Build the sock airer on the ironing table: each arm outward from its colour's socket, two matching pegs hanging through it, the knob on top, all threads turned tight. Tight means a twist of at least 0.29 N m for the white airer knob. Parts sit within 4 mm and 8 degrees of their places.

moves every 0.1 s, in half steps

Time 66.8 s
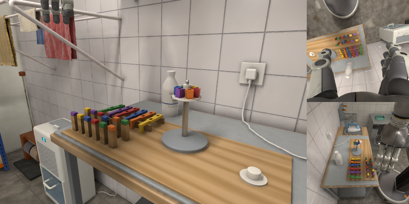C517 R430476402500600500441500581152t500408676i530590678m500590678r470590678e403397308

hold
Ri500503499r500503499
Ri500513494r500513494
Ri500521490r500521490
Ri500528482r500528482
Ri500521485r500521485
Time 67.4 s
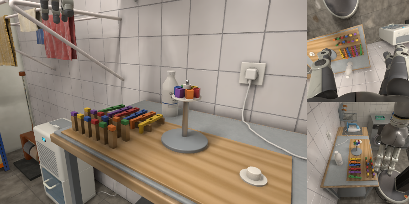C517 R430476402500600500441500581152t500407676i530614666m500590678r470614666e403397308

Ri500512490r500512490
hold
Ri500508494r500508494
Rt500501500i500507494m500499500r500507494
R505512506500498500500t500509500m500491500
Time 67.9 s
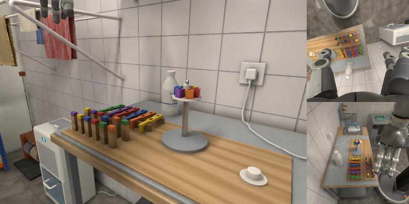C517 R430476403500600500441500581152t500408676i530623659m500589678r470623659e403397308

R513530517502496501500t500512500m500488500
R520546527503496502500t500511500m500489500
R525554530503494502500t500509499m500490499
R523558529503494502500t500508499m500489499
R523558529503494502500t500507500m500489500
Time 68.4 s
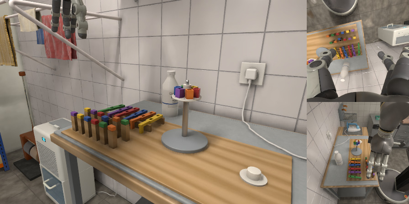C517 R436490410498600502437497578123t500424676i530624657m500570678r470624657e407400316

R523558529503494502500t500507500m500488500
R522558528504494501500t500507500m500488500
R520560527506494502500t500507500m500488500
R520562524503494502500t500508500m500488500
R520562524503496502500t500508500m500488500
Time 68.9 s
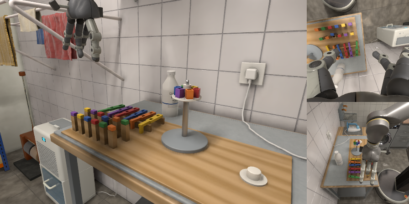C517 R442507418495600504433494574097t500433676i530624657m500553678r470624657e414405326

R517562524504496501500t500509500m500488500
R515564520504496501500t500509500m500488500
R514564518503496502500t500510500m500488500
R514566518502496501500t500510500m500488500
R512566514503496500500t500510500m500488500
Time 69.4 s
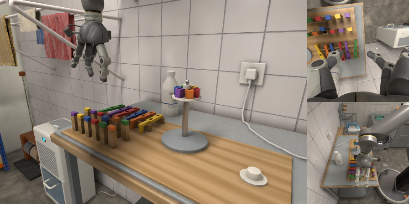C517 R446526423494600505430492571067t500445676i530624657m500536678r470624657e420412335

R507566510t500510500m500488500
R505564506t500511500m500488500
R505554503502498501500t500512500m500489500
R502538501t500512500m500495500
R501524498t500513500m500496500
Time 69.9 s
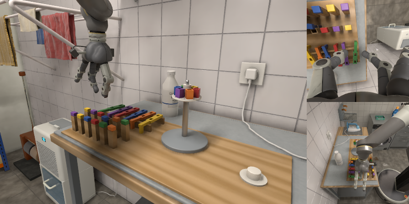C517 R447540425493600506429491570038t500460676i530624657m500522678r470624657e424418341

R498518499t500513500
R500516500t500513499
R500516500t500503499m500498499
R500510500t500508497i500498501m500486495r500498501
R500504500t500505500i500500499m500499500r500500499
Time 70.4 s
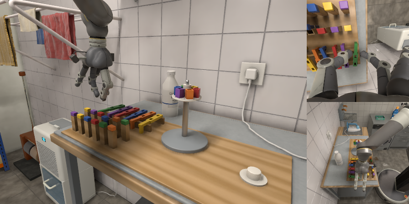C517 R447544425493600506429490570018t500473675i530623658m500515676r470623658e425420343

Rt500504500i500501499m500502501r500501499
Rt500502501
Rt500503499i500501500m500497499r500501500
Rt500511496i500493506m500482493r500493506
Rt500502500i500499500m500502500r500499500
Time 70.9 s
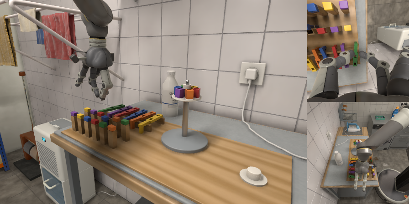C517 R447544425493600507429490570006t500480674i530621660m500510675r470621660e425420343

R500512500
R501532498i500505496r500505496e498512513
R500548497i500508493r500508493
R500554500i500505496r500505496
R500548500i500504496r500504496
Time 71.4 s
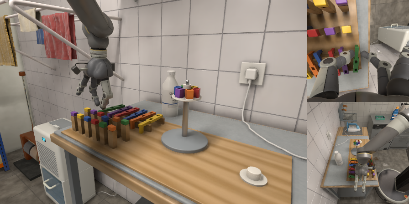C517 R447555425493600506429491570018t500478675i530624658m500520678r470624658e426424347

R501536498i500501499r500501499
R498526499
R498520499
R500512500
hold
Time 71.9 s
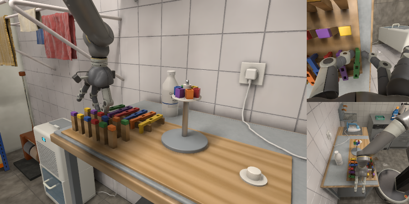C517 R447560425493600506429491570018t500478675i530625657m500520678r470625657e427427349

hold
hold
hold
Rt500504501m500496501
hold
Rm500496500
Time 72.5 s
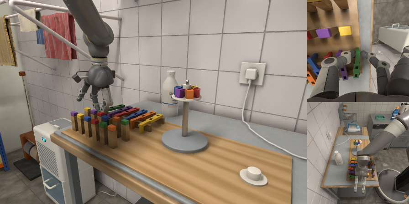C517 R447560425493600507429490570013t500481676i530625657m500517679r470625657e427427349

Rt500505500m500494500
Rt500506500m500494500
Rt500502499m500498499
Rt500513494i500497503m500480490r500497503
Rt500523488i500493506m500464479r500493506
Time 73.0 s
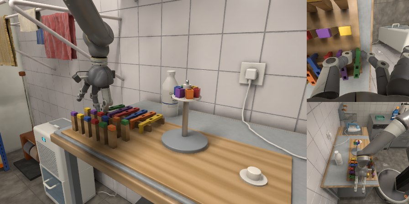C517 R447560425493600507429490570008t500484676i530624658m500515678r470624658e427427349

R500494500t500530483i500493506m500456472r500493506
R500472500i500492506m500457473r500492506
R504444498i500492506r500492506
R521424488500494500500t500528485i500492506m500456473r500492506
R544418477500486500500i500492505r500492505
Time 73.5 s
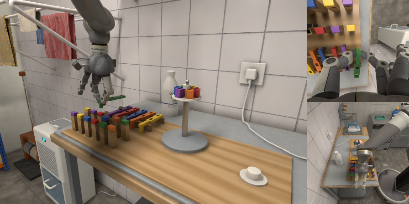C517 R450547423493600507427490567006t500485675i530612667m500515678r470612667e426422344

R570426464500480500500i500492505r500492505
R589438455500474500500i500492505r500492505
R597444451499470502500i500492505r500492505
R599448451497468500500i500492504r500492504
R599450451498468499500
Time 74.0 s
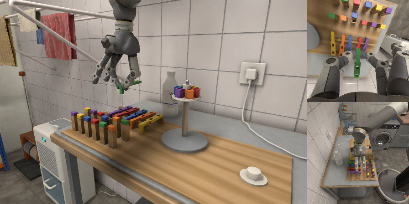C517 R475530410492600504411490545006t500485675i530600674m500515678r470600674e435417332

R599448451500468500500
R599448451500470500500i500496502r500496502
R598450450500470500500
R597450451498468499500e532512486
R597448451498468499500e534516490
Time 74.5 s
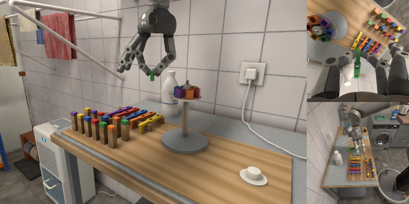C517 R502516396491600502402491516006t500485675i530595676m500515678r470595676e445418325

R597450451500470500500e540522489
R595460453500470500500
R580484461498474499500
R557506472498482499500
R530520485500490500500
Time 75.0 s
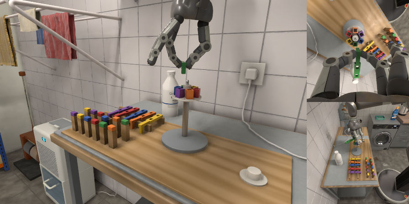C517 R523510386490600499401490493006t500485675i530595676m500515678r470595676e455426323

R509522494
R500520500
R499514502
R499512502
R500510500
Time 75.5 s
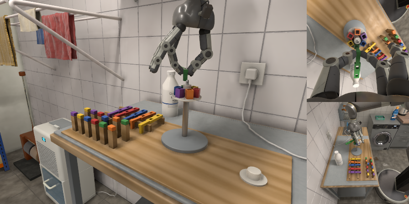C517 R524515386490600499401490493006t500485675i530595676m500515678r470595676e457427323

hold
hold
R500500500
R501504498502500501500
R501508498503500502500
R501512498
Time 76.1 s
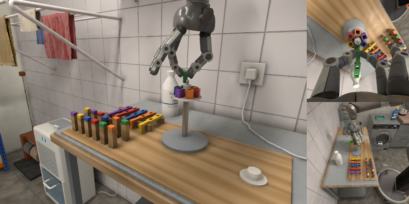C517 R524517386489599501401489493006t500485675i530595676m500515678r470595676e457428322

R500512500
R500512500
R500512500
R500512500
R500512500
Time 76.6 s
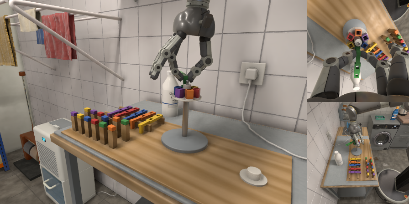C517 R524520386489599501401489493006t500485675i530595676m500515677r470595676e458428323

R498516499
R498522499
hold
Rt500526486m500456472
hold
hold
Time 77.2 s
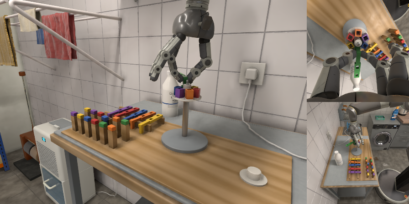C517 R524521386490599501401490493006t500486674i530595676m500515677r470595676e458428322

R501520498
R501524498
R501526498t500527485m500456473
R501528498
hold
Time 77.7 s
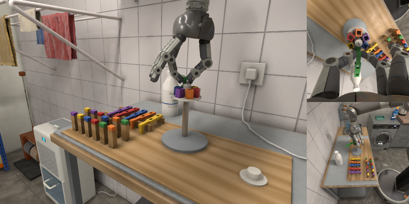C517 R524521386490599502401490493005t500487673i530595676m500516677r470595676e459429323

hold
hold
R498528496
R498530496
R500532497
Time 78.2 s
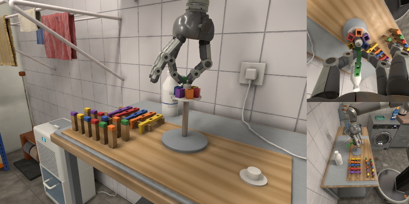C517 R524522386490599502401490492005t500488673i530595676m500516677r470595676e459429323

R500532497
R498530496
hold
hold
R498506499t500518492m500465482
R498496499t500506498m500487496
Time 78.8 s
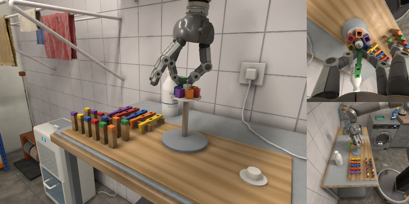C517 R524524386489599501401490493004t500488672i530595676m500515677r470595676e459429323

R498494499499500502500t500499500m500501500
R498490499t500498500m500502500
R498470499t500498499m500502499
R498452499m500501499
R488462496
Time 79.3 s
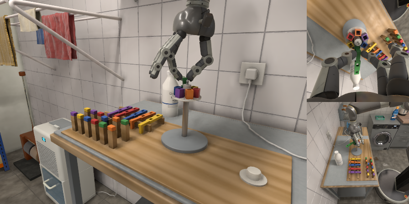C517 R524517386489599501401489493010t500485673i530595676m500519678r470595676e458428322

R479486495498500499500t500498501i500508496m500501500r500508496
R475498494497500498500t500496502i500517491r500517491
R474502496497500498500t500494502i500519489r500519489
R484508498t500495502i500516489r500516489
R496516499t500496502i500512491r500512491
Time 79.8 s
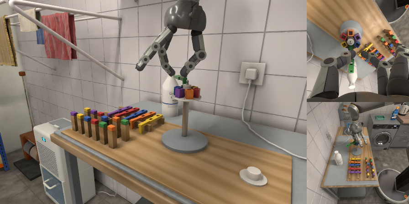C517 R518516384491600499401491493014t500481674i530613666m500519678r470613666e453423321

R500520500t500496502i500510492m500501500r500510492
R500524500t500495502
R499528502t500493503
R499532502
R497536500t500490504
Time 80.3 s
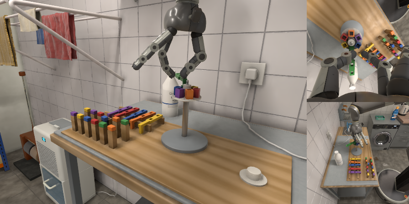C517 R519517384492600500401492493012t500484672i530622659m500520678r470622659e453423321

R497540500t500488505
R496542499t500486506
Rt500484507
R494540501t500483508
Rt500482508
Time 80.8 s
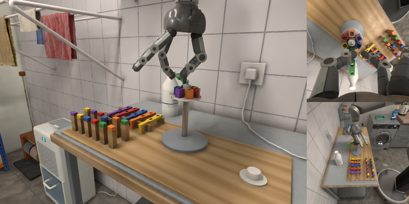C517 R519518384493600500400494493012t500485672i530623659m500520678r470623659e453423321

Rt500480509
Rt500480508
Rt500480508
Rt500481507
R502530501t500481506
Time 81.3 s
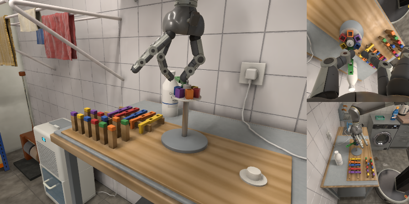C517 R518519384493600500401493493017t500479676i530623659m500520678r470623659e453423321

R503534500
R503536500t500481505
R502540501
R502542501t500481505
R502542501t500481505
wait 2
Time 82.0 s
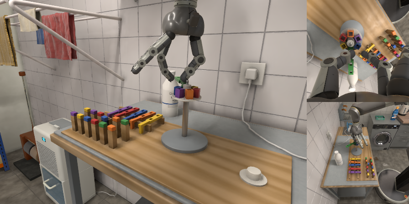C517 R518520384494600500400494493016t500480675i530623659m500520678r470623659e453423321

R502512501
R500484500
R495462504499504504500t500484504
R479454509500510503500t500500499i500501499r500501499
R453486521500518503500t500511497
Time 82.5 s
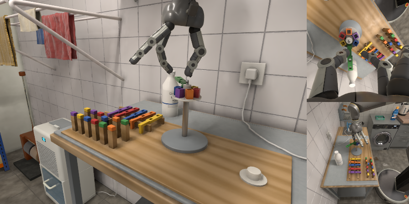C517 R516513385491600500400491497033t500463680i530623659m500520678r470623659e451421320

R434534534499528502500t500514496i500502499r500502499
R422564540500538500500
R412576540500544500500
R412582537500550500500t500503499
R416590535502554501500i500501499r500501499e469496532
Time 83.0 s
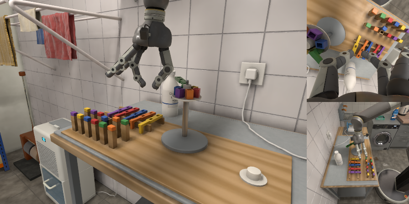C517 R494529396491600502406491534020t500476676i530624658m500520678r470624658e444418325

R430594529503550500500
R447594519501542498500
R471576509500524500500
R490554503502508501500
R500534500
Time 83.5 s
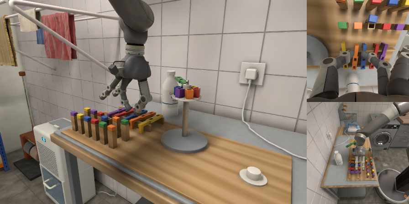C517 R482551401492600505421491561020t500477676i530623658m500520678r470623658e441422333

R500522500
R500512500
hold
hold
hold
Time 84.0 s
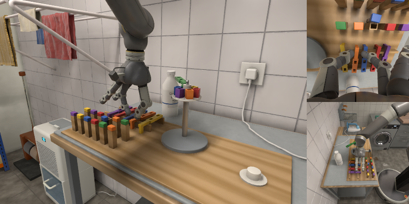C517 R482554401492600506421490561020t500477676i530623658m500520678r470623658e443423334

R500516500500508500500
R498530499500514500500
R498530499500510500500
R498522499
R498512499
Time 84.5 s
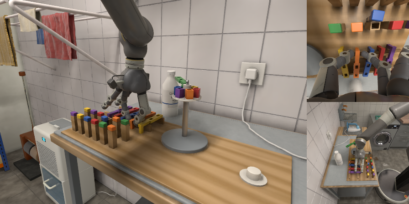C517 R482560400493600506426490566020t500477676i530623658m500520678r470623658e444425336

hold
hold
Rt500504500m500497500
Rt500505500m500496500
Rt500505500
Rt500505500m500496500
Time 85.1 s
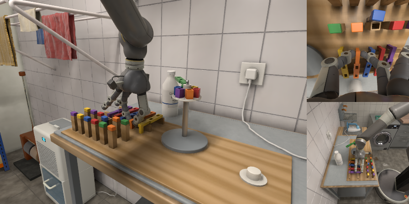C517 R482560400493600506425490566012t500481676i530623658m500517678r470623658e444425336

Rt500505500m500496500
Rt500501500m500499500
Rt500511495i500499501m500483493r500499501
Rt500521489i500496503m500467482r500496503
R500496500t500529484i500492507m500457473r500492507
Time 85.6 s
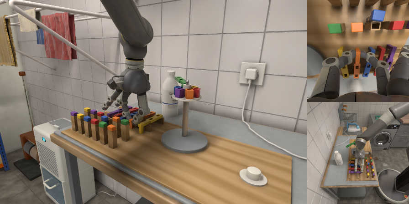C517 R482560400493600506425490566007t500484675i530621661m500514677r470621661e444425336

R500472500i500491507r500491507
R501442498500502500500t500528485i500492506m500458474r500492506
R500412493500518500500i500492506r500492506
R501394488500538500500i500492505r500492505
R502386480500564500500i500492505r500492505
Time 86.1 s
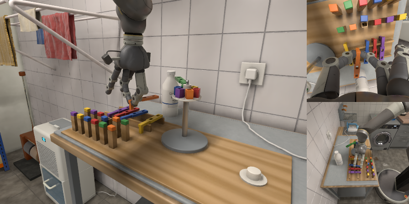C517 R482539399495600508441490580006t500485675i530608670m500514677r470608670e437416330

R504386471499586502500
R516396464499596502500i500494503r500494503
R532410462499600502500
R549426459499602502500i500495503r500495503
R563440457497602500500i500495502r500495502
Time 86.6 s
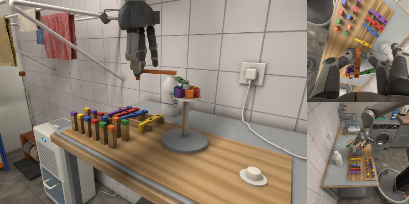C517 R491514388503599510530490595006t500485675i530601674m500514677r470601674e423405320

R578452453497600500500e495502507
R589464451500600500500e506510516
R601476449500602500500i500497501r500497501
R603488449500598500500
R590508456498584499500
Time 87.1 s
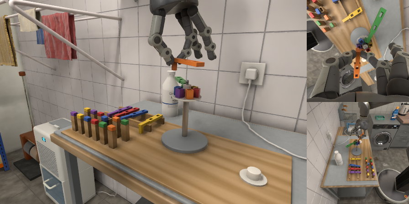C517 R517507374509600503595491530006t500485675i530596676m500514677r470595676e427409324

R571526467498564499500
R540532482500536497500
R516528492501514498500
R501520498
R497516500
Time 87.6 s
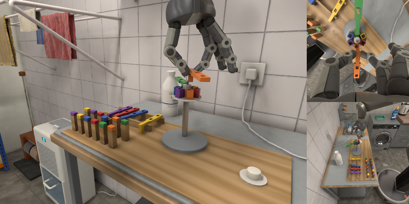C517 R524514371509600501599491506006t500485675i530595676m500514677r470595676e433414329

R499514502
R500510500
R498506499
hold
hold
hold
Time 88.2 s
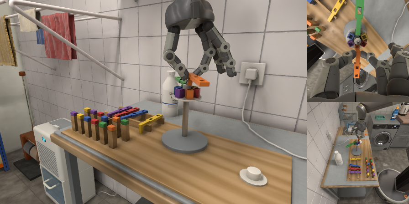C517 R524516371509600501599491507006t500485675i530595676m500514677r470595676e433414330

R500504500497498498500
R500508500495498497500
R499512502
R500512500
R498512499
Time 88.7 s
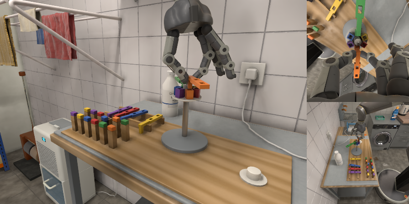C517 R524518371511599499599489508006t500485675i530595676m500514677r470595676e433415331

R498512499
R500514500
R500516500
R500520500
R500526500
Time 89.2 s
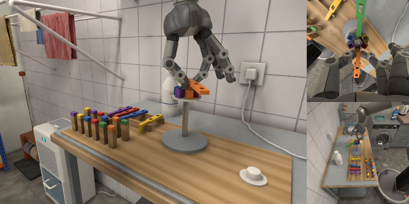C517 R524520371511599499599489508006t500486674i530595676m500515677r470595676e434416331

hold
R500520500
hold
hold
R500524500
R500528500
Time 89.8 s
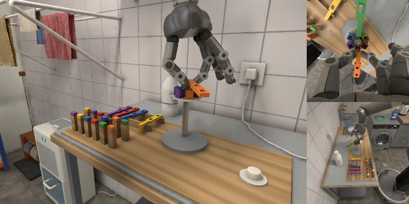C517 R524521371512599500599488508006t500486674i530595676m500515677r470595676e434416331

R500530503
R500530503
hold
hold
hold
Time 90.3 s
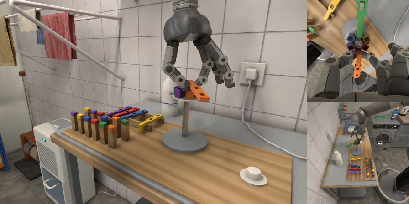C517 R524523371511599499599489508004t500488673i530595676m500515677r470595676e434416332

R500504500499500502500t500519491m500467483
R500494500t500506498m500488496
R500492500t500499500m500501500
R500488500t500498500m500502500
R500470500t500498499m500502499
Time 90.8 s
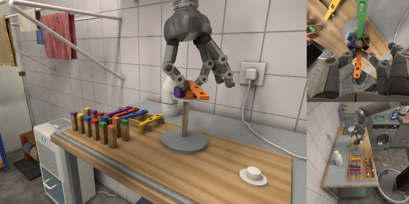C517 R524523371510599499599490508009t500485674i530595676m500518678r470595676e434416332

R503452500
R512462501
R522484504502500501500t500498500i500508496r500508496
R528500505503502502500t500496502i500516491m500501501r500516491
R526504504503502502500t500495502i500517491m500502501r500517491
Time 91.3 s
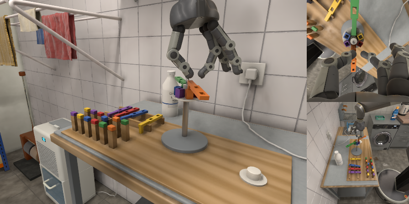C517 R528515372510600500599490507011t500483674i530601673m500518677r470601673e436417331

R516510502t500495502i500516490r500516490
R504516501i500513491r500513491
R499518502t500496501i500511491r500511491
R497522500t500495502
R499528502
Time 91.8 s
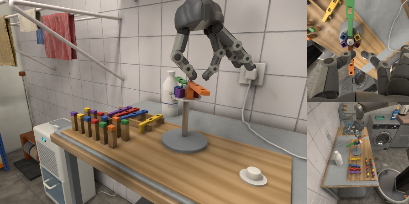C517 R530517372509600501599491507013t500483673i530621659m500519678r470621659e438418332

R500532500t500492503
R502538501t500491504
R502542501t500489505
R503542502t500488506
Rt500486507
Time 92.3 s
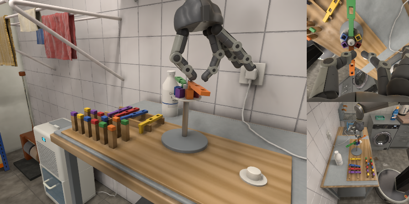C517 R529517372509600501599491507012t500484671i530623658m500519678r470623658e439419332

R504542501t500484508
Rt500483508
Rt500482509
Rt500481509
Rt500480509
R502550501t500479508
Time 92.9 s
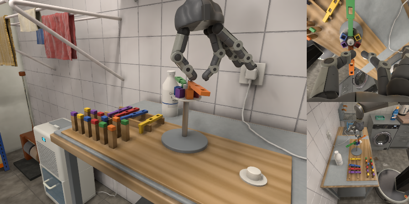C517 R530517372509600501599491507013t500483674i530623658m500519678r470623658e439419332

R502554501t500478508
R502558501t500477508
R502562501t500476508
hold
Rt500475508
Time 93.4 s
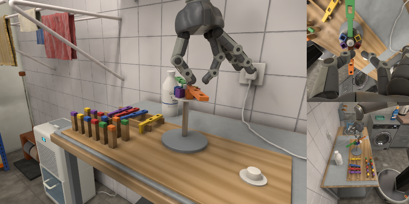C517 R530519372508600501599492507016t500480675i530623658m500519678r470623658e440420332

Rt500477507
R499504502500500500500t500480506
Rt500481506
Rt500487503
R497508500t500501499
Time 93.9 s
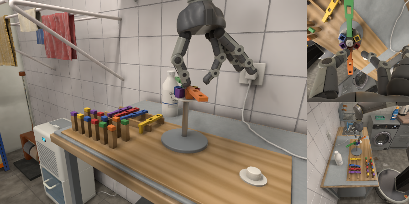C517 R530519372507600501599493507033t500463681i530623658m500519678r470623658e440420332

Rt500506498
R500496500t500509497
R500470500t500511497
R494452505501494498500t500510496
R475450514500480500500t500507497i500501500r500501500
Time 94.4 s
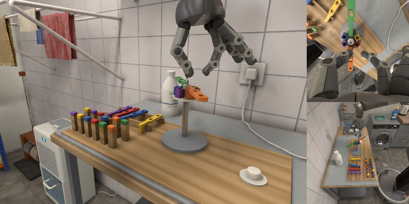C517 R529512373508600502599492511022t500474677i530623658m500519678r470623658e438418331

R453468528500464500500i500501499r500501499
R427498544500442500500
R407522554498426499500
R401534559498420499500t500501500i500501499r500501499
R402540560500418500500
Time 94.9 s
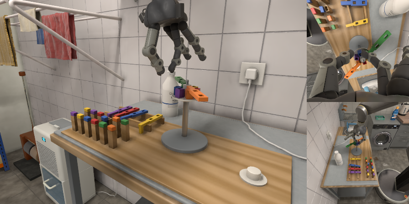C517 R507515386506600506573491568019t500477676i530624657m500519678r470624657e429411327

R404544559500416500500
R405544557500414500500
R406548558502412501500
R408550560502410501500
R409554558500410500500
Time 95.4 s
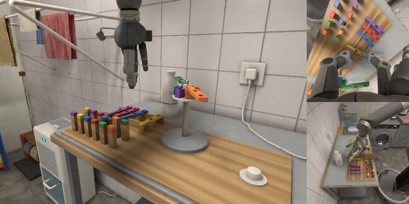C517 R481528403500600509497491600019t500477676i530625656m500519678r470625656e427411328

R409556558500408500500
R411558559502406501500
R419562555502412501500e514532539
R431570544502426501500e513538544
R447570533502446501500
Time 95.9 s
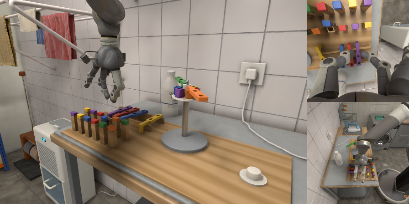C517 R458545417493600506426491567019t500477676i530625656m500519678r470625656e430418338

R474556519502472501500
R494538505502490501500
R500526500
R498518499
hold
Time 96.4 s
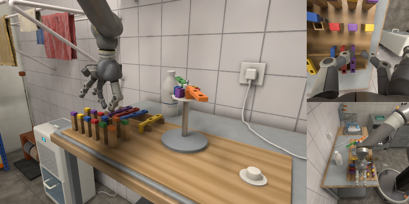C517 R456554419492600506421490561019t500477676i530625656m500519678r470625656e433424342

R501502498
hold
hold
R506512495
R510522490
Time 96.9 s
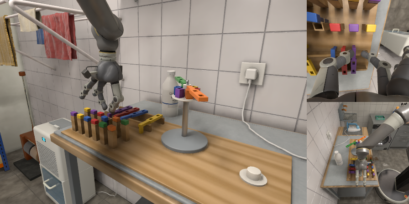C517 R457556418492600506421490561019t500477676i530625656m500519678r470625656e434424342

R505518493
R495504504
R489498509
R490502507
R499512502
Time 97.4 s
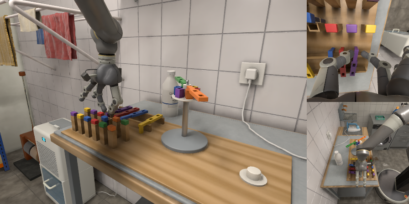C517 R456558419492600506421490561019t500477676i530625656m500519678r470625656e434425343

R504520498
R504516498
R501506498
hold
hold
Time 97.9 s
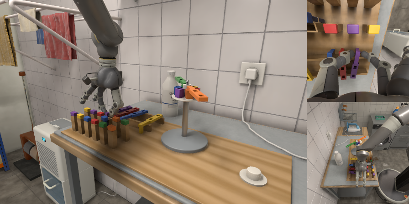C517 R456560418492600506421490561019t500477676i530625656m500519678r470625656e435427344

Rt500504500m500497500
Rt500505500m500496500
hold
Rt500505500m500496500
Rt500502500m500496500
Rt500510496i500497503m500484494r500497503
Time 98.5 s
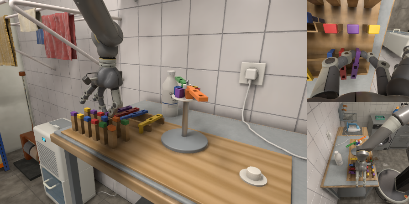C517 R456560418492600506421490561011t500482676i530625656m500516678r470625656e435427344

Rt500520490i500495505m500469483r500495505
Rt500529484i500493506m500458473r500493506
R500496500i500492506r500492506
R500474500t500529485i500492506m500459474r500492506
R501446498500502500500i500492506r500492506
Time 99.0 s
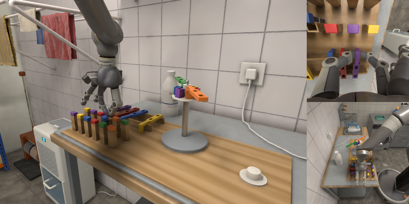C517 R456558418492600506421490561006t500484675i530616664m500514677r470616664e434426343

R511426491500516500500i500492505r500492505
R524418483500536500500i500492505r500492505
R543420471500564500500i500492505r500492505
R557426462499588502500i500492505r500492505
R563434457499598502500i500492505r500492505
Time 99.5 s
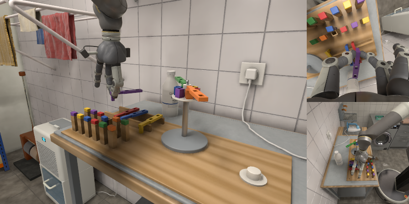C517 R465537412496599509458490590006t500484675i530604672m500514677r470604672e428415333

R563442457499598502500i500492504r500492504
R563448457498598499500
R564450455498600499500
R563454457500600500500i500497501r500497501
R563458457500600500500e482494502
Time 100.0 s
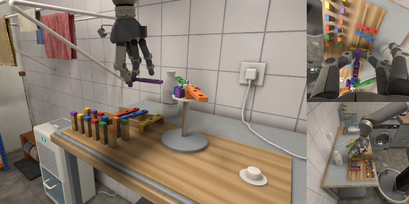C517 R483522400505600509550490586006t500484675i530596676m500514677r470596676e422409328

R562462458500600500500
R559464459500600500500
R560468454497598500500
R560472454497598500500
R560474457500600500500
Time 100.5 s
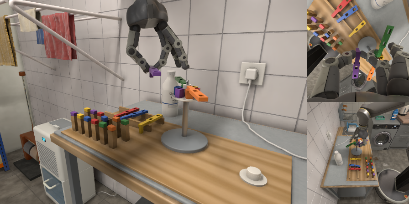C517 R500513388509600501599491508006t500484675i530595676m500514677r470594676e420410330

R560474457500600500500
R559476456498598499500
R556484459498592499500
R546502467498576499500
R536520474500556500500
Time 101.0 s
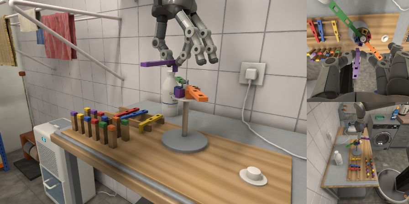C517 R515508376506600493569491428006t500484675i530594676m500514677r470594676e426416337

R520528485500530500500
R506526495498510499500
R498520499
R497514500
R500512500
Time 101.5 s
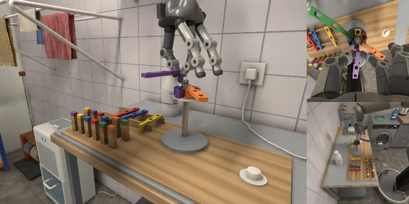C517 R518514374506600492558490419006t500484675i530594676m500514677r470594676e428419340

R500510500
hold
hold
R500500500
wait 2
R500504500499498502500
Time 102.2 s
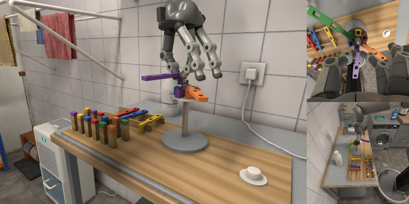C517 R518516375506600492559490420006t500484675i530594676m500514677r470594676e428419340

R501510498499498504500
R501514498
R500512500499500502500
R498510499
R500512500
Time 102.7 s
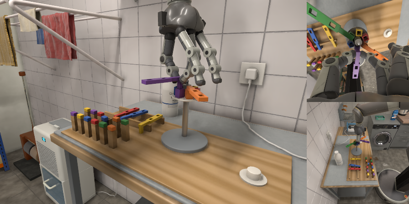C517 R518519374504600491560491420006t500484675i530594676m500514677r470594676e430421341

R501516498
R500518500
R500526500
R500532500
hold
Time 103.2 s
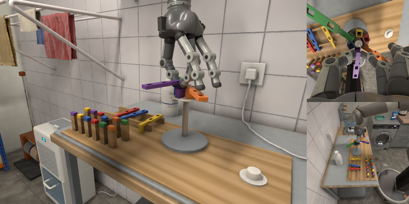C517 R518522374504600491560491420006t500485674i530594676m500514677r470594676e430421342

R501522498
R501520498
hold
R501516498t500521490m500467482
R501506498t500507497m500488495
R501496498t500499500m500500501
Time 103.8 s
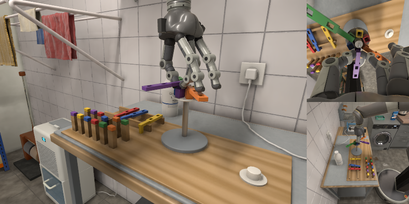C517 R518522374504600491560491420007t500485674i530594676m500515677r470594676e430422342

R501496498t500498500m500501500
R500492500t500497500m500502500
R500470500
R500452497500506500500
R501462488501532498500i500506497m500501500r500506497
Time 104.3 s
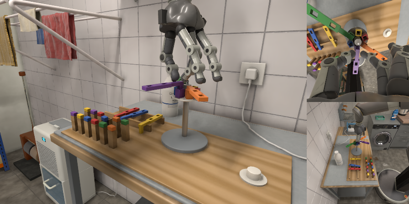C517 R518516374504600491558491419013t500481675i530594676m500517677r470594676e429420340

R504484481501560498500t500498500i500516491m500502500r500516491e491506513
R506498477501572498500t500498501i500517491r500517491
R505504479500568497500t500497501i500516490m500502500r500516490
R500508486500542497500i500514491m500502501r500514490
R499516494i500513490r500513490
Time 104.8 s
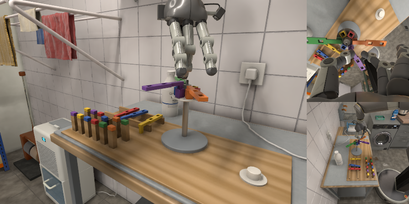C517 R519515369501600491507490401017t500479675i530615665m500519678r470614665e428422344

R500520500
R502520501i500504496
R501522498i500504496r500502498
R501528498t500497502i500503497
R501534498
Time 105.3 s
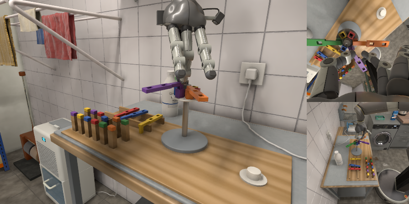C517 R518517370501600492507492401015t500482673i530620661m500520678r470624657e428422344

R501540496t500493504
R502538494i500503497
R502532494t500491505i500503497
R502528494t500490505i500503497
R502530494t500490505i500503497
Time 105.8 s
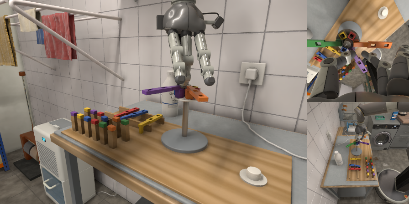C517 R519520370501600493507493400015t500482674i530618663m500520678r470624657e428423345

R502532494t500489506i500503497
R502534494t500488506i500503497
Rt500487506
hold
Rt500486506
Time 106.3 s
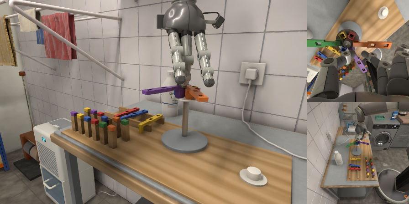C517 R519520370501600494507494400016t500481675i530615665m500520678r470624657e429423344

Ri500506495
R501532496t500485506
R502508497t500485506
R500482500494498501500t500485505i500504497
R494458505496488499500t500487504i500505496
R486444510496472499500t500500499i500505496
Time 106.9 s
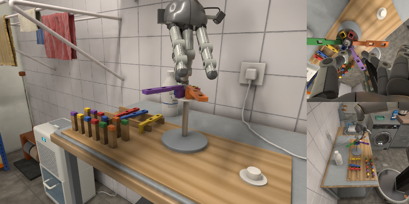C517 R518515370501600492510492401030t500467680i530620661m500520678r470624657e427421343

R472462515497446500500t500508497i500505495
R463490525498422499500t500510496
R455508532498406499500t500508497
R451516534500398500500
R451520534500398500500
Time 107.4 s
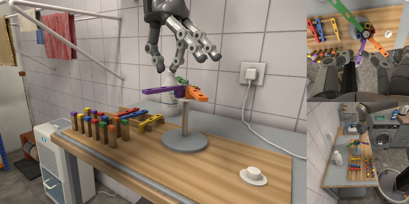C517 R508512377508600494575490435021t500476676i530624657m500521678r470624657e421413335

R451522531500398500500
R449522533500398500500
R451522534500398500500
R451524534499398502500
R453526535499398502500
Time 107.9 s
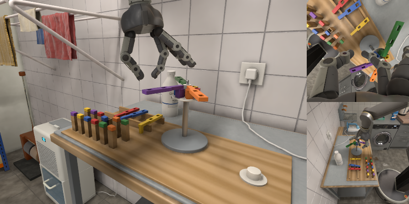C517 R494518386510600502595490528020t500477676i530625657m500521678r470624657e419408327

R452530537502398501500
R451532541502398501500
R451536541500398500500
R451540544500398500500
R449542547502398501500e522518518
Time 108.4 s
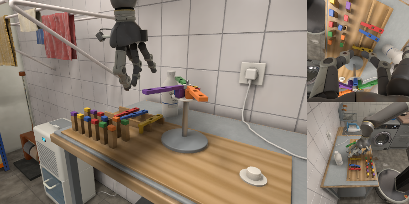C517 R480528398503600509528491595020t500477676i530625657m500521678r470624657e423409327

R449546547500398503500
R449548550500398500500
R452550549500400500500
R455558546502408501500
R462568536502422501500
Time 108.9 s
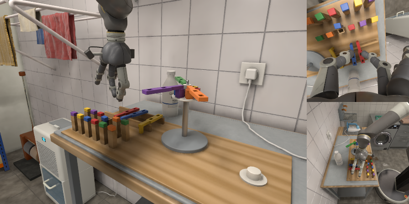C517 R466542411494600507438491578020t500477676i530625657m500520678r470624657e432417335

R476560523500454500500
R491546509500482500500
R498530503
R501522498
R501512498
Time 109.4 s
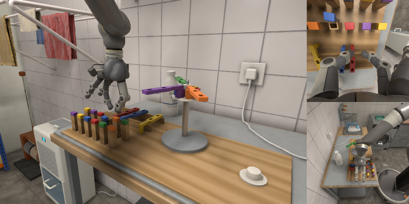C517 R463554414493600505422491562020t500477676i530625657m500521678r470624657e436423340

hold
hold
R514504505
R526510511
R526514511
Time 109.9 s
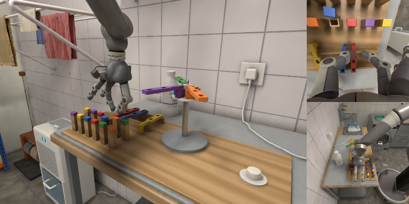C517 R466555415493600505422491562020t500477676i530625657m500521678r470624657e438426341

R517512510
R503506507503498500500
R493502510
R489500509500500500500
R487498508
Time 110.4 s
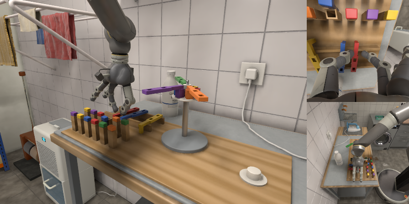C517 R467557418492600506422490562020t500477676i530625657m500521678r470624657e439428343

R488494499
R489488487
R488486479
R486492478
R490496486
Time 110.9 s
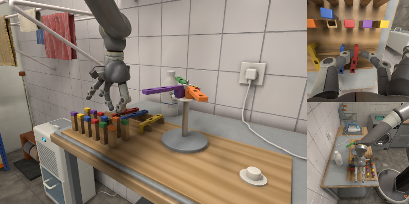C517 R463555415493600506422490562020t500477676i530625657m500521678r470624657e436424340

hold
R501500498
hold
hold
hold
R502514501500498500500
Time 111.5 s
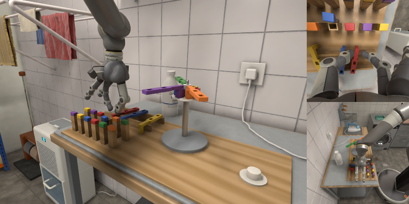C517 R463555414493600506422490562020t500477676i530625657m500521678r470624657e436424340

R503528502
R503528502
R502520501
R498510499
hold
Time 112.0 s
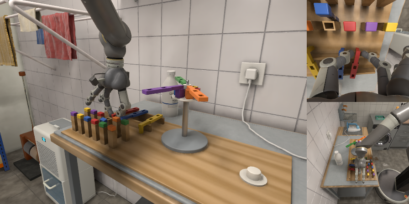C517 R463560414492600506422490561020t500477676i530625657m500521678r470624657e438427342

hold
hold
hold
Rt500506500m500494500
hold
hold
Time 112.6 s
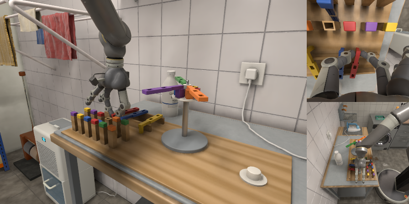C517 R463560414492600506422490561012t500481676i530625657m500516679r470624657e438427342

Rt500506500m500494500
Rt500505498i500499501m500492497
Rt500516493i500496504m500475488r500496503
Rt500526486i500493506m500461476r500494505
Rt500529484i500493506m500457472r500492506
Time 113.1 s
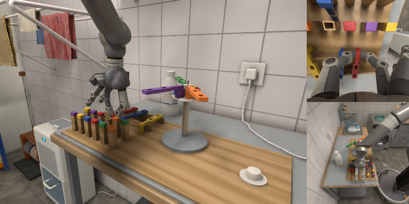C517 R463560414492600506422490561006t500484675i530620661m500514678r470620660e438427342

R500488500t500529484i500492506m500456472r500492506
R500462500i500492506r500492506
R505436493500504500500i500492506r500492505
R514412483500510500500i500492505r500492505e473456466
R528402471500522500500i500492505r500492505
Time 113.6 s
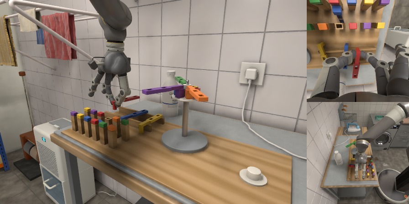C517 R466544412493600507425490566006t500485675i530609669m500514678r470609668e434420337

R541404456500534500500i500492505r500494504
R555412444499542502500t500528485i500492505r500494504
R563418439499548502500i500492504r500493504
R570426440499550502500r500493504
R579434441499550502500i500496502r500493504
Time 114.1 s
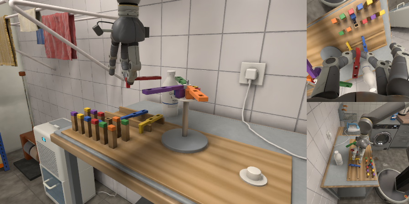C517 R482521397496599510460490591006t500485675i530598675m500514678r470599674e429409323

R587440444497550500500i500496502r500494503
R593448446498552499500
R597456451500552500500
R603464453500550500500
R609472455498550499500
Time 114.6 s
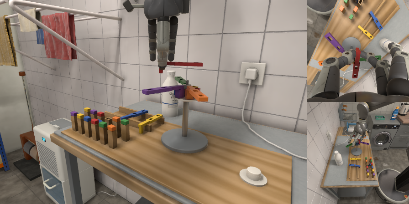C517 R509509383501600510508490599006t500485675i530595677m500514678r470594676e433409318

R609480458498550499500
R598494462500544500500
R578516470500534500500
R551530480501522498500
R522530494500510497500
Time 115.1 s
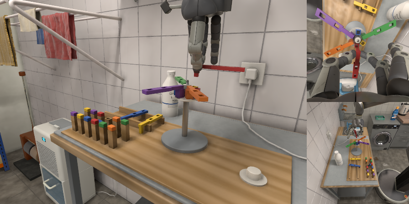C517 R531511374503600509540491591006t500485675i530595677m500514678r470594676e445416321

R504522498
R497516500501500498500
R500514500
R500512500
R500510500
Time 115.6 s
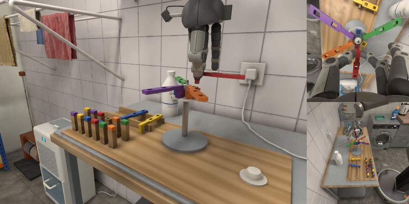C517 R531515375504600509540490591006t500485675i530595677m500514678r470594676e445417322

hold
hold
hold
R499502502500498497500
R498508503500496497500
R499510502
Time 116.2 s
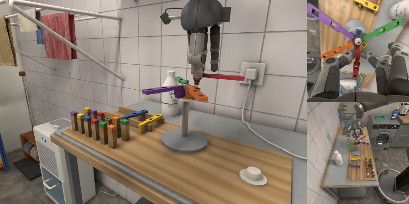C517 R530517375505599509539490592006t500485675i530595677m500514678r470594676e445417322

R500512500
R498512499
R498512499
R500514500
R500518500
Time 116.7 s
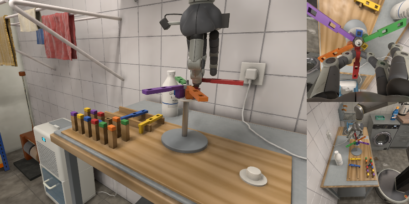C517 R530520375505599509538490592006t500485675i530595677m500514678r470594676e446418323

R500524500
R500528500500500500500
R499524502
hold
hold
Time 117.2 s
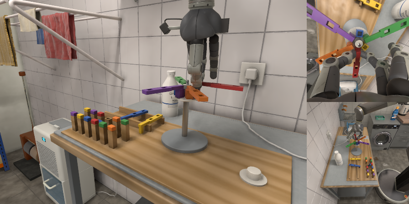C517 R531522375506599509538489592006t500485675i530595677m500514677r470594676e446419323

hold
R499504502t500521490m500465481
R497496500t500507497m500487495
R499494502t500499500m500501500
R499490502t500498500m500502500
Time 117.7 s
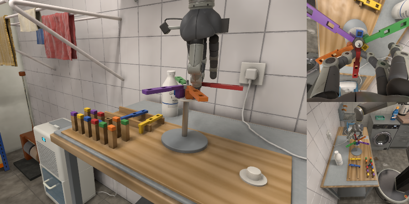C517 R531522375505599509538490592008t500484675i530595677m500515678r470594676e446418323

R498470499t500497500m500503500
R499452502t500497499m500502499
R503462510500504500500i500502499m500503500r500502499
R508486520499506502500t500498500i500516491r500515492
R511500525498506503500t500498501i500519489r500517491
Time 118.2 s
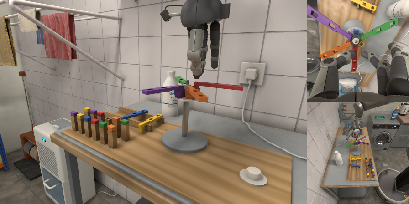C517 R531514377505599509540490591015t500480674i530598675m500519678r470597675e445418323

R508504523500506503500t500498501i500519488r500517490
R505508513502506501500t500498501i500516489r500516489
R502516504500502500500i500512491r500514490
R500520500i500508493r500511492
R500522500
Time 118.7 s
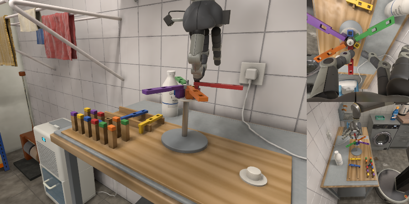C517 R532517380504600509544490590017t500479675i530622659m500520678r470623659e448421326

R498528499i500503497
R500534500t500497501r500501499
R502534501t500496502i500505496
Rt500495503i500505496e500506510
R500520503t500495503
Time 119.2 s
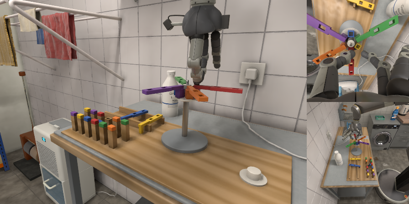C517 R532520380504600508544491590016t500480674i530623658m500520678r470623659e448422327

Rt500494503i500501499
Rt500494503i500501499
Rt500494504
R502516501t500493504
R502496501
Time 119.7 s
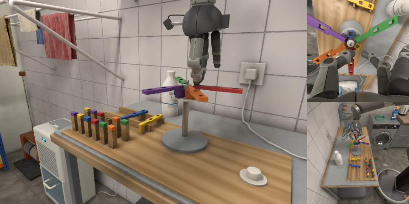C517 R532519380504600508544491590017t500479676i530623658m500520678r470623659e448422327

R499472502t500493503
R482450504501492498500
R462446512501480498500t500501499
R432474523500464500500t500503498
R409506531499450502500t500504498
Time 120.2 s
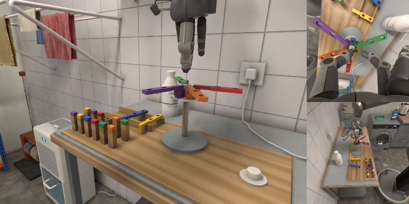C517 R521511384503600509524490597021t500475677i530623658m500520678r470623659e442416324

R397526534499440502500
R395538533500434500500
R403558529500428500500
R416574524499420502500
R441592514499414502500
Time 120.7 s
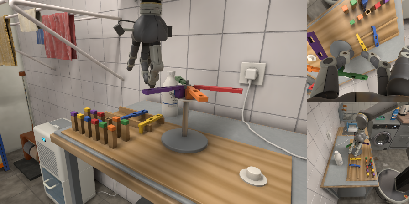C517 R495526392496600508456491589019t500477676i530623658m500520678r470623659e436412323

R461604506502414501500
R478606499502430501500
R490596497500454500500
R497570498500476500500
R498544499
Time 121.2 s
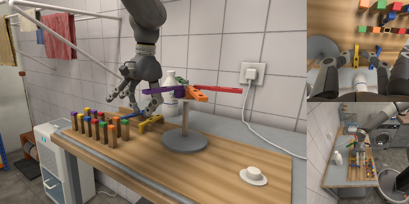C517 R491550392492600505419491558019t500477676i530623658m500520678r470623659e446421327

R500528497
R500520500
R500510500
R500502500
hold
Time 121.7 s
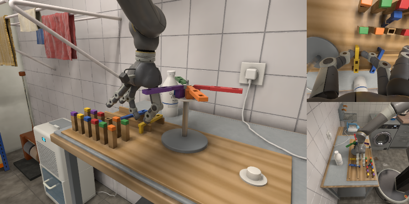C517 R491554392493600505420491559019t500477676i530623658m500520678r470623659e448423328

hold
R500516500
R498530499
R497530500
R497522500
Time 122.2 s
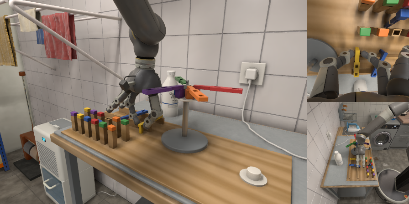C517 R490559392492600505420491559019t500477676i530623658m500520678r470623659e449425330

R500510500
hold
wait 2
Rt500505500m500495500
hold
Rt500505500m500495500
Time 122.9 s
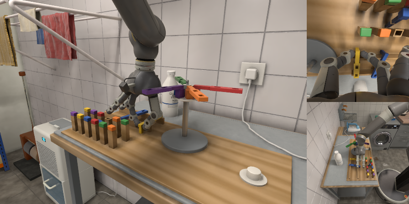C517 R490560392493600506420491559014t500480676i530623658m500517678r470623659e450425330

Rt500505500m500495500
Rt500501499m500498499
Rt500511495i500499500m500482492r500499500
Rt500522489i500496503m500466481r500496503
Rt500530484i500493506m500457472r500493506
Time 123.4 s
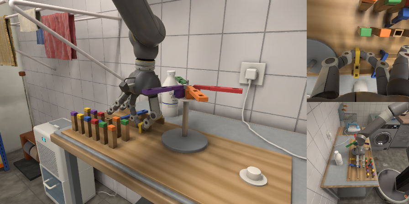C517 R490560392493600506420491559007t500483675i530619662m500513677r470619662e450425330

R500486500i500493505m500458474r500493505
R500460500i500494504m500458474r500495504
R500428497i500495504r500495503
R498402496500502500500i500492505r500494504e463456473
R499386494500504500500e455452470
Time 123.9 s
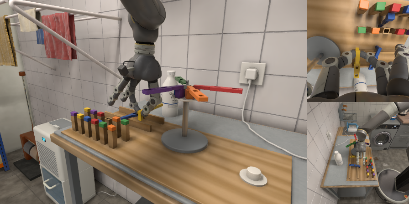C517 R490546391493600506420491559006t500484675i530610669m500513677r470609669e444419326

R500380490500506500500i500495503r500494503
R513380485499510502500i500496502
R536386481499514502500i500496502r500496502
R564404479499518502500i500496502r500494503
R591424479499522502500i500496502r500494503
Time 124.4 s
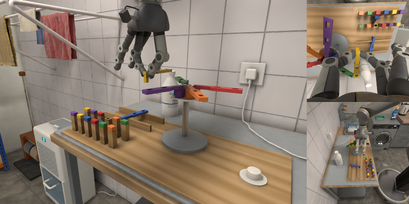C517 R497514387494600507427491568006t500484675i530602673m500513677r470602673e437410317

R609448482499524502500
R619468482499524502500i500496502r500496502
R612492484500522500500
R597516486500518500500
R566530491500512500500
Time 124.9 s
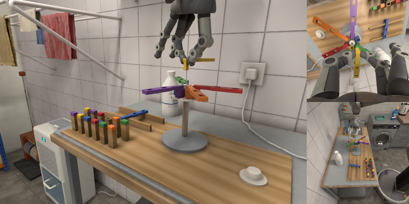C517 R526508383494599508442490581006t500484675i530598675m500513677r470596676e452421321

R531532495
R508526499
R498518499500500497500
R500514500
R500512500
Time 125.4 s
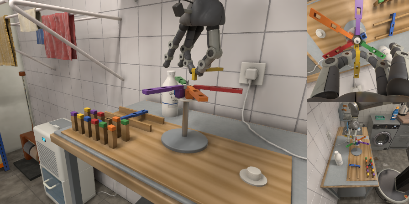C517 R530514382495600508444491583006t500484675i530597676m500513677r470596676e455425322

R500510500
hold
hold
hold
R498502499502500497500
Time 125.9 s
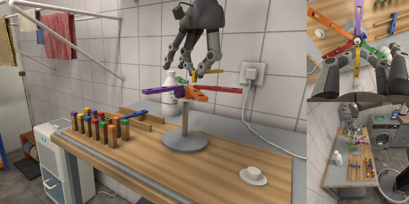C517 R530516382495600508444491583006t500484675i530597676m500513677r470596676e455425322

R498508499
R498510499501500498500
R500512500
R503512500
R501512498
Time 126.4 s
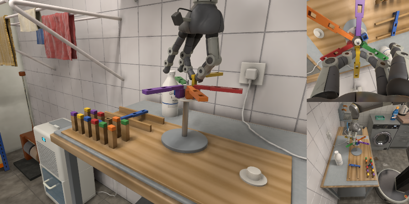C517 R530519382496600509444491582006t500484675i530597676m500513677r470596676e455424321

R500514500
R499516502
R500522500
R500528500
Rt500526487i500498500r500499500
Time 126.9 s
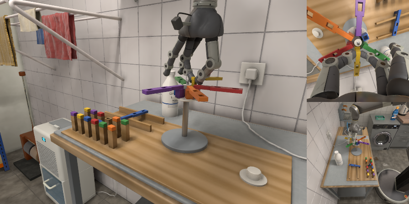C517 R531520382497600509444490582006t500485674i530597676m500514677r470596676e455425322

R498522499t500527486
hold
hold
R498508499t500514494m500476489
R498496499t500499500m500499500
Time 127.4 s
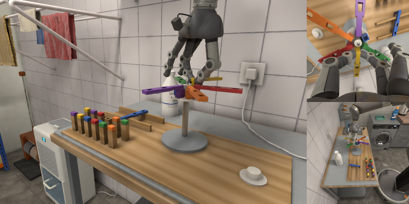C517 R530521382496600509444490582006t500485674i530595676m500514678r470594676e455425322

R498492499t500499500m500501500
R498490499t500498500m500502500
R500470500t500498499m500502499
R499454502500504500500
R497464510500528500500t500499500i500505498m500502500r500506497
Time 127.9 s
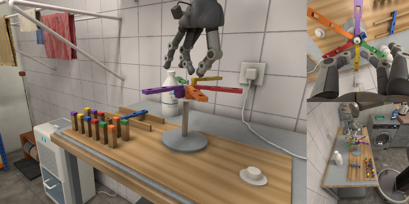C517 R530514383497600509448490585013t500481674i530595676m500517677r470595676e454423321

R496484519499554502500t500498501i500517491m500502500r500516491
R495498524500566503500t500497502i500520489m500502501r500517491
R495502521500564503500i500519488r500516490
R496508512499540502500t500498501i500514489r500514490
R499516504i500510492m500501500r500513490
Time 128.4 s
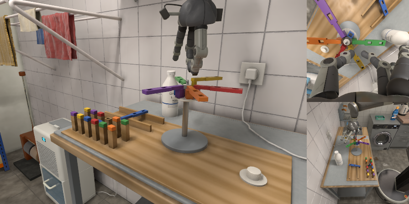C517 R529514388499600509493491599018t500479676i530619661m500520678r470617663e451423325

R502522501
R500522500t500499500i500504497
R498526499r500502498
R500534500
R499542502t500495503
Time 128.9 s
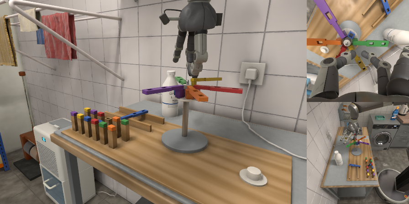C517 R529517387500600509493491599013t500484672i530625657m500520678r470624657e451424326

R499546504t500493504
R498548506t500490506
R500548507t500487507
R500550507t500485508e504510508
R499552509t500483508
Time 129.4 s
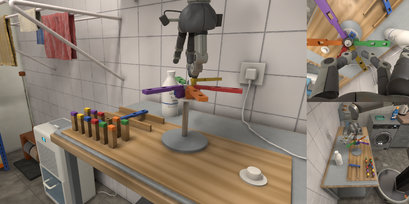C517 R529517386501600509493492599011t500486671i530625657m500520678r470624657e451424327

R499554509t500481509
R500554507t500480509
Rt500479509
Rt500480508
Rt500481507
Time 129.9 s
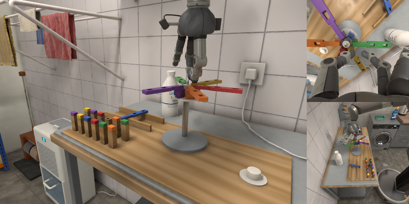C517 R529519387500600508493492599017t500480675i530625657m500520678r470624657e451425328

Rt500481507
R500534500t500481506
R498510499t500481506
R497484498
R487462501503494502500
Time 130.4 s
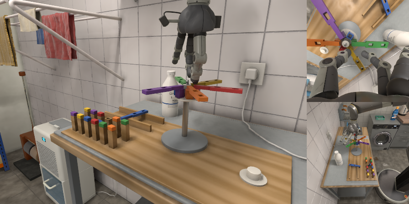C517 R529517388499600508492492599032t500465681i530625657m500520678r470624657e451424327

R470452508503488500500t500499499
R437480519501478498500t500512496
R409518531500468500500t500515495
R397544537500464500500
R394554537500460500500
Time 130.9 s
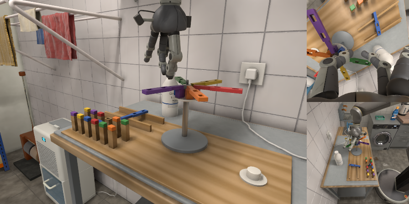C517 R507518395498600509466491594021t500475677i530625657m500520678r470624657e442417325

R394560535499458502500
R396564536500456500500
R400570537502456501500
R407574534502456501500
R420582529500462500500
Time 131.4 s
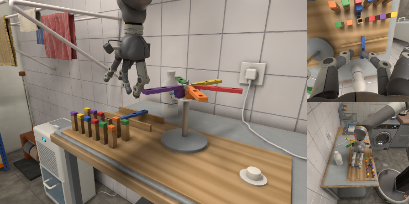C517 R480538404494600507431491572020t500477676i530625657m500520678r470624657e437416329

R438586525500468500500
R462570515500482500500
R487550505502494501500
R498532499
R501522498
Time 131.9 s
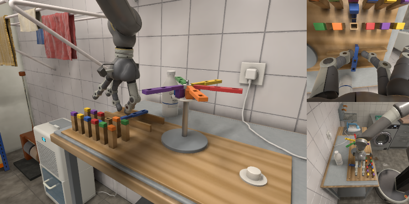C517 R473553407493600506423490563020t500477676i530625657m500520678r470624657e440422335

R500512500500500500500
R500504500
hold
hold
hold
R501516498
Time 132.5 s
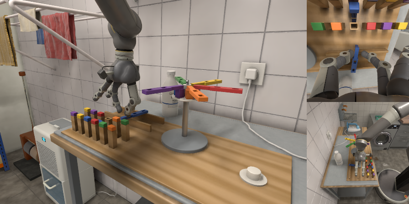C517 R473554407493600506423490563020t500477676i530625657m500520678r470624657e440423336

R501530498
R500532500
R500522500e499510512
R500510500
hold
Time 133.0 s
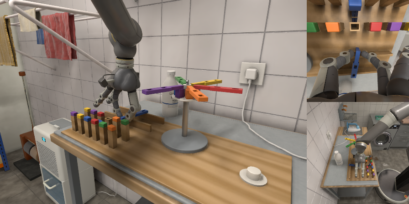C517 R473560407493600506423490563020t500477676i530625657m500520678r470624657e441426338

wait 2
Rt500506499m500495500
hold
Rt500506500m500495500
Rt500505500m500495500
Rt500501500m500498500
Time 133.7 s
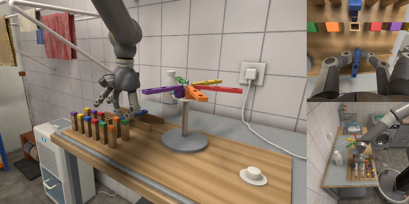C517 R473560407493600506423490563011t500482676i530625657m500516678r470624657e441426338

Rt500511495i500498502m500482492r500497503
Rt500521489i500494505m500466481r500493506
Rt500529484i500491508m500457472r500493506
R500484500i500491507r500492506
R500458500i500492506m500457473r500492506
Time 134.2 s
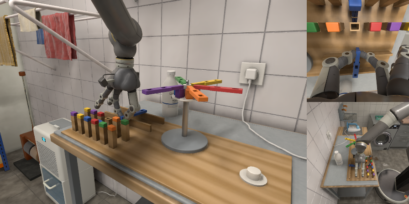C517 R473559407493600506423490563006t500484675i530617664m500514677r470617663e441425338

R502434497500510500500i500492506r500492506
R505420493500530500500i500492505r500492505
R510418490500556500500i500492505r500492505
R515426486499582502500r500492505
R519436484499598502500i500493504r500492505
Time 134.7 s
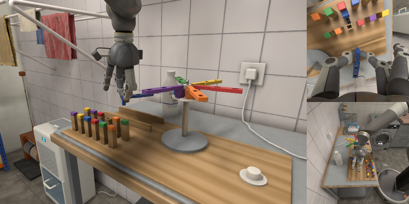C517 R475539405496600509455490589006t500484675i530606671m500514677r470606671e432415331

R520442482500602500500i500494503r500492505
R522446484500604500500
R524450483500604500500i500496502r500497501
R527454483500604500500i500496502
R530458482500604500500
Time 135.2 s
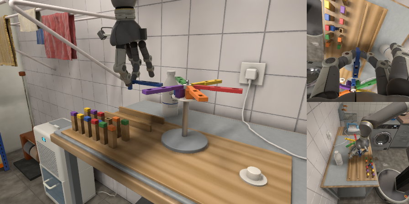C517 R482524400505599509550490586006t500484675i530599675m500514677r470598675e421409328

R531462481499604502500i500497501r500497501
R534468480499604502500e479506522
R538474481500604500500i500498501
R540476482498604499500
R544478480498602499500
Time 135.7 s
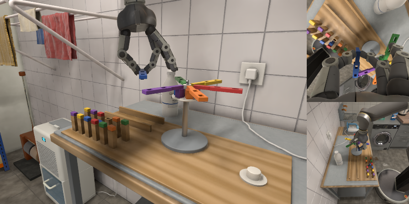C517 R492515395509600501600491503006t500484675i530595676m500514677r470595676e417410333

R547482479500602500500
R545482478500604500500
R545482478500604500500
R545482478500604500500
R547482479500602500500
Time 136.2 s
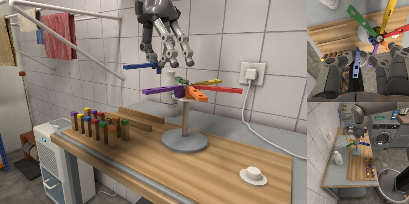C517 R505510389505600492556491418006t500484675i530595677m500514677r470595676e420418342

R547482479500602500500
R545484478500602500500
R541494480500592500500
R534512483500576500500
R523526489500552500500
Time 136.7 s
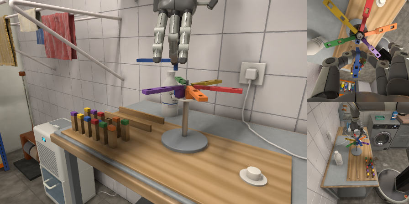C517 R516508383497600491470491405006t500484675i530595677m500514677r470595676e428428349

R512530494500524500500
R502526497500508500500
R498520499
R500514500
R500512500
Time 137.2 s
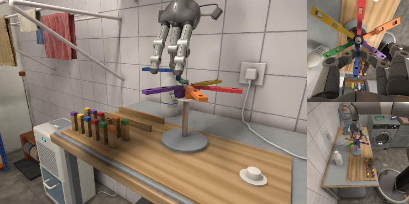C517 R517514382496600492459491409006t500484675i530595677m500514677r470595676e430431351

R500508500
hold
hold
R500506497500498503500
R499510494501498506500
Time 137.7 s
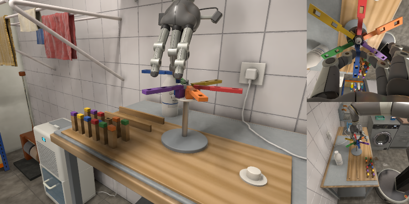C517 R517516382495600492460490409006t500484675i530595677m500514677r470595676e430431352

R501512496
R501510498
R498510499
R500510500
R500514500
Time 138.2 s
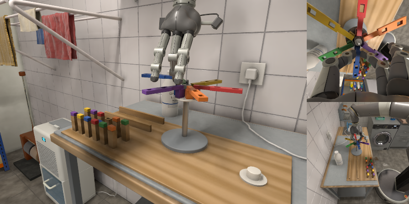C517 R517519382494599492460490409006t500485675i530595677m500514677r470595676e431432352

R500518500
R498522499
R500528500
R501526498
hold
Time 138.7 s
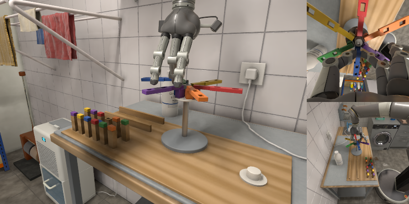C517 R517521382494600492460491409005t500486673i530595677m500515677r470595676e431433352

R501522498
hold
R501520498t500520491m500466482
R501508498t500507497m500487495
R502498497t500499500m500500501
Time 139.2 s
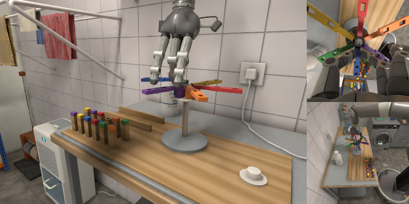C517 R517521382494599492460490409007t500485674i530595677m500516678r470595676e431433352

R501496498t500498500m500501500
R501492498t500497500m500502500
R500470500m500501499
R498452499500506500500
R491460491500532497500i500504498m500501500r500504498e484492501
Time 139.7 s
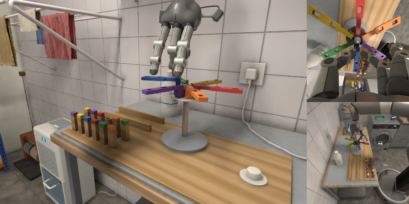C517 R517513381494600492456490411012t500482674i530595677m500518678r470595676e431431351

R486484485500558497500t500498501i500516491m500502500r500516492e476500513
R482498487498570499500t500497501i500517491r500517491e475502514
R483502486498568499500i500516490r500516490e478504514
R491510489498542499500t500497501i500515489r500513491e485506511
R498516496r500512490
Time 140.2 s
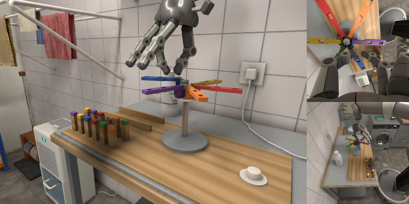C517 R513514378492600495417491444017t500479675i530617664m500520678r470617664e425431354

R500520500t500498501i500510492r500510492
R500524500500500500500i500506495
R498526499
R498536499t500497502r500501499
R500542500t500495503
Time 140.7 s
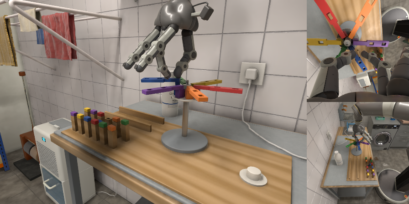C517 R514516378494600496417493444012t500484672i530624657m500520678r470624657e424432355

R497548498t500492504
R494550498t500489506
R494548498t500486508
R494548498t500482509
R494550498t500480510
R494552498t500477511
Rt500475512
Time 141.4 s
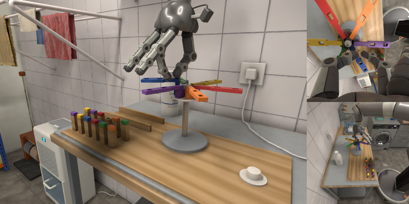C517 R514517379496600497417495444008t500488670i530624657m500520678r470624657e424432355

Rt500472512
R494554498t500470512
Rt500469512
hold
Rt500469511
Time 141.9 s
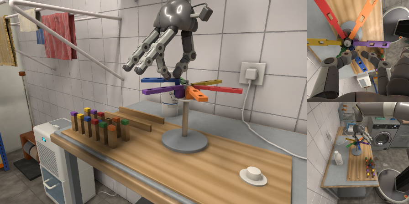C517 R514517378496600498417495444010t500486672i530624657m500520678r470624657e424432355

R497560500
R497566500t500469510
R497568500t500468510
R507506505499500502500t500467511
Rt500466511
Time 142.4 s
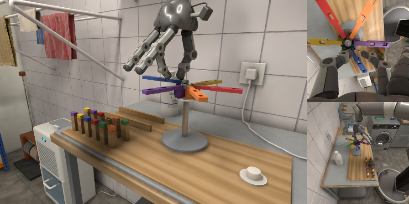C517 R515516379497600499417497445031t500466680i530624657m500520678r470624657e423431355

R505510503499500502500t500482504
Rt500511497
Rt500519495
R501500498t500523495m500498501
R501490498t500513496m500496500
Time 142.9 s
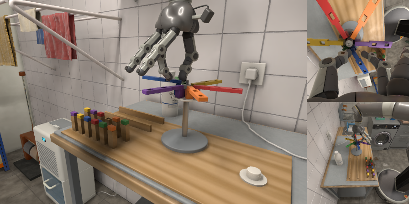C517 R515517379496600498417495445024t500472678i530624657m500519678r470624657e424432355

R500480497500498500500
R502482501499490502500m500494500
R503492502499480502500m500495500
R507498505499472502500m500495500
R507500505498470503500m500495500
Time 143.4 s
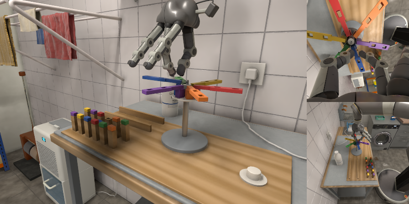C517 R516514380495600496428494431011t500478676i530624657m500512678r470624657e425430353

R507502505498470503500m500495500
R507504505499470502500m500495500
R507502505497470500500t500507498i500498501m500491496r500498501
R505500503497470500500t500502500i500500499m500498500r500501500
R505504503499474502500t500505500i500501499
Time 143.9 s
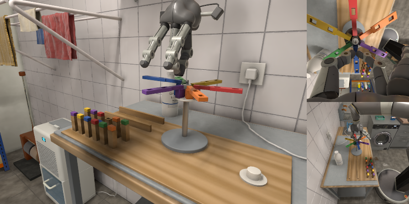C517 R517515381495600492450491414000t500481675i530623658m500505677r470624657e429431352

R505506503500482500500t500504501
R503504502500490500500
Rt500505500
Rt500506500
Rt500506500
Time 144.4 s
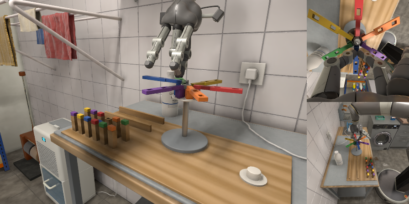C517 R518515381495600492456491411000t500486676i530625657m500507678r470625656e430431352

Rt500504499m500498499
R500506500t500503498i500495505m500494497r500495504
R500514500t500503498i500493506r500494505
R500520500i500493506m500494498r500493506
R500520500i500494504r500494505
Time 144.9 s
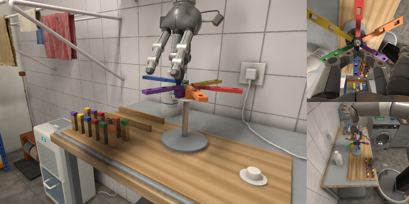C517 R518518381496600492456491411000t500488676i530619662m500507678r470619661e430432353

R500518500i500495504r500494505
R500524500t500511496i500495504m500483492r500494504
R500528500t500521490i500494504m500467481r500493505
R500534500t500529483i500493505m500456470r500492505
R500536500i500493505r500492505
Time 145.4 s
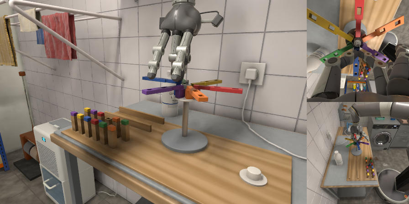C517 R518519381496600493456492411000t500490674i530610668m500507677r470609668e430432353

R500536500i500492505m500456470r500492505
R500536500t500526485m500457471r500492505
Rr500492504
Ri500495502r500493504
Ri500495502r500495503
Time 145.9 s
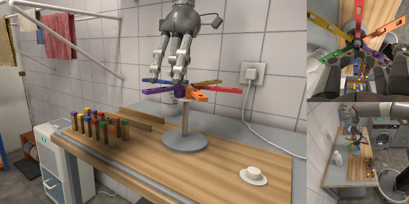C517 R518520381496600493456492411000t500491674i530601673m500507677r470598675e430433353

Ri500495502r500496502
Ri500495502
Rr500499500
R500532500r500499500
R500536500
R502538501
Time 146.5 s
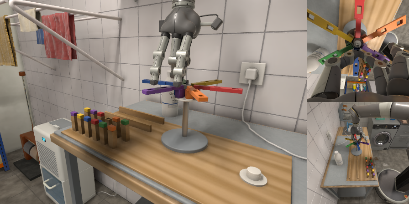C517 R518521381496600493456492411000t500491674i530595676m500507677r470594676e430433353

R502538501m500456471
R502536501
R502538501
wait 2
R502520501
R503502500496498502500
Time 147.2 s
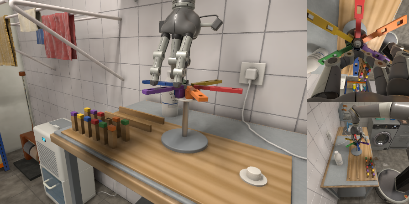C517 R518521381496600492456491411000t500491674i530595676m500507677r470594676e430433353

R501492498499492502500
R501484496500484500500m500456470
R501484491500466500500
R500494490500448500500t500527485m500458471
R499500487500438500500
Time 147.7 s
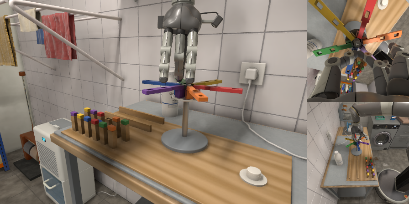C517 R518518379498600491487490401000t500490674i530595676m500506677r470594676e430429350

R500500486500436500500
R502500484500436500500
R502500487500436500500
R499500487500440500500t500524486i500495502m500461474r500497501
R499502487500446500500t500519489i500491504m500468480r500491503
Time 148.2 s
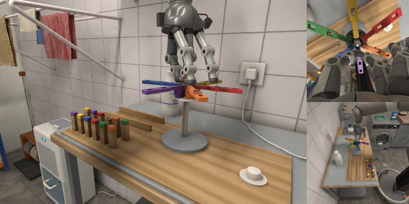C517 R518518375504600491545491411000t500490674i530593677m500506677r470593677e429422344

R500506493500464500500t500513493m500476487
R501512496500484500500t500507496i500491503m500485492r500491503
R500516500t500501498i500491503m500494497r500491503
R498520499t500498500i500500499m500500499r500501500
R498524499i500513495m500501500r500513495
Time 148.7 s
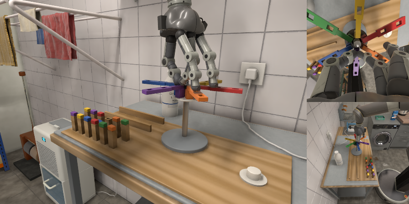C517 R519520374506600492556490418000t500486674i530583680m500506676r470583680e429421342

R499530502t500499500i500520492r500520492
R499534502t500511495i500521491m500485494r500521491
R499536502t500522489i500512494m500470483r500512494
R498538503t500528485i500502499m500462476r500502499
R498538503t500528485i500495503r500495502
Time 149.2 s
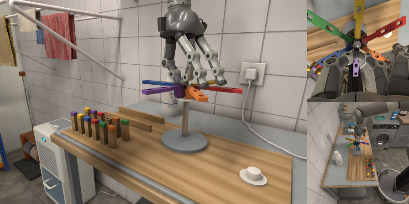C517 R519521374506600492556490418000t500488673i530604672m500505673r470603672e429421342

R497538500t500527486i500493504m500462477r500493504
Rt500527486i500493503r500494503
Rr500495502
Ri500496501m500461477
R499534502i500499501m500462478
R499510502t500519492i500507497m500473487r500507497
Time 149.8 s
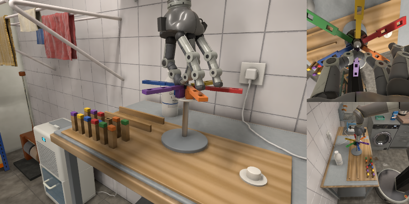C517 R519521374506600493556490418000t500489673i530595676m500505673r470595676e429421342

R496484502499498502500t500502499i500520489m500496499r500516491
R487460505500490500500t500490502i500517490m500514503r500522487
R470444508500476500500t500490502i500516489m500516503
R437460519500448500500i500515489m500514503r500513491
R409486531500420500500r500510493
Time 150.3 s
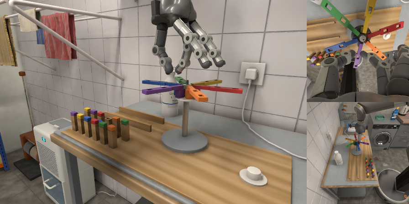C517 R511512377507600494573491432015t500480676i530617663m500518677r470618663e423415336

R391502535500406500500r500507494
R386510536499402502500
R387518537499400502500t500499500
R388524536500400500500
R389532531500402500500r500503497
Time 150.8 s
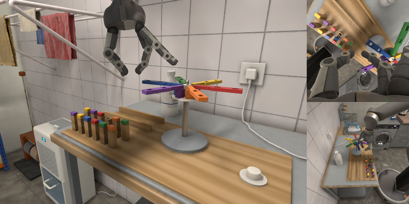C517 R480516387510599502598490520019t500478676i530624657m500520678r470620661e411403323

R395542523499410502500r500503497
R420556509500432503500r500503497
R452570495500456503500r500503497e497502510
R478582486500478503500r500503497
R492590487r500503497
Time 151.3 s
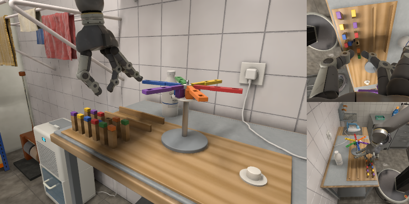C517 R461532389507600506571491570019t500478676i530624657m500520678r470618663e409403323

R500574490r500503497
R502548494
R502530497r500505496
R498522499r500506495
R500512500
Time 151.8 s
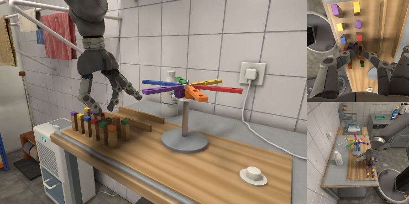C517 R461546388506600506572491569019t500478676i530624657m500520678r470618663e413407329

Rr500505496
Rr500505496
Rr500505496
R497496500t500496500m500504500r500503497
R489480505500506500500t500493500m500507500
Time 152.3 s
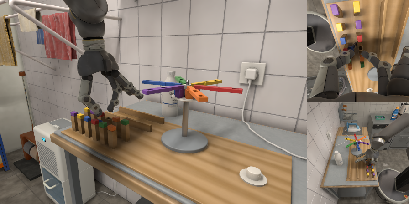C517 R461546388506600507572491569020t500477676i530624657m500521678r470623659e413407329

R476464510500514500500
R449468520502532501500
R426480528505552503500
R436490521506572502500
R461492506504584501500
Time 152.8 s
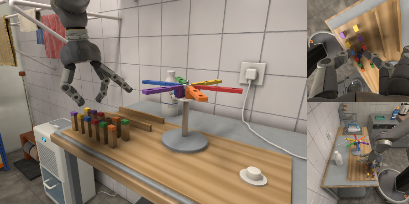C517 R448539393508599507593490536033t500471676i530625657m500527678r470624657e403404326

R487494491504594501500
R508496479504602501500
R525496471503604500500
R537494465503602500500
R543494464503602500500e476512520
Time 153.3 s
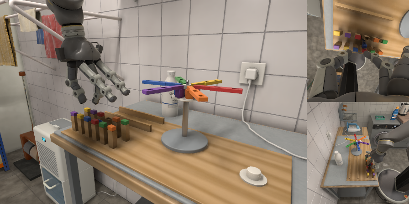C517 R451537387512599501582491444033t500471676i530625657m500527678r470624657e395404328

R545496461501604498500e477516528
R544496463500604497500
R544496463500604497500
R547496462498604496500
R546496464498602496500
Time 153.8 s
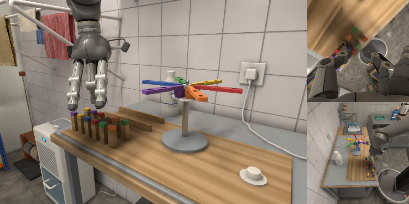C517 R463536376509599490496491401033t500471676i530625657m500527678r470624657e391410337

R541508468498590496500
R535524471498574496500
R521536481498548499500
R509538491500522500500
R502532497
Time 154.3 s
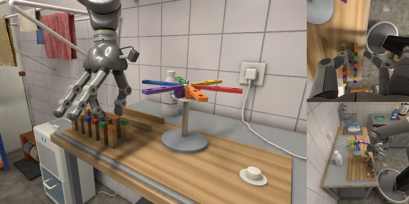C517 R471543370503599485441490420033t500471676i530625657m500527678r470624657e392419349

R501524498
R500514500
hold
hold
R498510499t500503500m500497500
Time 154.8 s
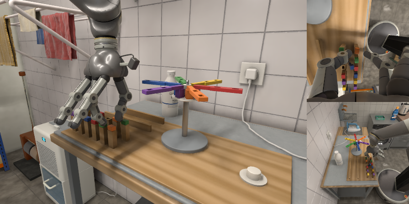C517 R471546369504599485441490420033t500471676i530625657m500527678r470624657e393421351

R498522499t500506500m500495500
R500524500
R500520500t500505500m500495500
R500514500t500505500m500495500
R501508498t500505500m500495500
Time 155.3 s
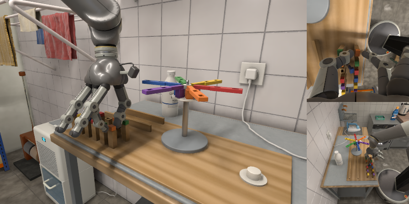C517 R471552369504599485441490420021t500477676i530625657m500521678r470624657e394423353

Rt500505500m500495500
R498500499t500505500m500495500
Rt500505500m500495500
Rt500501500m500499500
R500496500t500505498i500498502m500493497r500498502
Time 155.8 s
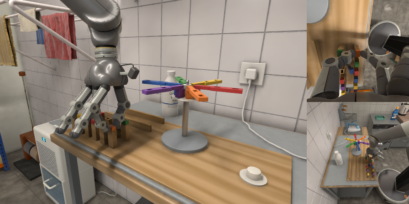C517 R471552369504599485441490420012t500481677i530625657m500517679r470624657e394423353

R500474500t500509496i500493506m500486494r500493506
R500450500t500512495m500482492
R501430498i500493506r500492506
R503418500500496500500t500512495i500492506r500492506
R512406501500478500500i500492506m500483493r500492506
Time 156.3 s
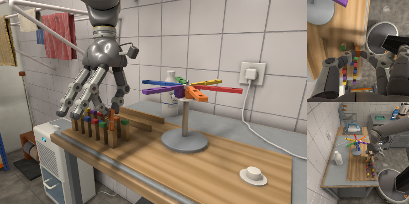C517 R471537369504599486442491419010t500482676i530617664m500515678r470615664e391416346

R525402503498454499500i500492506r500492505
R539408504498428499500i500492505r500492505
R549416503499410502500r500492505
R558426498499406502500i500497502r500492505
R566434493500408500500i500496502r500492504
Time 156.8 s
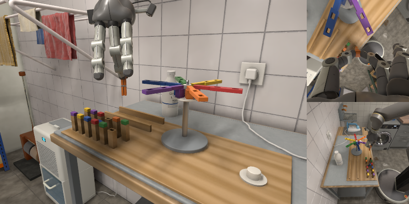C517 R482513370512599491507490401009t500483676i530606671m500515678r470604672e397404328

R567446489500412500500
R567456486500418500500
R569462483501424498500i500497501r500496502
R570468479501428498500i500496502
R570472479500430500500
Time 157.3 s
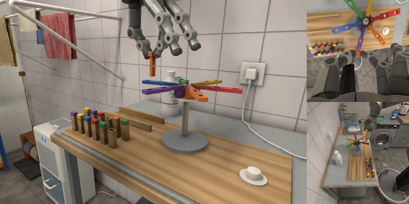C517 R501501366515599503575490434009t500483676i530600674m500515678r470596676e409401319

R571478477500432500500i500496502
R575484475500432500500
R573488474502434501500
R567502475503442500500
R557520479501450498500i500498501
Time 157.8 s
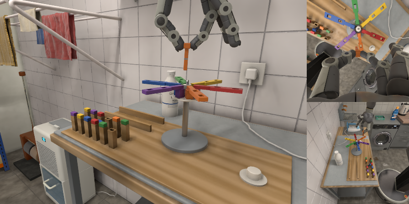C517 R521497359510599511599491490009t500483676i530597676m500515678r470595677e424405319

R537528487501466498500
R513526495500486500500
R501518498
R500514500
R500512500
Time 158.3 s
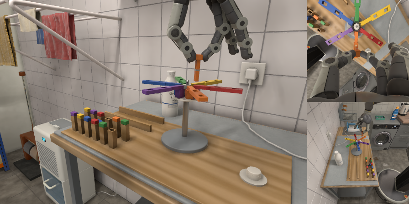C517 R525503358508599512599491506009t500483676i530595676m500515678r470595677e429408320

R500512500
hold
hold
R500500500
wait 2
R498506499500500497500
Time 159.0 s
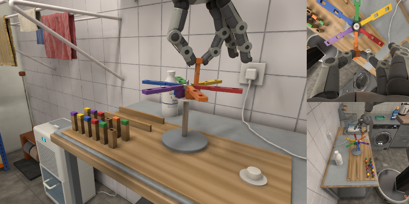C517 R525505358508599512599491506009t500483676i530595676m500515678r470595677e430408320

R497512498
R496514499498502499500
R498516499
R500518500
R500518500
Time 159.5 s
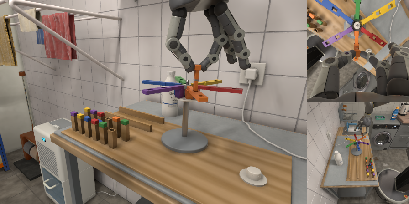C517 R525509357509599511599490505009t500483676i530595676m500515678r470595677e429408321

R500524500
R500532500
R500536500
R500534500
R500526500e503508512
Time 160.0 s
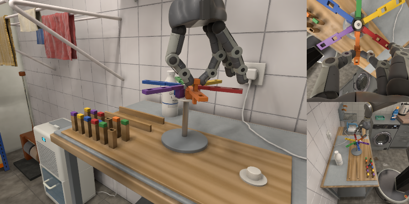C517 R525518358509599511599490505009t500483676i530595676m500515678r470595677e432410323

R501518498
R500510500
hold
hold
R498502499t500510496m500484494
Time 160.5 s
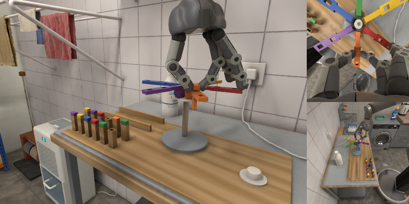C517 R525520358510599512599490505009t500483676i530595676m500515678r470595677e432411325

Rt500505498m500493497
R500502500t500499500m500501500
R500498500t500498500m500502500
R500474500t500497500m500502500
R496448502501502498500t500496500m500503500
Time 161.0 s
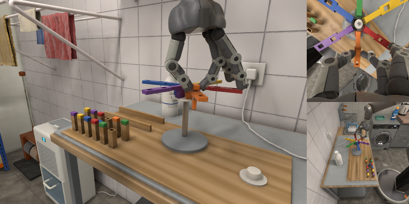C517 R525519358510599511599490505014t500480676i530595676m500518678r470595677e431410324

R477444511504516501500t500490500i500511494m500509500r500511494
R459456522507534500500i500517491r500517491
R442480532508548499500i500521487r500519489
R428500539511558498500i500518487r500517488
R425510540512560497500i500512490r500513490
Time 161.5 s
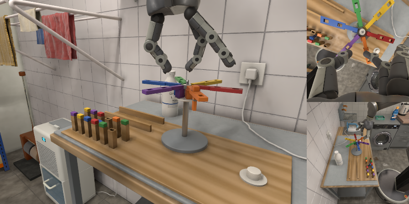C517 R513510364515598515595490470032t500471676i530614666m500527678r470614666e418404320

R430514536511556495500i500511491r500510492
R436516535508554496500r500507495
R437516536508552496500i500505496
R439518533507552493500i500503497e442500515
R445520529506554492500
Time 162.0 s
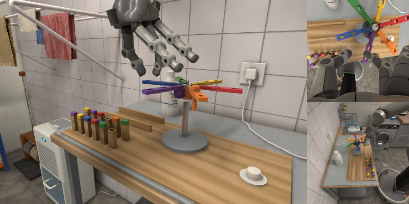C517 R495514374528595512566490426033t500471676i530623658m500527678r470623658e402401320

R447520529506554492500r500502498
R447524529506556492500
R450532525504564491500
R453536525503570490500
R463542520500572490500
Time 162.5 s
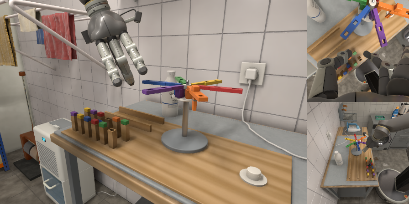C517 R481522381539592496513491401033t500471676i530624657m500527678r470623659e381411337

R476548510499572492500e445586594
R486556502499572492500e468592590
R497568498499572492500e486602591
R502576494497568493500e507604583
R505564493498544496500
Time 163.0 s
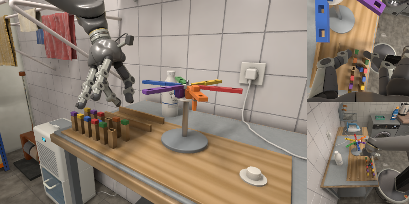C517 R477538381534589468446491416033t500471676i530625657m500527678r470623659e373438362

R503544495498518499500
R500528497
R500520500
R500512500
hold
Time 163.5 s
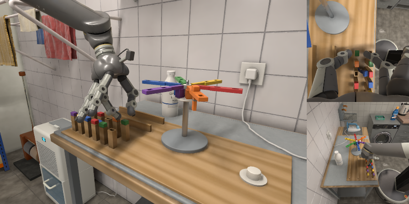C517 R478547380532588465439491421033t500471676i530625657m500527678r470623659e375444366

hold
hold
R501510498t500504500m500496500r500502498
R500520497t500505500m500495500
R500524497t500505500m500495500
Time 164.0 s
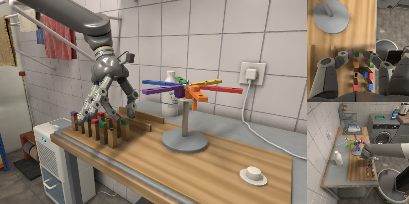C517 R478549380532588465439490421028t500473676i530625657m500524678r470622659e375445367

R500520500t500505500m500495500
R500514500t500505500m500495500
R500508500t500505500m500495500
Rt500505500m500495500
Rt500505500m500495500
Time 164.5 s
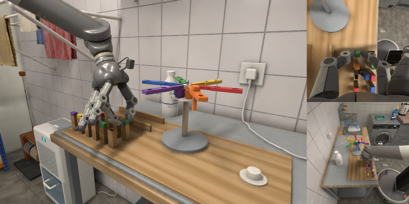C517 R478552380532588465440491421015t500479676i530625657m500517678r470622659e375447368

Rt500505500m500495500
Rt500502499m500497499
R501496498t500505498i500496503m500491496r500500499
R501474498t500510496i500493506m500484493r500496503
R500448500t500511495i500493506m500483492r500493506
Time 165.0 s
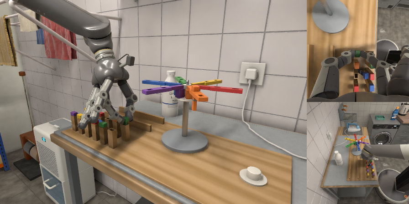C517 R478548380532588465440491421010t500481676i530620661m500515678r470617664e375446367

R498428499t500512495i500492506m500483493r500493505
R500416500500496500500i500492506r500495504
R506406502500478500500i500492506r500495503
R512400504500456500500i500492505r500494504
R518410503500436500500i500492505
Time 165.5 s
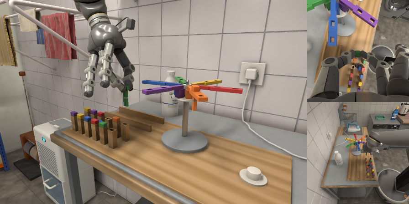C517 R479524381539588475460491409009t500482675i530609669m500515678r470608670e372430356

R520424502500426500500i500492505r500495503
R525436506500424500500i500492505
R531444508500426500500i500492504
R535448510500428500500r500497501
R535458510500438500500
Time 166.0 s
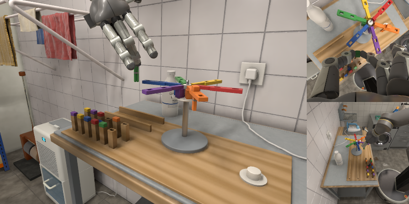C517 R488507384546589506530491405009t500482675i530598675m500515678r470602673e381407329

R535470510501446498500i500496501r500497502
R536474511501450498500i500497501r500495502
R536474511500450500500
R538476512500454500500r500498501
R538482512502458501500r500497501
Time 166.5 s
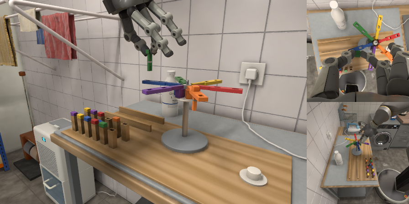C517 R497500387539588526570490429009t500482675i530595676m500515678r470598675e398399315

R539484514502460501500
R539484514503460500500
R539486514502460501500
R546490515500458500500
R552494517500454500500
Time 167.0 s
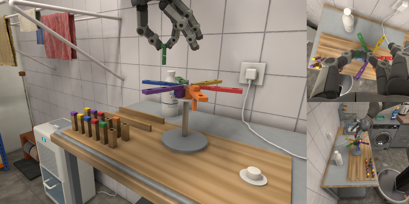C517 R509497392526589539592490462009t500482675i530595676m500515678r470595676e410401316

R555494520502452501500
R556496518502454501500
R553514518502456501500
R547532517503460500500
R529534511501476498500
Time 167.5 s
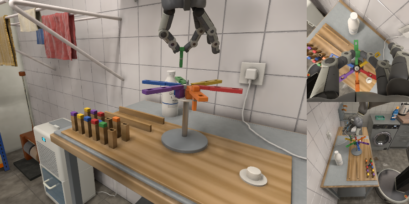C517 R523500397507588546600491501009t500482675i530595676m500515678r470595676e430410324

R510526503500492500500
R497518500
R499514502501500498500
R500512500
R500510497
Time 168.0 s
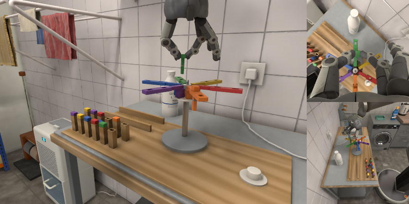C517 R523505397507588547600491503009t500482675i530595676m500515678r470595676e433412325

hold
R500502500
hold
hold
R500506500500498500500
R500512500499496502500
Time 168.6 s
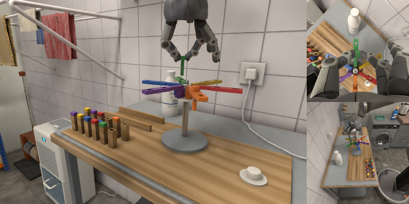C517 R523506397506588547600491503009t500482675i530594676m500515678r470595676e434412326

R500514500
R500516500500498500500
R498518499
R498520499
R500528500
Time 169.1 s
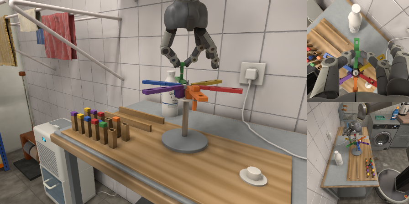C517 R523511397505588546600491505009t500482675i530595676m500515678r470595676e435414327

R500534500
R500536500
R500532500
R500524500
R500516500
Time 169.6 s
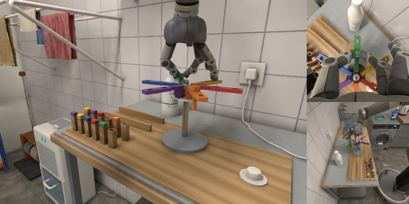C517 R523520397505588546600491505009t500482675i530595676m500515678r470595676e438416328

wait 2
R500502500
hold
Rt500509497m500487495
R500502500t500503499m500496499
R500504500t500499500m500501500
Rt500498500m500502500e499502509
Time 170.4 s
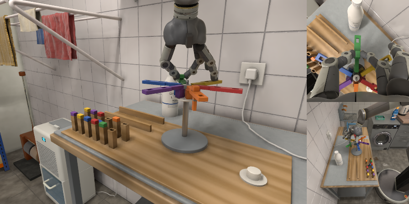C517 R523520397506588546599491505011t500481676i530595676m500516678r470595676e438416328

R500500500t500496500m500503500
R500476500t500496500m500504500
R496448499499498502500t500490500i500514493m500510500r500511494
R472444502496490499500t500492500i500520489r500518490
R441462507491480499500i500517490
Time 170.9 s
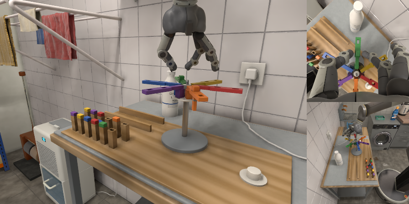C517 R520512397505589545599491508028t500473676i530605671m500525678r470603672e434413327

R410490512487470498500i500516489r500516490
R390516512482462497500i500512491r500513490
R381532511481458496500r500511492
R381540508480458493500i500506495
R382544504478458489500
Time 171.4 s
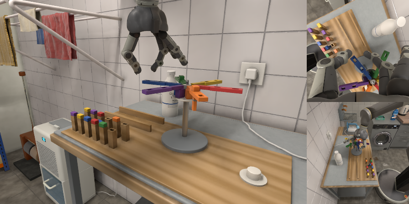C517 R491516400496595531590490543033t500471676i530622659m500527678r470623658e422407326

R384550500477458488500
R386556494478458486500r500501499
R394562490480458483500
R409570486483464483500
R428576488486472485500
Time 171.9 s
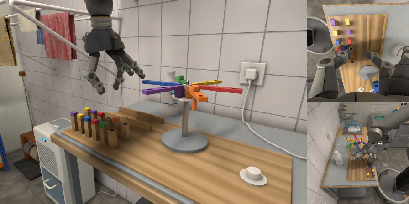C517 R461533397502599512565490575033t500471676i530624657m500527678r470624657e410405328

R459566492491484491500
R484548498e493516530
R498534499
R500522500500500500500
R500512500
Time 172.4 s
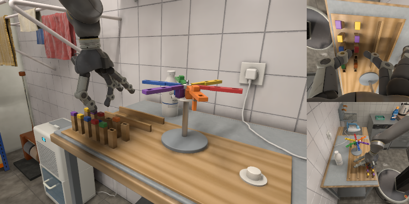C517 R456546397506600508559490580033t500471676i530624657m500527678r470624657e408409334

hold
hold
hold
R500510500t500505500m500495500
R500520497
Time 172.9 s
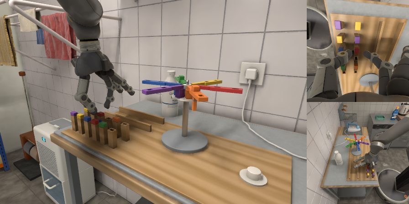C517 R456548396506600508559490580030t500472676i530624657m500526678r470624657e408409335

R500524497t500505500m500495500
R500522500t500505500m500495500
R500514500t500505500m500495500
R500506500t500505500m500495500
R500502500t500505500m500494500
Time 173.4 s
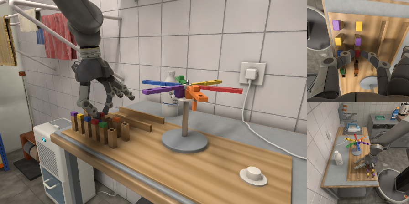C517 R456552396506600508559490580016t500479676i530624657m500518678r470624657e409411337

Rt500505500m500494500
R500500500t500505500m500494500
Rt500502499m500496498
R500496500t500506497i500495504m500490495r500495504
R500474500t500510495i500493506m500483492r500493506
R500446500t500511495i500493506m500483492r500492506
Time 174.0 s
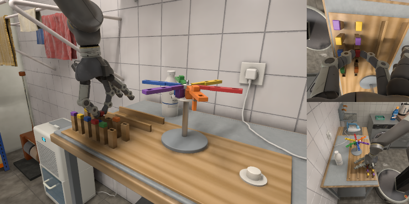C517 R456550396506600508559490580010t500482676i530621660m500515678r470621660e409410336

R501426498t500511496i500492506m500483493r500492506
R505416496i500492506r500492506
R525410489497498500500i500492506r500492505
R551410477497496500500i500492505r500492505
R579422466499494502500i500492505r500492505
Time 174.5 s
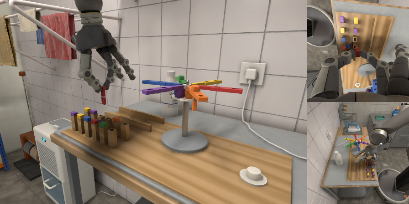C517 R461526394506600508558490581009t500482675i530610669m500515678r470609668e407403323

R594438459499494502500i500492505r500492505
R599446458500494500500i500492505r500492504
R601448459500494500500i500493504r500491504
R605450460500494500500i500496502r500492504
R608456462498494499500
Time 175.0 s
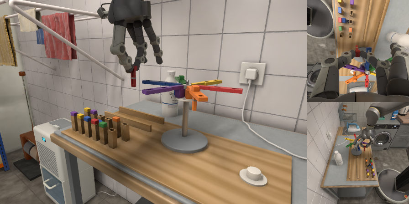C517 R488510383504600509552490585009t500482675i530599675m500515678r470597675e415403319

R609460468498494499500i500498500e543520519
R610460470500494500500e548526522
R613464473500494500500i500497501
R616468472501496498500
R615472474501496498500
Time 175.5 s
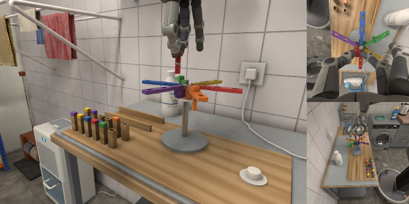C517 R519500374504600508548491587009t500482675i530596676m500515678r470594676e431410324

R611476476500494500500
R596496480
R575518485500498497500
R540526492
R511524498501498498500
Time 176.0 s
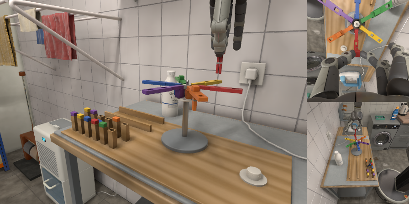C517 R542500369503600508545491589009t500482675i530595676m500515678r470594676e448422327

R500518500
R500514500
R500514500
R497512500
hold
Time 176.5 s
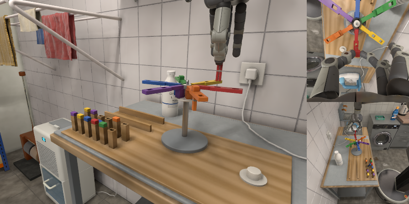C517 R542505369504600508544491589009t500482675i530595676m500515678r470594676e449423327

R500500500
hold
hold
R500506500
R501512498497502500500
R500514500
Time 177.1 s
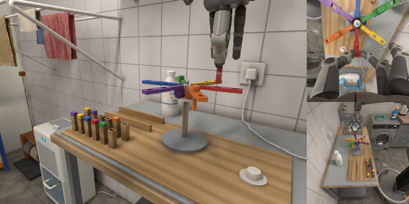C517 R542507369504600507545492589009t500482675i530595676m500515678r470594676e449423328

R500516500
R500518500
R500520500
R500528500
R500534500
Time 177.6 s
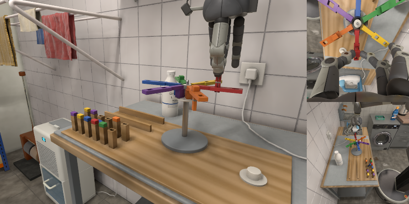C517 R542513369504600507545492589009t500482675i530595676m500515678r470594676e450424329

R500534500
R498532499
R500524500
R500516500
R500508500
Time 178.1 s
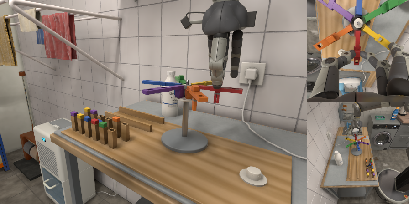C517 R542520369504600507545492589009t500482675i530595676m500515678r470594676e451426329

hold
hold
R500502500t500508497i500499500m500487495
Rt500503499i500499500m500496499
R498502499t500499500i500501500m500501500
R498496499t500498500i500501500m500502500
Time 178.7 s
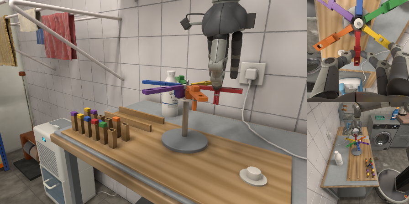C517 R542520369504600507545492589012t500481676i530595676m500517678r470594676e451426329

R500470500t500496500m500503500
R493444503t500495500m500504500
R465438512t500490500i500514492m500510500r500515492
R432450523500502500500t500492500i500517491r500520489e443458501
R402474533500504500500i500517490r500522486
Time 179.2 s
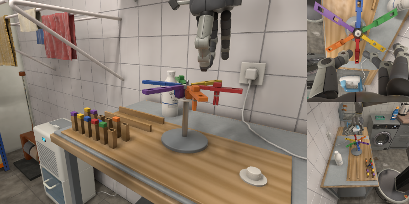C517 R532508373504600508546491588030t500472676i530609669m500526678r470609669e443419328

R384496538500506500500i500516489r500517488
R380508537499506502500i500511491r500512491
R379512539499506502500i500510492r500508494
R379518541499506502500
R380524540500506500500i500503497r500501499
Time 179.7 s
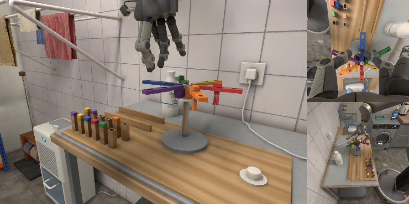C517 R498511384505600507551491586033t500471676i530624658m500527678r470624657e422407325

R383530539500506500500i500501499
R385536540500506503500
R388544543500504503500i500504496
R389550541500504500500i500504497
R393556539500506500500e460502518
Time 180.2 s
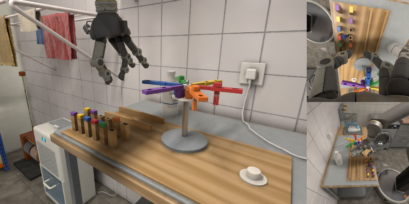C517 R467523395505600508556491583033t500471676i530624658m500527678r470624657e410404324

R397562537500506500500i500502498
R411574535500504500500
R429578528502504501500
R460568515
R485550504
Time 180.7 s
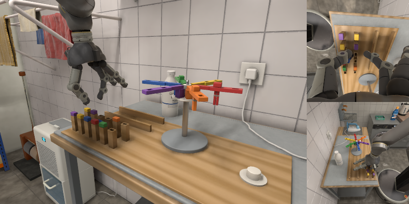C517 R448542402506600507559491580033t500471676i530625657m500527678r470624657e403408334

R498534499
R500522500
R500510500
hold
hold
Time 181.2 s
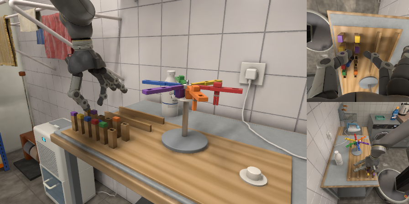C517 R448546402505600508559491580033t500471676i530625657m500527678r470624657e404410336

hold
hold
R500512500t500504500m500495500
R500522500
R500526500t500504500m500495500
R501522498t500504500m500495500
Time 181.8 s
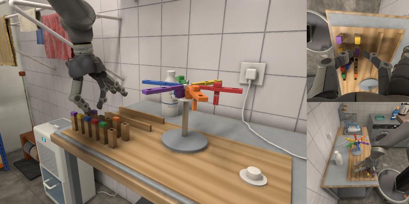C517 R448550402505600508559491580026t500474676i530625657m500523678r470624657e405411339

R501514498t500504500m500495500
R500506500t500504500m500495500
Rt500504500m500495500
Rt500504500m500495500
R500500500t500504501m500495500
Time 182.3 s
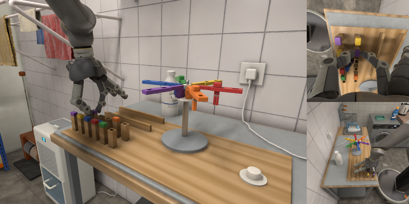C517 R448552402505600508559491580014t500479676i530625657m500517678r470624657e406412340

Rt500504501m500494500
R500496500t500502499i500499501m500495498
R500472500t500506497i500494505m500489495r500495504
R500444500t500510495i500493506m500483492r500493506
R501422498t500511495i500493506m500483492r500493506
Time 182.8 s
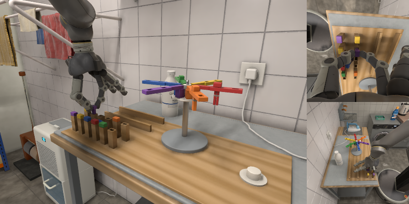C517 R448546402505600508559491580010t500480676i530621660m500514678r470621660e404410336

R506414495500496500500t500512496i500492506m500483493r500492506
R530412482498482499500i500492506r500492506
R559414466498466499500t500511496i500492506r500492506
R581426452499454502500i500492505r500492505
R594436444499446502500i500492505r500492505e530488462
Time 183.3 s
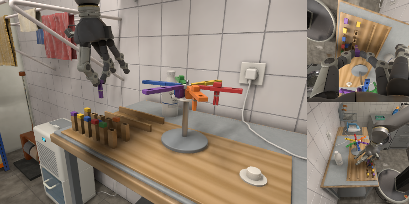C517 R459522395504600509538490592009t500481676i530610669m500514678r470610669e407402321

R598442442500442500500i500492505r500493504
R597442444500442500500i500492504r500492504
R599442441498442499500
R601444442498442499500i500496502r500494503
R600444443497442500500i500495502r500494503
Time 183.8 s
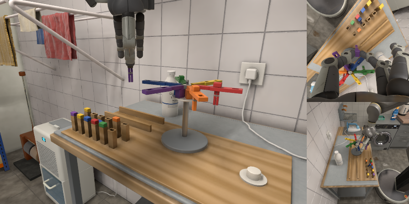C517 R487506379499599510484490598009t500481676i530599674m500514678r470599674e416401314

R597448444499442502500
R585468450500450500500
R568492460498460499500
R538512478498476499500
R516526492500490500500
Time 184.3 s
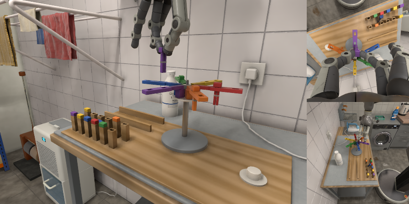C517 R507500367494600508446490583009t500481676i530595676m500514678r470595676e428405315

R504524498
R500518500500500497500
R499512502
R497510500
hold
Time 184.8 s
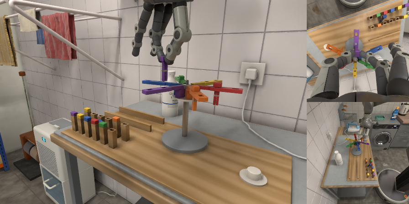C517 R507505367495600508445491583009t500481676i530595676m500514678r470595676e429406315

hold
R500500500
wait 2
R500506500
R500512500498500499500
R500516500
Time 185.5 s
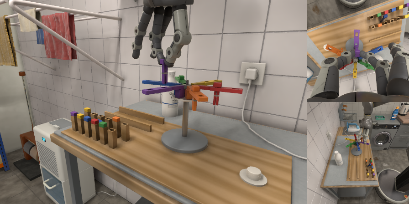C517 R507506367495600507445491583009t500481676i530595676m500514678r470595676e429406316

R500516500
R500518500
R500520500
R499526502e503506512
R500534500e504508515
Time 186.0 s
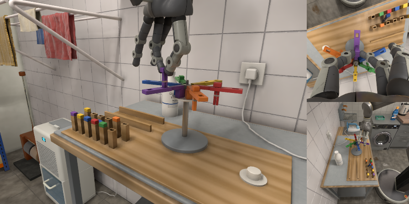C517 R507512367495600507445492583009t500481676i530595676m500514678r470595676e430407318

R500536500
R500532500
R501524498
R498516499
R500508500
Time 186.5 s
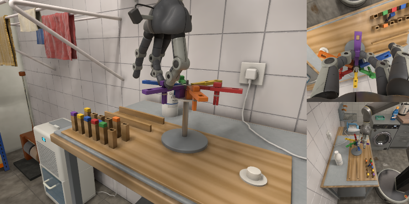C517 R507520367495600507445492583009t500481676i530595676m500514678r470595676e432409320

hold
hold
R500500500t500509497m500487495
R498502499t500503499m500496499
R500504500t500499500m500501500
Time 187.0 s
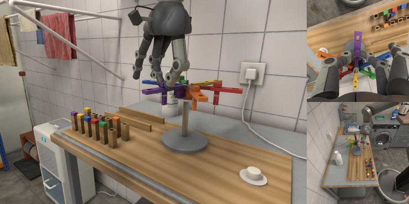C517 R507520367496600507445492583010t500481676i530595676m500514678r470595676e432409320

R500498500t500498500m500502500
R500472500t500496500m500503500
R493446503500504500500t500495500m500504500
R471452509499516502500t500490500i500514493m500511500r500515492
R446474520498528503500t500493500i500520489r500517491
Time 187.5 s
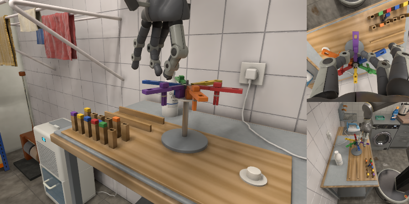C517 R505512368496600507449492586021t500475676i530597675m500520679r470597676e428406318

R418506532498542506500i500522486r500517490
R397530537498554506500i500515489r500515490
R389542538499558504500i500511491r500512491
R388546540501558506500i500507494r500511491
R389546541500558507500i500505496
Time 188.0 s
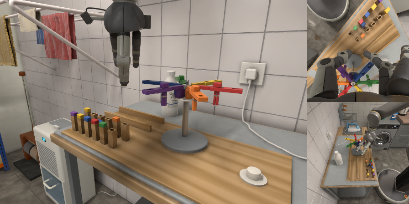C517 R477520378495599509496491600033t500471676i530622659m500527679r470621660e416402316

R390546540500558507500
R388546540503558507500r500504497
R390548540504558505500e459496512
R402556533504552505500r500503497e464502523
R417566529504542505500r500501499
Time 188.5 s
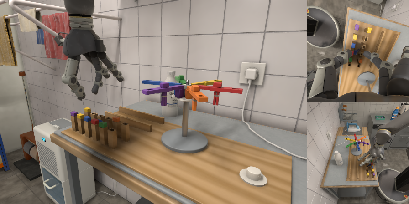C517 R448534389495599513549491587033t500471676i530625657m500527679r470625657e405401320

R451560517503526502500
R481546506502512501500
R494532501
R500522500
hold
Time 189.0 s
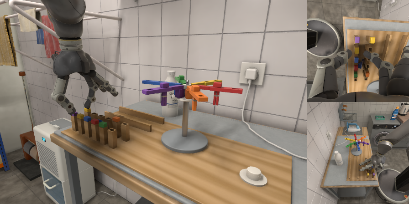C517 R441546391496599514560491580033t500471676i530625657m500527679r470625657e405405327

R501502498
hold
hold
R500510500t500504500m500495500
R498520499t500505500m500494500
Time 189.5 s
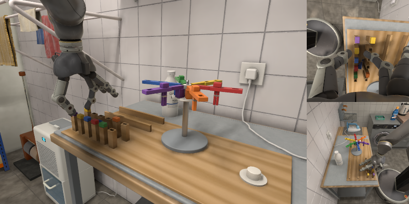C517 R441547391496599515559491580033t500471676i530625657m500527679r470625657e405405328

R500524500t500505500m500494500
R500522500t500505500m500494499
R500514500t500505500m500494499
R500506500t500505500m500494500
Rt500505500m500495500
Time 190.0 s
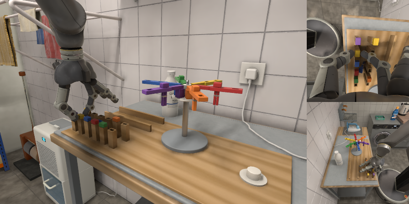C517 R441552391496599514559491580016t500478676i530625657m500518678r470625657e407407331

Rt500505500m500495500
R501500498t500502500m500498500
Rt500503498i500498501m500493497r500498502
Rt500507497i500493506m500486494r500493506
Rt500511496i500493506m500482492
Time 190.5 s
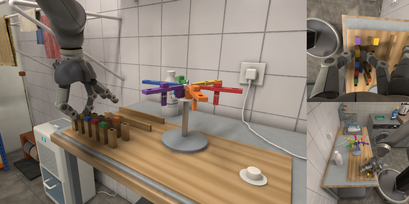C517 R441552391496599515559491580011t500481676i530622659m500515678r470623658e407407331

R500486500t500511496i500492506r500493506
R500460500i500492506r500492506
R500436500i500492506r500492506
R500422500t500511496i500492505r500492506
R513414499500506500500i500492505r500492505
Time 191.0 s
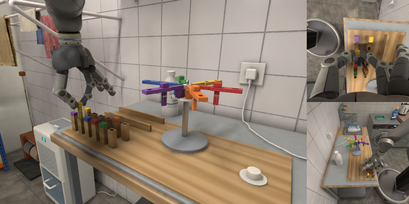C517 R441539391496599515559490580010t500481676i530611668m500514678r470612668e404402322

R535408503500518500500i500492505r500493504
R561412504500534500500i500492505r500496502
R584422503499546502500i500492505r500495503
R596432503497554500500r500494503
R601438503498556499500
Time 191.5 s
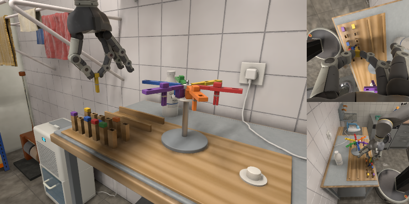C517 R459517392501599515583491555009t500481676i530599675m500514678r470603673e404399315

R605444504500558500500
R606450503500560500500r500496501e512518541
R610456500498560499500
R610460500500560497500r500496501
R614466496501562498500
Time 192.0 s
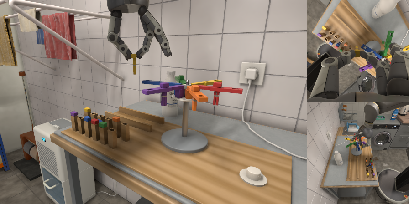C517 R489503392509599512600491500009t500481675i530598675m500514678r470596675e408404326

R617472495501564498500
R618476496500564500500
R616482497500564500500
R618486493501564498500
R618488493501564498500
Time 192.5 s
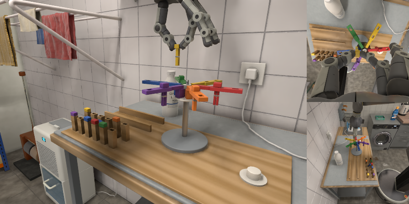C517 R521496391514599504581491442009t500481675i530598676m500514678r470594676e425419342

R608500494500558497500
R584522496500544497500
R551532497501528498500
R523528499
R506520499
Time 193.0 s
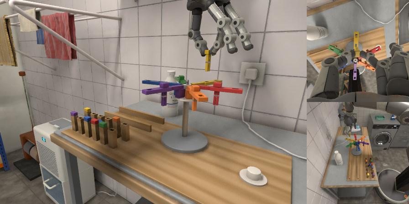C517 R541501389514599498555491417009t500481675i530598676m500514678r470594676e441435348

R500516500501500498500
R499512502
R500512500
R498508499
hold
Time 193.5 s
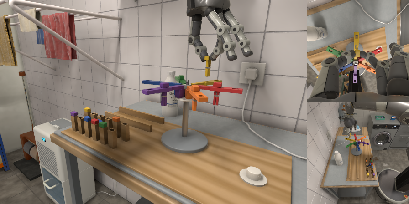C517 R541505389515599499555491417009t500481675i530598676m500514678r470594676e440435349

R500500500
hold
hold
R501506498502500501500
R501512498503502502500
R501516498
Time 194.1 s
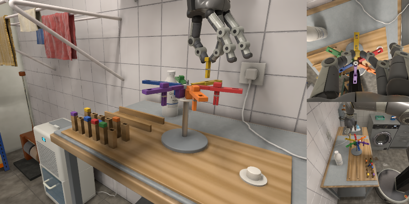C517 R541506389514599500555492417009t500481675i530598676m500514678r470594676e441435349

R501516498
R500518500
R500520500
R500528500
R500534500
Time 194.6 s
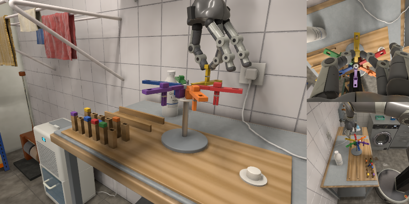C517 R541512389514599500554492416009t500481675i530598676m500514678r470594676e441437350

R500536500
R500532500
R498524499e499510512
R498516499
R500506500500500500500
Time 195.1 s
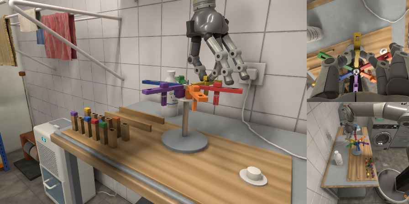C517 R541520389514599500554492416009t500481675i530598676m500514678r470594676e441439352

hold
R500500500
hold
hold
hold
Rt500506498m500492497
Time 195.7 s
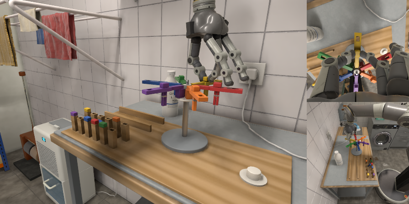C517 R541520389514599500554493416009t500481675i530598676m500514678r470594676e441439352

R500502500t500499500m500499500
Rt500498500m500501500
R500498500t500497500m500502500
R498472499t500496500m500504500
R494444498500502500500t500492500i500508496m500509500r500509496
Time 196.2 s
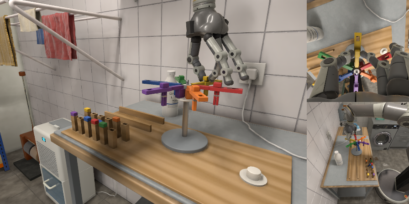C517 R541518389514599500554493416015t500478676i530598676m500517678r470594676e440438351

R468438489499510502500t500492500i500515491m500510500r500519490
R438450483498522503500t500494500i500515491r500518490
R409472476498532503500i500512492r500516490
R388494471498538503500i500510492r500513491
R380508468497542505500i500507494r500511492
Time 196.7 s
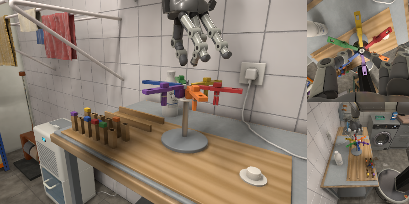C517 R522508384512599497534493406032t500471676i530616665m500527678r470617663e423425350

R379518470497546505500r500507494
R381530474495550507500r500503497e409482504
R383538478497552508500e415492508
R388550481497554508500r500504496
R390558482497556508500
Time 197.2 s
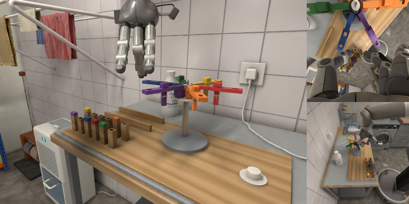C517 R489516378504600492488493401033t500471676i530616664m500527678r470621661e398419350

R394568486498558506500r500503497
R404576490498556506500r500503497
R420582492500546507500
R439584496501536506500r500503497
R465568497500522503500
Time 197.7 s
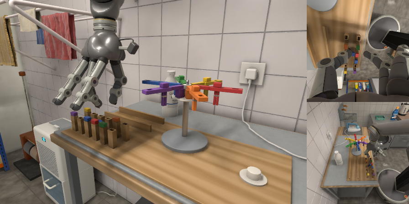C517 R465537375495600492444491417033t500471676i530616664m500527678r470620662e383426355

R487548498r500503497
R498532499r500503497
R501522498500500500500r500503497
R500512500r500503497
hold
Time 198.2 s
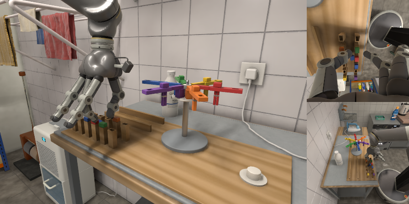C517 R463546375494600492441490420033t500471676i530616664m500527678r470617664e383431359

hold
R498510499t500504500i500509492m500496500r500509492
R498520499t500505500m500495500r500509492
R498524499t500505500i500508493m500495500
R500520500t500505500m500495500
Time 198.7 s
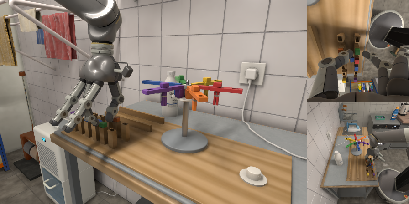C517 R463550375494600492441490420025t500475676i530620661m500523678r470620661e383433361

R500514500t500505500m500495500
R500508500t500505500m500495500
Rt500505500m500495500
Rt500505500m500495500
Rt500505500m500495500
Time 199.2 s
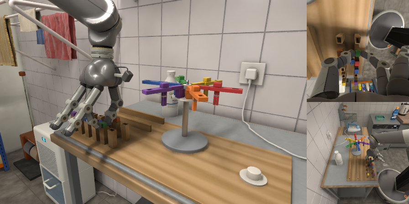C517 R463552375494600492441491420013t500481676i530622660m500517678r470620661e384434361

Rt500502499m500496498r500504496
R500494500t500506497i500500499m500490495r500502499
R500474500t500510495i500496503m500484492r500497502
R500448500i500493506m500483493r500494505
R498428499t500511496i500493505r500492506
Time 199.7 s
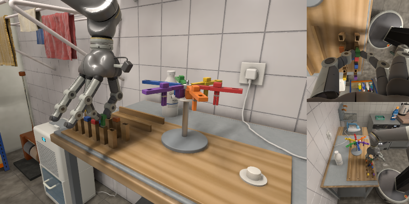C517 R463544375495600493441491420010t500482675i530614666m500515677r470617664e382430359

R503416500500496500500i500495504r500492506
R517406507499478502500i500496503r500492506
R533400516499458502500i500494504r500492505
R553400523500434500500i500497502
R565406529500412500500r500498501
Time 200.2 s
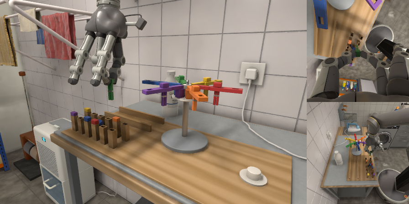C517 R472518379498600491478491403010t500482675i530607671m500515677r470605672e386418347

R576416538500404500500i500499501r500496502
R582428544500402500500
R587440550500402500500
R590450552500402500500i500501500r500496502
R591462555500404500500
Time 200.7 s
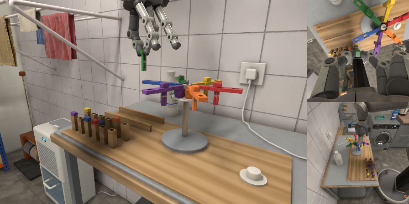C517 R495500392506599492566490425010t500482675i530607671m500515677r470601674e407415344

R591470558503406500500r500496502e579534517
R592480561503406500500
R592490561503408500500
R580508553503424500500r500497501
R562528540503442500500
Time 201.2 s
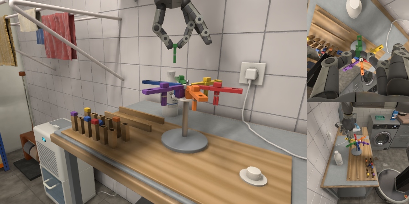C517 R519497407509600499600491496010t500482675i530607671m500515677r470597676e431428348

R536534526503464500500
R512532511r500498501
R500524503501498498500
R498516503
R499512502
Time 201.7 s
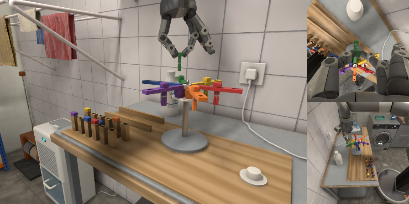C517 R522504410510600500599490507010t500482675i530607671m500515677r470595677e437433350

R500512500
hold
hold
hold
R500506497502504501500
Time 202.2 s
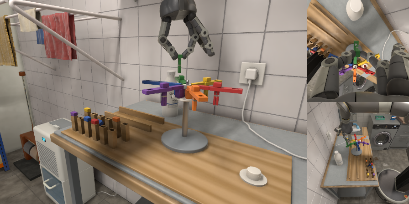C517 R522505410510600501599490507010t500482675i530607671m500515677r470594677e436433350

R501514496500508503500
R501516498
R500516500
R498518499
R500520500
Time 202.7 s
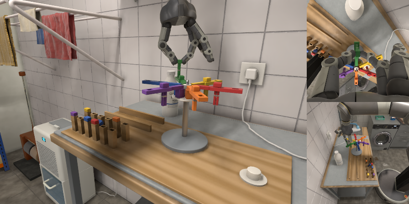C517 R522510409508600500600492504010t500482675i530607671m500515677r470594677e437434350

R500528500
R500534500
R500534500
R500532500
R500526500
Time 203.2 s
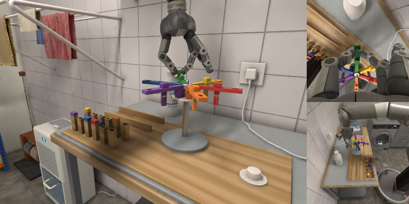C517 R522519409508600500600492504010t500482675i530607671m500515677r470594677e437436352

R500516500
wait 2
R500500500
hold
Rt500508497m500488495
Rt500503499m500496499
R500502500t500499500i500501500m500501500
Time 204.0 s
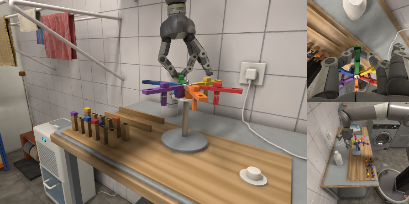C517 R522520409508600500600492504010t500482675i530607671m500516678r470594677e437436352

Rt500498500m500502500
R500498500t500496500m500503500
R498474499t500495500i500501500m500504500
R497448498500504500500t500490500i500509494m500509500r500515492
R481440489500518500500t500492500i500512491r500522487
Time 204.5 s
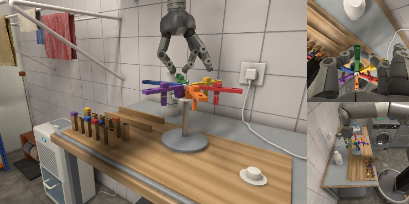C517 R522515409508600500600491502021t500477676i530609669m500521678r470597676e436435351

R464452479500536500500i500507494r500523486
R437472465500562500500i500505496r500516489
R415494454500584500500i500505496r500510492e408452498
R407510451497594500500i500507494r500506495
R411522453497596500500i500505496
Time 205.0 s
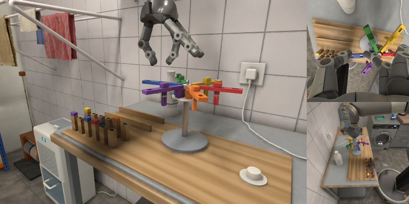C517 R503509399508600496582491443032t500471676i530616664m500527678r470621660e417423349

R417534458497596500500i500505496r500504496
R422540461499598502500r500502498
R427548468499598502500i500505496r500502498
R434558472497596500500i500505495r500503497e441526531
R438566477496596502500i500504496e442538540
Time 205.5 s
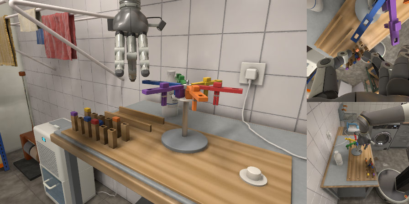C517 R483521389501600492503492400033t500471676i530621660m500527678r470622659e398422353

R442572481499594502500i500504496e449544540
R454580485499578502500i500503497r500504496
R468582487499558502500
R483566493500532500500
R494544498500510500500i500503497
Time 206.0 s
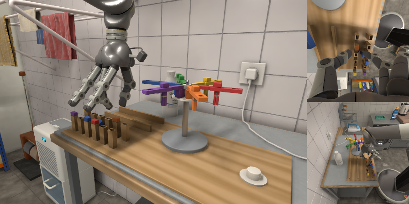C517 R471542385495600493442491419033t500471676i530619662m500527678r470622659e388434362

R498528499i500503497
R500520500500500500500
R500510500i500506494
hold
hold
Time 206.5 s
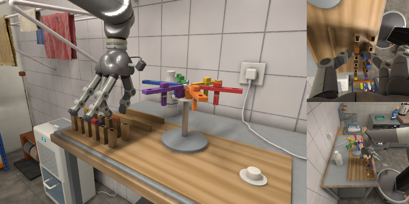C517 R471546385494600492441491420033t500471676i530619662m500527678r470622659e389437364

hold
R500510500t500504500m500496500r500503498
R498520499
R501524498t500504500m500495500
R501522498t500504500m500495500
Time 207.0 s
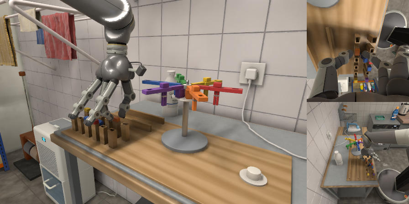C517 R471550385494600492441491420025t500474676i530619662m500523678r470624657e389439365

R500514500t500504500m500495500
R500506500t500504500m500495500
R500502500t500504500m500495500
Rt500504500m500495500
Rt500504500m500495500
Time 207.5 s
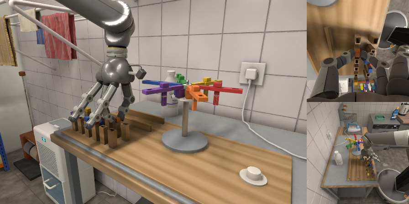C517 R471552385494600492441491420013t500480676i530619662m500516678r470625657e389440366

Rt500504500m500495500
R500496500t500503499i500505496m500494498r500499501
R500474500t500507497i500501499m500488494r500493506
R500448500t500510495i500497503m500483491
R500428500i500493506m500484493r500492506
R502416497500496500500t500511496i500493506m500484494r500492506
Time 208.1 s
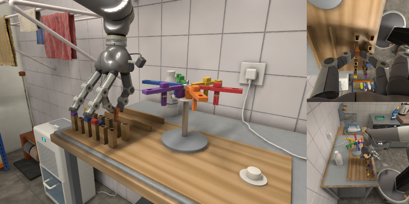C517 R471542385495600493441491420010t500481675i530617664m500514677r470618662e388434362

R511406488499478502500i500493505r500492506
R525398476499458502500i500495504m500484493r500492505
R540400465500434500500i500495503r500492505
R553406454500414500500r500492505
R564416448499406502500i500499501r500492505
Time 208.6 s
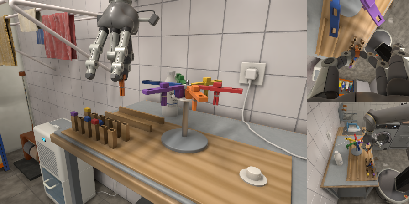C517 R479515378499600491487491401009t500481675i530604673m500514677r470606670e394417346

R573428446497404500500t500511496r500492505
R576442446500406500500r500493504
R576454446500408500500
R577464447500412500500
R579472451500416500500
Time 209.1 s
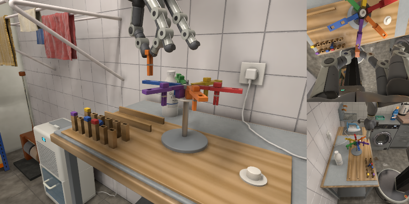C517 R500500363506600493569491428009t500481675i530606671m500514677r470598675e408406329

R581478452501420498500e547496475
R581484449501422498500
R578490450500422500500
R570508457500432500500
R556526466501446498500
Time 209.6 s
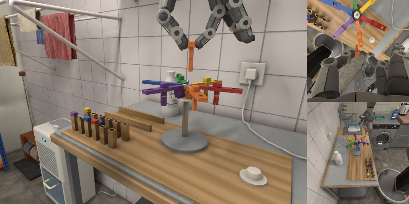C517 R522497350508600499599491492009t500481675i530606671m500514677r470598676e423407323

R531532481501468498500
R510526493
R500520500500498497500
R499514502
R500512500
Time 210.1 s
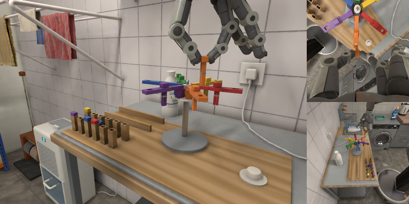C517 R526503347510600501599490507009t500481675i530606671m500514677r470598676e427408324

R500510500
R500506500
hold
hold
R500506500500500503500
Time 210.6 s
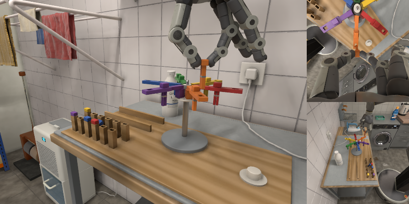C517 R526505347509600501599490507009t500481675i530606671m500514677r470598676e427409324

R500512500499500504500
R501516498
R500516500
R500516500
R500520500
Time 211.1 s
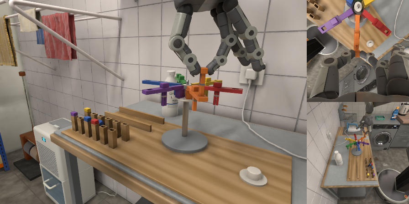C517 R526510347508600500599492507009t500481675i530606671m500514677r470598676e429410325

R500528500
R498534499
R500536500
R500534500
R500524500
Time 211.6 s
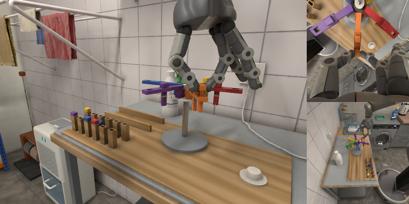C517 R526519347508600500599492507009t500481675i530606671m500514677r470598676e431412327

R501514498
R498508499
hold
R500498500
hold
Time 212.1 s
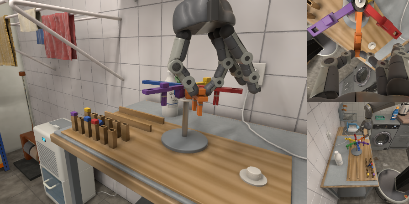C517 R526520347508600500599492507009t500481675i530606671m500514677r470598676e432413328

hold
hold
R500502500t500506498i500501499m500492497
Rt500499500i500501500m500499500
R500504500t500498500m500501500
R500498500t500497500i500501499m500502500
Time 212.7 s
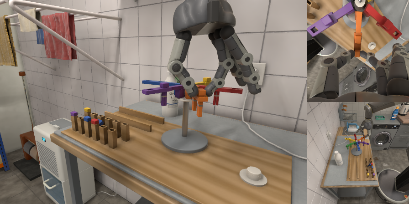C517 R526521347508600500599492507013t500479676i530606672m500515678r470598676e432413328

R500472500t500496500m500504500
R495446504t500492500i500505497m500510500r500508496e485490494
R477442515497492500500t500492500i500512492m500511500r500516491
R451454534496484502500t500495500i500513491r500516490
R427478551494476501500i500508494r500512491
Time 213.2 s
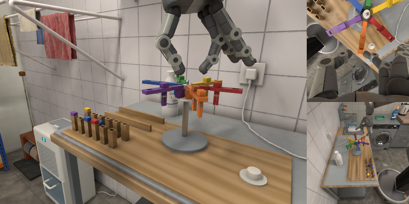C517 R519509352508600499599493515032t500471676i530617664m500526678r470612667e426409325

R410500564494470498500t500499500i500505495r500506495
R403512570492468497500i500506494r500507495
R401516569492468497500i500505496
R404520569492468497500i500503497r500507494
R402524568492470497500i500503497r500505496
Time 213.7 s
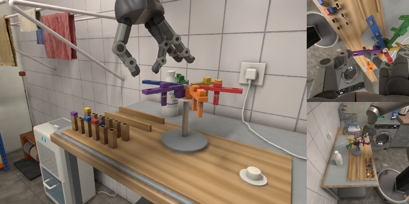C517 R492513371512599495589491545033t500471676i530619662m500527678r470616665e411404323

R402528568492472497500i500505496r500505496
R405530567494472498500i500505496r500506495e461502516
R406534566495474497500r500505496
R406538566493476495500i500505496r500505496
R408540567493476495500r500505496
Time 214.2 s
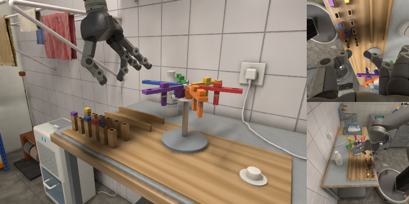C517 R466522390518598493575491566033t500471676i530622659m500527678r470622660e401404327

R409544565496476495500
R410548564496478495500i500503497
R412550560496480495500
R424558554498482496500
R441564541500486497500
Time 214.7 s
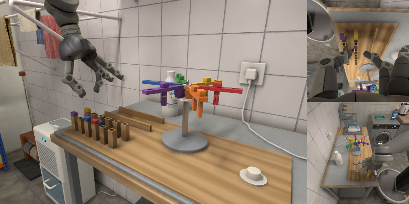C517 R443537406524597493560491579033t500471676i530622659m500527678r470624657e391411338

R466556523501492498500
R488540506500496500500
R498528499
R501520498
R501512498
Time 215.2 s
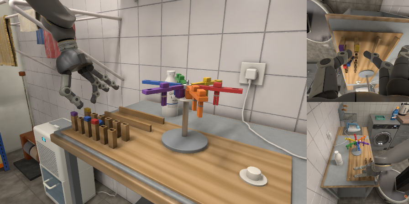C517 R440546408525597493558491581033t500471676i530622659m500527678r470624657e389416345

hold
hold
R500498500
hold
hold
R500510500t500505500i500502498m500495500
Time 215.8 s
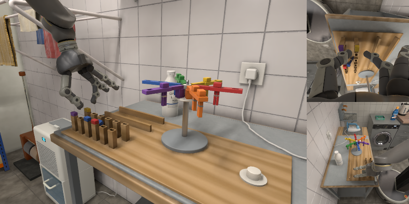C517 R440546408525597493558491581033t500471676i530622659m500527678r470624657e390416345

R500520500
R500524500
R500522500t500505500i500503497m500495500
R498516499t500504500m500495500
Rt500504500m500495500
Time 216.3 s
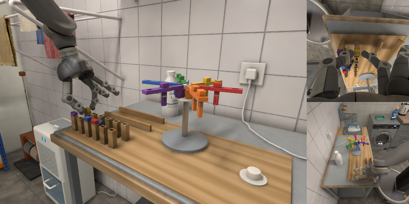C517 R440552408524597493558491581019t500477676i530621660m500520678r470624657e390418348

R500502500t500504500m500495500
Rt500504500m500495500
Rt500504500m500495500
Rt500499500m500499500
R501494498t500503498i500503498m500493497r500498501
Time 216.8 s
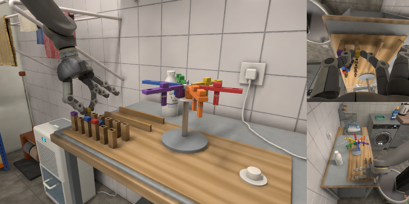C517 R440552408524597493558491581013t500480676i530621660m500516679r470624657e390418348

R501472498t500508497i500499501m500487494r500494505
R500444500t500512495i500494504m500483492r500493506e493476473
R500424500t500511496i500492506r500492506e492470463
R506414499500498500500i500492506m500485494r500492506e500468456
R534410497500490500500i500492505r500492506
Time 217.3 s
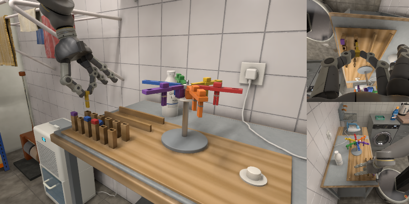C517 R441534408525597494556490582010t500481675i530614666m500514677r470614665e389412339

R565412495500482500500i500492505r500492505
R590424491500476500500i500492505r500492505
R604436489498472499500i500492505r500492505
R610442490498470499500i500492505r500492505
R613446490500468500500i500492504r500492505
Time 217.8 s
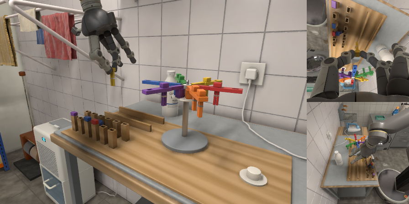C517 R468514406525597501533491594010t500481675i530602673m500514677r470602673e400406330

R614450488500466500500
R615452487500464500500i500496502
R617456485500464500500i500496502r500499500
R619462485501462498500
R619468485501460498500
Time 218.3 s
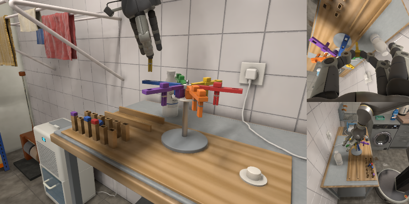C517 R500502402523597509499491600010t500481675i530595676m500514677r470598675e415407328

R620472483501460498500i500499500r500498501
R623476483501458498500
R624480481500458500500
R624482481500458500500
R620488483501458498500
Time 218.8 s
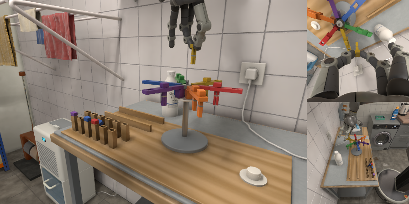C517 R534496397517597517460491591010t500481675i530594676m500514677r470596676e438417329

R607504485501462498500
R585522487503470500500
R549530493503482500500
R516528499e508512506
R499520502
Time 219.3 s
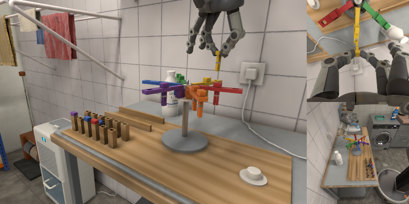C517 R549502395513597521444490582010t500481675i530594676m500514677r470596676e455430330

R498516503500500497500
R503512500
R500510500
R497506500
hold
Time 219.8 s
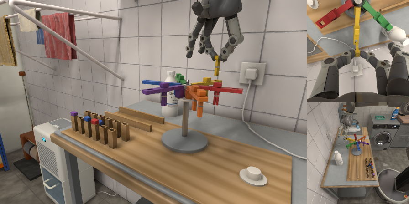C517 R549505395514597521444491582010t500481675i530594676m500514677r470596676e455430330

hold
R500506500498500499500
R499512502497500498500
R498516503
R499516502
R500518497
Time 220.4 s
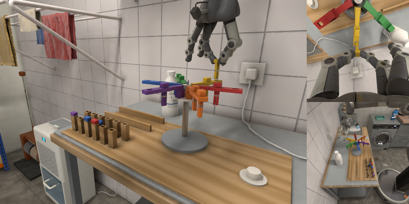C517 R549508396515597519443493582010t500481675i530594676m500514677r470596676e454431331

R501520498
R500526500
R500534500
R500536500
R500532500
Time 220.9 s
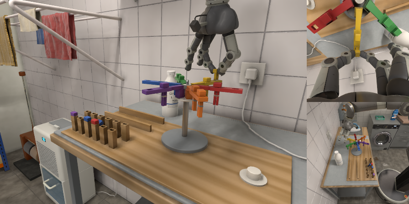C517 R549516396515597519443493582010t500481675i530594676m500514677r470596676e455432332

R498524499
R500516500
R500508500
R500502500
hold
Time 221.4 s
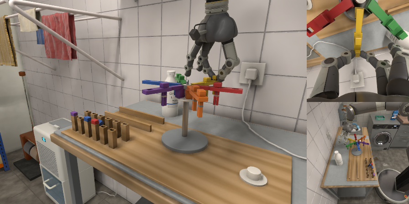C517 R549520395515597519443492582010t500481675i530594676m500514677r470596676e456433332

hold
R500500500t500508497m500489495r500499500
R500502500t500503499m500496499r500499500
R500504500t500499500m500501500r500501500
R500498500t500498500m500502500r500501500
R498474499t500496500m500503500
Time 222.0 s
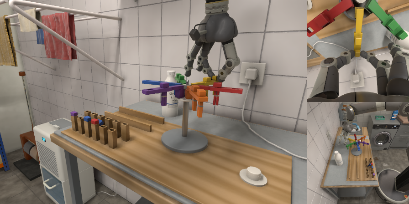C517 R549520395515597519443492582014t500480675i530594676m500517678r470596676e456433332

R494446498500502500500t500495500m500504500
R474438499499508502500t500491500i500514493m500510500r500514492
R447448499499516502500t500493500i500520489r500517490
R416474497498526503500i500522487r500516490
R391494494498534506500i500516489r500515490
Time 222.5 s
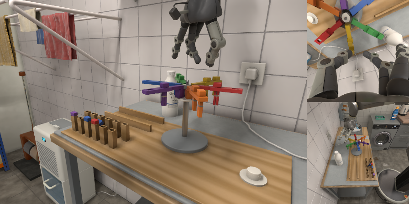C517 R535508395517597517457492590031t500471675i530615665m500526678r470612667e445422330

R383508492497536508500i500512491r500513490
R381512494497536508500r500510492
R383516495497536508500i500505496r500506495
R383518495497536508500e429468493
R382522497499534509500e433472491
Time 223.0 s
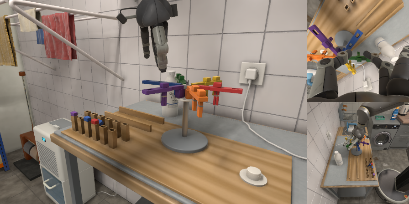C517 R502512393515598510491491599032t500471675i530624658m500527678r470625657e423409327

R382524499499534509500
R386526502500534507500i500501499
R389530504500534507500
R388534506501534508500
R389536507501534508500i500502498
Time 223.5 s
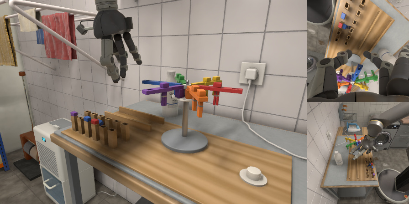C517 R470521394511599507524490597032t500471675i530623659m500527678r470625657e409403323

R389540507501532508500
R390542510503530510500
R391544511504532508500
R394546510503532507500
R408554508503526507500
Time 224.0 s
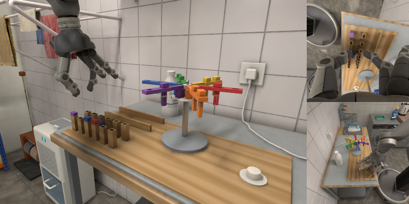C517 R440533396507600507553491585033t500471675i530623659m500527678r470625657e400402323

R429562506504520505500
R460554504e483514530
R486540502502504501500
R497528500
R501520498
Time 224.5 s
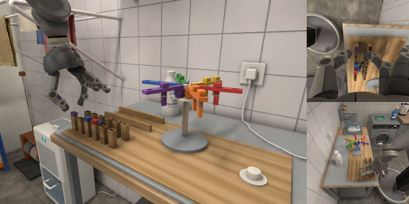C517 R433545397506600507559490580033t500471675i530623659m500527678r470624657e396406330

hold
R500502500
hold
hold
R500510500t500503500i500502498m500497500
R500520500m500496500
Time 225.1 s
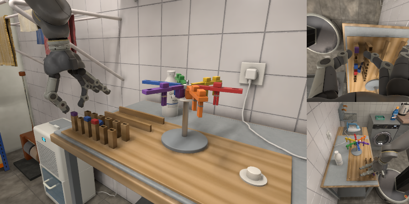C517 R433547397506600508559490580032t500471675i530623659m500527678r470624657e397406332

R500524500t500504500
R500522500t500504500m500496500
R500514500m500496500
R500508500t500504501m500496501
R500502500500498500500m500496501
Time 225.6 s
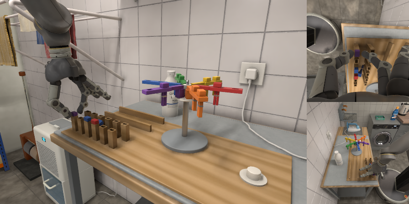C517 R433552397506600508559490580021t500476675i530622660m500521678r470624657e397408335

Rt500504500m500495500
Rt500505500m500494500
Rt500505500m500494500
Rt500505500m500494500
R500496500t500502499i500502498m500495498
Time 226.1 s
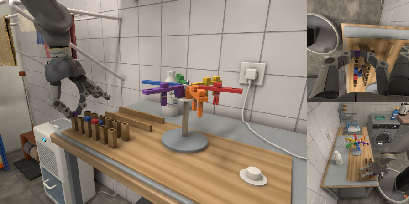C517 R433552397506600508558490581012t500480676i530622660m500516679r470624657e397408335

R500474500t500506497i500499501m500489494r500497503
R500448500t500510495i500495504m500482491r500492506
R500428497t500511495i500492506r500491508
R505418496500498500500t500512496i500491507m500483493r500492506
R525416489499488502500i500492506r500492506
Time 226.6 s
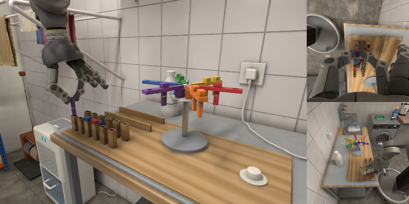C517 R433537397506599508558490581009t500481675i530614665m500514678r470616664e396403325

R549418473499474502500i500492505r500492506
R574430459500462500500i500495503r500492505
R591440449498454499500i500496502r500492505
R596446448498450499500i500494503r500495503
R596448448500448500500i500494504r500494503
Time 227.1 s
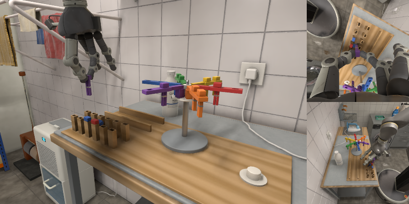C517 R453518386503599510524490596009t500482676i530605671m500514678r470605672e403398310

R596450446497450500500i500493504
R598450445498450499500
R596452448498448499500i500499500r500496502
R596450448498448499500i500499500r500496502
R596452448500448500500
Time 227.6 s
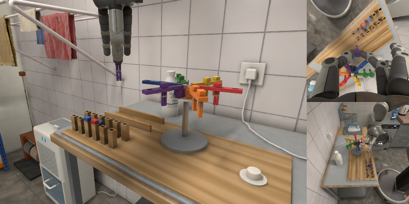C517 R480504371498600510476490597009t500482676i530599674m500514678r470599675e410398307

R593458449500450500500i500497501r500497501e535512520
R579482456498458499500
R558506470498470499500i500496501r500498501
R532520483498484499500
R511524495498494499500
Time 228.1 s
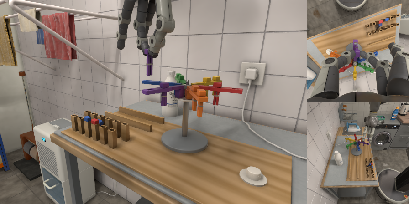C517 R498500361494600508445490583009t500482676i530595676m500514678r470595676e419401311

R500520500
R497514500
R500512500
R500510500
hold
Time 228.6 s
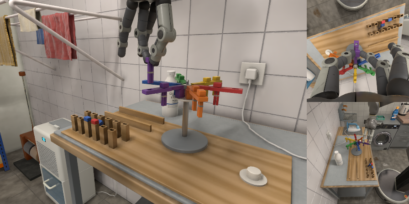C517 R498505361495600508445491583009t500482676i530594676m500514678r470595677e420402313

hold
R500500500
hold
hold
R497506500
R497512500500500497500
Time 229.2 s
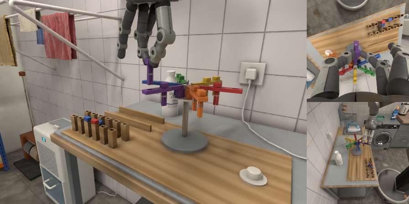C517 R498506361495600508445491583009t500482676i530594676m500514678r470595677e420402313

R499514502
R500516500
R501518498
R500520500
R500526500
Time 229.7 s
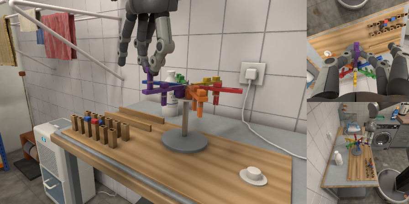C517 R498511361496600507445492583009t500482676i530594676m500514678r470595677e421402314

R500534500
R498538499
R498534499
R500524500500500500500
R500516500
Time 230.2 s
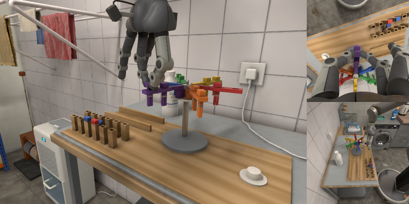C517 R498520361496600507445492583009t500482676i530594676m500514678r470595677e423404317

hold
hold
hold
hold
R500502500t500509497m500487495
Rt500503499m500496499
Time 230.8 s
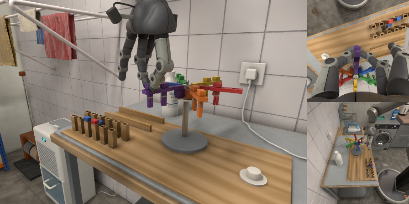C517 R498520361496600507445492583009t500482676i530594676m500514678r470595677e423404317

R500502500t500499500m500501500
R500498500t500498500m500502500
R500472500t500496500m500503500
R496446502t500496500m500504500
R479448512500496500500t500494500i500514493m500506500r500515492
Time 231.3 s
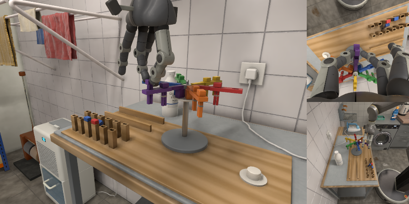C517 R498514361496600507445492583017t500478676i530594676m500518678r470595677e422403315

R457470529500492500500t500496500i500520489r500522487
R435506547500488503500t500498500r500522486
R416534558500484503500i500518488r500514490
R409554558502482501500r500510492e477502518
R409562555502478501500i500509493r500507494
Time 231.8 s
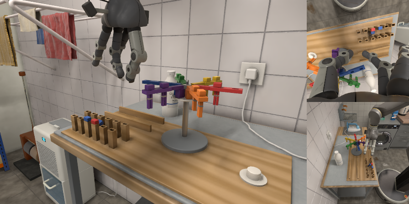C517 R479518374494600507435490575025t500475676i530620661m500523679r470619662e415401315

R411570549502474501500i500504496
R420578543503472502500r500503497
R436584531503476502500
R456584520502482501500
R477564511502490501500
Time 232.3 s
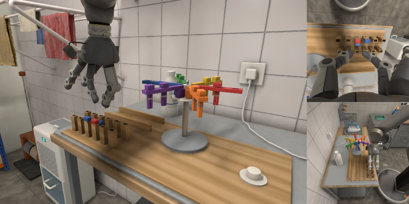C517 R459539384491599506420489559025t500474676i530624657m500523679r470624657e416405325

R493538503
R500522497
R501516498
R500512500
R500508500
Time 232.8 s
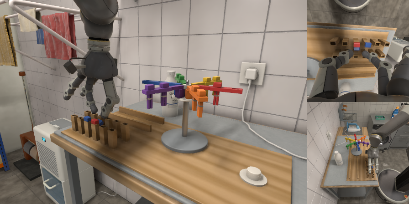C517 R458547384490599507419488558025t500474676i530624657m500523679r470625657e418408328

R500504500
hold
hold
hold
R500510500
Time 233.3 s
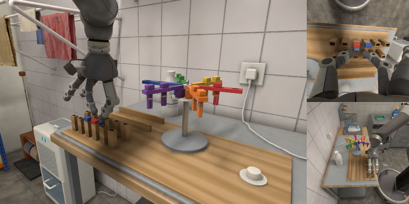C517 R458547385491599507419488558025t500474676i530624657m500523679r470625657e418408329

R502520501
R502522501
R500520500e504510515
R498518499e502508514
R500518500e505508511
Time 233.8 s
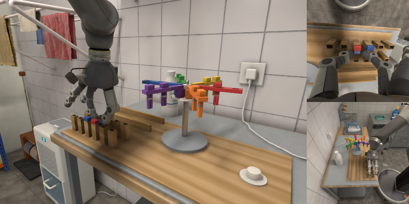C517 R458553385490599507419488558025t500475676i530624657m500523679r470625657e420410332

R501512498e505506506
R501506498e502504504
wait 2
R500500500
hold
Rt500505500m500495500
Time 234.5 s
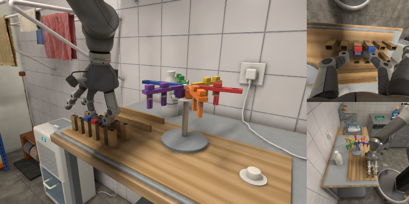C517 R458555385490599507419488558025t500475676i530624657m500523679r470625657e420411333

Rm500494500
R500500500t500505500m500494500
Rt500502500m500498500
Rt500503499i500499501m500495498r500499502
Rt500505498i500494505m500491496r500495505
Ri500493506r500493506
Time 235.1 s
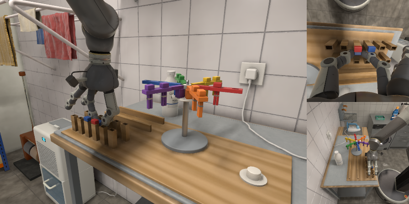C517 R458555385490599507419488558017t500478676i530623658m500518678r470624658e420411333

Rt500506498i500492506m500491497r500493506
Ri500492506r500492506
Ri500492506r500492506
Ri500492505r500492506
Ri500492505r500492505
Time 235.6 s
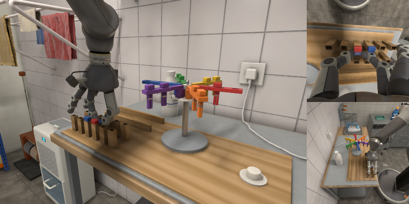C517 R458555385490599507419488558016t500478676i530611667m500518678r470612667e420411333

R500496500i500492505r500494504
R500492500
R502488501i500494504r500495502
R504486505
R506486509
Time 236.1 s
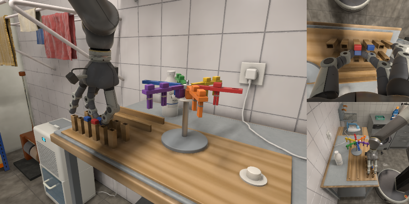C517 R459552385490599507419488558016t500478676i530602673m500518678r470603672e420410332

R506484509i500498501r500497502
R507484507
R509486509
R507488510
R507488510
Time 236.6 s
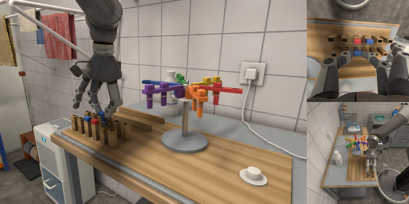C517 R461548388490599507419488558016t500478676i530600674m500518678r470600674e419410332

R505486506
R504484505
R500480503
R498478499
R498478496
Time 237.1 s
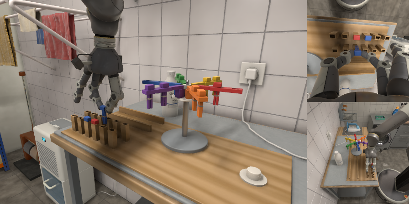C517 R461544389490599507419488558016t500478676i530600674m500518678r470600674e418409330

R498480496
R500488497
hold
hold
R502472501
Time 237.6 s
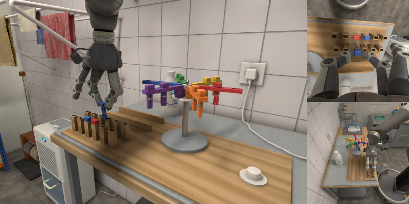C517 R461541388490599507419488558016t500478676i530600674m500518678r470600674e417407328

R504440501500498500500
R524414497497496500500
R547404497496494502500
R570406501493494503500
R586414500493494503500e524512515
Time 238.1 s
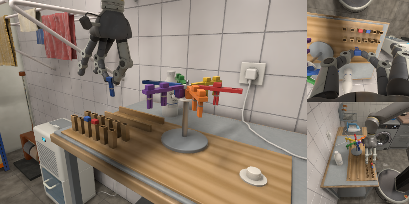C517 R471519388490599504417489555016t500478676i530600674m500518678r470600674e417404322

R595422502493492503500
R601428503494492501500
R605436501493494500500
R602448502494494501500
R585476502494494501500
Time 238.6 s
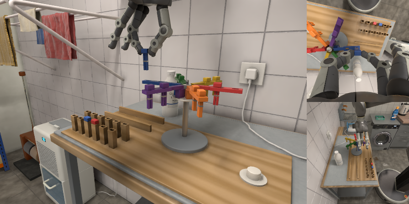C517 R497499388488599498414491549016t500478676i530600674m500518678r470600674e430412329

R563504501
R536520501
R514524500
R503522500
R500516500m500493498
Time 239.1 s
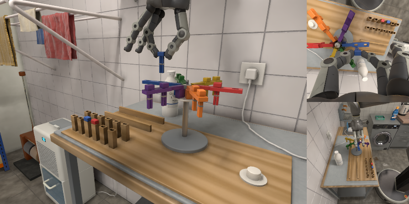C517 R506503388488599496413491548016t500478676i530600674m500518678r470600674e437418333

R500512500
R500510500
R498506499
hold
hold
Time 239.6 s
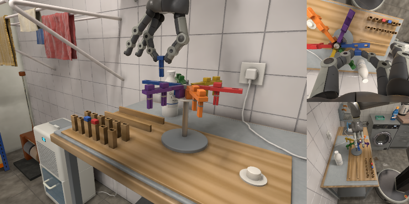C517 R506505388488599496413491548016t500479676i530600674m500518678r470600674e436418333

hold
R502506501498496503500
R502514501497494505500
R502518501497496505500
R500516500
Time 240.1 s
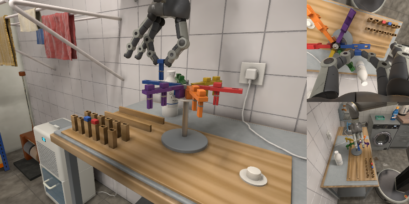C517 R506508389485599494412490546016t500479676i530600674m500518678r470600674e439421335

R500516500
R500520500
R500528500
R498534499e499506509
R500532500e497506510
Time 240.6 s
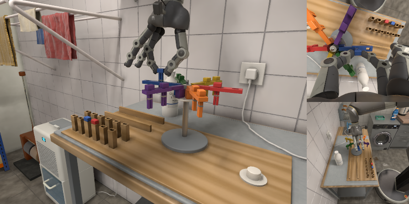C517 R506516388485599494412490546016t500479676i530600674m500518678r470600674e439422336

R500524500e499504504
R500518500
R500514500
hold
hold
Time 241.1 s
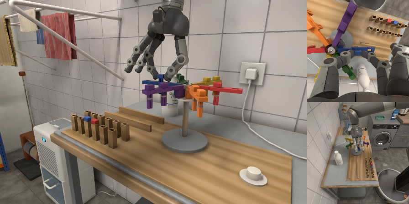C517 R506519389486599494412490546016t500479676i530600674m500519679r470600674e440423337

R500504500t500504498m500494498
Rt500501499m500498499
Rt500499500m500501500
Rt500497501m500502500
Rt500496501m500503500
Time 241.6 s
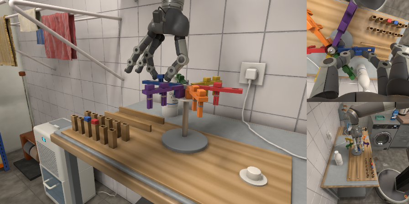C517 R506519389486599494412490546019t500479675i530600674m500521679r470600674e440423337

Rt500494501m500504500
Rt500490500i500512493m500507499r500512493
Rt500488500i500516490m500505499r500516490
Rt500488501i500516490r500519487
Rt500490501i500514489r500514490
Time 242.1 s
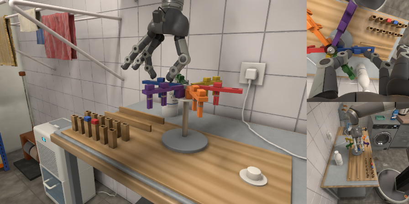C517 R506519389486599494412490546033t500471675i530615665m500527678r470616664e440423337

Rt500492502i500510492r500510492
R501504498i500507494
R501500498i500504496r500503497
R500476497500502500500i500502498
R495450497500506500500
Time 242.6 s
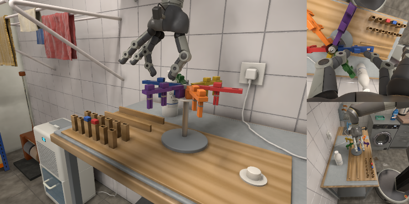C517 R506516389486599494412490547039t500465676i530624657m500528678r470624658e439422337

R475446494503522500500t500503500r500501499
R451466489503542500500t500506499
R430494484502562497500
R416518484502574497500
R411530483502578497500t500502500e423454467
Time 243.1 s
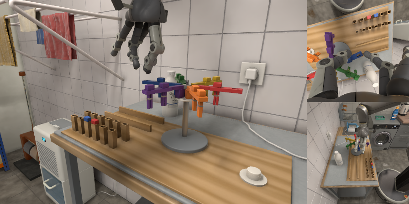C517 R489512385488599504447490584035t500470676i530624657m500528678r470624657e426410328

R418534483502576497500e428462470
R422536486501574496500
R426540486501572496500
R429546489501570496500
R433548491498570496500
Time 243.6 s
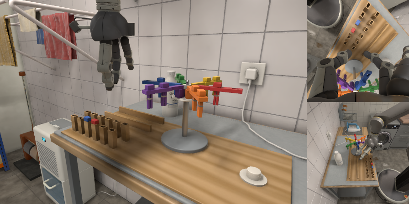C517 R469524382498599510514490599034t500470676i530624657m500528678r470624657e409402320

R434558492498570496500
R434578492498570496500
R445582495498560496500
R471566499500532497500
R491546499500512500500
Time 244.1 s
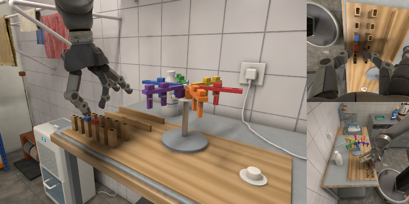C517 R456543381506600508558490581034t500470676i530624657m500528678r470624657e401404326

R500530497e500514524
R501518498
hold
R500500500
hold
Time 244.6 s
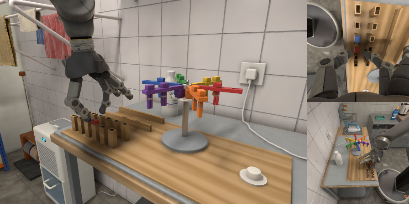C517 R456546380505600508559491580034t500470676i530624657m500528678r470624657e401406330

hold
R500510500t500505500m500495500
R501520498
R500524500t500505500
R500522500t500505500m500495500
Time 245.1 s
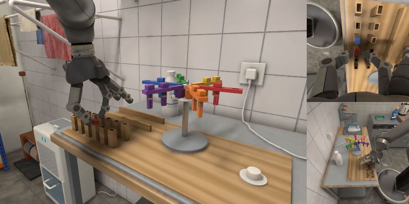C517 R456550380505600508559491580025t500475676i530624657m500523678r470624657e402407332

R500514500t500505500m500495500
R498508499500498500500t500505500
Rt500505500m500495500
Rt500505500m500495500
Rt500505500m500495500
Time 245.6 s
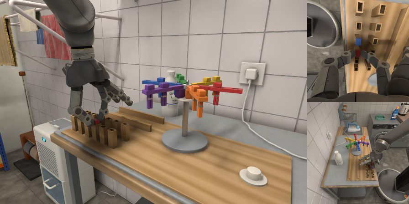C517 R456552380505600508558491581012t500481676i530624657m500517678r470624657e403408334

Rt500501500m500499500
R500496500t500504498i500498502m500493497r500498502
R502474501t500508496i500495505m500487494r500493506
R502448501t500511495i500493506m500482492
R500428500i500492506m500484493r500492506
R501416498t500511496i500492506m500483493r500492506
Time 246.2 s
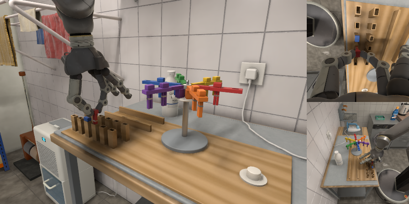C517 R456542380505600508558490581010t500482675i530618663m500515677r470618663e400404326

R517406497i500492506r500492506
R535400493i500492505r500492505
R560406489500498500500i500492505r500492505
R582420485498496499500i500492505r500492505
R599432482497494500500i500492505r500492505
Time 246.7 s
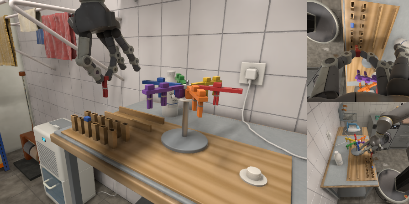C517 R468517378506599508557490582010t500482675i530607670m500515677r470606671e402399313

R604442481499494502500i500492505r500492505e526510526
R607448481500494500500
R607452481
R610458480500496500500
R612464482500494500500
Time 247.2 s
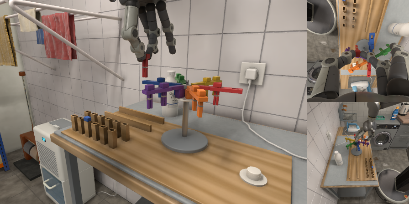C517 R498502373504600508552491585010t500482675i530599675m500515677r470598675e412403322

R614470481501494498500
R616474482500494497500
R616480482498494499500
R618486483500494500500
R619490482501496498500
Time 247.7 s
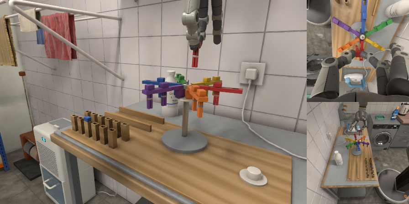C517 R530495368503600507547492588009t500482675i530599675m500515677r470598675e434415330

R614498481502496497500
R594518486501496498500
R569534493501496498500e563556505
R537534497e530532507
R511526498
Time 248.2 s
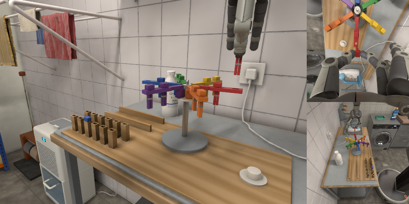C517 R552501364503600508544492589009t500482675i530599675m500515677r470598675e455431332

R499516502
R499514502
R499512502
R499510502
hold
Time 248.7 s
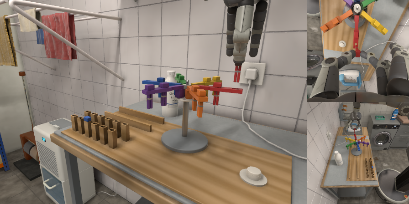C517 R552505365504600508544491589009t500482675i530599675m500515677r470598675e454431332

hold
hold
R500500497
hold
R500506497
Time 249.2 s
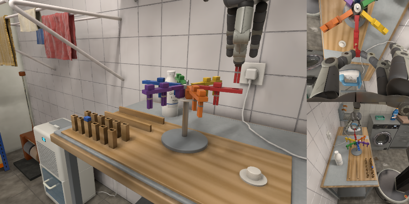C517 R552505364504600508544491589009t500482675i530599675m500515677r470598675e454431332

R500512497503500500500
R500514497
R500514497
R500516500
R499520502
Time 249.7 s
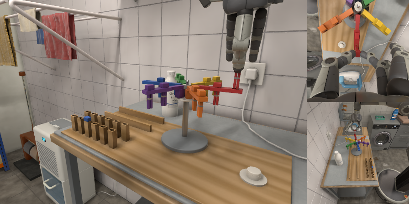C517 R552509364504599510544489589009t500482675i530599675m500515677r470598675e454431332

R500528500
R500534500
R500536500
R500534500
R498526499
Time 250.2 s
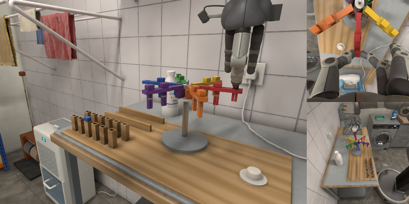C517 R552518364504599510544490589009t500482675i530599675m500515677r470598675e455432333

R500516500
R500506500
hold
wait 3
R500500500t500505498m500492497
R500502500t500499500m500499500
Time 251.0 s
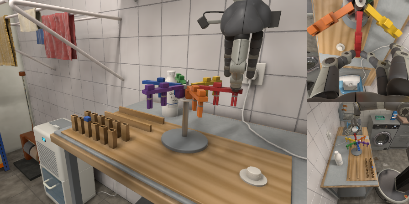C517 R552520364505599510544489589010t500482675i530599675m500516677r470598675e455433334

R500504500t500498500m500501500
R500498500t500497500m500503500
R498472499t500497500m500504500
R493446500t500492500i500507496m500508500r500508496
R469440505t500492500i500515491m500509500r500515491
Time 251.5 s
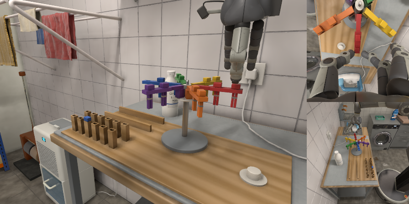C517 R551513364505599510544489589022t500476676i530601674m500522678r470602674e453431333

R439452513500502500500t500493500i500516490r500515491e442452505
R407474520500504500500i500515490r500511492
R386492522497506500500i500512491r500510492
R380502520497506500500i500510492r500508493
R380506523499504502500r500509492
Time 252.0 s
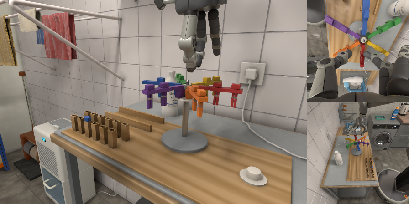C517 R523509369506599510548489587033t500471676i530622659m500527678r470619661e431415332

R380510523499504502500r500506495
R382514524499506502500i500502498
R382520524499506502500r500502498e429470479
R384526525498504503500
R386532524499504502500i500502498
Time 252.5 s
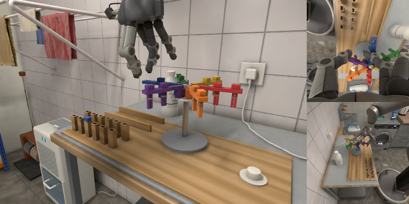C517 R490514376506599509552490585033t500471676i530622659m500527678r470624657e411404325

R389538524499506502500i500503497
R389544524499506502500
R393550526499504502500
R395558526499504502500
R401562525499506502500
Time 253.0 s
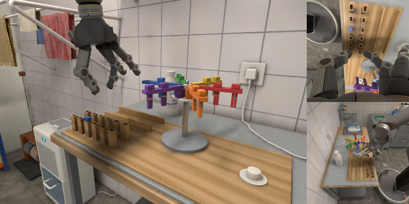C517 R460528383506600508557490582033t500471676i530622659m500527678r470624657e400401321

R416568521e470512528
R435572515502504501500e476518537
R461562509
R486544502
R498530499
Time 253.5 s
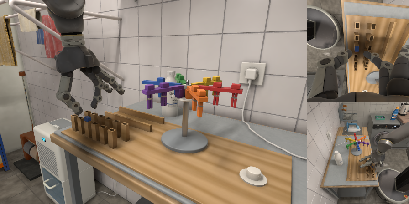C517 R448544386506600507559491580033t500471676i530622659m500527678r470624657e395406330

R501520498
R500510500
R500502500500500500500
hold
hold
R500510500t500504500i500503498m500497500
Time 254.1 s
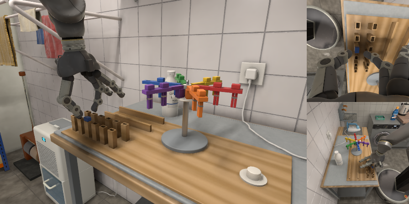C517 R448546386506600508559491580033t500471676i530622659m500527678r470624657e395407332

R500520500m500496500
R500524500t500504500m500496500
R499522502t500504500m500496500
R500514500t500504500m500496500
R500506500t500504500m500496500
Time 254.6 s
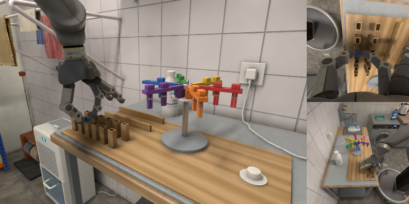C517 R448552386506600507559491580022t500476676i530624657m500522678r470624657e397409335

Rt500504500m500496500
Rt500504500m500496500
R500500500t500504500m500496500
Rt500504500m500496500
R500496500t500499500m500496500
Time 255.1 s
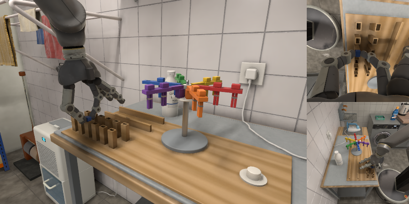C517 R448552386506600508559491580013t500481676i530625657m500517678r470624657e397409335

R500472500t500501499m500497499r500500501
R500444500t500506498i500495504m500491496r500498503
R501424498t500511496i500493506m500485494r500493506
R507414500t500512496i500493506m500485494
R531408505500496500500i500492506m500485494r500489509
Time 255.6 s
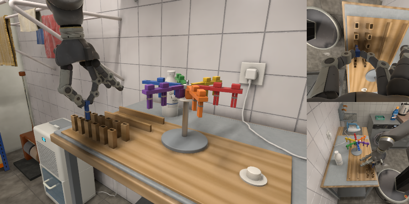C517 R448536386506599508559490580010t500482675i530619662m500515677r470617664e395403324

R559406508497494500500t500511496i500492506r500493505
R583412508497492500500i500492506m500484494r500496503e518498496
R595420512500490500500i500492505r500497502
R601426513500490500500i500492505r500497502
R602428512500490500500i500492505r500498501
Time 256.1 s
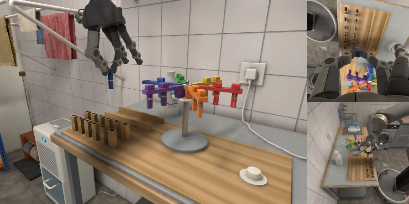C517 R470512389505600508552490585010t500482675i530607670m500515678r470609670e401402322

R601430513500490500500i500492505m500484493
R597436513500490500500i500492504r500498501
R585460509498492499500r500496502
R566486508500494500500
R538510505501496498500i500496501r500496502
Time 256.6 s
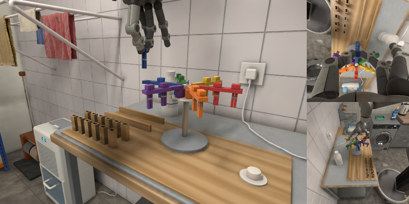C517 R494499392503600508545491589009t500482675i530597675m500515677r470604672e413408331

R513522502i500497501r500496502
R502520501r500496502
R500516500r500496502e496504509
R500514500
R498512499r500497501
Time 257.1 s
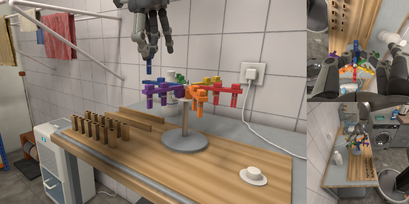C517 R496504392504600508544491589009t500482675i530594676m500515677r470599675e414410334

hold
Rr500497501
hold
hold
R499506502499500502500
R499514502
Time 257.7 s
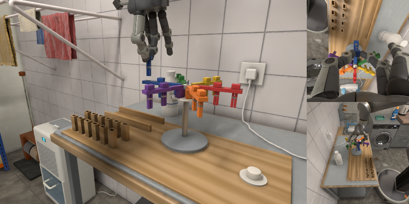C517 R496505392504600508544491589009t500482675i530594676m500515677r470596676e414410334

R499516502
R500516500
R500518500
R500522500
R500528500
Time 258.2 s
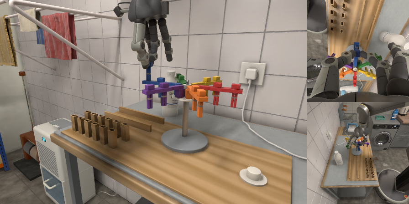C517 R496510392504600508544491589009t500482675i530594676m500515677r470596676e415411336

R498532499500502500500
R500534500
R500534500
R500526500
R501516498
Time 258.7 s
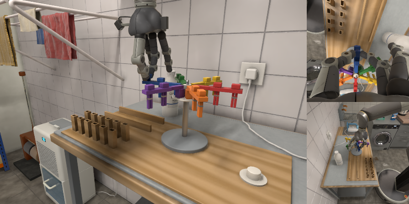C517 R496519392504600508545492589009t500482675i530594676m500515677r470596676e416413338

hold
hold
hold
R498500499t500506498m500492497
R500502500t500499500m500499500
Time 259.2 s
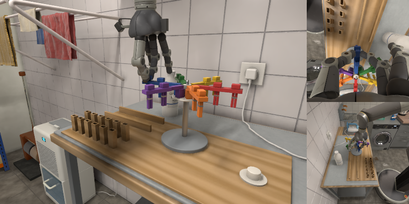C517 R496520392504600508545491589010t500482675i530594676m500515678r470596676e416413338

R500502500t500498500m500501500
R500498500t500497500m500502500
R500472500t500497500m500504500
R506444495t500492500i500509496m500509500r500508496
R529438474500502500500t500484500i500516491m500516500r500517491
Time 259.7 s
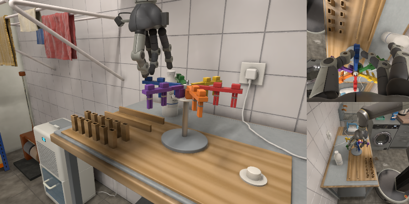C517 R497514392504600508545491589019t500478676i530596676m500520678r470597675e416412336

R553452450499508502500t500486500i500517491r500517490e518498488
R577474430499512502500i500516490m500510500r500516489
R589496421497512500500i500513491r500513490
R595504416497512500500i500512491r500511491
R596506414497514500500i500509493r500508494
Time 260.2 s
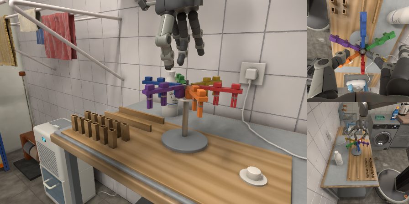C517 R517508373504600506553493584046t500464676i530619662m500534678r470620660e426414334

R595508413499514502500e564528499
R595512413499512502500
R592526416497514500500
R589540421497516500500
R578562428497514500500
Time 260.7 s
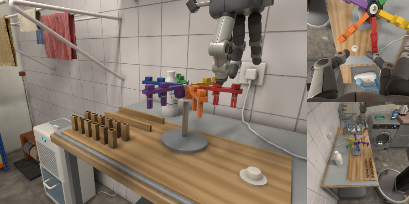C517 R543514350502600503565496576047t500464676i530625657m500534678r470625657e446424332

R567582437497514500500
R550602455498512499500e555558505
R534616470498510499500e545560513
R519620484498508499500e537558514
R510612493e528550513
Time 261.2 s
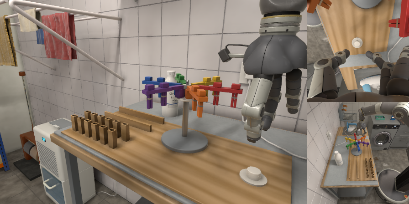C517 R556542338501600501572499569047t500464676i530625657m500534678r470625657e462441333

R504584498501502498500e517536510
R500556500
R498536503
R498524503
R499512502
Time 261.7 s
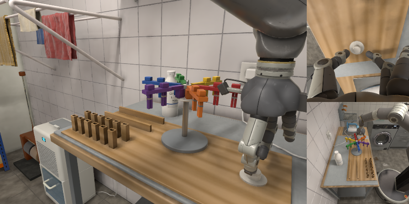C517 R556558337501600502573498568047t500464676i530625657m500534678r470625657e466448334

hold
hold
hold
hold
R498510499t500505500m500495500
R497520498
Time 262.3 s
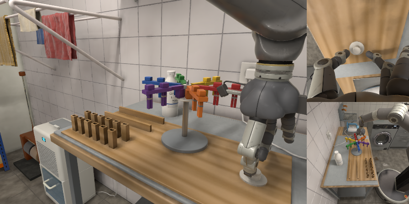C517 R556559337501600502573498568046t500464676i530625657m500534678r470625657e466448335

R497524498m500495500
R500520500t500505500m500495500
R500512500t500505500m500495500
R500506500m500495500
Rt500505500m500495500
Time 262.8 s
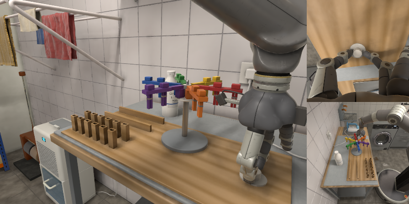C517 R556563337501600502573498568031t500472676i530625657m500526678r470625657e467450335

Rt500505500m500495500
Rm500495500
Rt500501500m500499500
R500496500t500511496i500498502m500482493r500498502
R500472500t500522491i500495505m500466484r500494505
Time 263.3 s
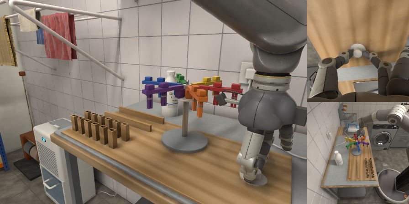C517 R556563337501600502573498568024t500475676i530624657m500522678r470624657e467450335

R503442502500498500500t500530486i500491508m500456475r500491508
R513410507500488500500i500491507r500491507
R525390510500476500500t500530486i500492506m500457476r500492506
R540384516500462500500i500492506r500492506e510488475
R547388524499448502500i500492505r500492505
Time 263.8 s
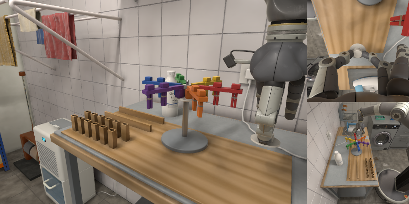C517 R561538339502600502559497580021t500477675i530613667m500521677r470613667e465443330

R540394536499432502500t500529487i500492505r500492505
R526394543500416500500
R494408550500406500500i500494503r500494503
R466426557500400500500i500494503r500494503
R440444563500398500500
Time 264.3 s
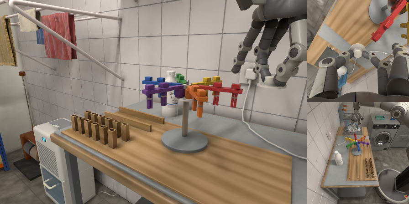C517 R564512352500600502483498598021t500477675i530602673m500521677r470602673e468442325

R422460564500398500500i500494503r500494503e444440516
R409472562499398502500e435436515
R400482564499398502500e433436508
R396486563499398502500i500497501r500497501
R400490561499402502500
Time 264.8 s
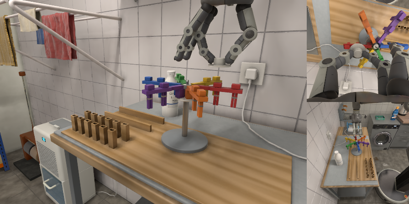C517 R538505369499600501408499539021t500477675i530596676m500521677r470596676e450424327

R425502547499426502500e469468485
R452520529500452503500e501482468
R466526520500464503500e519490457
R478524514502476501500e517496470
R487524508502490501500e510502490
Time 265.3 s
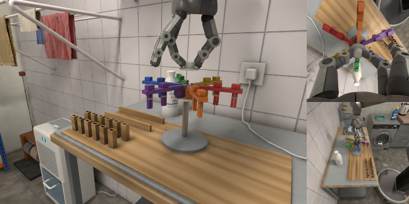C517 R524509378498600500400498492021t500477675i530595676m500521677r470595676e449418320

R495524504
R500518500500500500500
R501512498
R500510500
R500508500
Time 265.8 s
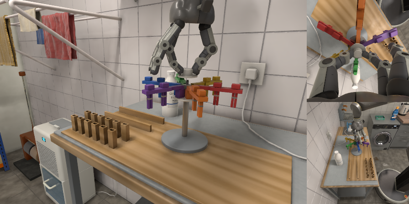C517 R524513378498600500400498491021t500477675i530595676m500521677r470595676e450419320

hold
hold
R500500500499500502500
R502504501
R503506500
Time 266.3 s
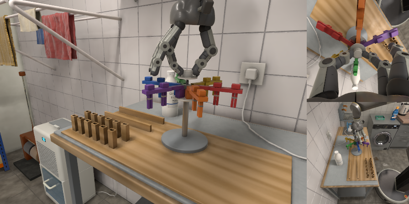C517 R524514378497600499400497491021t500477675i530595676m500521677r470595676e450420320

R500504500
R500504500
R500506500
R500508500
R500506500
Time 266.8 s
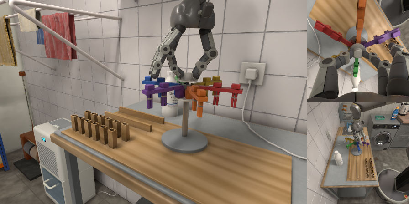C517 R524516378497600499400497491021t500477675i530595676m500521677r470595676e451420320

R500506500
R500508500
R500508500
R500506500
hold
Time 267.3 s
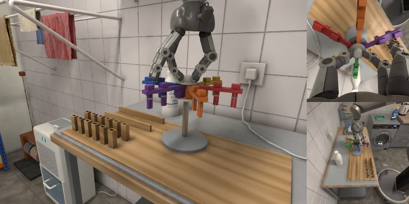C517 R524518378497600499400497491021t500476675i530595676m500521677r470595676e451421321

hold
R500502500t500515494m500476490
R500500500t500499500m500499500
Rt500498500m500501500
R500498500499500502500t500497500m500502500
R499500502499494504500t500497500m500503500e520510485
R500498500499490509500t500497500m500503500e539518469
R500500497499488512500e552528461
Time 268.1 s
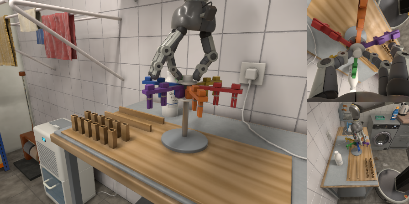C517 R524517378493600498401492486030t500472675i530595676m500525678r470595676e455423318

R500498500499488512500e560536454
R503496500500488507500i500508496m500502500r500509496e555538454
R503496500500488503500e544532460
R500498500500492503500i500515492r500516491e529524474
Rt500499500i500516490r500516490
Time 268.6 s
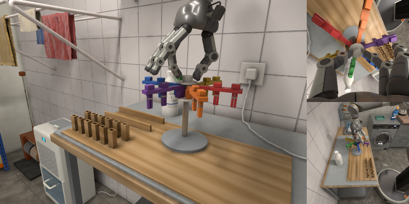C517 R524516378488599497404487476033t500471675i530606671m500527678r470607670e468431307

Ri500516489m500501500r500516489
R499500502i500514490r500513490
Ri500511491m500499500r500510492
R500502500t500504500m500495500
R500504500i500503497
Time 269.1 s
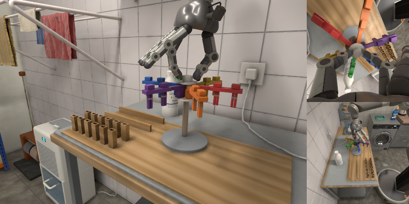C517 R524517378488599497404487476031t500471675i530623658m500526678r470625657e468432307

R500504500m500495500
R500504500t500504500m500495500
R500504500500518500500t500499500m500495500
R498504499500548500500t500502500i500499501m500496499
R500504497500574500500t500507498i500496504m500488496r500496503e482480497
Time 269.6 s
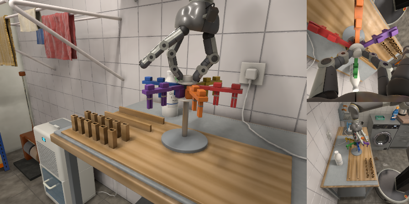C517 R524518378488599500401488500025t500473675i530624657m500522678r470625657e468431306

R500504497500590500500t500512496i500493506m500482492r500492507e462464515
R498504499500598500500t500513496i500493506m500481492r500492507e449456530
R498504499500600500500t500514496i500492506m500480492r500492506e454462523
R498502499502600501500i500492506r500492506
R498502499502596501500i500492506r500492506
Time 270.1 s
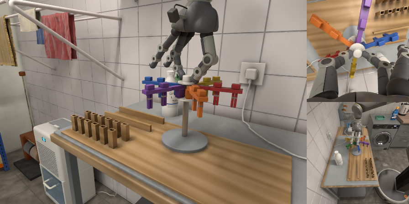C517 R524518378493599510441488580023t500474675i530614666m500521678r470613667e457421311

R498502499502594501500i500492505r500492505
R497502500502594501500i500492505r500493505
R497502500502592501500i500492505r500497502
R497502500502592501500i500492505r500497502
R497502500502594501500i500492504r500501499
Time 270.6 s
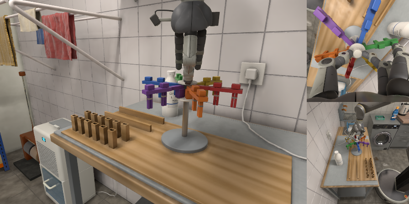C517 R524518378503599511526489596023t500474675i530602673m500521678r470604673e449416314

R497502500503594500500
R499502502501592498500
R498504503501592498500i500496501
R498502503501594498500
R500504503501594498500
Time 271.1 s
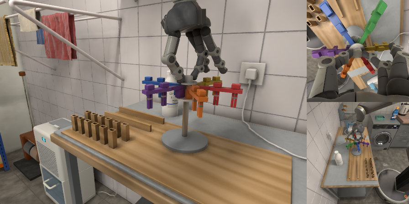C517 R524518378511599504591488539023t500474675i530594676m500521678r470603673e441414321

R500504503501594498500
R500502503501596498500
R500504503501600498500
R500504503500604497500
R500502503498606499500
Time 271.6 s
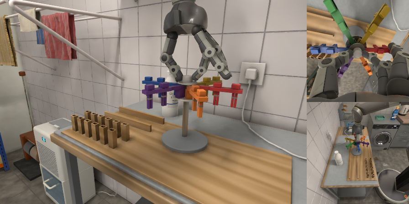C517 R524518378510599494584489447023t500474675i530594676m500521678r470603673e438418331

R503502502498606499500
R503502502498606499500
R502502501497608498500
R503502500497608498500
R503504500498606499500
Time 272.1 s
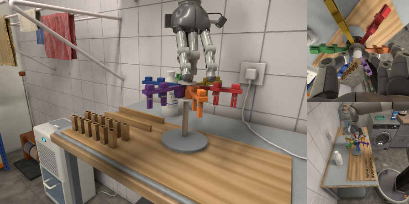C517 R524518378500599488498488401023t500474676i530594676m500521678r470603673e439426341

R503504500498606499500
R503504500497608500500
R501504498497606500500
R501504498499606502500
R501504498499596502500
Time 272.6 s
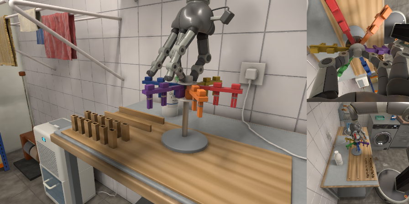C517 R524518378490599495415489449023t500475676i530594676m500521678r470603673e440432346

R500504497499582502500
R500504497499554502500
R500502497498522503500
hold
hold
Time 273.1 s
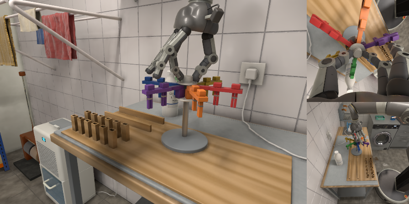C517 R524518378488599498403488480023t500474676i530594676m500521678r470603673e440434348

Rt500513496m500481493
R500502500t500506498m500491497r500502499
R500500500t500499500m500501500r500501500
Rt500498500m500502500
R500498500500494500500t500497500m500503500
R500496500500470500500t500495500m500503500r500499501
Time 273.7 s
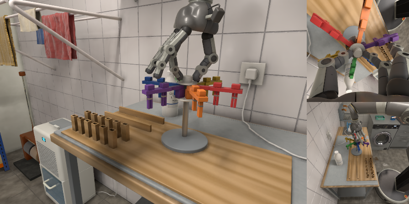C517 R524518378488599497404488475028t500472676i530594676m500524678r470603673e440434348

R498496499500440500500i500504498m500504500r500501499
R498498499500416500500t500498500i500513494r500509494
R498498499499400502500i500520489r500515489
R499498502499394502500i500517490r500517488
R499500502500394500500i500515489m500501500r500512491
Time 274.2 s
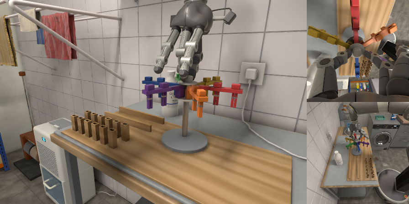C517 R524517378494599488458487410035t500470676i530613666m500528678r470618663e440431345

R497500500500394500500i500512491r500508493
R498498499500394500500r500505496
R500500500500394500500i500505496
R498500499500394500500i500503498r500505496
R498498499500394500500
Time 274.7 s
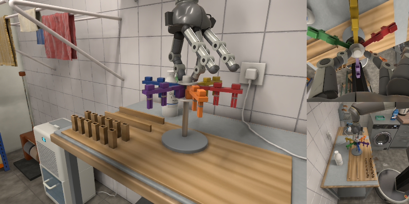C517 R524517378507599489556487418035t500470676i530624657m500528678r470624658e438423338

R498498499500394500500r500502498
R498500499502394501500
R498500499502394501500
R500498497500398500500
R500500497500402500500
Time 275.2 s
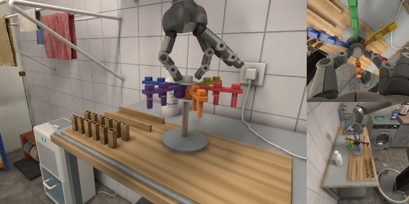C517 R524517378513599500599488504035t500470676i530625657m500528678r470625657e438415327

R501500498502406501500
R501500498502408501500
R501498498500408500500
R501500498500408500500
R501500498500408500500
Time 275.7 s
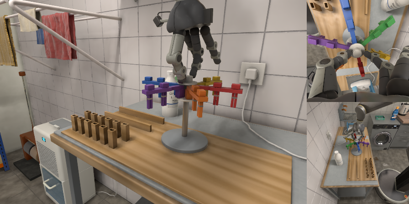C517 R524517378508599510559488580035t500470676i530625657m500528678r470625657e443414318

R501502498500408500500
R501500498502406501500
R502500501502406501500
R503500500500408500500
R503500500500408500500
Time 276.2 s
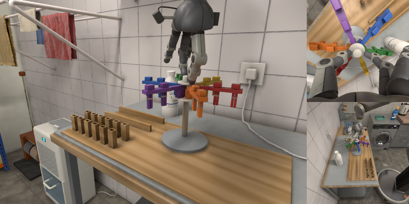C517 R524517378497599512474487596035t500470676i530625657m500528678r470625657e451417312

R502500501500408500500
R500500500499406502500
R500500500499404502500
R500502503500404500500
R500502503500404500500e533530494
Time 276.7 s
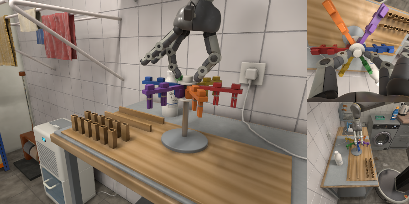C517 R524517378488599505408487537035t500470676i530625657m500528678r470625657e460424311

R499500502500404500500e544538480
R501500498500414500500e540534479
R503500500500430500500e527528490
R500498503500458500500
R499500502
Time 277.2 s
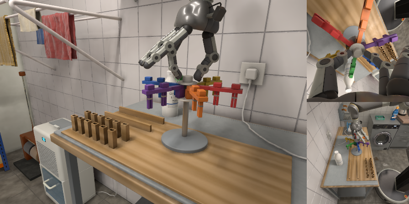C517 R524517378488599497404488476035t500470676i530625657m500528678r470625657e468431307

R497500500500498500500
hold
R500500500t500503500m500496500
R500502500t500505500m500494500
R500504500
R498504499t500505500m500494500
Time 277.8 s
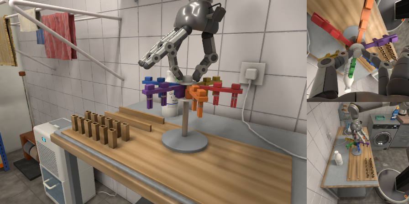C517 R524517378488599497404488476027t500473676i530625657m500524678r470625657e468431307

R497504500500504500500t500501500m500494500
R500504500500526500500m500499500
R500504500500556500500t500505498i500499501m500493497r500498502
R498504499499580502500t500510497i500495504m500485494r500493506e482478502
R497504498499594502500t500514495i500491507m500479491e462464519
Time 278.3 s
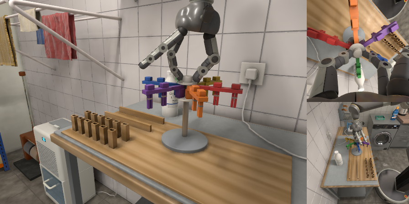C517 R524518378488599502402488514024t500474675i530623658m500521678r470623659e466429307

R498504499500600500500i500492507r500493506e457462519
R497504498500600500500i500492506r500492506
R497502498502598501500i500492506r500492506
R498502499502596501500i500492506r500492506
R497502500502596501500i500492505r500492505
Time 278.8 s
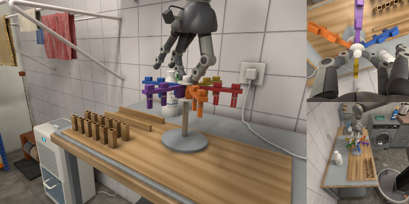C517 R524518378495599510453489587023t500474675i530611668m500521678r470611668e456420310

R497502500502594501500
R497502500502594501500i500497501r500497502
R497502500502594501500i500496502r500496502
R497502500503594500500i500494503r500496502
R497502500503594500500i500493504r500497501
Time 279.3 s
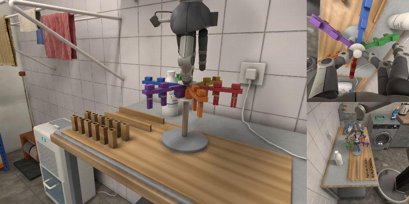C517 R524518378505599511539488591023t500474675i530603673m500521678r470603673e448415314

R496502502503592500500r500497502
R498502503501592498500t500513496i500496502r500496502
R498502503501594498500
R498502503501594498500r500498501
R499502502501594498500i500498500r500498500
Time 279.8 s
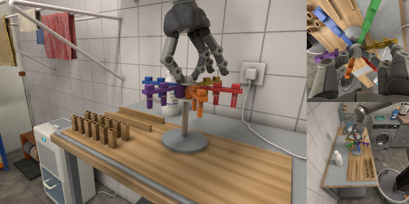C517 R524518378512599503596488526023t500474675i530597676m500521678r470598675e441414322

R500502503501598498500
R500502503501602498500
R500502503498604499500i500499500r500498501
R500502503498606499500
R500502503500608497500
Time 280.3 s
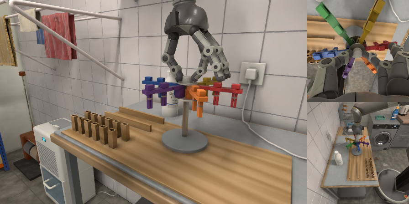C517 R524518378508599492575489435023t500474675i530594676m500521678r470596676e439419332

R502502501498608499500
R502502501498606499500
R502502501498606499500
R500502500498608499500
R501502498497608500500
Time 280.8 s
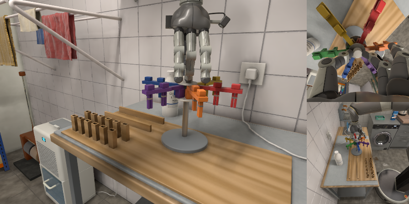C517 R524518378498599489482489402023t500474675i530594676m500521678r470595676e440427341

R501502498497606500500
R501504498497606500500
R501504498499606502500
R500504497499592502500
R498502499499574502500
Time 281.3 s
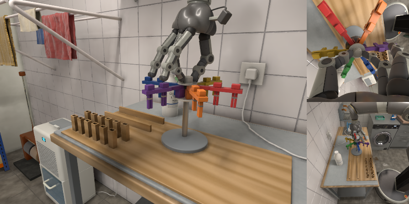C517 R524518378489599496409488461024t500474675i530594676m500521678r470595676e441432346

R498502499499544502500
hold
R498502499499502502500
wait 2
R500502500t500511497m500484494
R500500500t500504499m500494498
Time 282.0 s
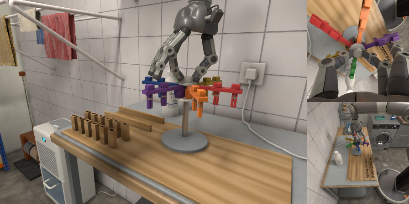C517 R524518378489599498403489480024t500474675i530594676m500521678r470595676e440433347

Rt500499500m500501500
R500498500500494503500t500498500m500502500
R500496500499470502500t500496500m500503500
R500496500500442500500t500496500m500503500
R500496500500416500500i500502499m500504500r500502499
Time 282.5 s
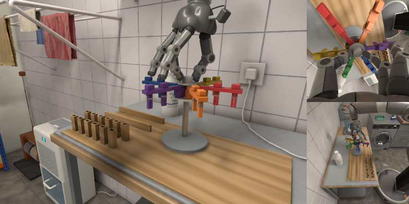C517 R524518378489599494414488450031t500470676i530594676m500525678r470595676e441432346

R498498499500400500500t500499500i500514493m500504500r500514492
R500500500500394500500i500517491r500519489
R498500499500394500500i500521488r500522486
R498498499500394500500i500515490r500517488
R497498500500394500500i500512491r500511492
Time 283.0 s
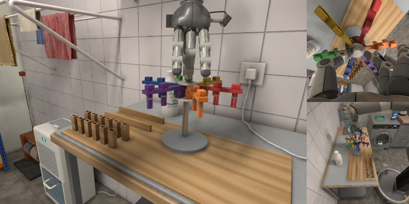C517 R524517378500599488498488401035t500470676i530617663m500528678r470619661e440427341

R499500502500394500500i500509493r500507495
R500500500500394500500
R500500497500394500500r500501499
R497498498500394500500r500501499
R498498499500394500500r500502498
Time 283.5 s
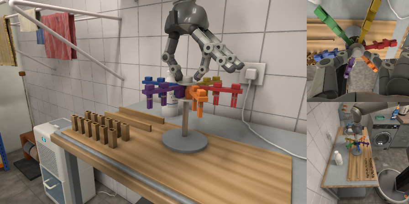C517 R524517378510599493584488447035t500470676i530624657m500528678r470623659e438419332

R498500499500394500500
R500500497500398500500
R500500497502402501500r500503497
R501500498502406501500
R501500498500408500500
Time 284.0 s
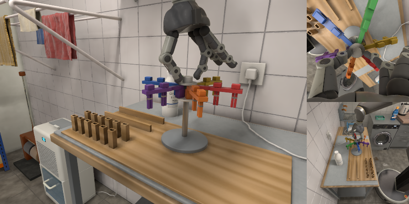C517 R524518378512599505591488539035t500470676i530624657m500528678r470622659e441414322

R500498500500408500500
R500500500500408500500
R502500497500408500500
R502502497500406503500
R501500498500408503500
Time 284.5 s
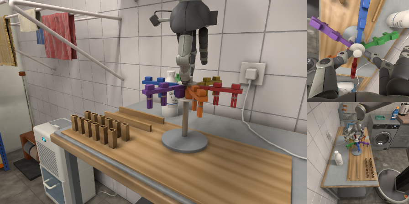C517 R524518378503599512526488596035t500470676i530624657m500528678r470622659e447415314

R502500501500408500500
R502500501500408500500
R502500501500408500500
R503500500500406500500
R500500500500406500500
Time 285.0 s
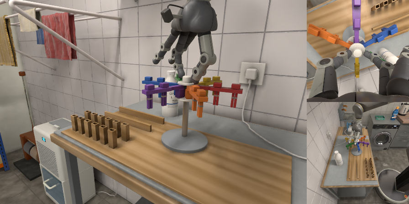C517 R524517378493599510442488580035t500470676i530624657m500528678r470622659e456420310

R499500502500406500500
R499502502499402502500e543538484
R502502501499398502500e558550470
R506500499500400500500e555550471
R502498501500412500500
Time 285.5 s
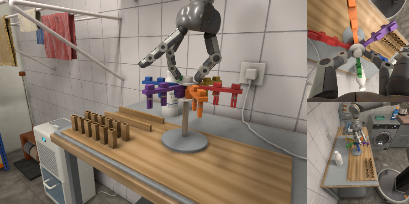C517 R524517378488599500401488500035t500470676i530624657m500528678r470622659e468430305

R499500502500432500500
R498500503500462500500
R500500500
hold
hold
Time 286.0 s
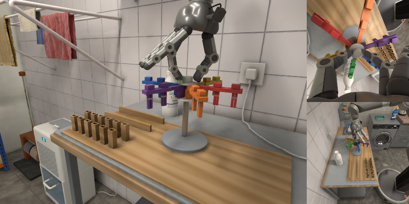C517 R524517378488599497404488476035t500470676i530624657m500528678r470622659e469432306

Rt500504500m500495500r500502498
R500502500
R501504498t500504500m500495500
R498504499500506500500t500504500m500495500r500503497
R498504499500532500500t500504500m500495500
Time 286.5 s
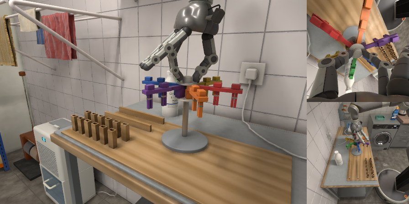C517 R524518378488599498403488481026t500474676i530624657m500523678r470621660e469432306

R498504499500560500500t500499500m500495500
R500504497499580502500t500504499m500493498r500503497e480478503
R500504497499592502500t500509497i500496504m500486494r500499501e469468509
R500504497500596500500t500514495i500492507m500480491r500495504
R500504497500594500500i500491507r500493506
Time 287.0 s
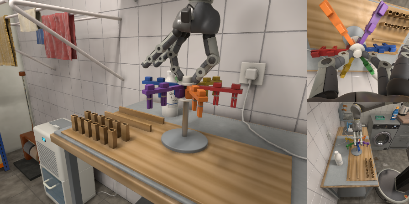C517 R524518378490599507419488557024t500474675i530620661m500521678r470618663e464426306

R500504497502592501500t500515495i500492506m500480492r500492506
R498502499502592501500t500514496i500492506r500493505
R498502499502592501500i500492505r500495504
R498502499502592501500i500492505r500498501
R500504500500592500500i500493505
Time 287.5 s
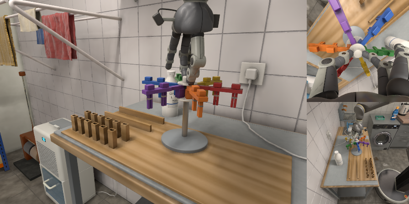C517 R524518378499599512493488599023t500475675i530607670m500521678r470608670e456419306

R499504502500592500500i500492505
R500502500503592500500r500496502
R500502500503592500500i500499500r500495503
R500504500501592498500i500500499r500494503
R500504500501592498500i500499500r500495503
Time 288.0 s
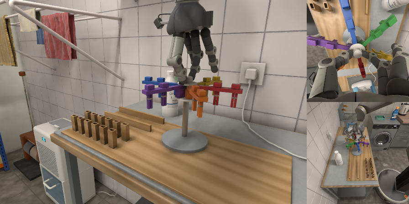C517 R524518378509599508573488567023t500475675i530602673m500521678r470602673e448415312

R500504500501592498500i500496502r500496502
R502504501501592498500i500495502r500496502
R502504501501594498500
R502504501500596497500
R503504500498600499500i500497501r500498501
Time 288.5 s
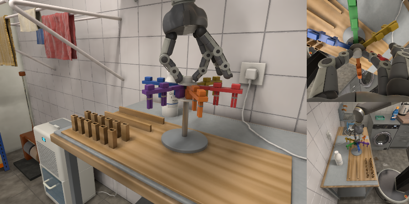C517 R524518378511599498598488483023t500474676i530596675m500521678r470598675e443415322

R503504500498602499500
R503504500500606497500
R501504498500608497500e500522534
R501504498498610499500
R501504498497610500500
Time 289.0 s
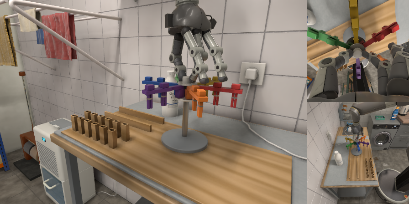C517 R524518378504599490536489407023t500474676i530594676m500521678r470597676e442421331

R501504498496610499500
R501504498496612499500
R501504498497612500500
R501508498499610502500
R500510497497608500500
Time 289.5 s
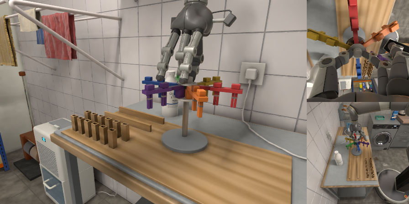C517 R524518378493599492437489424023t500474676i530594676m500521678r470597676e444428338

R500512497497596500500
R500514497498580503500
R500516497498562503500e508510506
R498516499498544503500
R498516499498528503500
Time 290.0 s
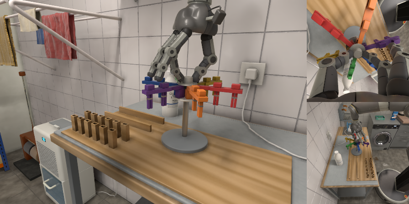C517 R524519378490599498404490475023t500475675i530594676m500522678r470597676e444429340

R498518499499516504500
hold
hold
R500508500t500510497m500484494
R500502500t500503499m500494498
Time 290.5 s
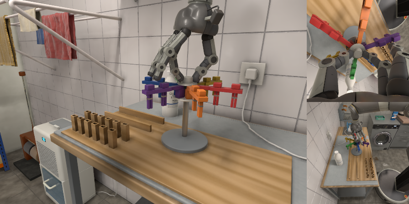C517 R524519378489599498403489480024t500475675i530594676m500522678r470597676e443429340

R500500500t500499500m500501500
R500498500498494503500t500498500m500502500
R499496502499470502500t500496500m500503500
R499496502500442500500t500496500m500503500
R498496499500416500500t500497500
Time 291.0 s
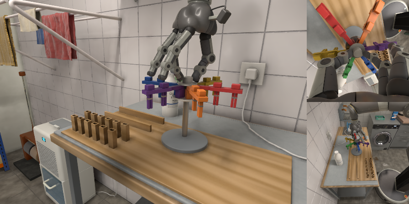C517 R524518378490599494414488451031t500471675i530594676m500526678r470597676e444429340

R498498499500400500500t500499500i500511494m500503500r500510494
R499500502500396500500t500499500i500520489r500516490
R497500500500396500500i500518490r500516490
R497500500500394500500i500515490r500517488
R497498500500394500500i500512491r500512491
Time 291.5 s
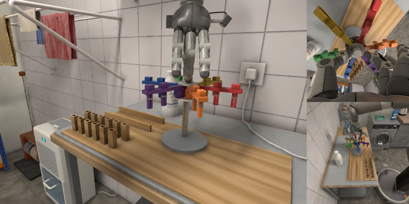C517 R524518378500599488496488401034t500470675i530615665m500528678r470616664e443425336

R497500500500394500500i500510492r500510492
R500500500500394500500r500506495
R500500497500396500500i500504497
R498500499500396500500
R498498499500394500500
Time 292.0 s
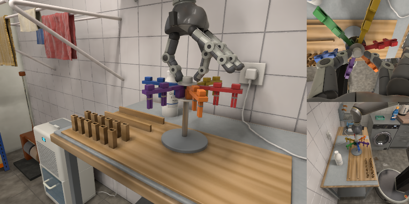C517 R524518378510599493583488445035t500470675i530624657m500528678r470624657e442418328

R498498499500396500500
R500500497500400500500
R501500498500404500500
R501500498500414500500e516492460
R501500498502426501500
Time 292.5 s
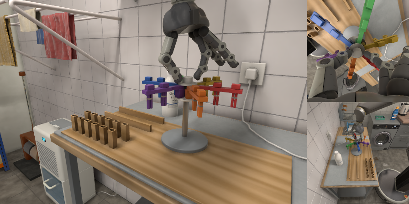C517 R524518378512599504594487532035t500470675i530624657m500528678r470624657e444414318

R501498498502454501500
hold
hold
hold
R498502499500500500500t500502501m500497500
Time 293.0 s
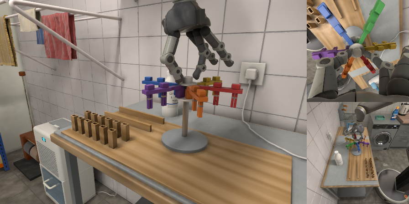C517 R524518378511599506589488544035t500470675i530624657m500528678r470624657e445414315

R497504500t500504501m500494500
R498504503t500504500
R499504502t500505500m500494500
R500508500t500506500m500494500
R500510500t500501500m500498500
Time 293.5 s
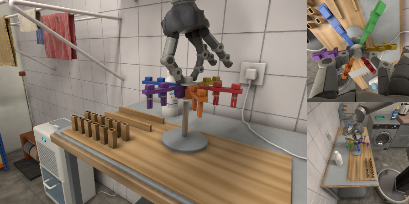C517 R523518378511599506589488544025t500474676i530624657m500523679r470624657e445414315

R503516500t500505498i500498502m500491496r500498502
R503522500500506500500t500509497i500493506m500482493r500493505
R502524501500530500500t500513496m500477491r500493506
R503524502500556500500t500513496i500492506m500478492r500492506
R503524502500580497500i500492506r500492506
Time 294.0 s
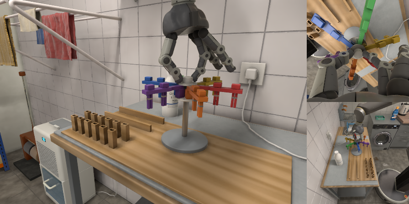C517 R523519379511599502598489516024t500475675i530616664m500523678r470616663e445415318

R502524501500594497500i500492506r500492506
R503524500500590497500i500492505r500492505
R503524500498578499500i500492505r500492505
R501522498497560498500i500492505r500492505
R501522498497544498500i500492505r500492505
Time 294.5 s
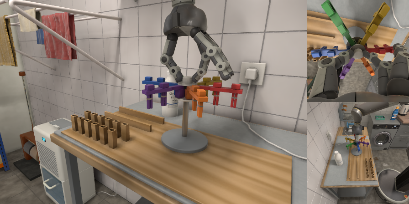C517 R524519379510599494585489448024t500476675i530605672m500523678r470605671e443418327

R500522497497530498500i500493504r500492504
R500522497498516499500i500496502r500493504
R500522497498508499500
Ri500498501r500496502
R500522497
hold
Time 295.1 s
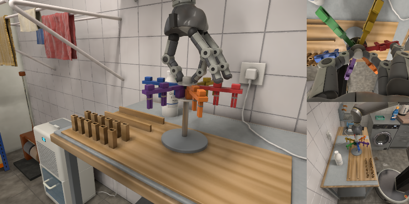C517 R524519379509599494578489439024t500476675i530599675m500523678r470595676e442418328

R500522497496504499500
R500522497496526499500
R500522497496552499500
R500522497496566499500
R500522497497570500500
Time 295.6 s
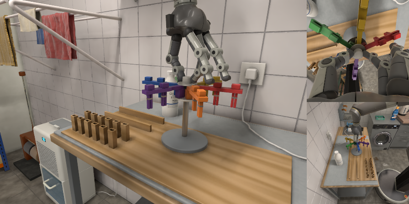C517 R524519379507599491555489417024t500476675i530598675m500523678r470595676e442421331

R500522497497560500500
R497522498496544499500
R497522498496528499500
R497522498496516499500
hold
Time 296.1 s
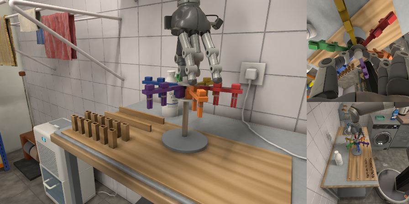C517 R524519379503599490522489403024t500476675i530598675m500523678r470595676e443423334

hold
R497522498496530502500
R497522498496558502500
R497522498496568502500
R496522499496568502500
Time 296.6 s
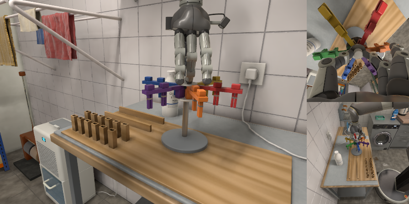C517 R524519379500599490487490401024t500475675i530598675m500523678r470595676e443425337

R496522499495558504500
R500522497495544504500
R502522497494528501500
R503520495494516501500
hold
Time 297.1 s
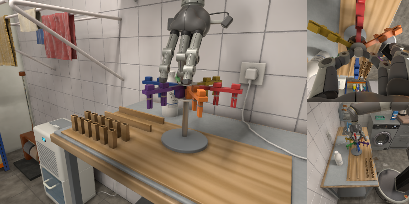C517 R523519379495599491455490411023t500477674i530598675m500523678r470595676e443427339

hold
R501512498i500499500
R500504500t500507498i500506496m500484494r500508496
R499500502t500499501i500516491m500496498r500517491
R500500500497498500500t500494501i500520488m500504499r500521487
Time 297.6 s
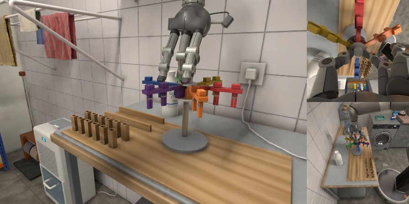C517 R523519379495599490454489412024t500476675i530603672m500523678r470601673e443428339

R502496497497472500500t500493501i500518488m500505499r500523484
R505494493497440500500t500492501m500505500r500515489
R502496494500412500500t500495501i500506495r500510492
R501498496500398500500t500498500i500505495m500501500e495472469
R498498499500406500500i500504496
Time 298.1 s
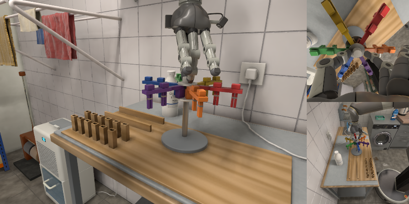C517 R524518378502599488515488402036t500469676i530621660m500529678r470623658e443423335

R500498500500426500500t500501500r500502498
R499500502500458500500i500503497
R498500499500486500500i500503497
hold
Ri500503497
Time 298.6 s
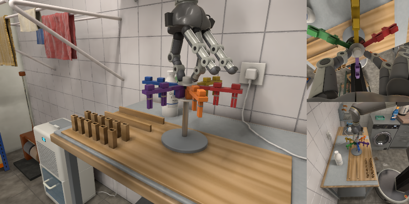C517 R524518378506599489549488414035t500470676i530619662m500528678r470623659e442421332

R500500500t500504500i500506495m500497500r500502498
R499502502t500505500m500496500
R499504502
R498504499t500505500m500496500
R498504499t500504500m500496500
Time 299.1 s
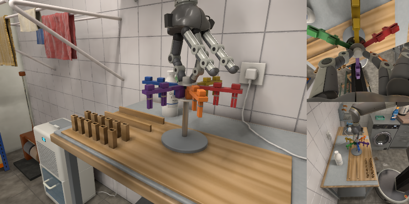C517 R524518378506599489549488413026t500474676i530624658m500524678r470622660e442421332

R501506498t500499500
R501510498t500505498m500493498
R501516498t500517494i500497502m500475490r500499500
R501520498498504499500t500527488i500493506m500461480r500496504
R502522497497516500500t500530487i500490508m500456476r500493506
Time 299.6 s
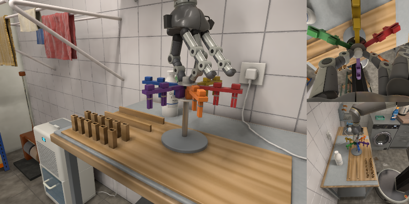C517 R523519379506599490547489412024t500476675i530617663m500523677r470618663e442421332

R502522497497528500500i500492506r500493505
R502522497497534500500t500529487i500494504r500493505
R502522497496536499500i500497502r500493505
R502522497494530498500r500493505
R505522496494524498500
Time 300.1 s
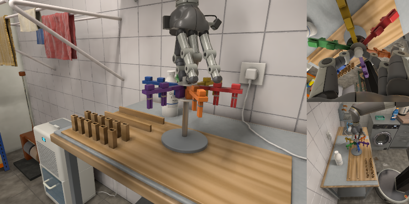C517 R523519379502600491522491403023t500476674i530606672m500523677r470608670e442422333

R507522497493516500500i500502498r500497502
R508522496493510500500r500501499
hold
R508520496492506497500r500501499
Rr500497502
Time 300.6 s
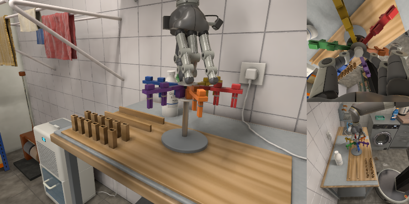C517 R523519379502600491517491402023t500477674i530602674m500523677r470607670e443423334

hold
Ri500506497m500457477r500496502
R504512498t500520492i500509494m500467485r500503498
R500504500t500505498i500515489m500488495r500510493
R502500501t500494501i500518486m500503500r500514491
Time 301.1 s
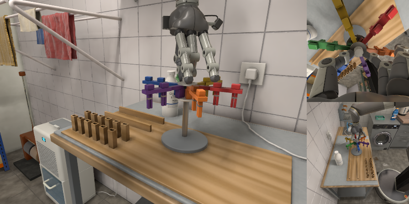C517 R523519379502599490517490402024t500476674i530612667m500523677r470609669e442423334

R503498500494498498500t500493502i500515488m500506501r500513491
R506496499496470499500t500492502i500510492m500506501r500511491
R510494497498440499500t500493502r500508493
R506496495500414500500t500496501m500501500
R500498497500398500500t500499500
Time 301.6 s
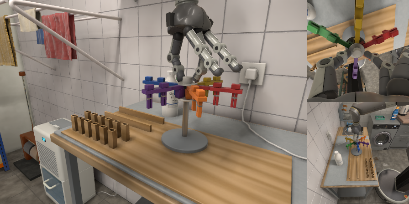C517 R524518378507599491563488424038t500468676i530625657m500529678r470620661e442421331

R498498499500406500500t500501500r500505496
R500498500500424500500r500505496
R500500500500458500500
R500502500500488500500
hold
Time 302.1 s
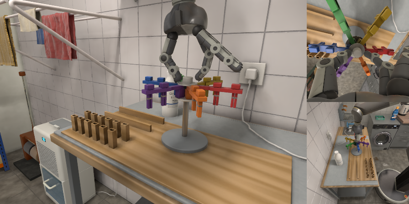C517 R524518379511599495591488460036t500469676i530625657m500529678r470623658e442417326

R500500500
Rt500505500m500496500r500501499
Rt500506500m500495500
R499502502t500506500m500495500
R500504500t500506500m500495500r500502498
R500506500t500501499m500495500
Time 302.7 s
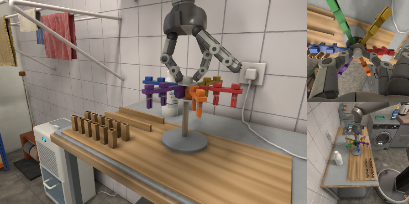C517 R524518379511599495591488460027t500474677i530625657m500524678r470622659e442417326

R501508498t500502499m500499500
R501512498t500513495i500498502m500483493r500500499
R501516498t500524490i500494505m500467484r500497502
R501520498t500532485i500491508m500455474r500494505
R504522498498512499500i500491507m500455475r500494505
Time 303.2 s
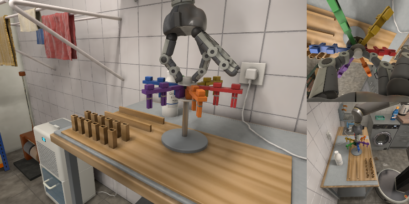C517 R523519379510599496591489460024t500476675i530620661m500523678r470616665e442417326

R504522498498524499500t500531486i500492506r500495504
R503522500498528496500i500492506r500495503
R504522501496530495500i500492505r500496503
R506522502496526495500i500492505r500497502
R508522503498520496500r500496502
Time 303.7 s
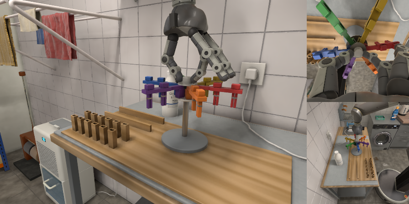C517 R523519378508599494580490440023t500477674i530607670m500523678r470609669e442418328

R508522503498514496500i500493504m500456476r500498501
R509522501496510495500i500493504r500498501
Rr500496502
hold
hold
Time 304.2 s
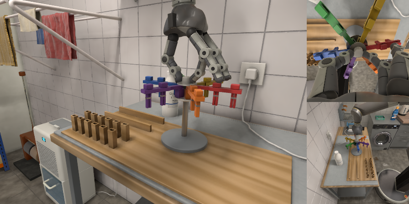C517 R523519378507600494577490437022t500477674i530600675m500522677r470603672e442419328

R504512501t500527489i500501499m500460479r500499500
R500504500t500514495i500511493m500477490r500510494
R500500500t500499500i500520487m500498499r500516489
R500498500498500496500t500493501i500522485m500506500r500517488
R503496502498472496500t500493501m500507500r500514489
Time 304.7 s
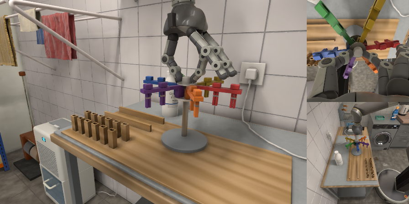C517 R523519378508599493577489437025t500475675i530616664m500524678r470615664e441418328

R508494503500440497500t500492501i500509493r500509492
R506494499500416497500t500496501
R502498497500404500500t500499500m500500501
R498500499500410500500m500499500
R500500500500424500500t500501500r500501500e514492466
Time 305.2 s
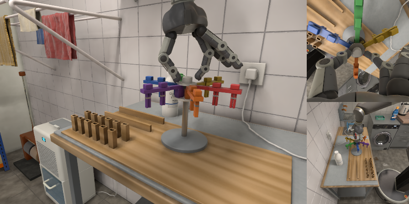C517 R524518379512599501599487507037t500469676i530623658m500529678r470624657e442415321

R500500500500452500500
hold
R500500500
R500500500500500500500
hold
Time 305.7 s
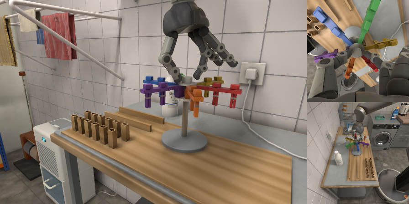C517 R524518379512599503595487529035t500469676i530623658m500528678r470625657e444414318

Rt500502500m500498500
R499502502t500505500m500496500
R499504502m500496500
Rt500505500m500496500
R500502500t500505500m500496500
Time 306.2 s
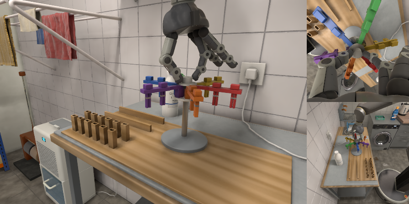C517 R524518379512599503595487529027t500473676i530623658m500524678r470625657e444414318

R500506500t500499500m500496500
R502510501t500499500m500496500
R502516501t500509497i500500499m500487496r500498501
R500520500t500521492i500497503m500471487r500495504
R502522501500508500500t500531487i500493506m500457476r500492507
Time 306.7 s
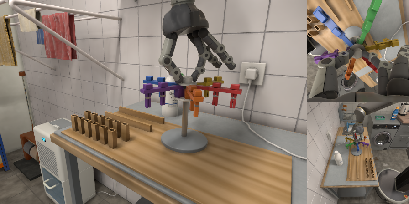C517 R523519379512599503595488528024t500475675i530620661m500522678r470622659e444414318

R503524500500516500500t500530487i500492506m500456475r500492506
R503524502501518498500t500530487i500491507r500492506
R503522502500520497500i500492505m500457476r500492506
R502522504501520496500i500493505r500492505
R501522506501516496500r500492505
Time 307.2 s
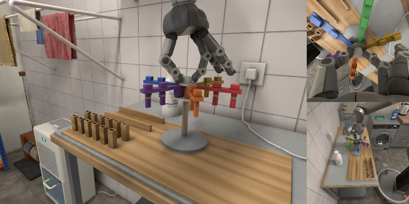C517 R523519378510599501599490513023t500475675i530609669m500522678r470609669e444415320

R503522507501512496500i500493504r500492505
Ri500497502r500492505
Rr500492505
R501522508502504494500i500498501r500494503
Ri500499500r500497501
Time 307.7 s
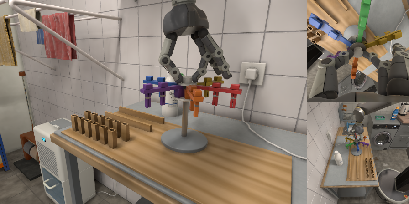C517 R523519378510599500599490510023t500475674i530604673m500522678r470599675e444416320

hold
Ri500499500r500499500
R502514504t500522491i500503498m500466483r500504498
R500506500t500501498i500512492m500492495r500516491
R498504499t500483501i500516489m500516500r500517490
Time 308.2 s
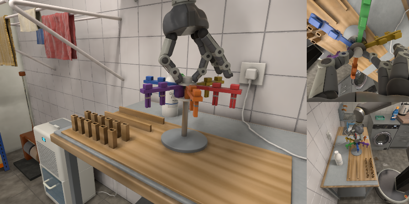C517 R523519378511599501599489510025t500475674i530609669m500523677r470606671e444415320

R498502499t500479501i500516489m500522500r500516489
R498500499t500476502i500512490m500524501r500513490
R500498500t500479502m500513501r500511491
R500480500t500485501m500504501
R500450500t500498500i500502498m500499500
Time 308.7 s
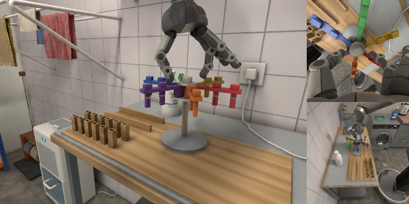C517 R523516378512599501599488509073t500449676i530624657m500545678r470624658e442414319

R500424500t500504500m500498500
R500412500t500506500
R500408500
R501408498
R500426500
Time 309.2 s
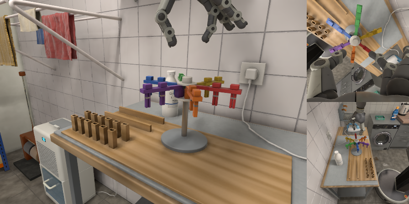C517 R523491377513599501599487509066t500454676i530624657m500543678r470624657e438410316

R500452500
R499476502
R500492500
hold
hold
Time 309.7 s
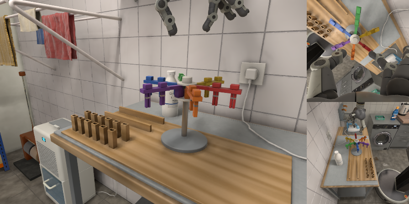C517 R523486377513599501599487509066t500454676i530624657m500543678r470624657e437409316

hold
hold
hold
hold
hold
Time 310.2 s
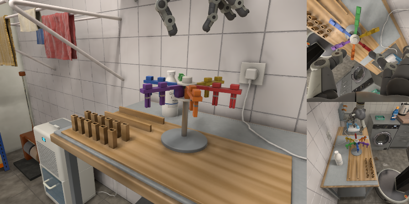C517 R523487377513599501599487509066t500454676i530624657m500543678r470624657e437409316

done
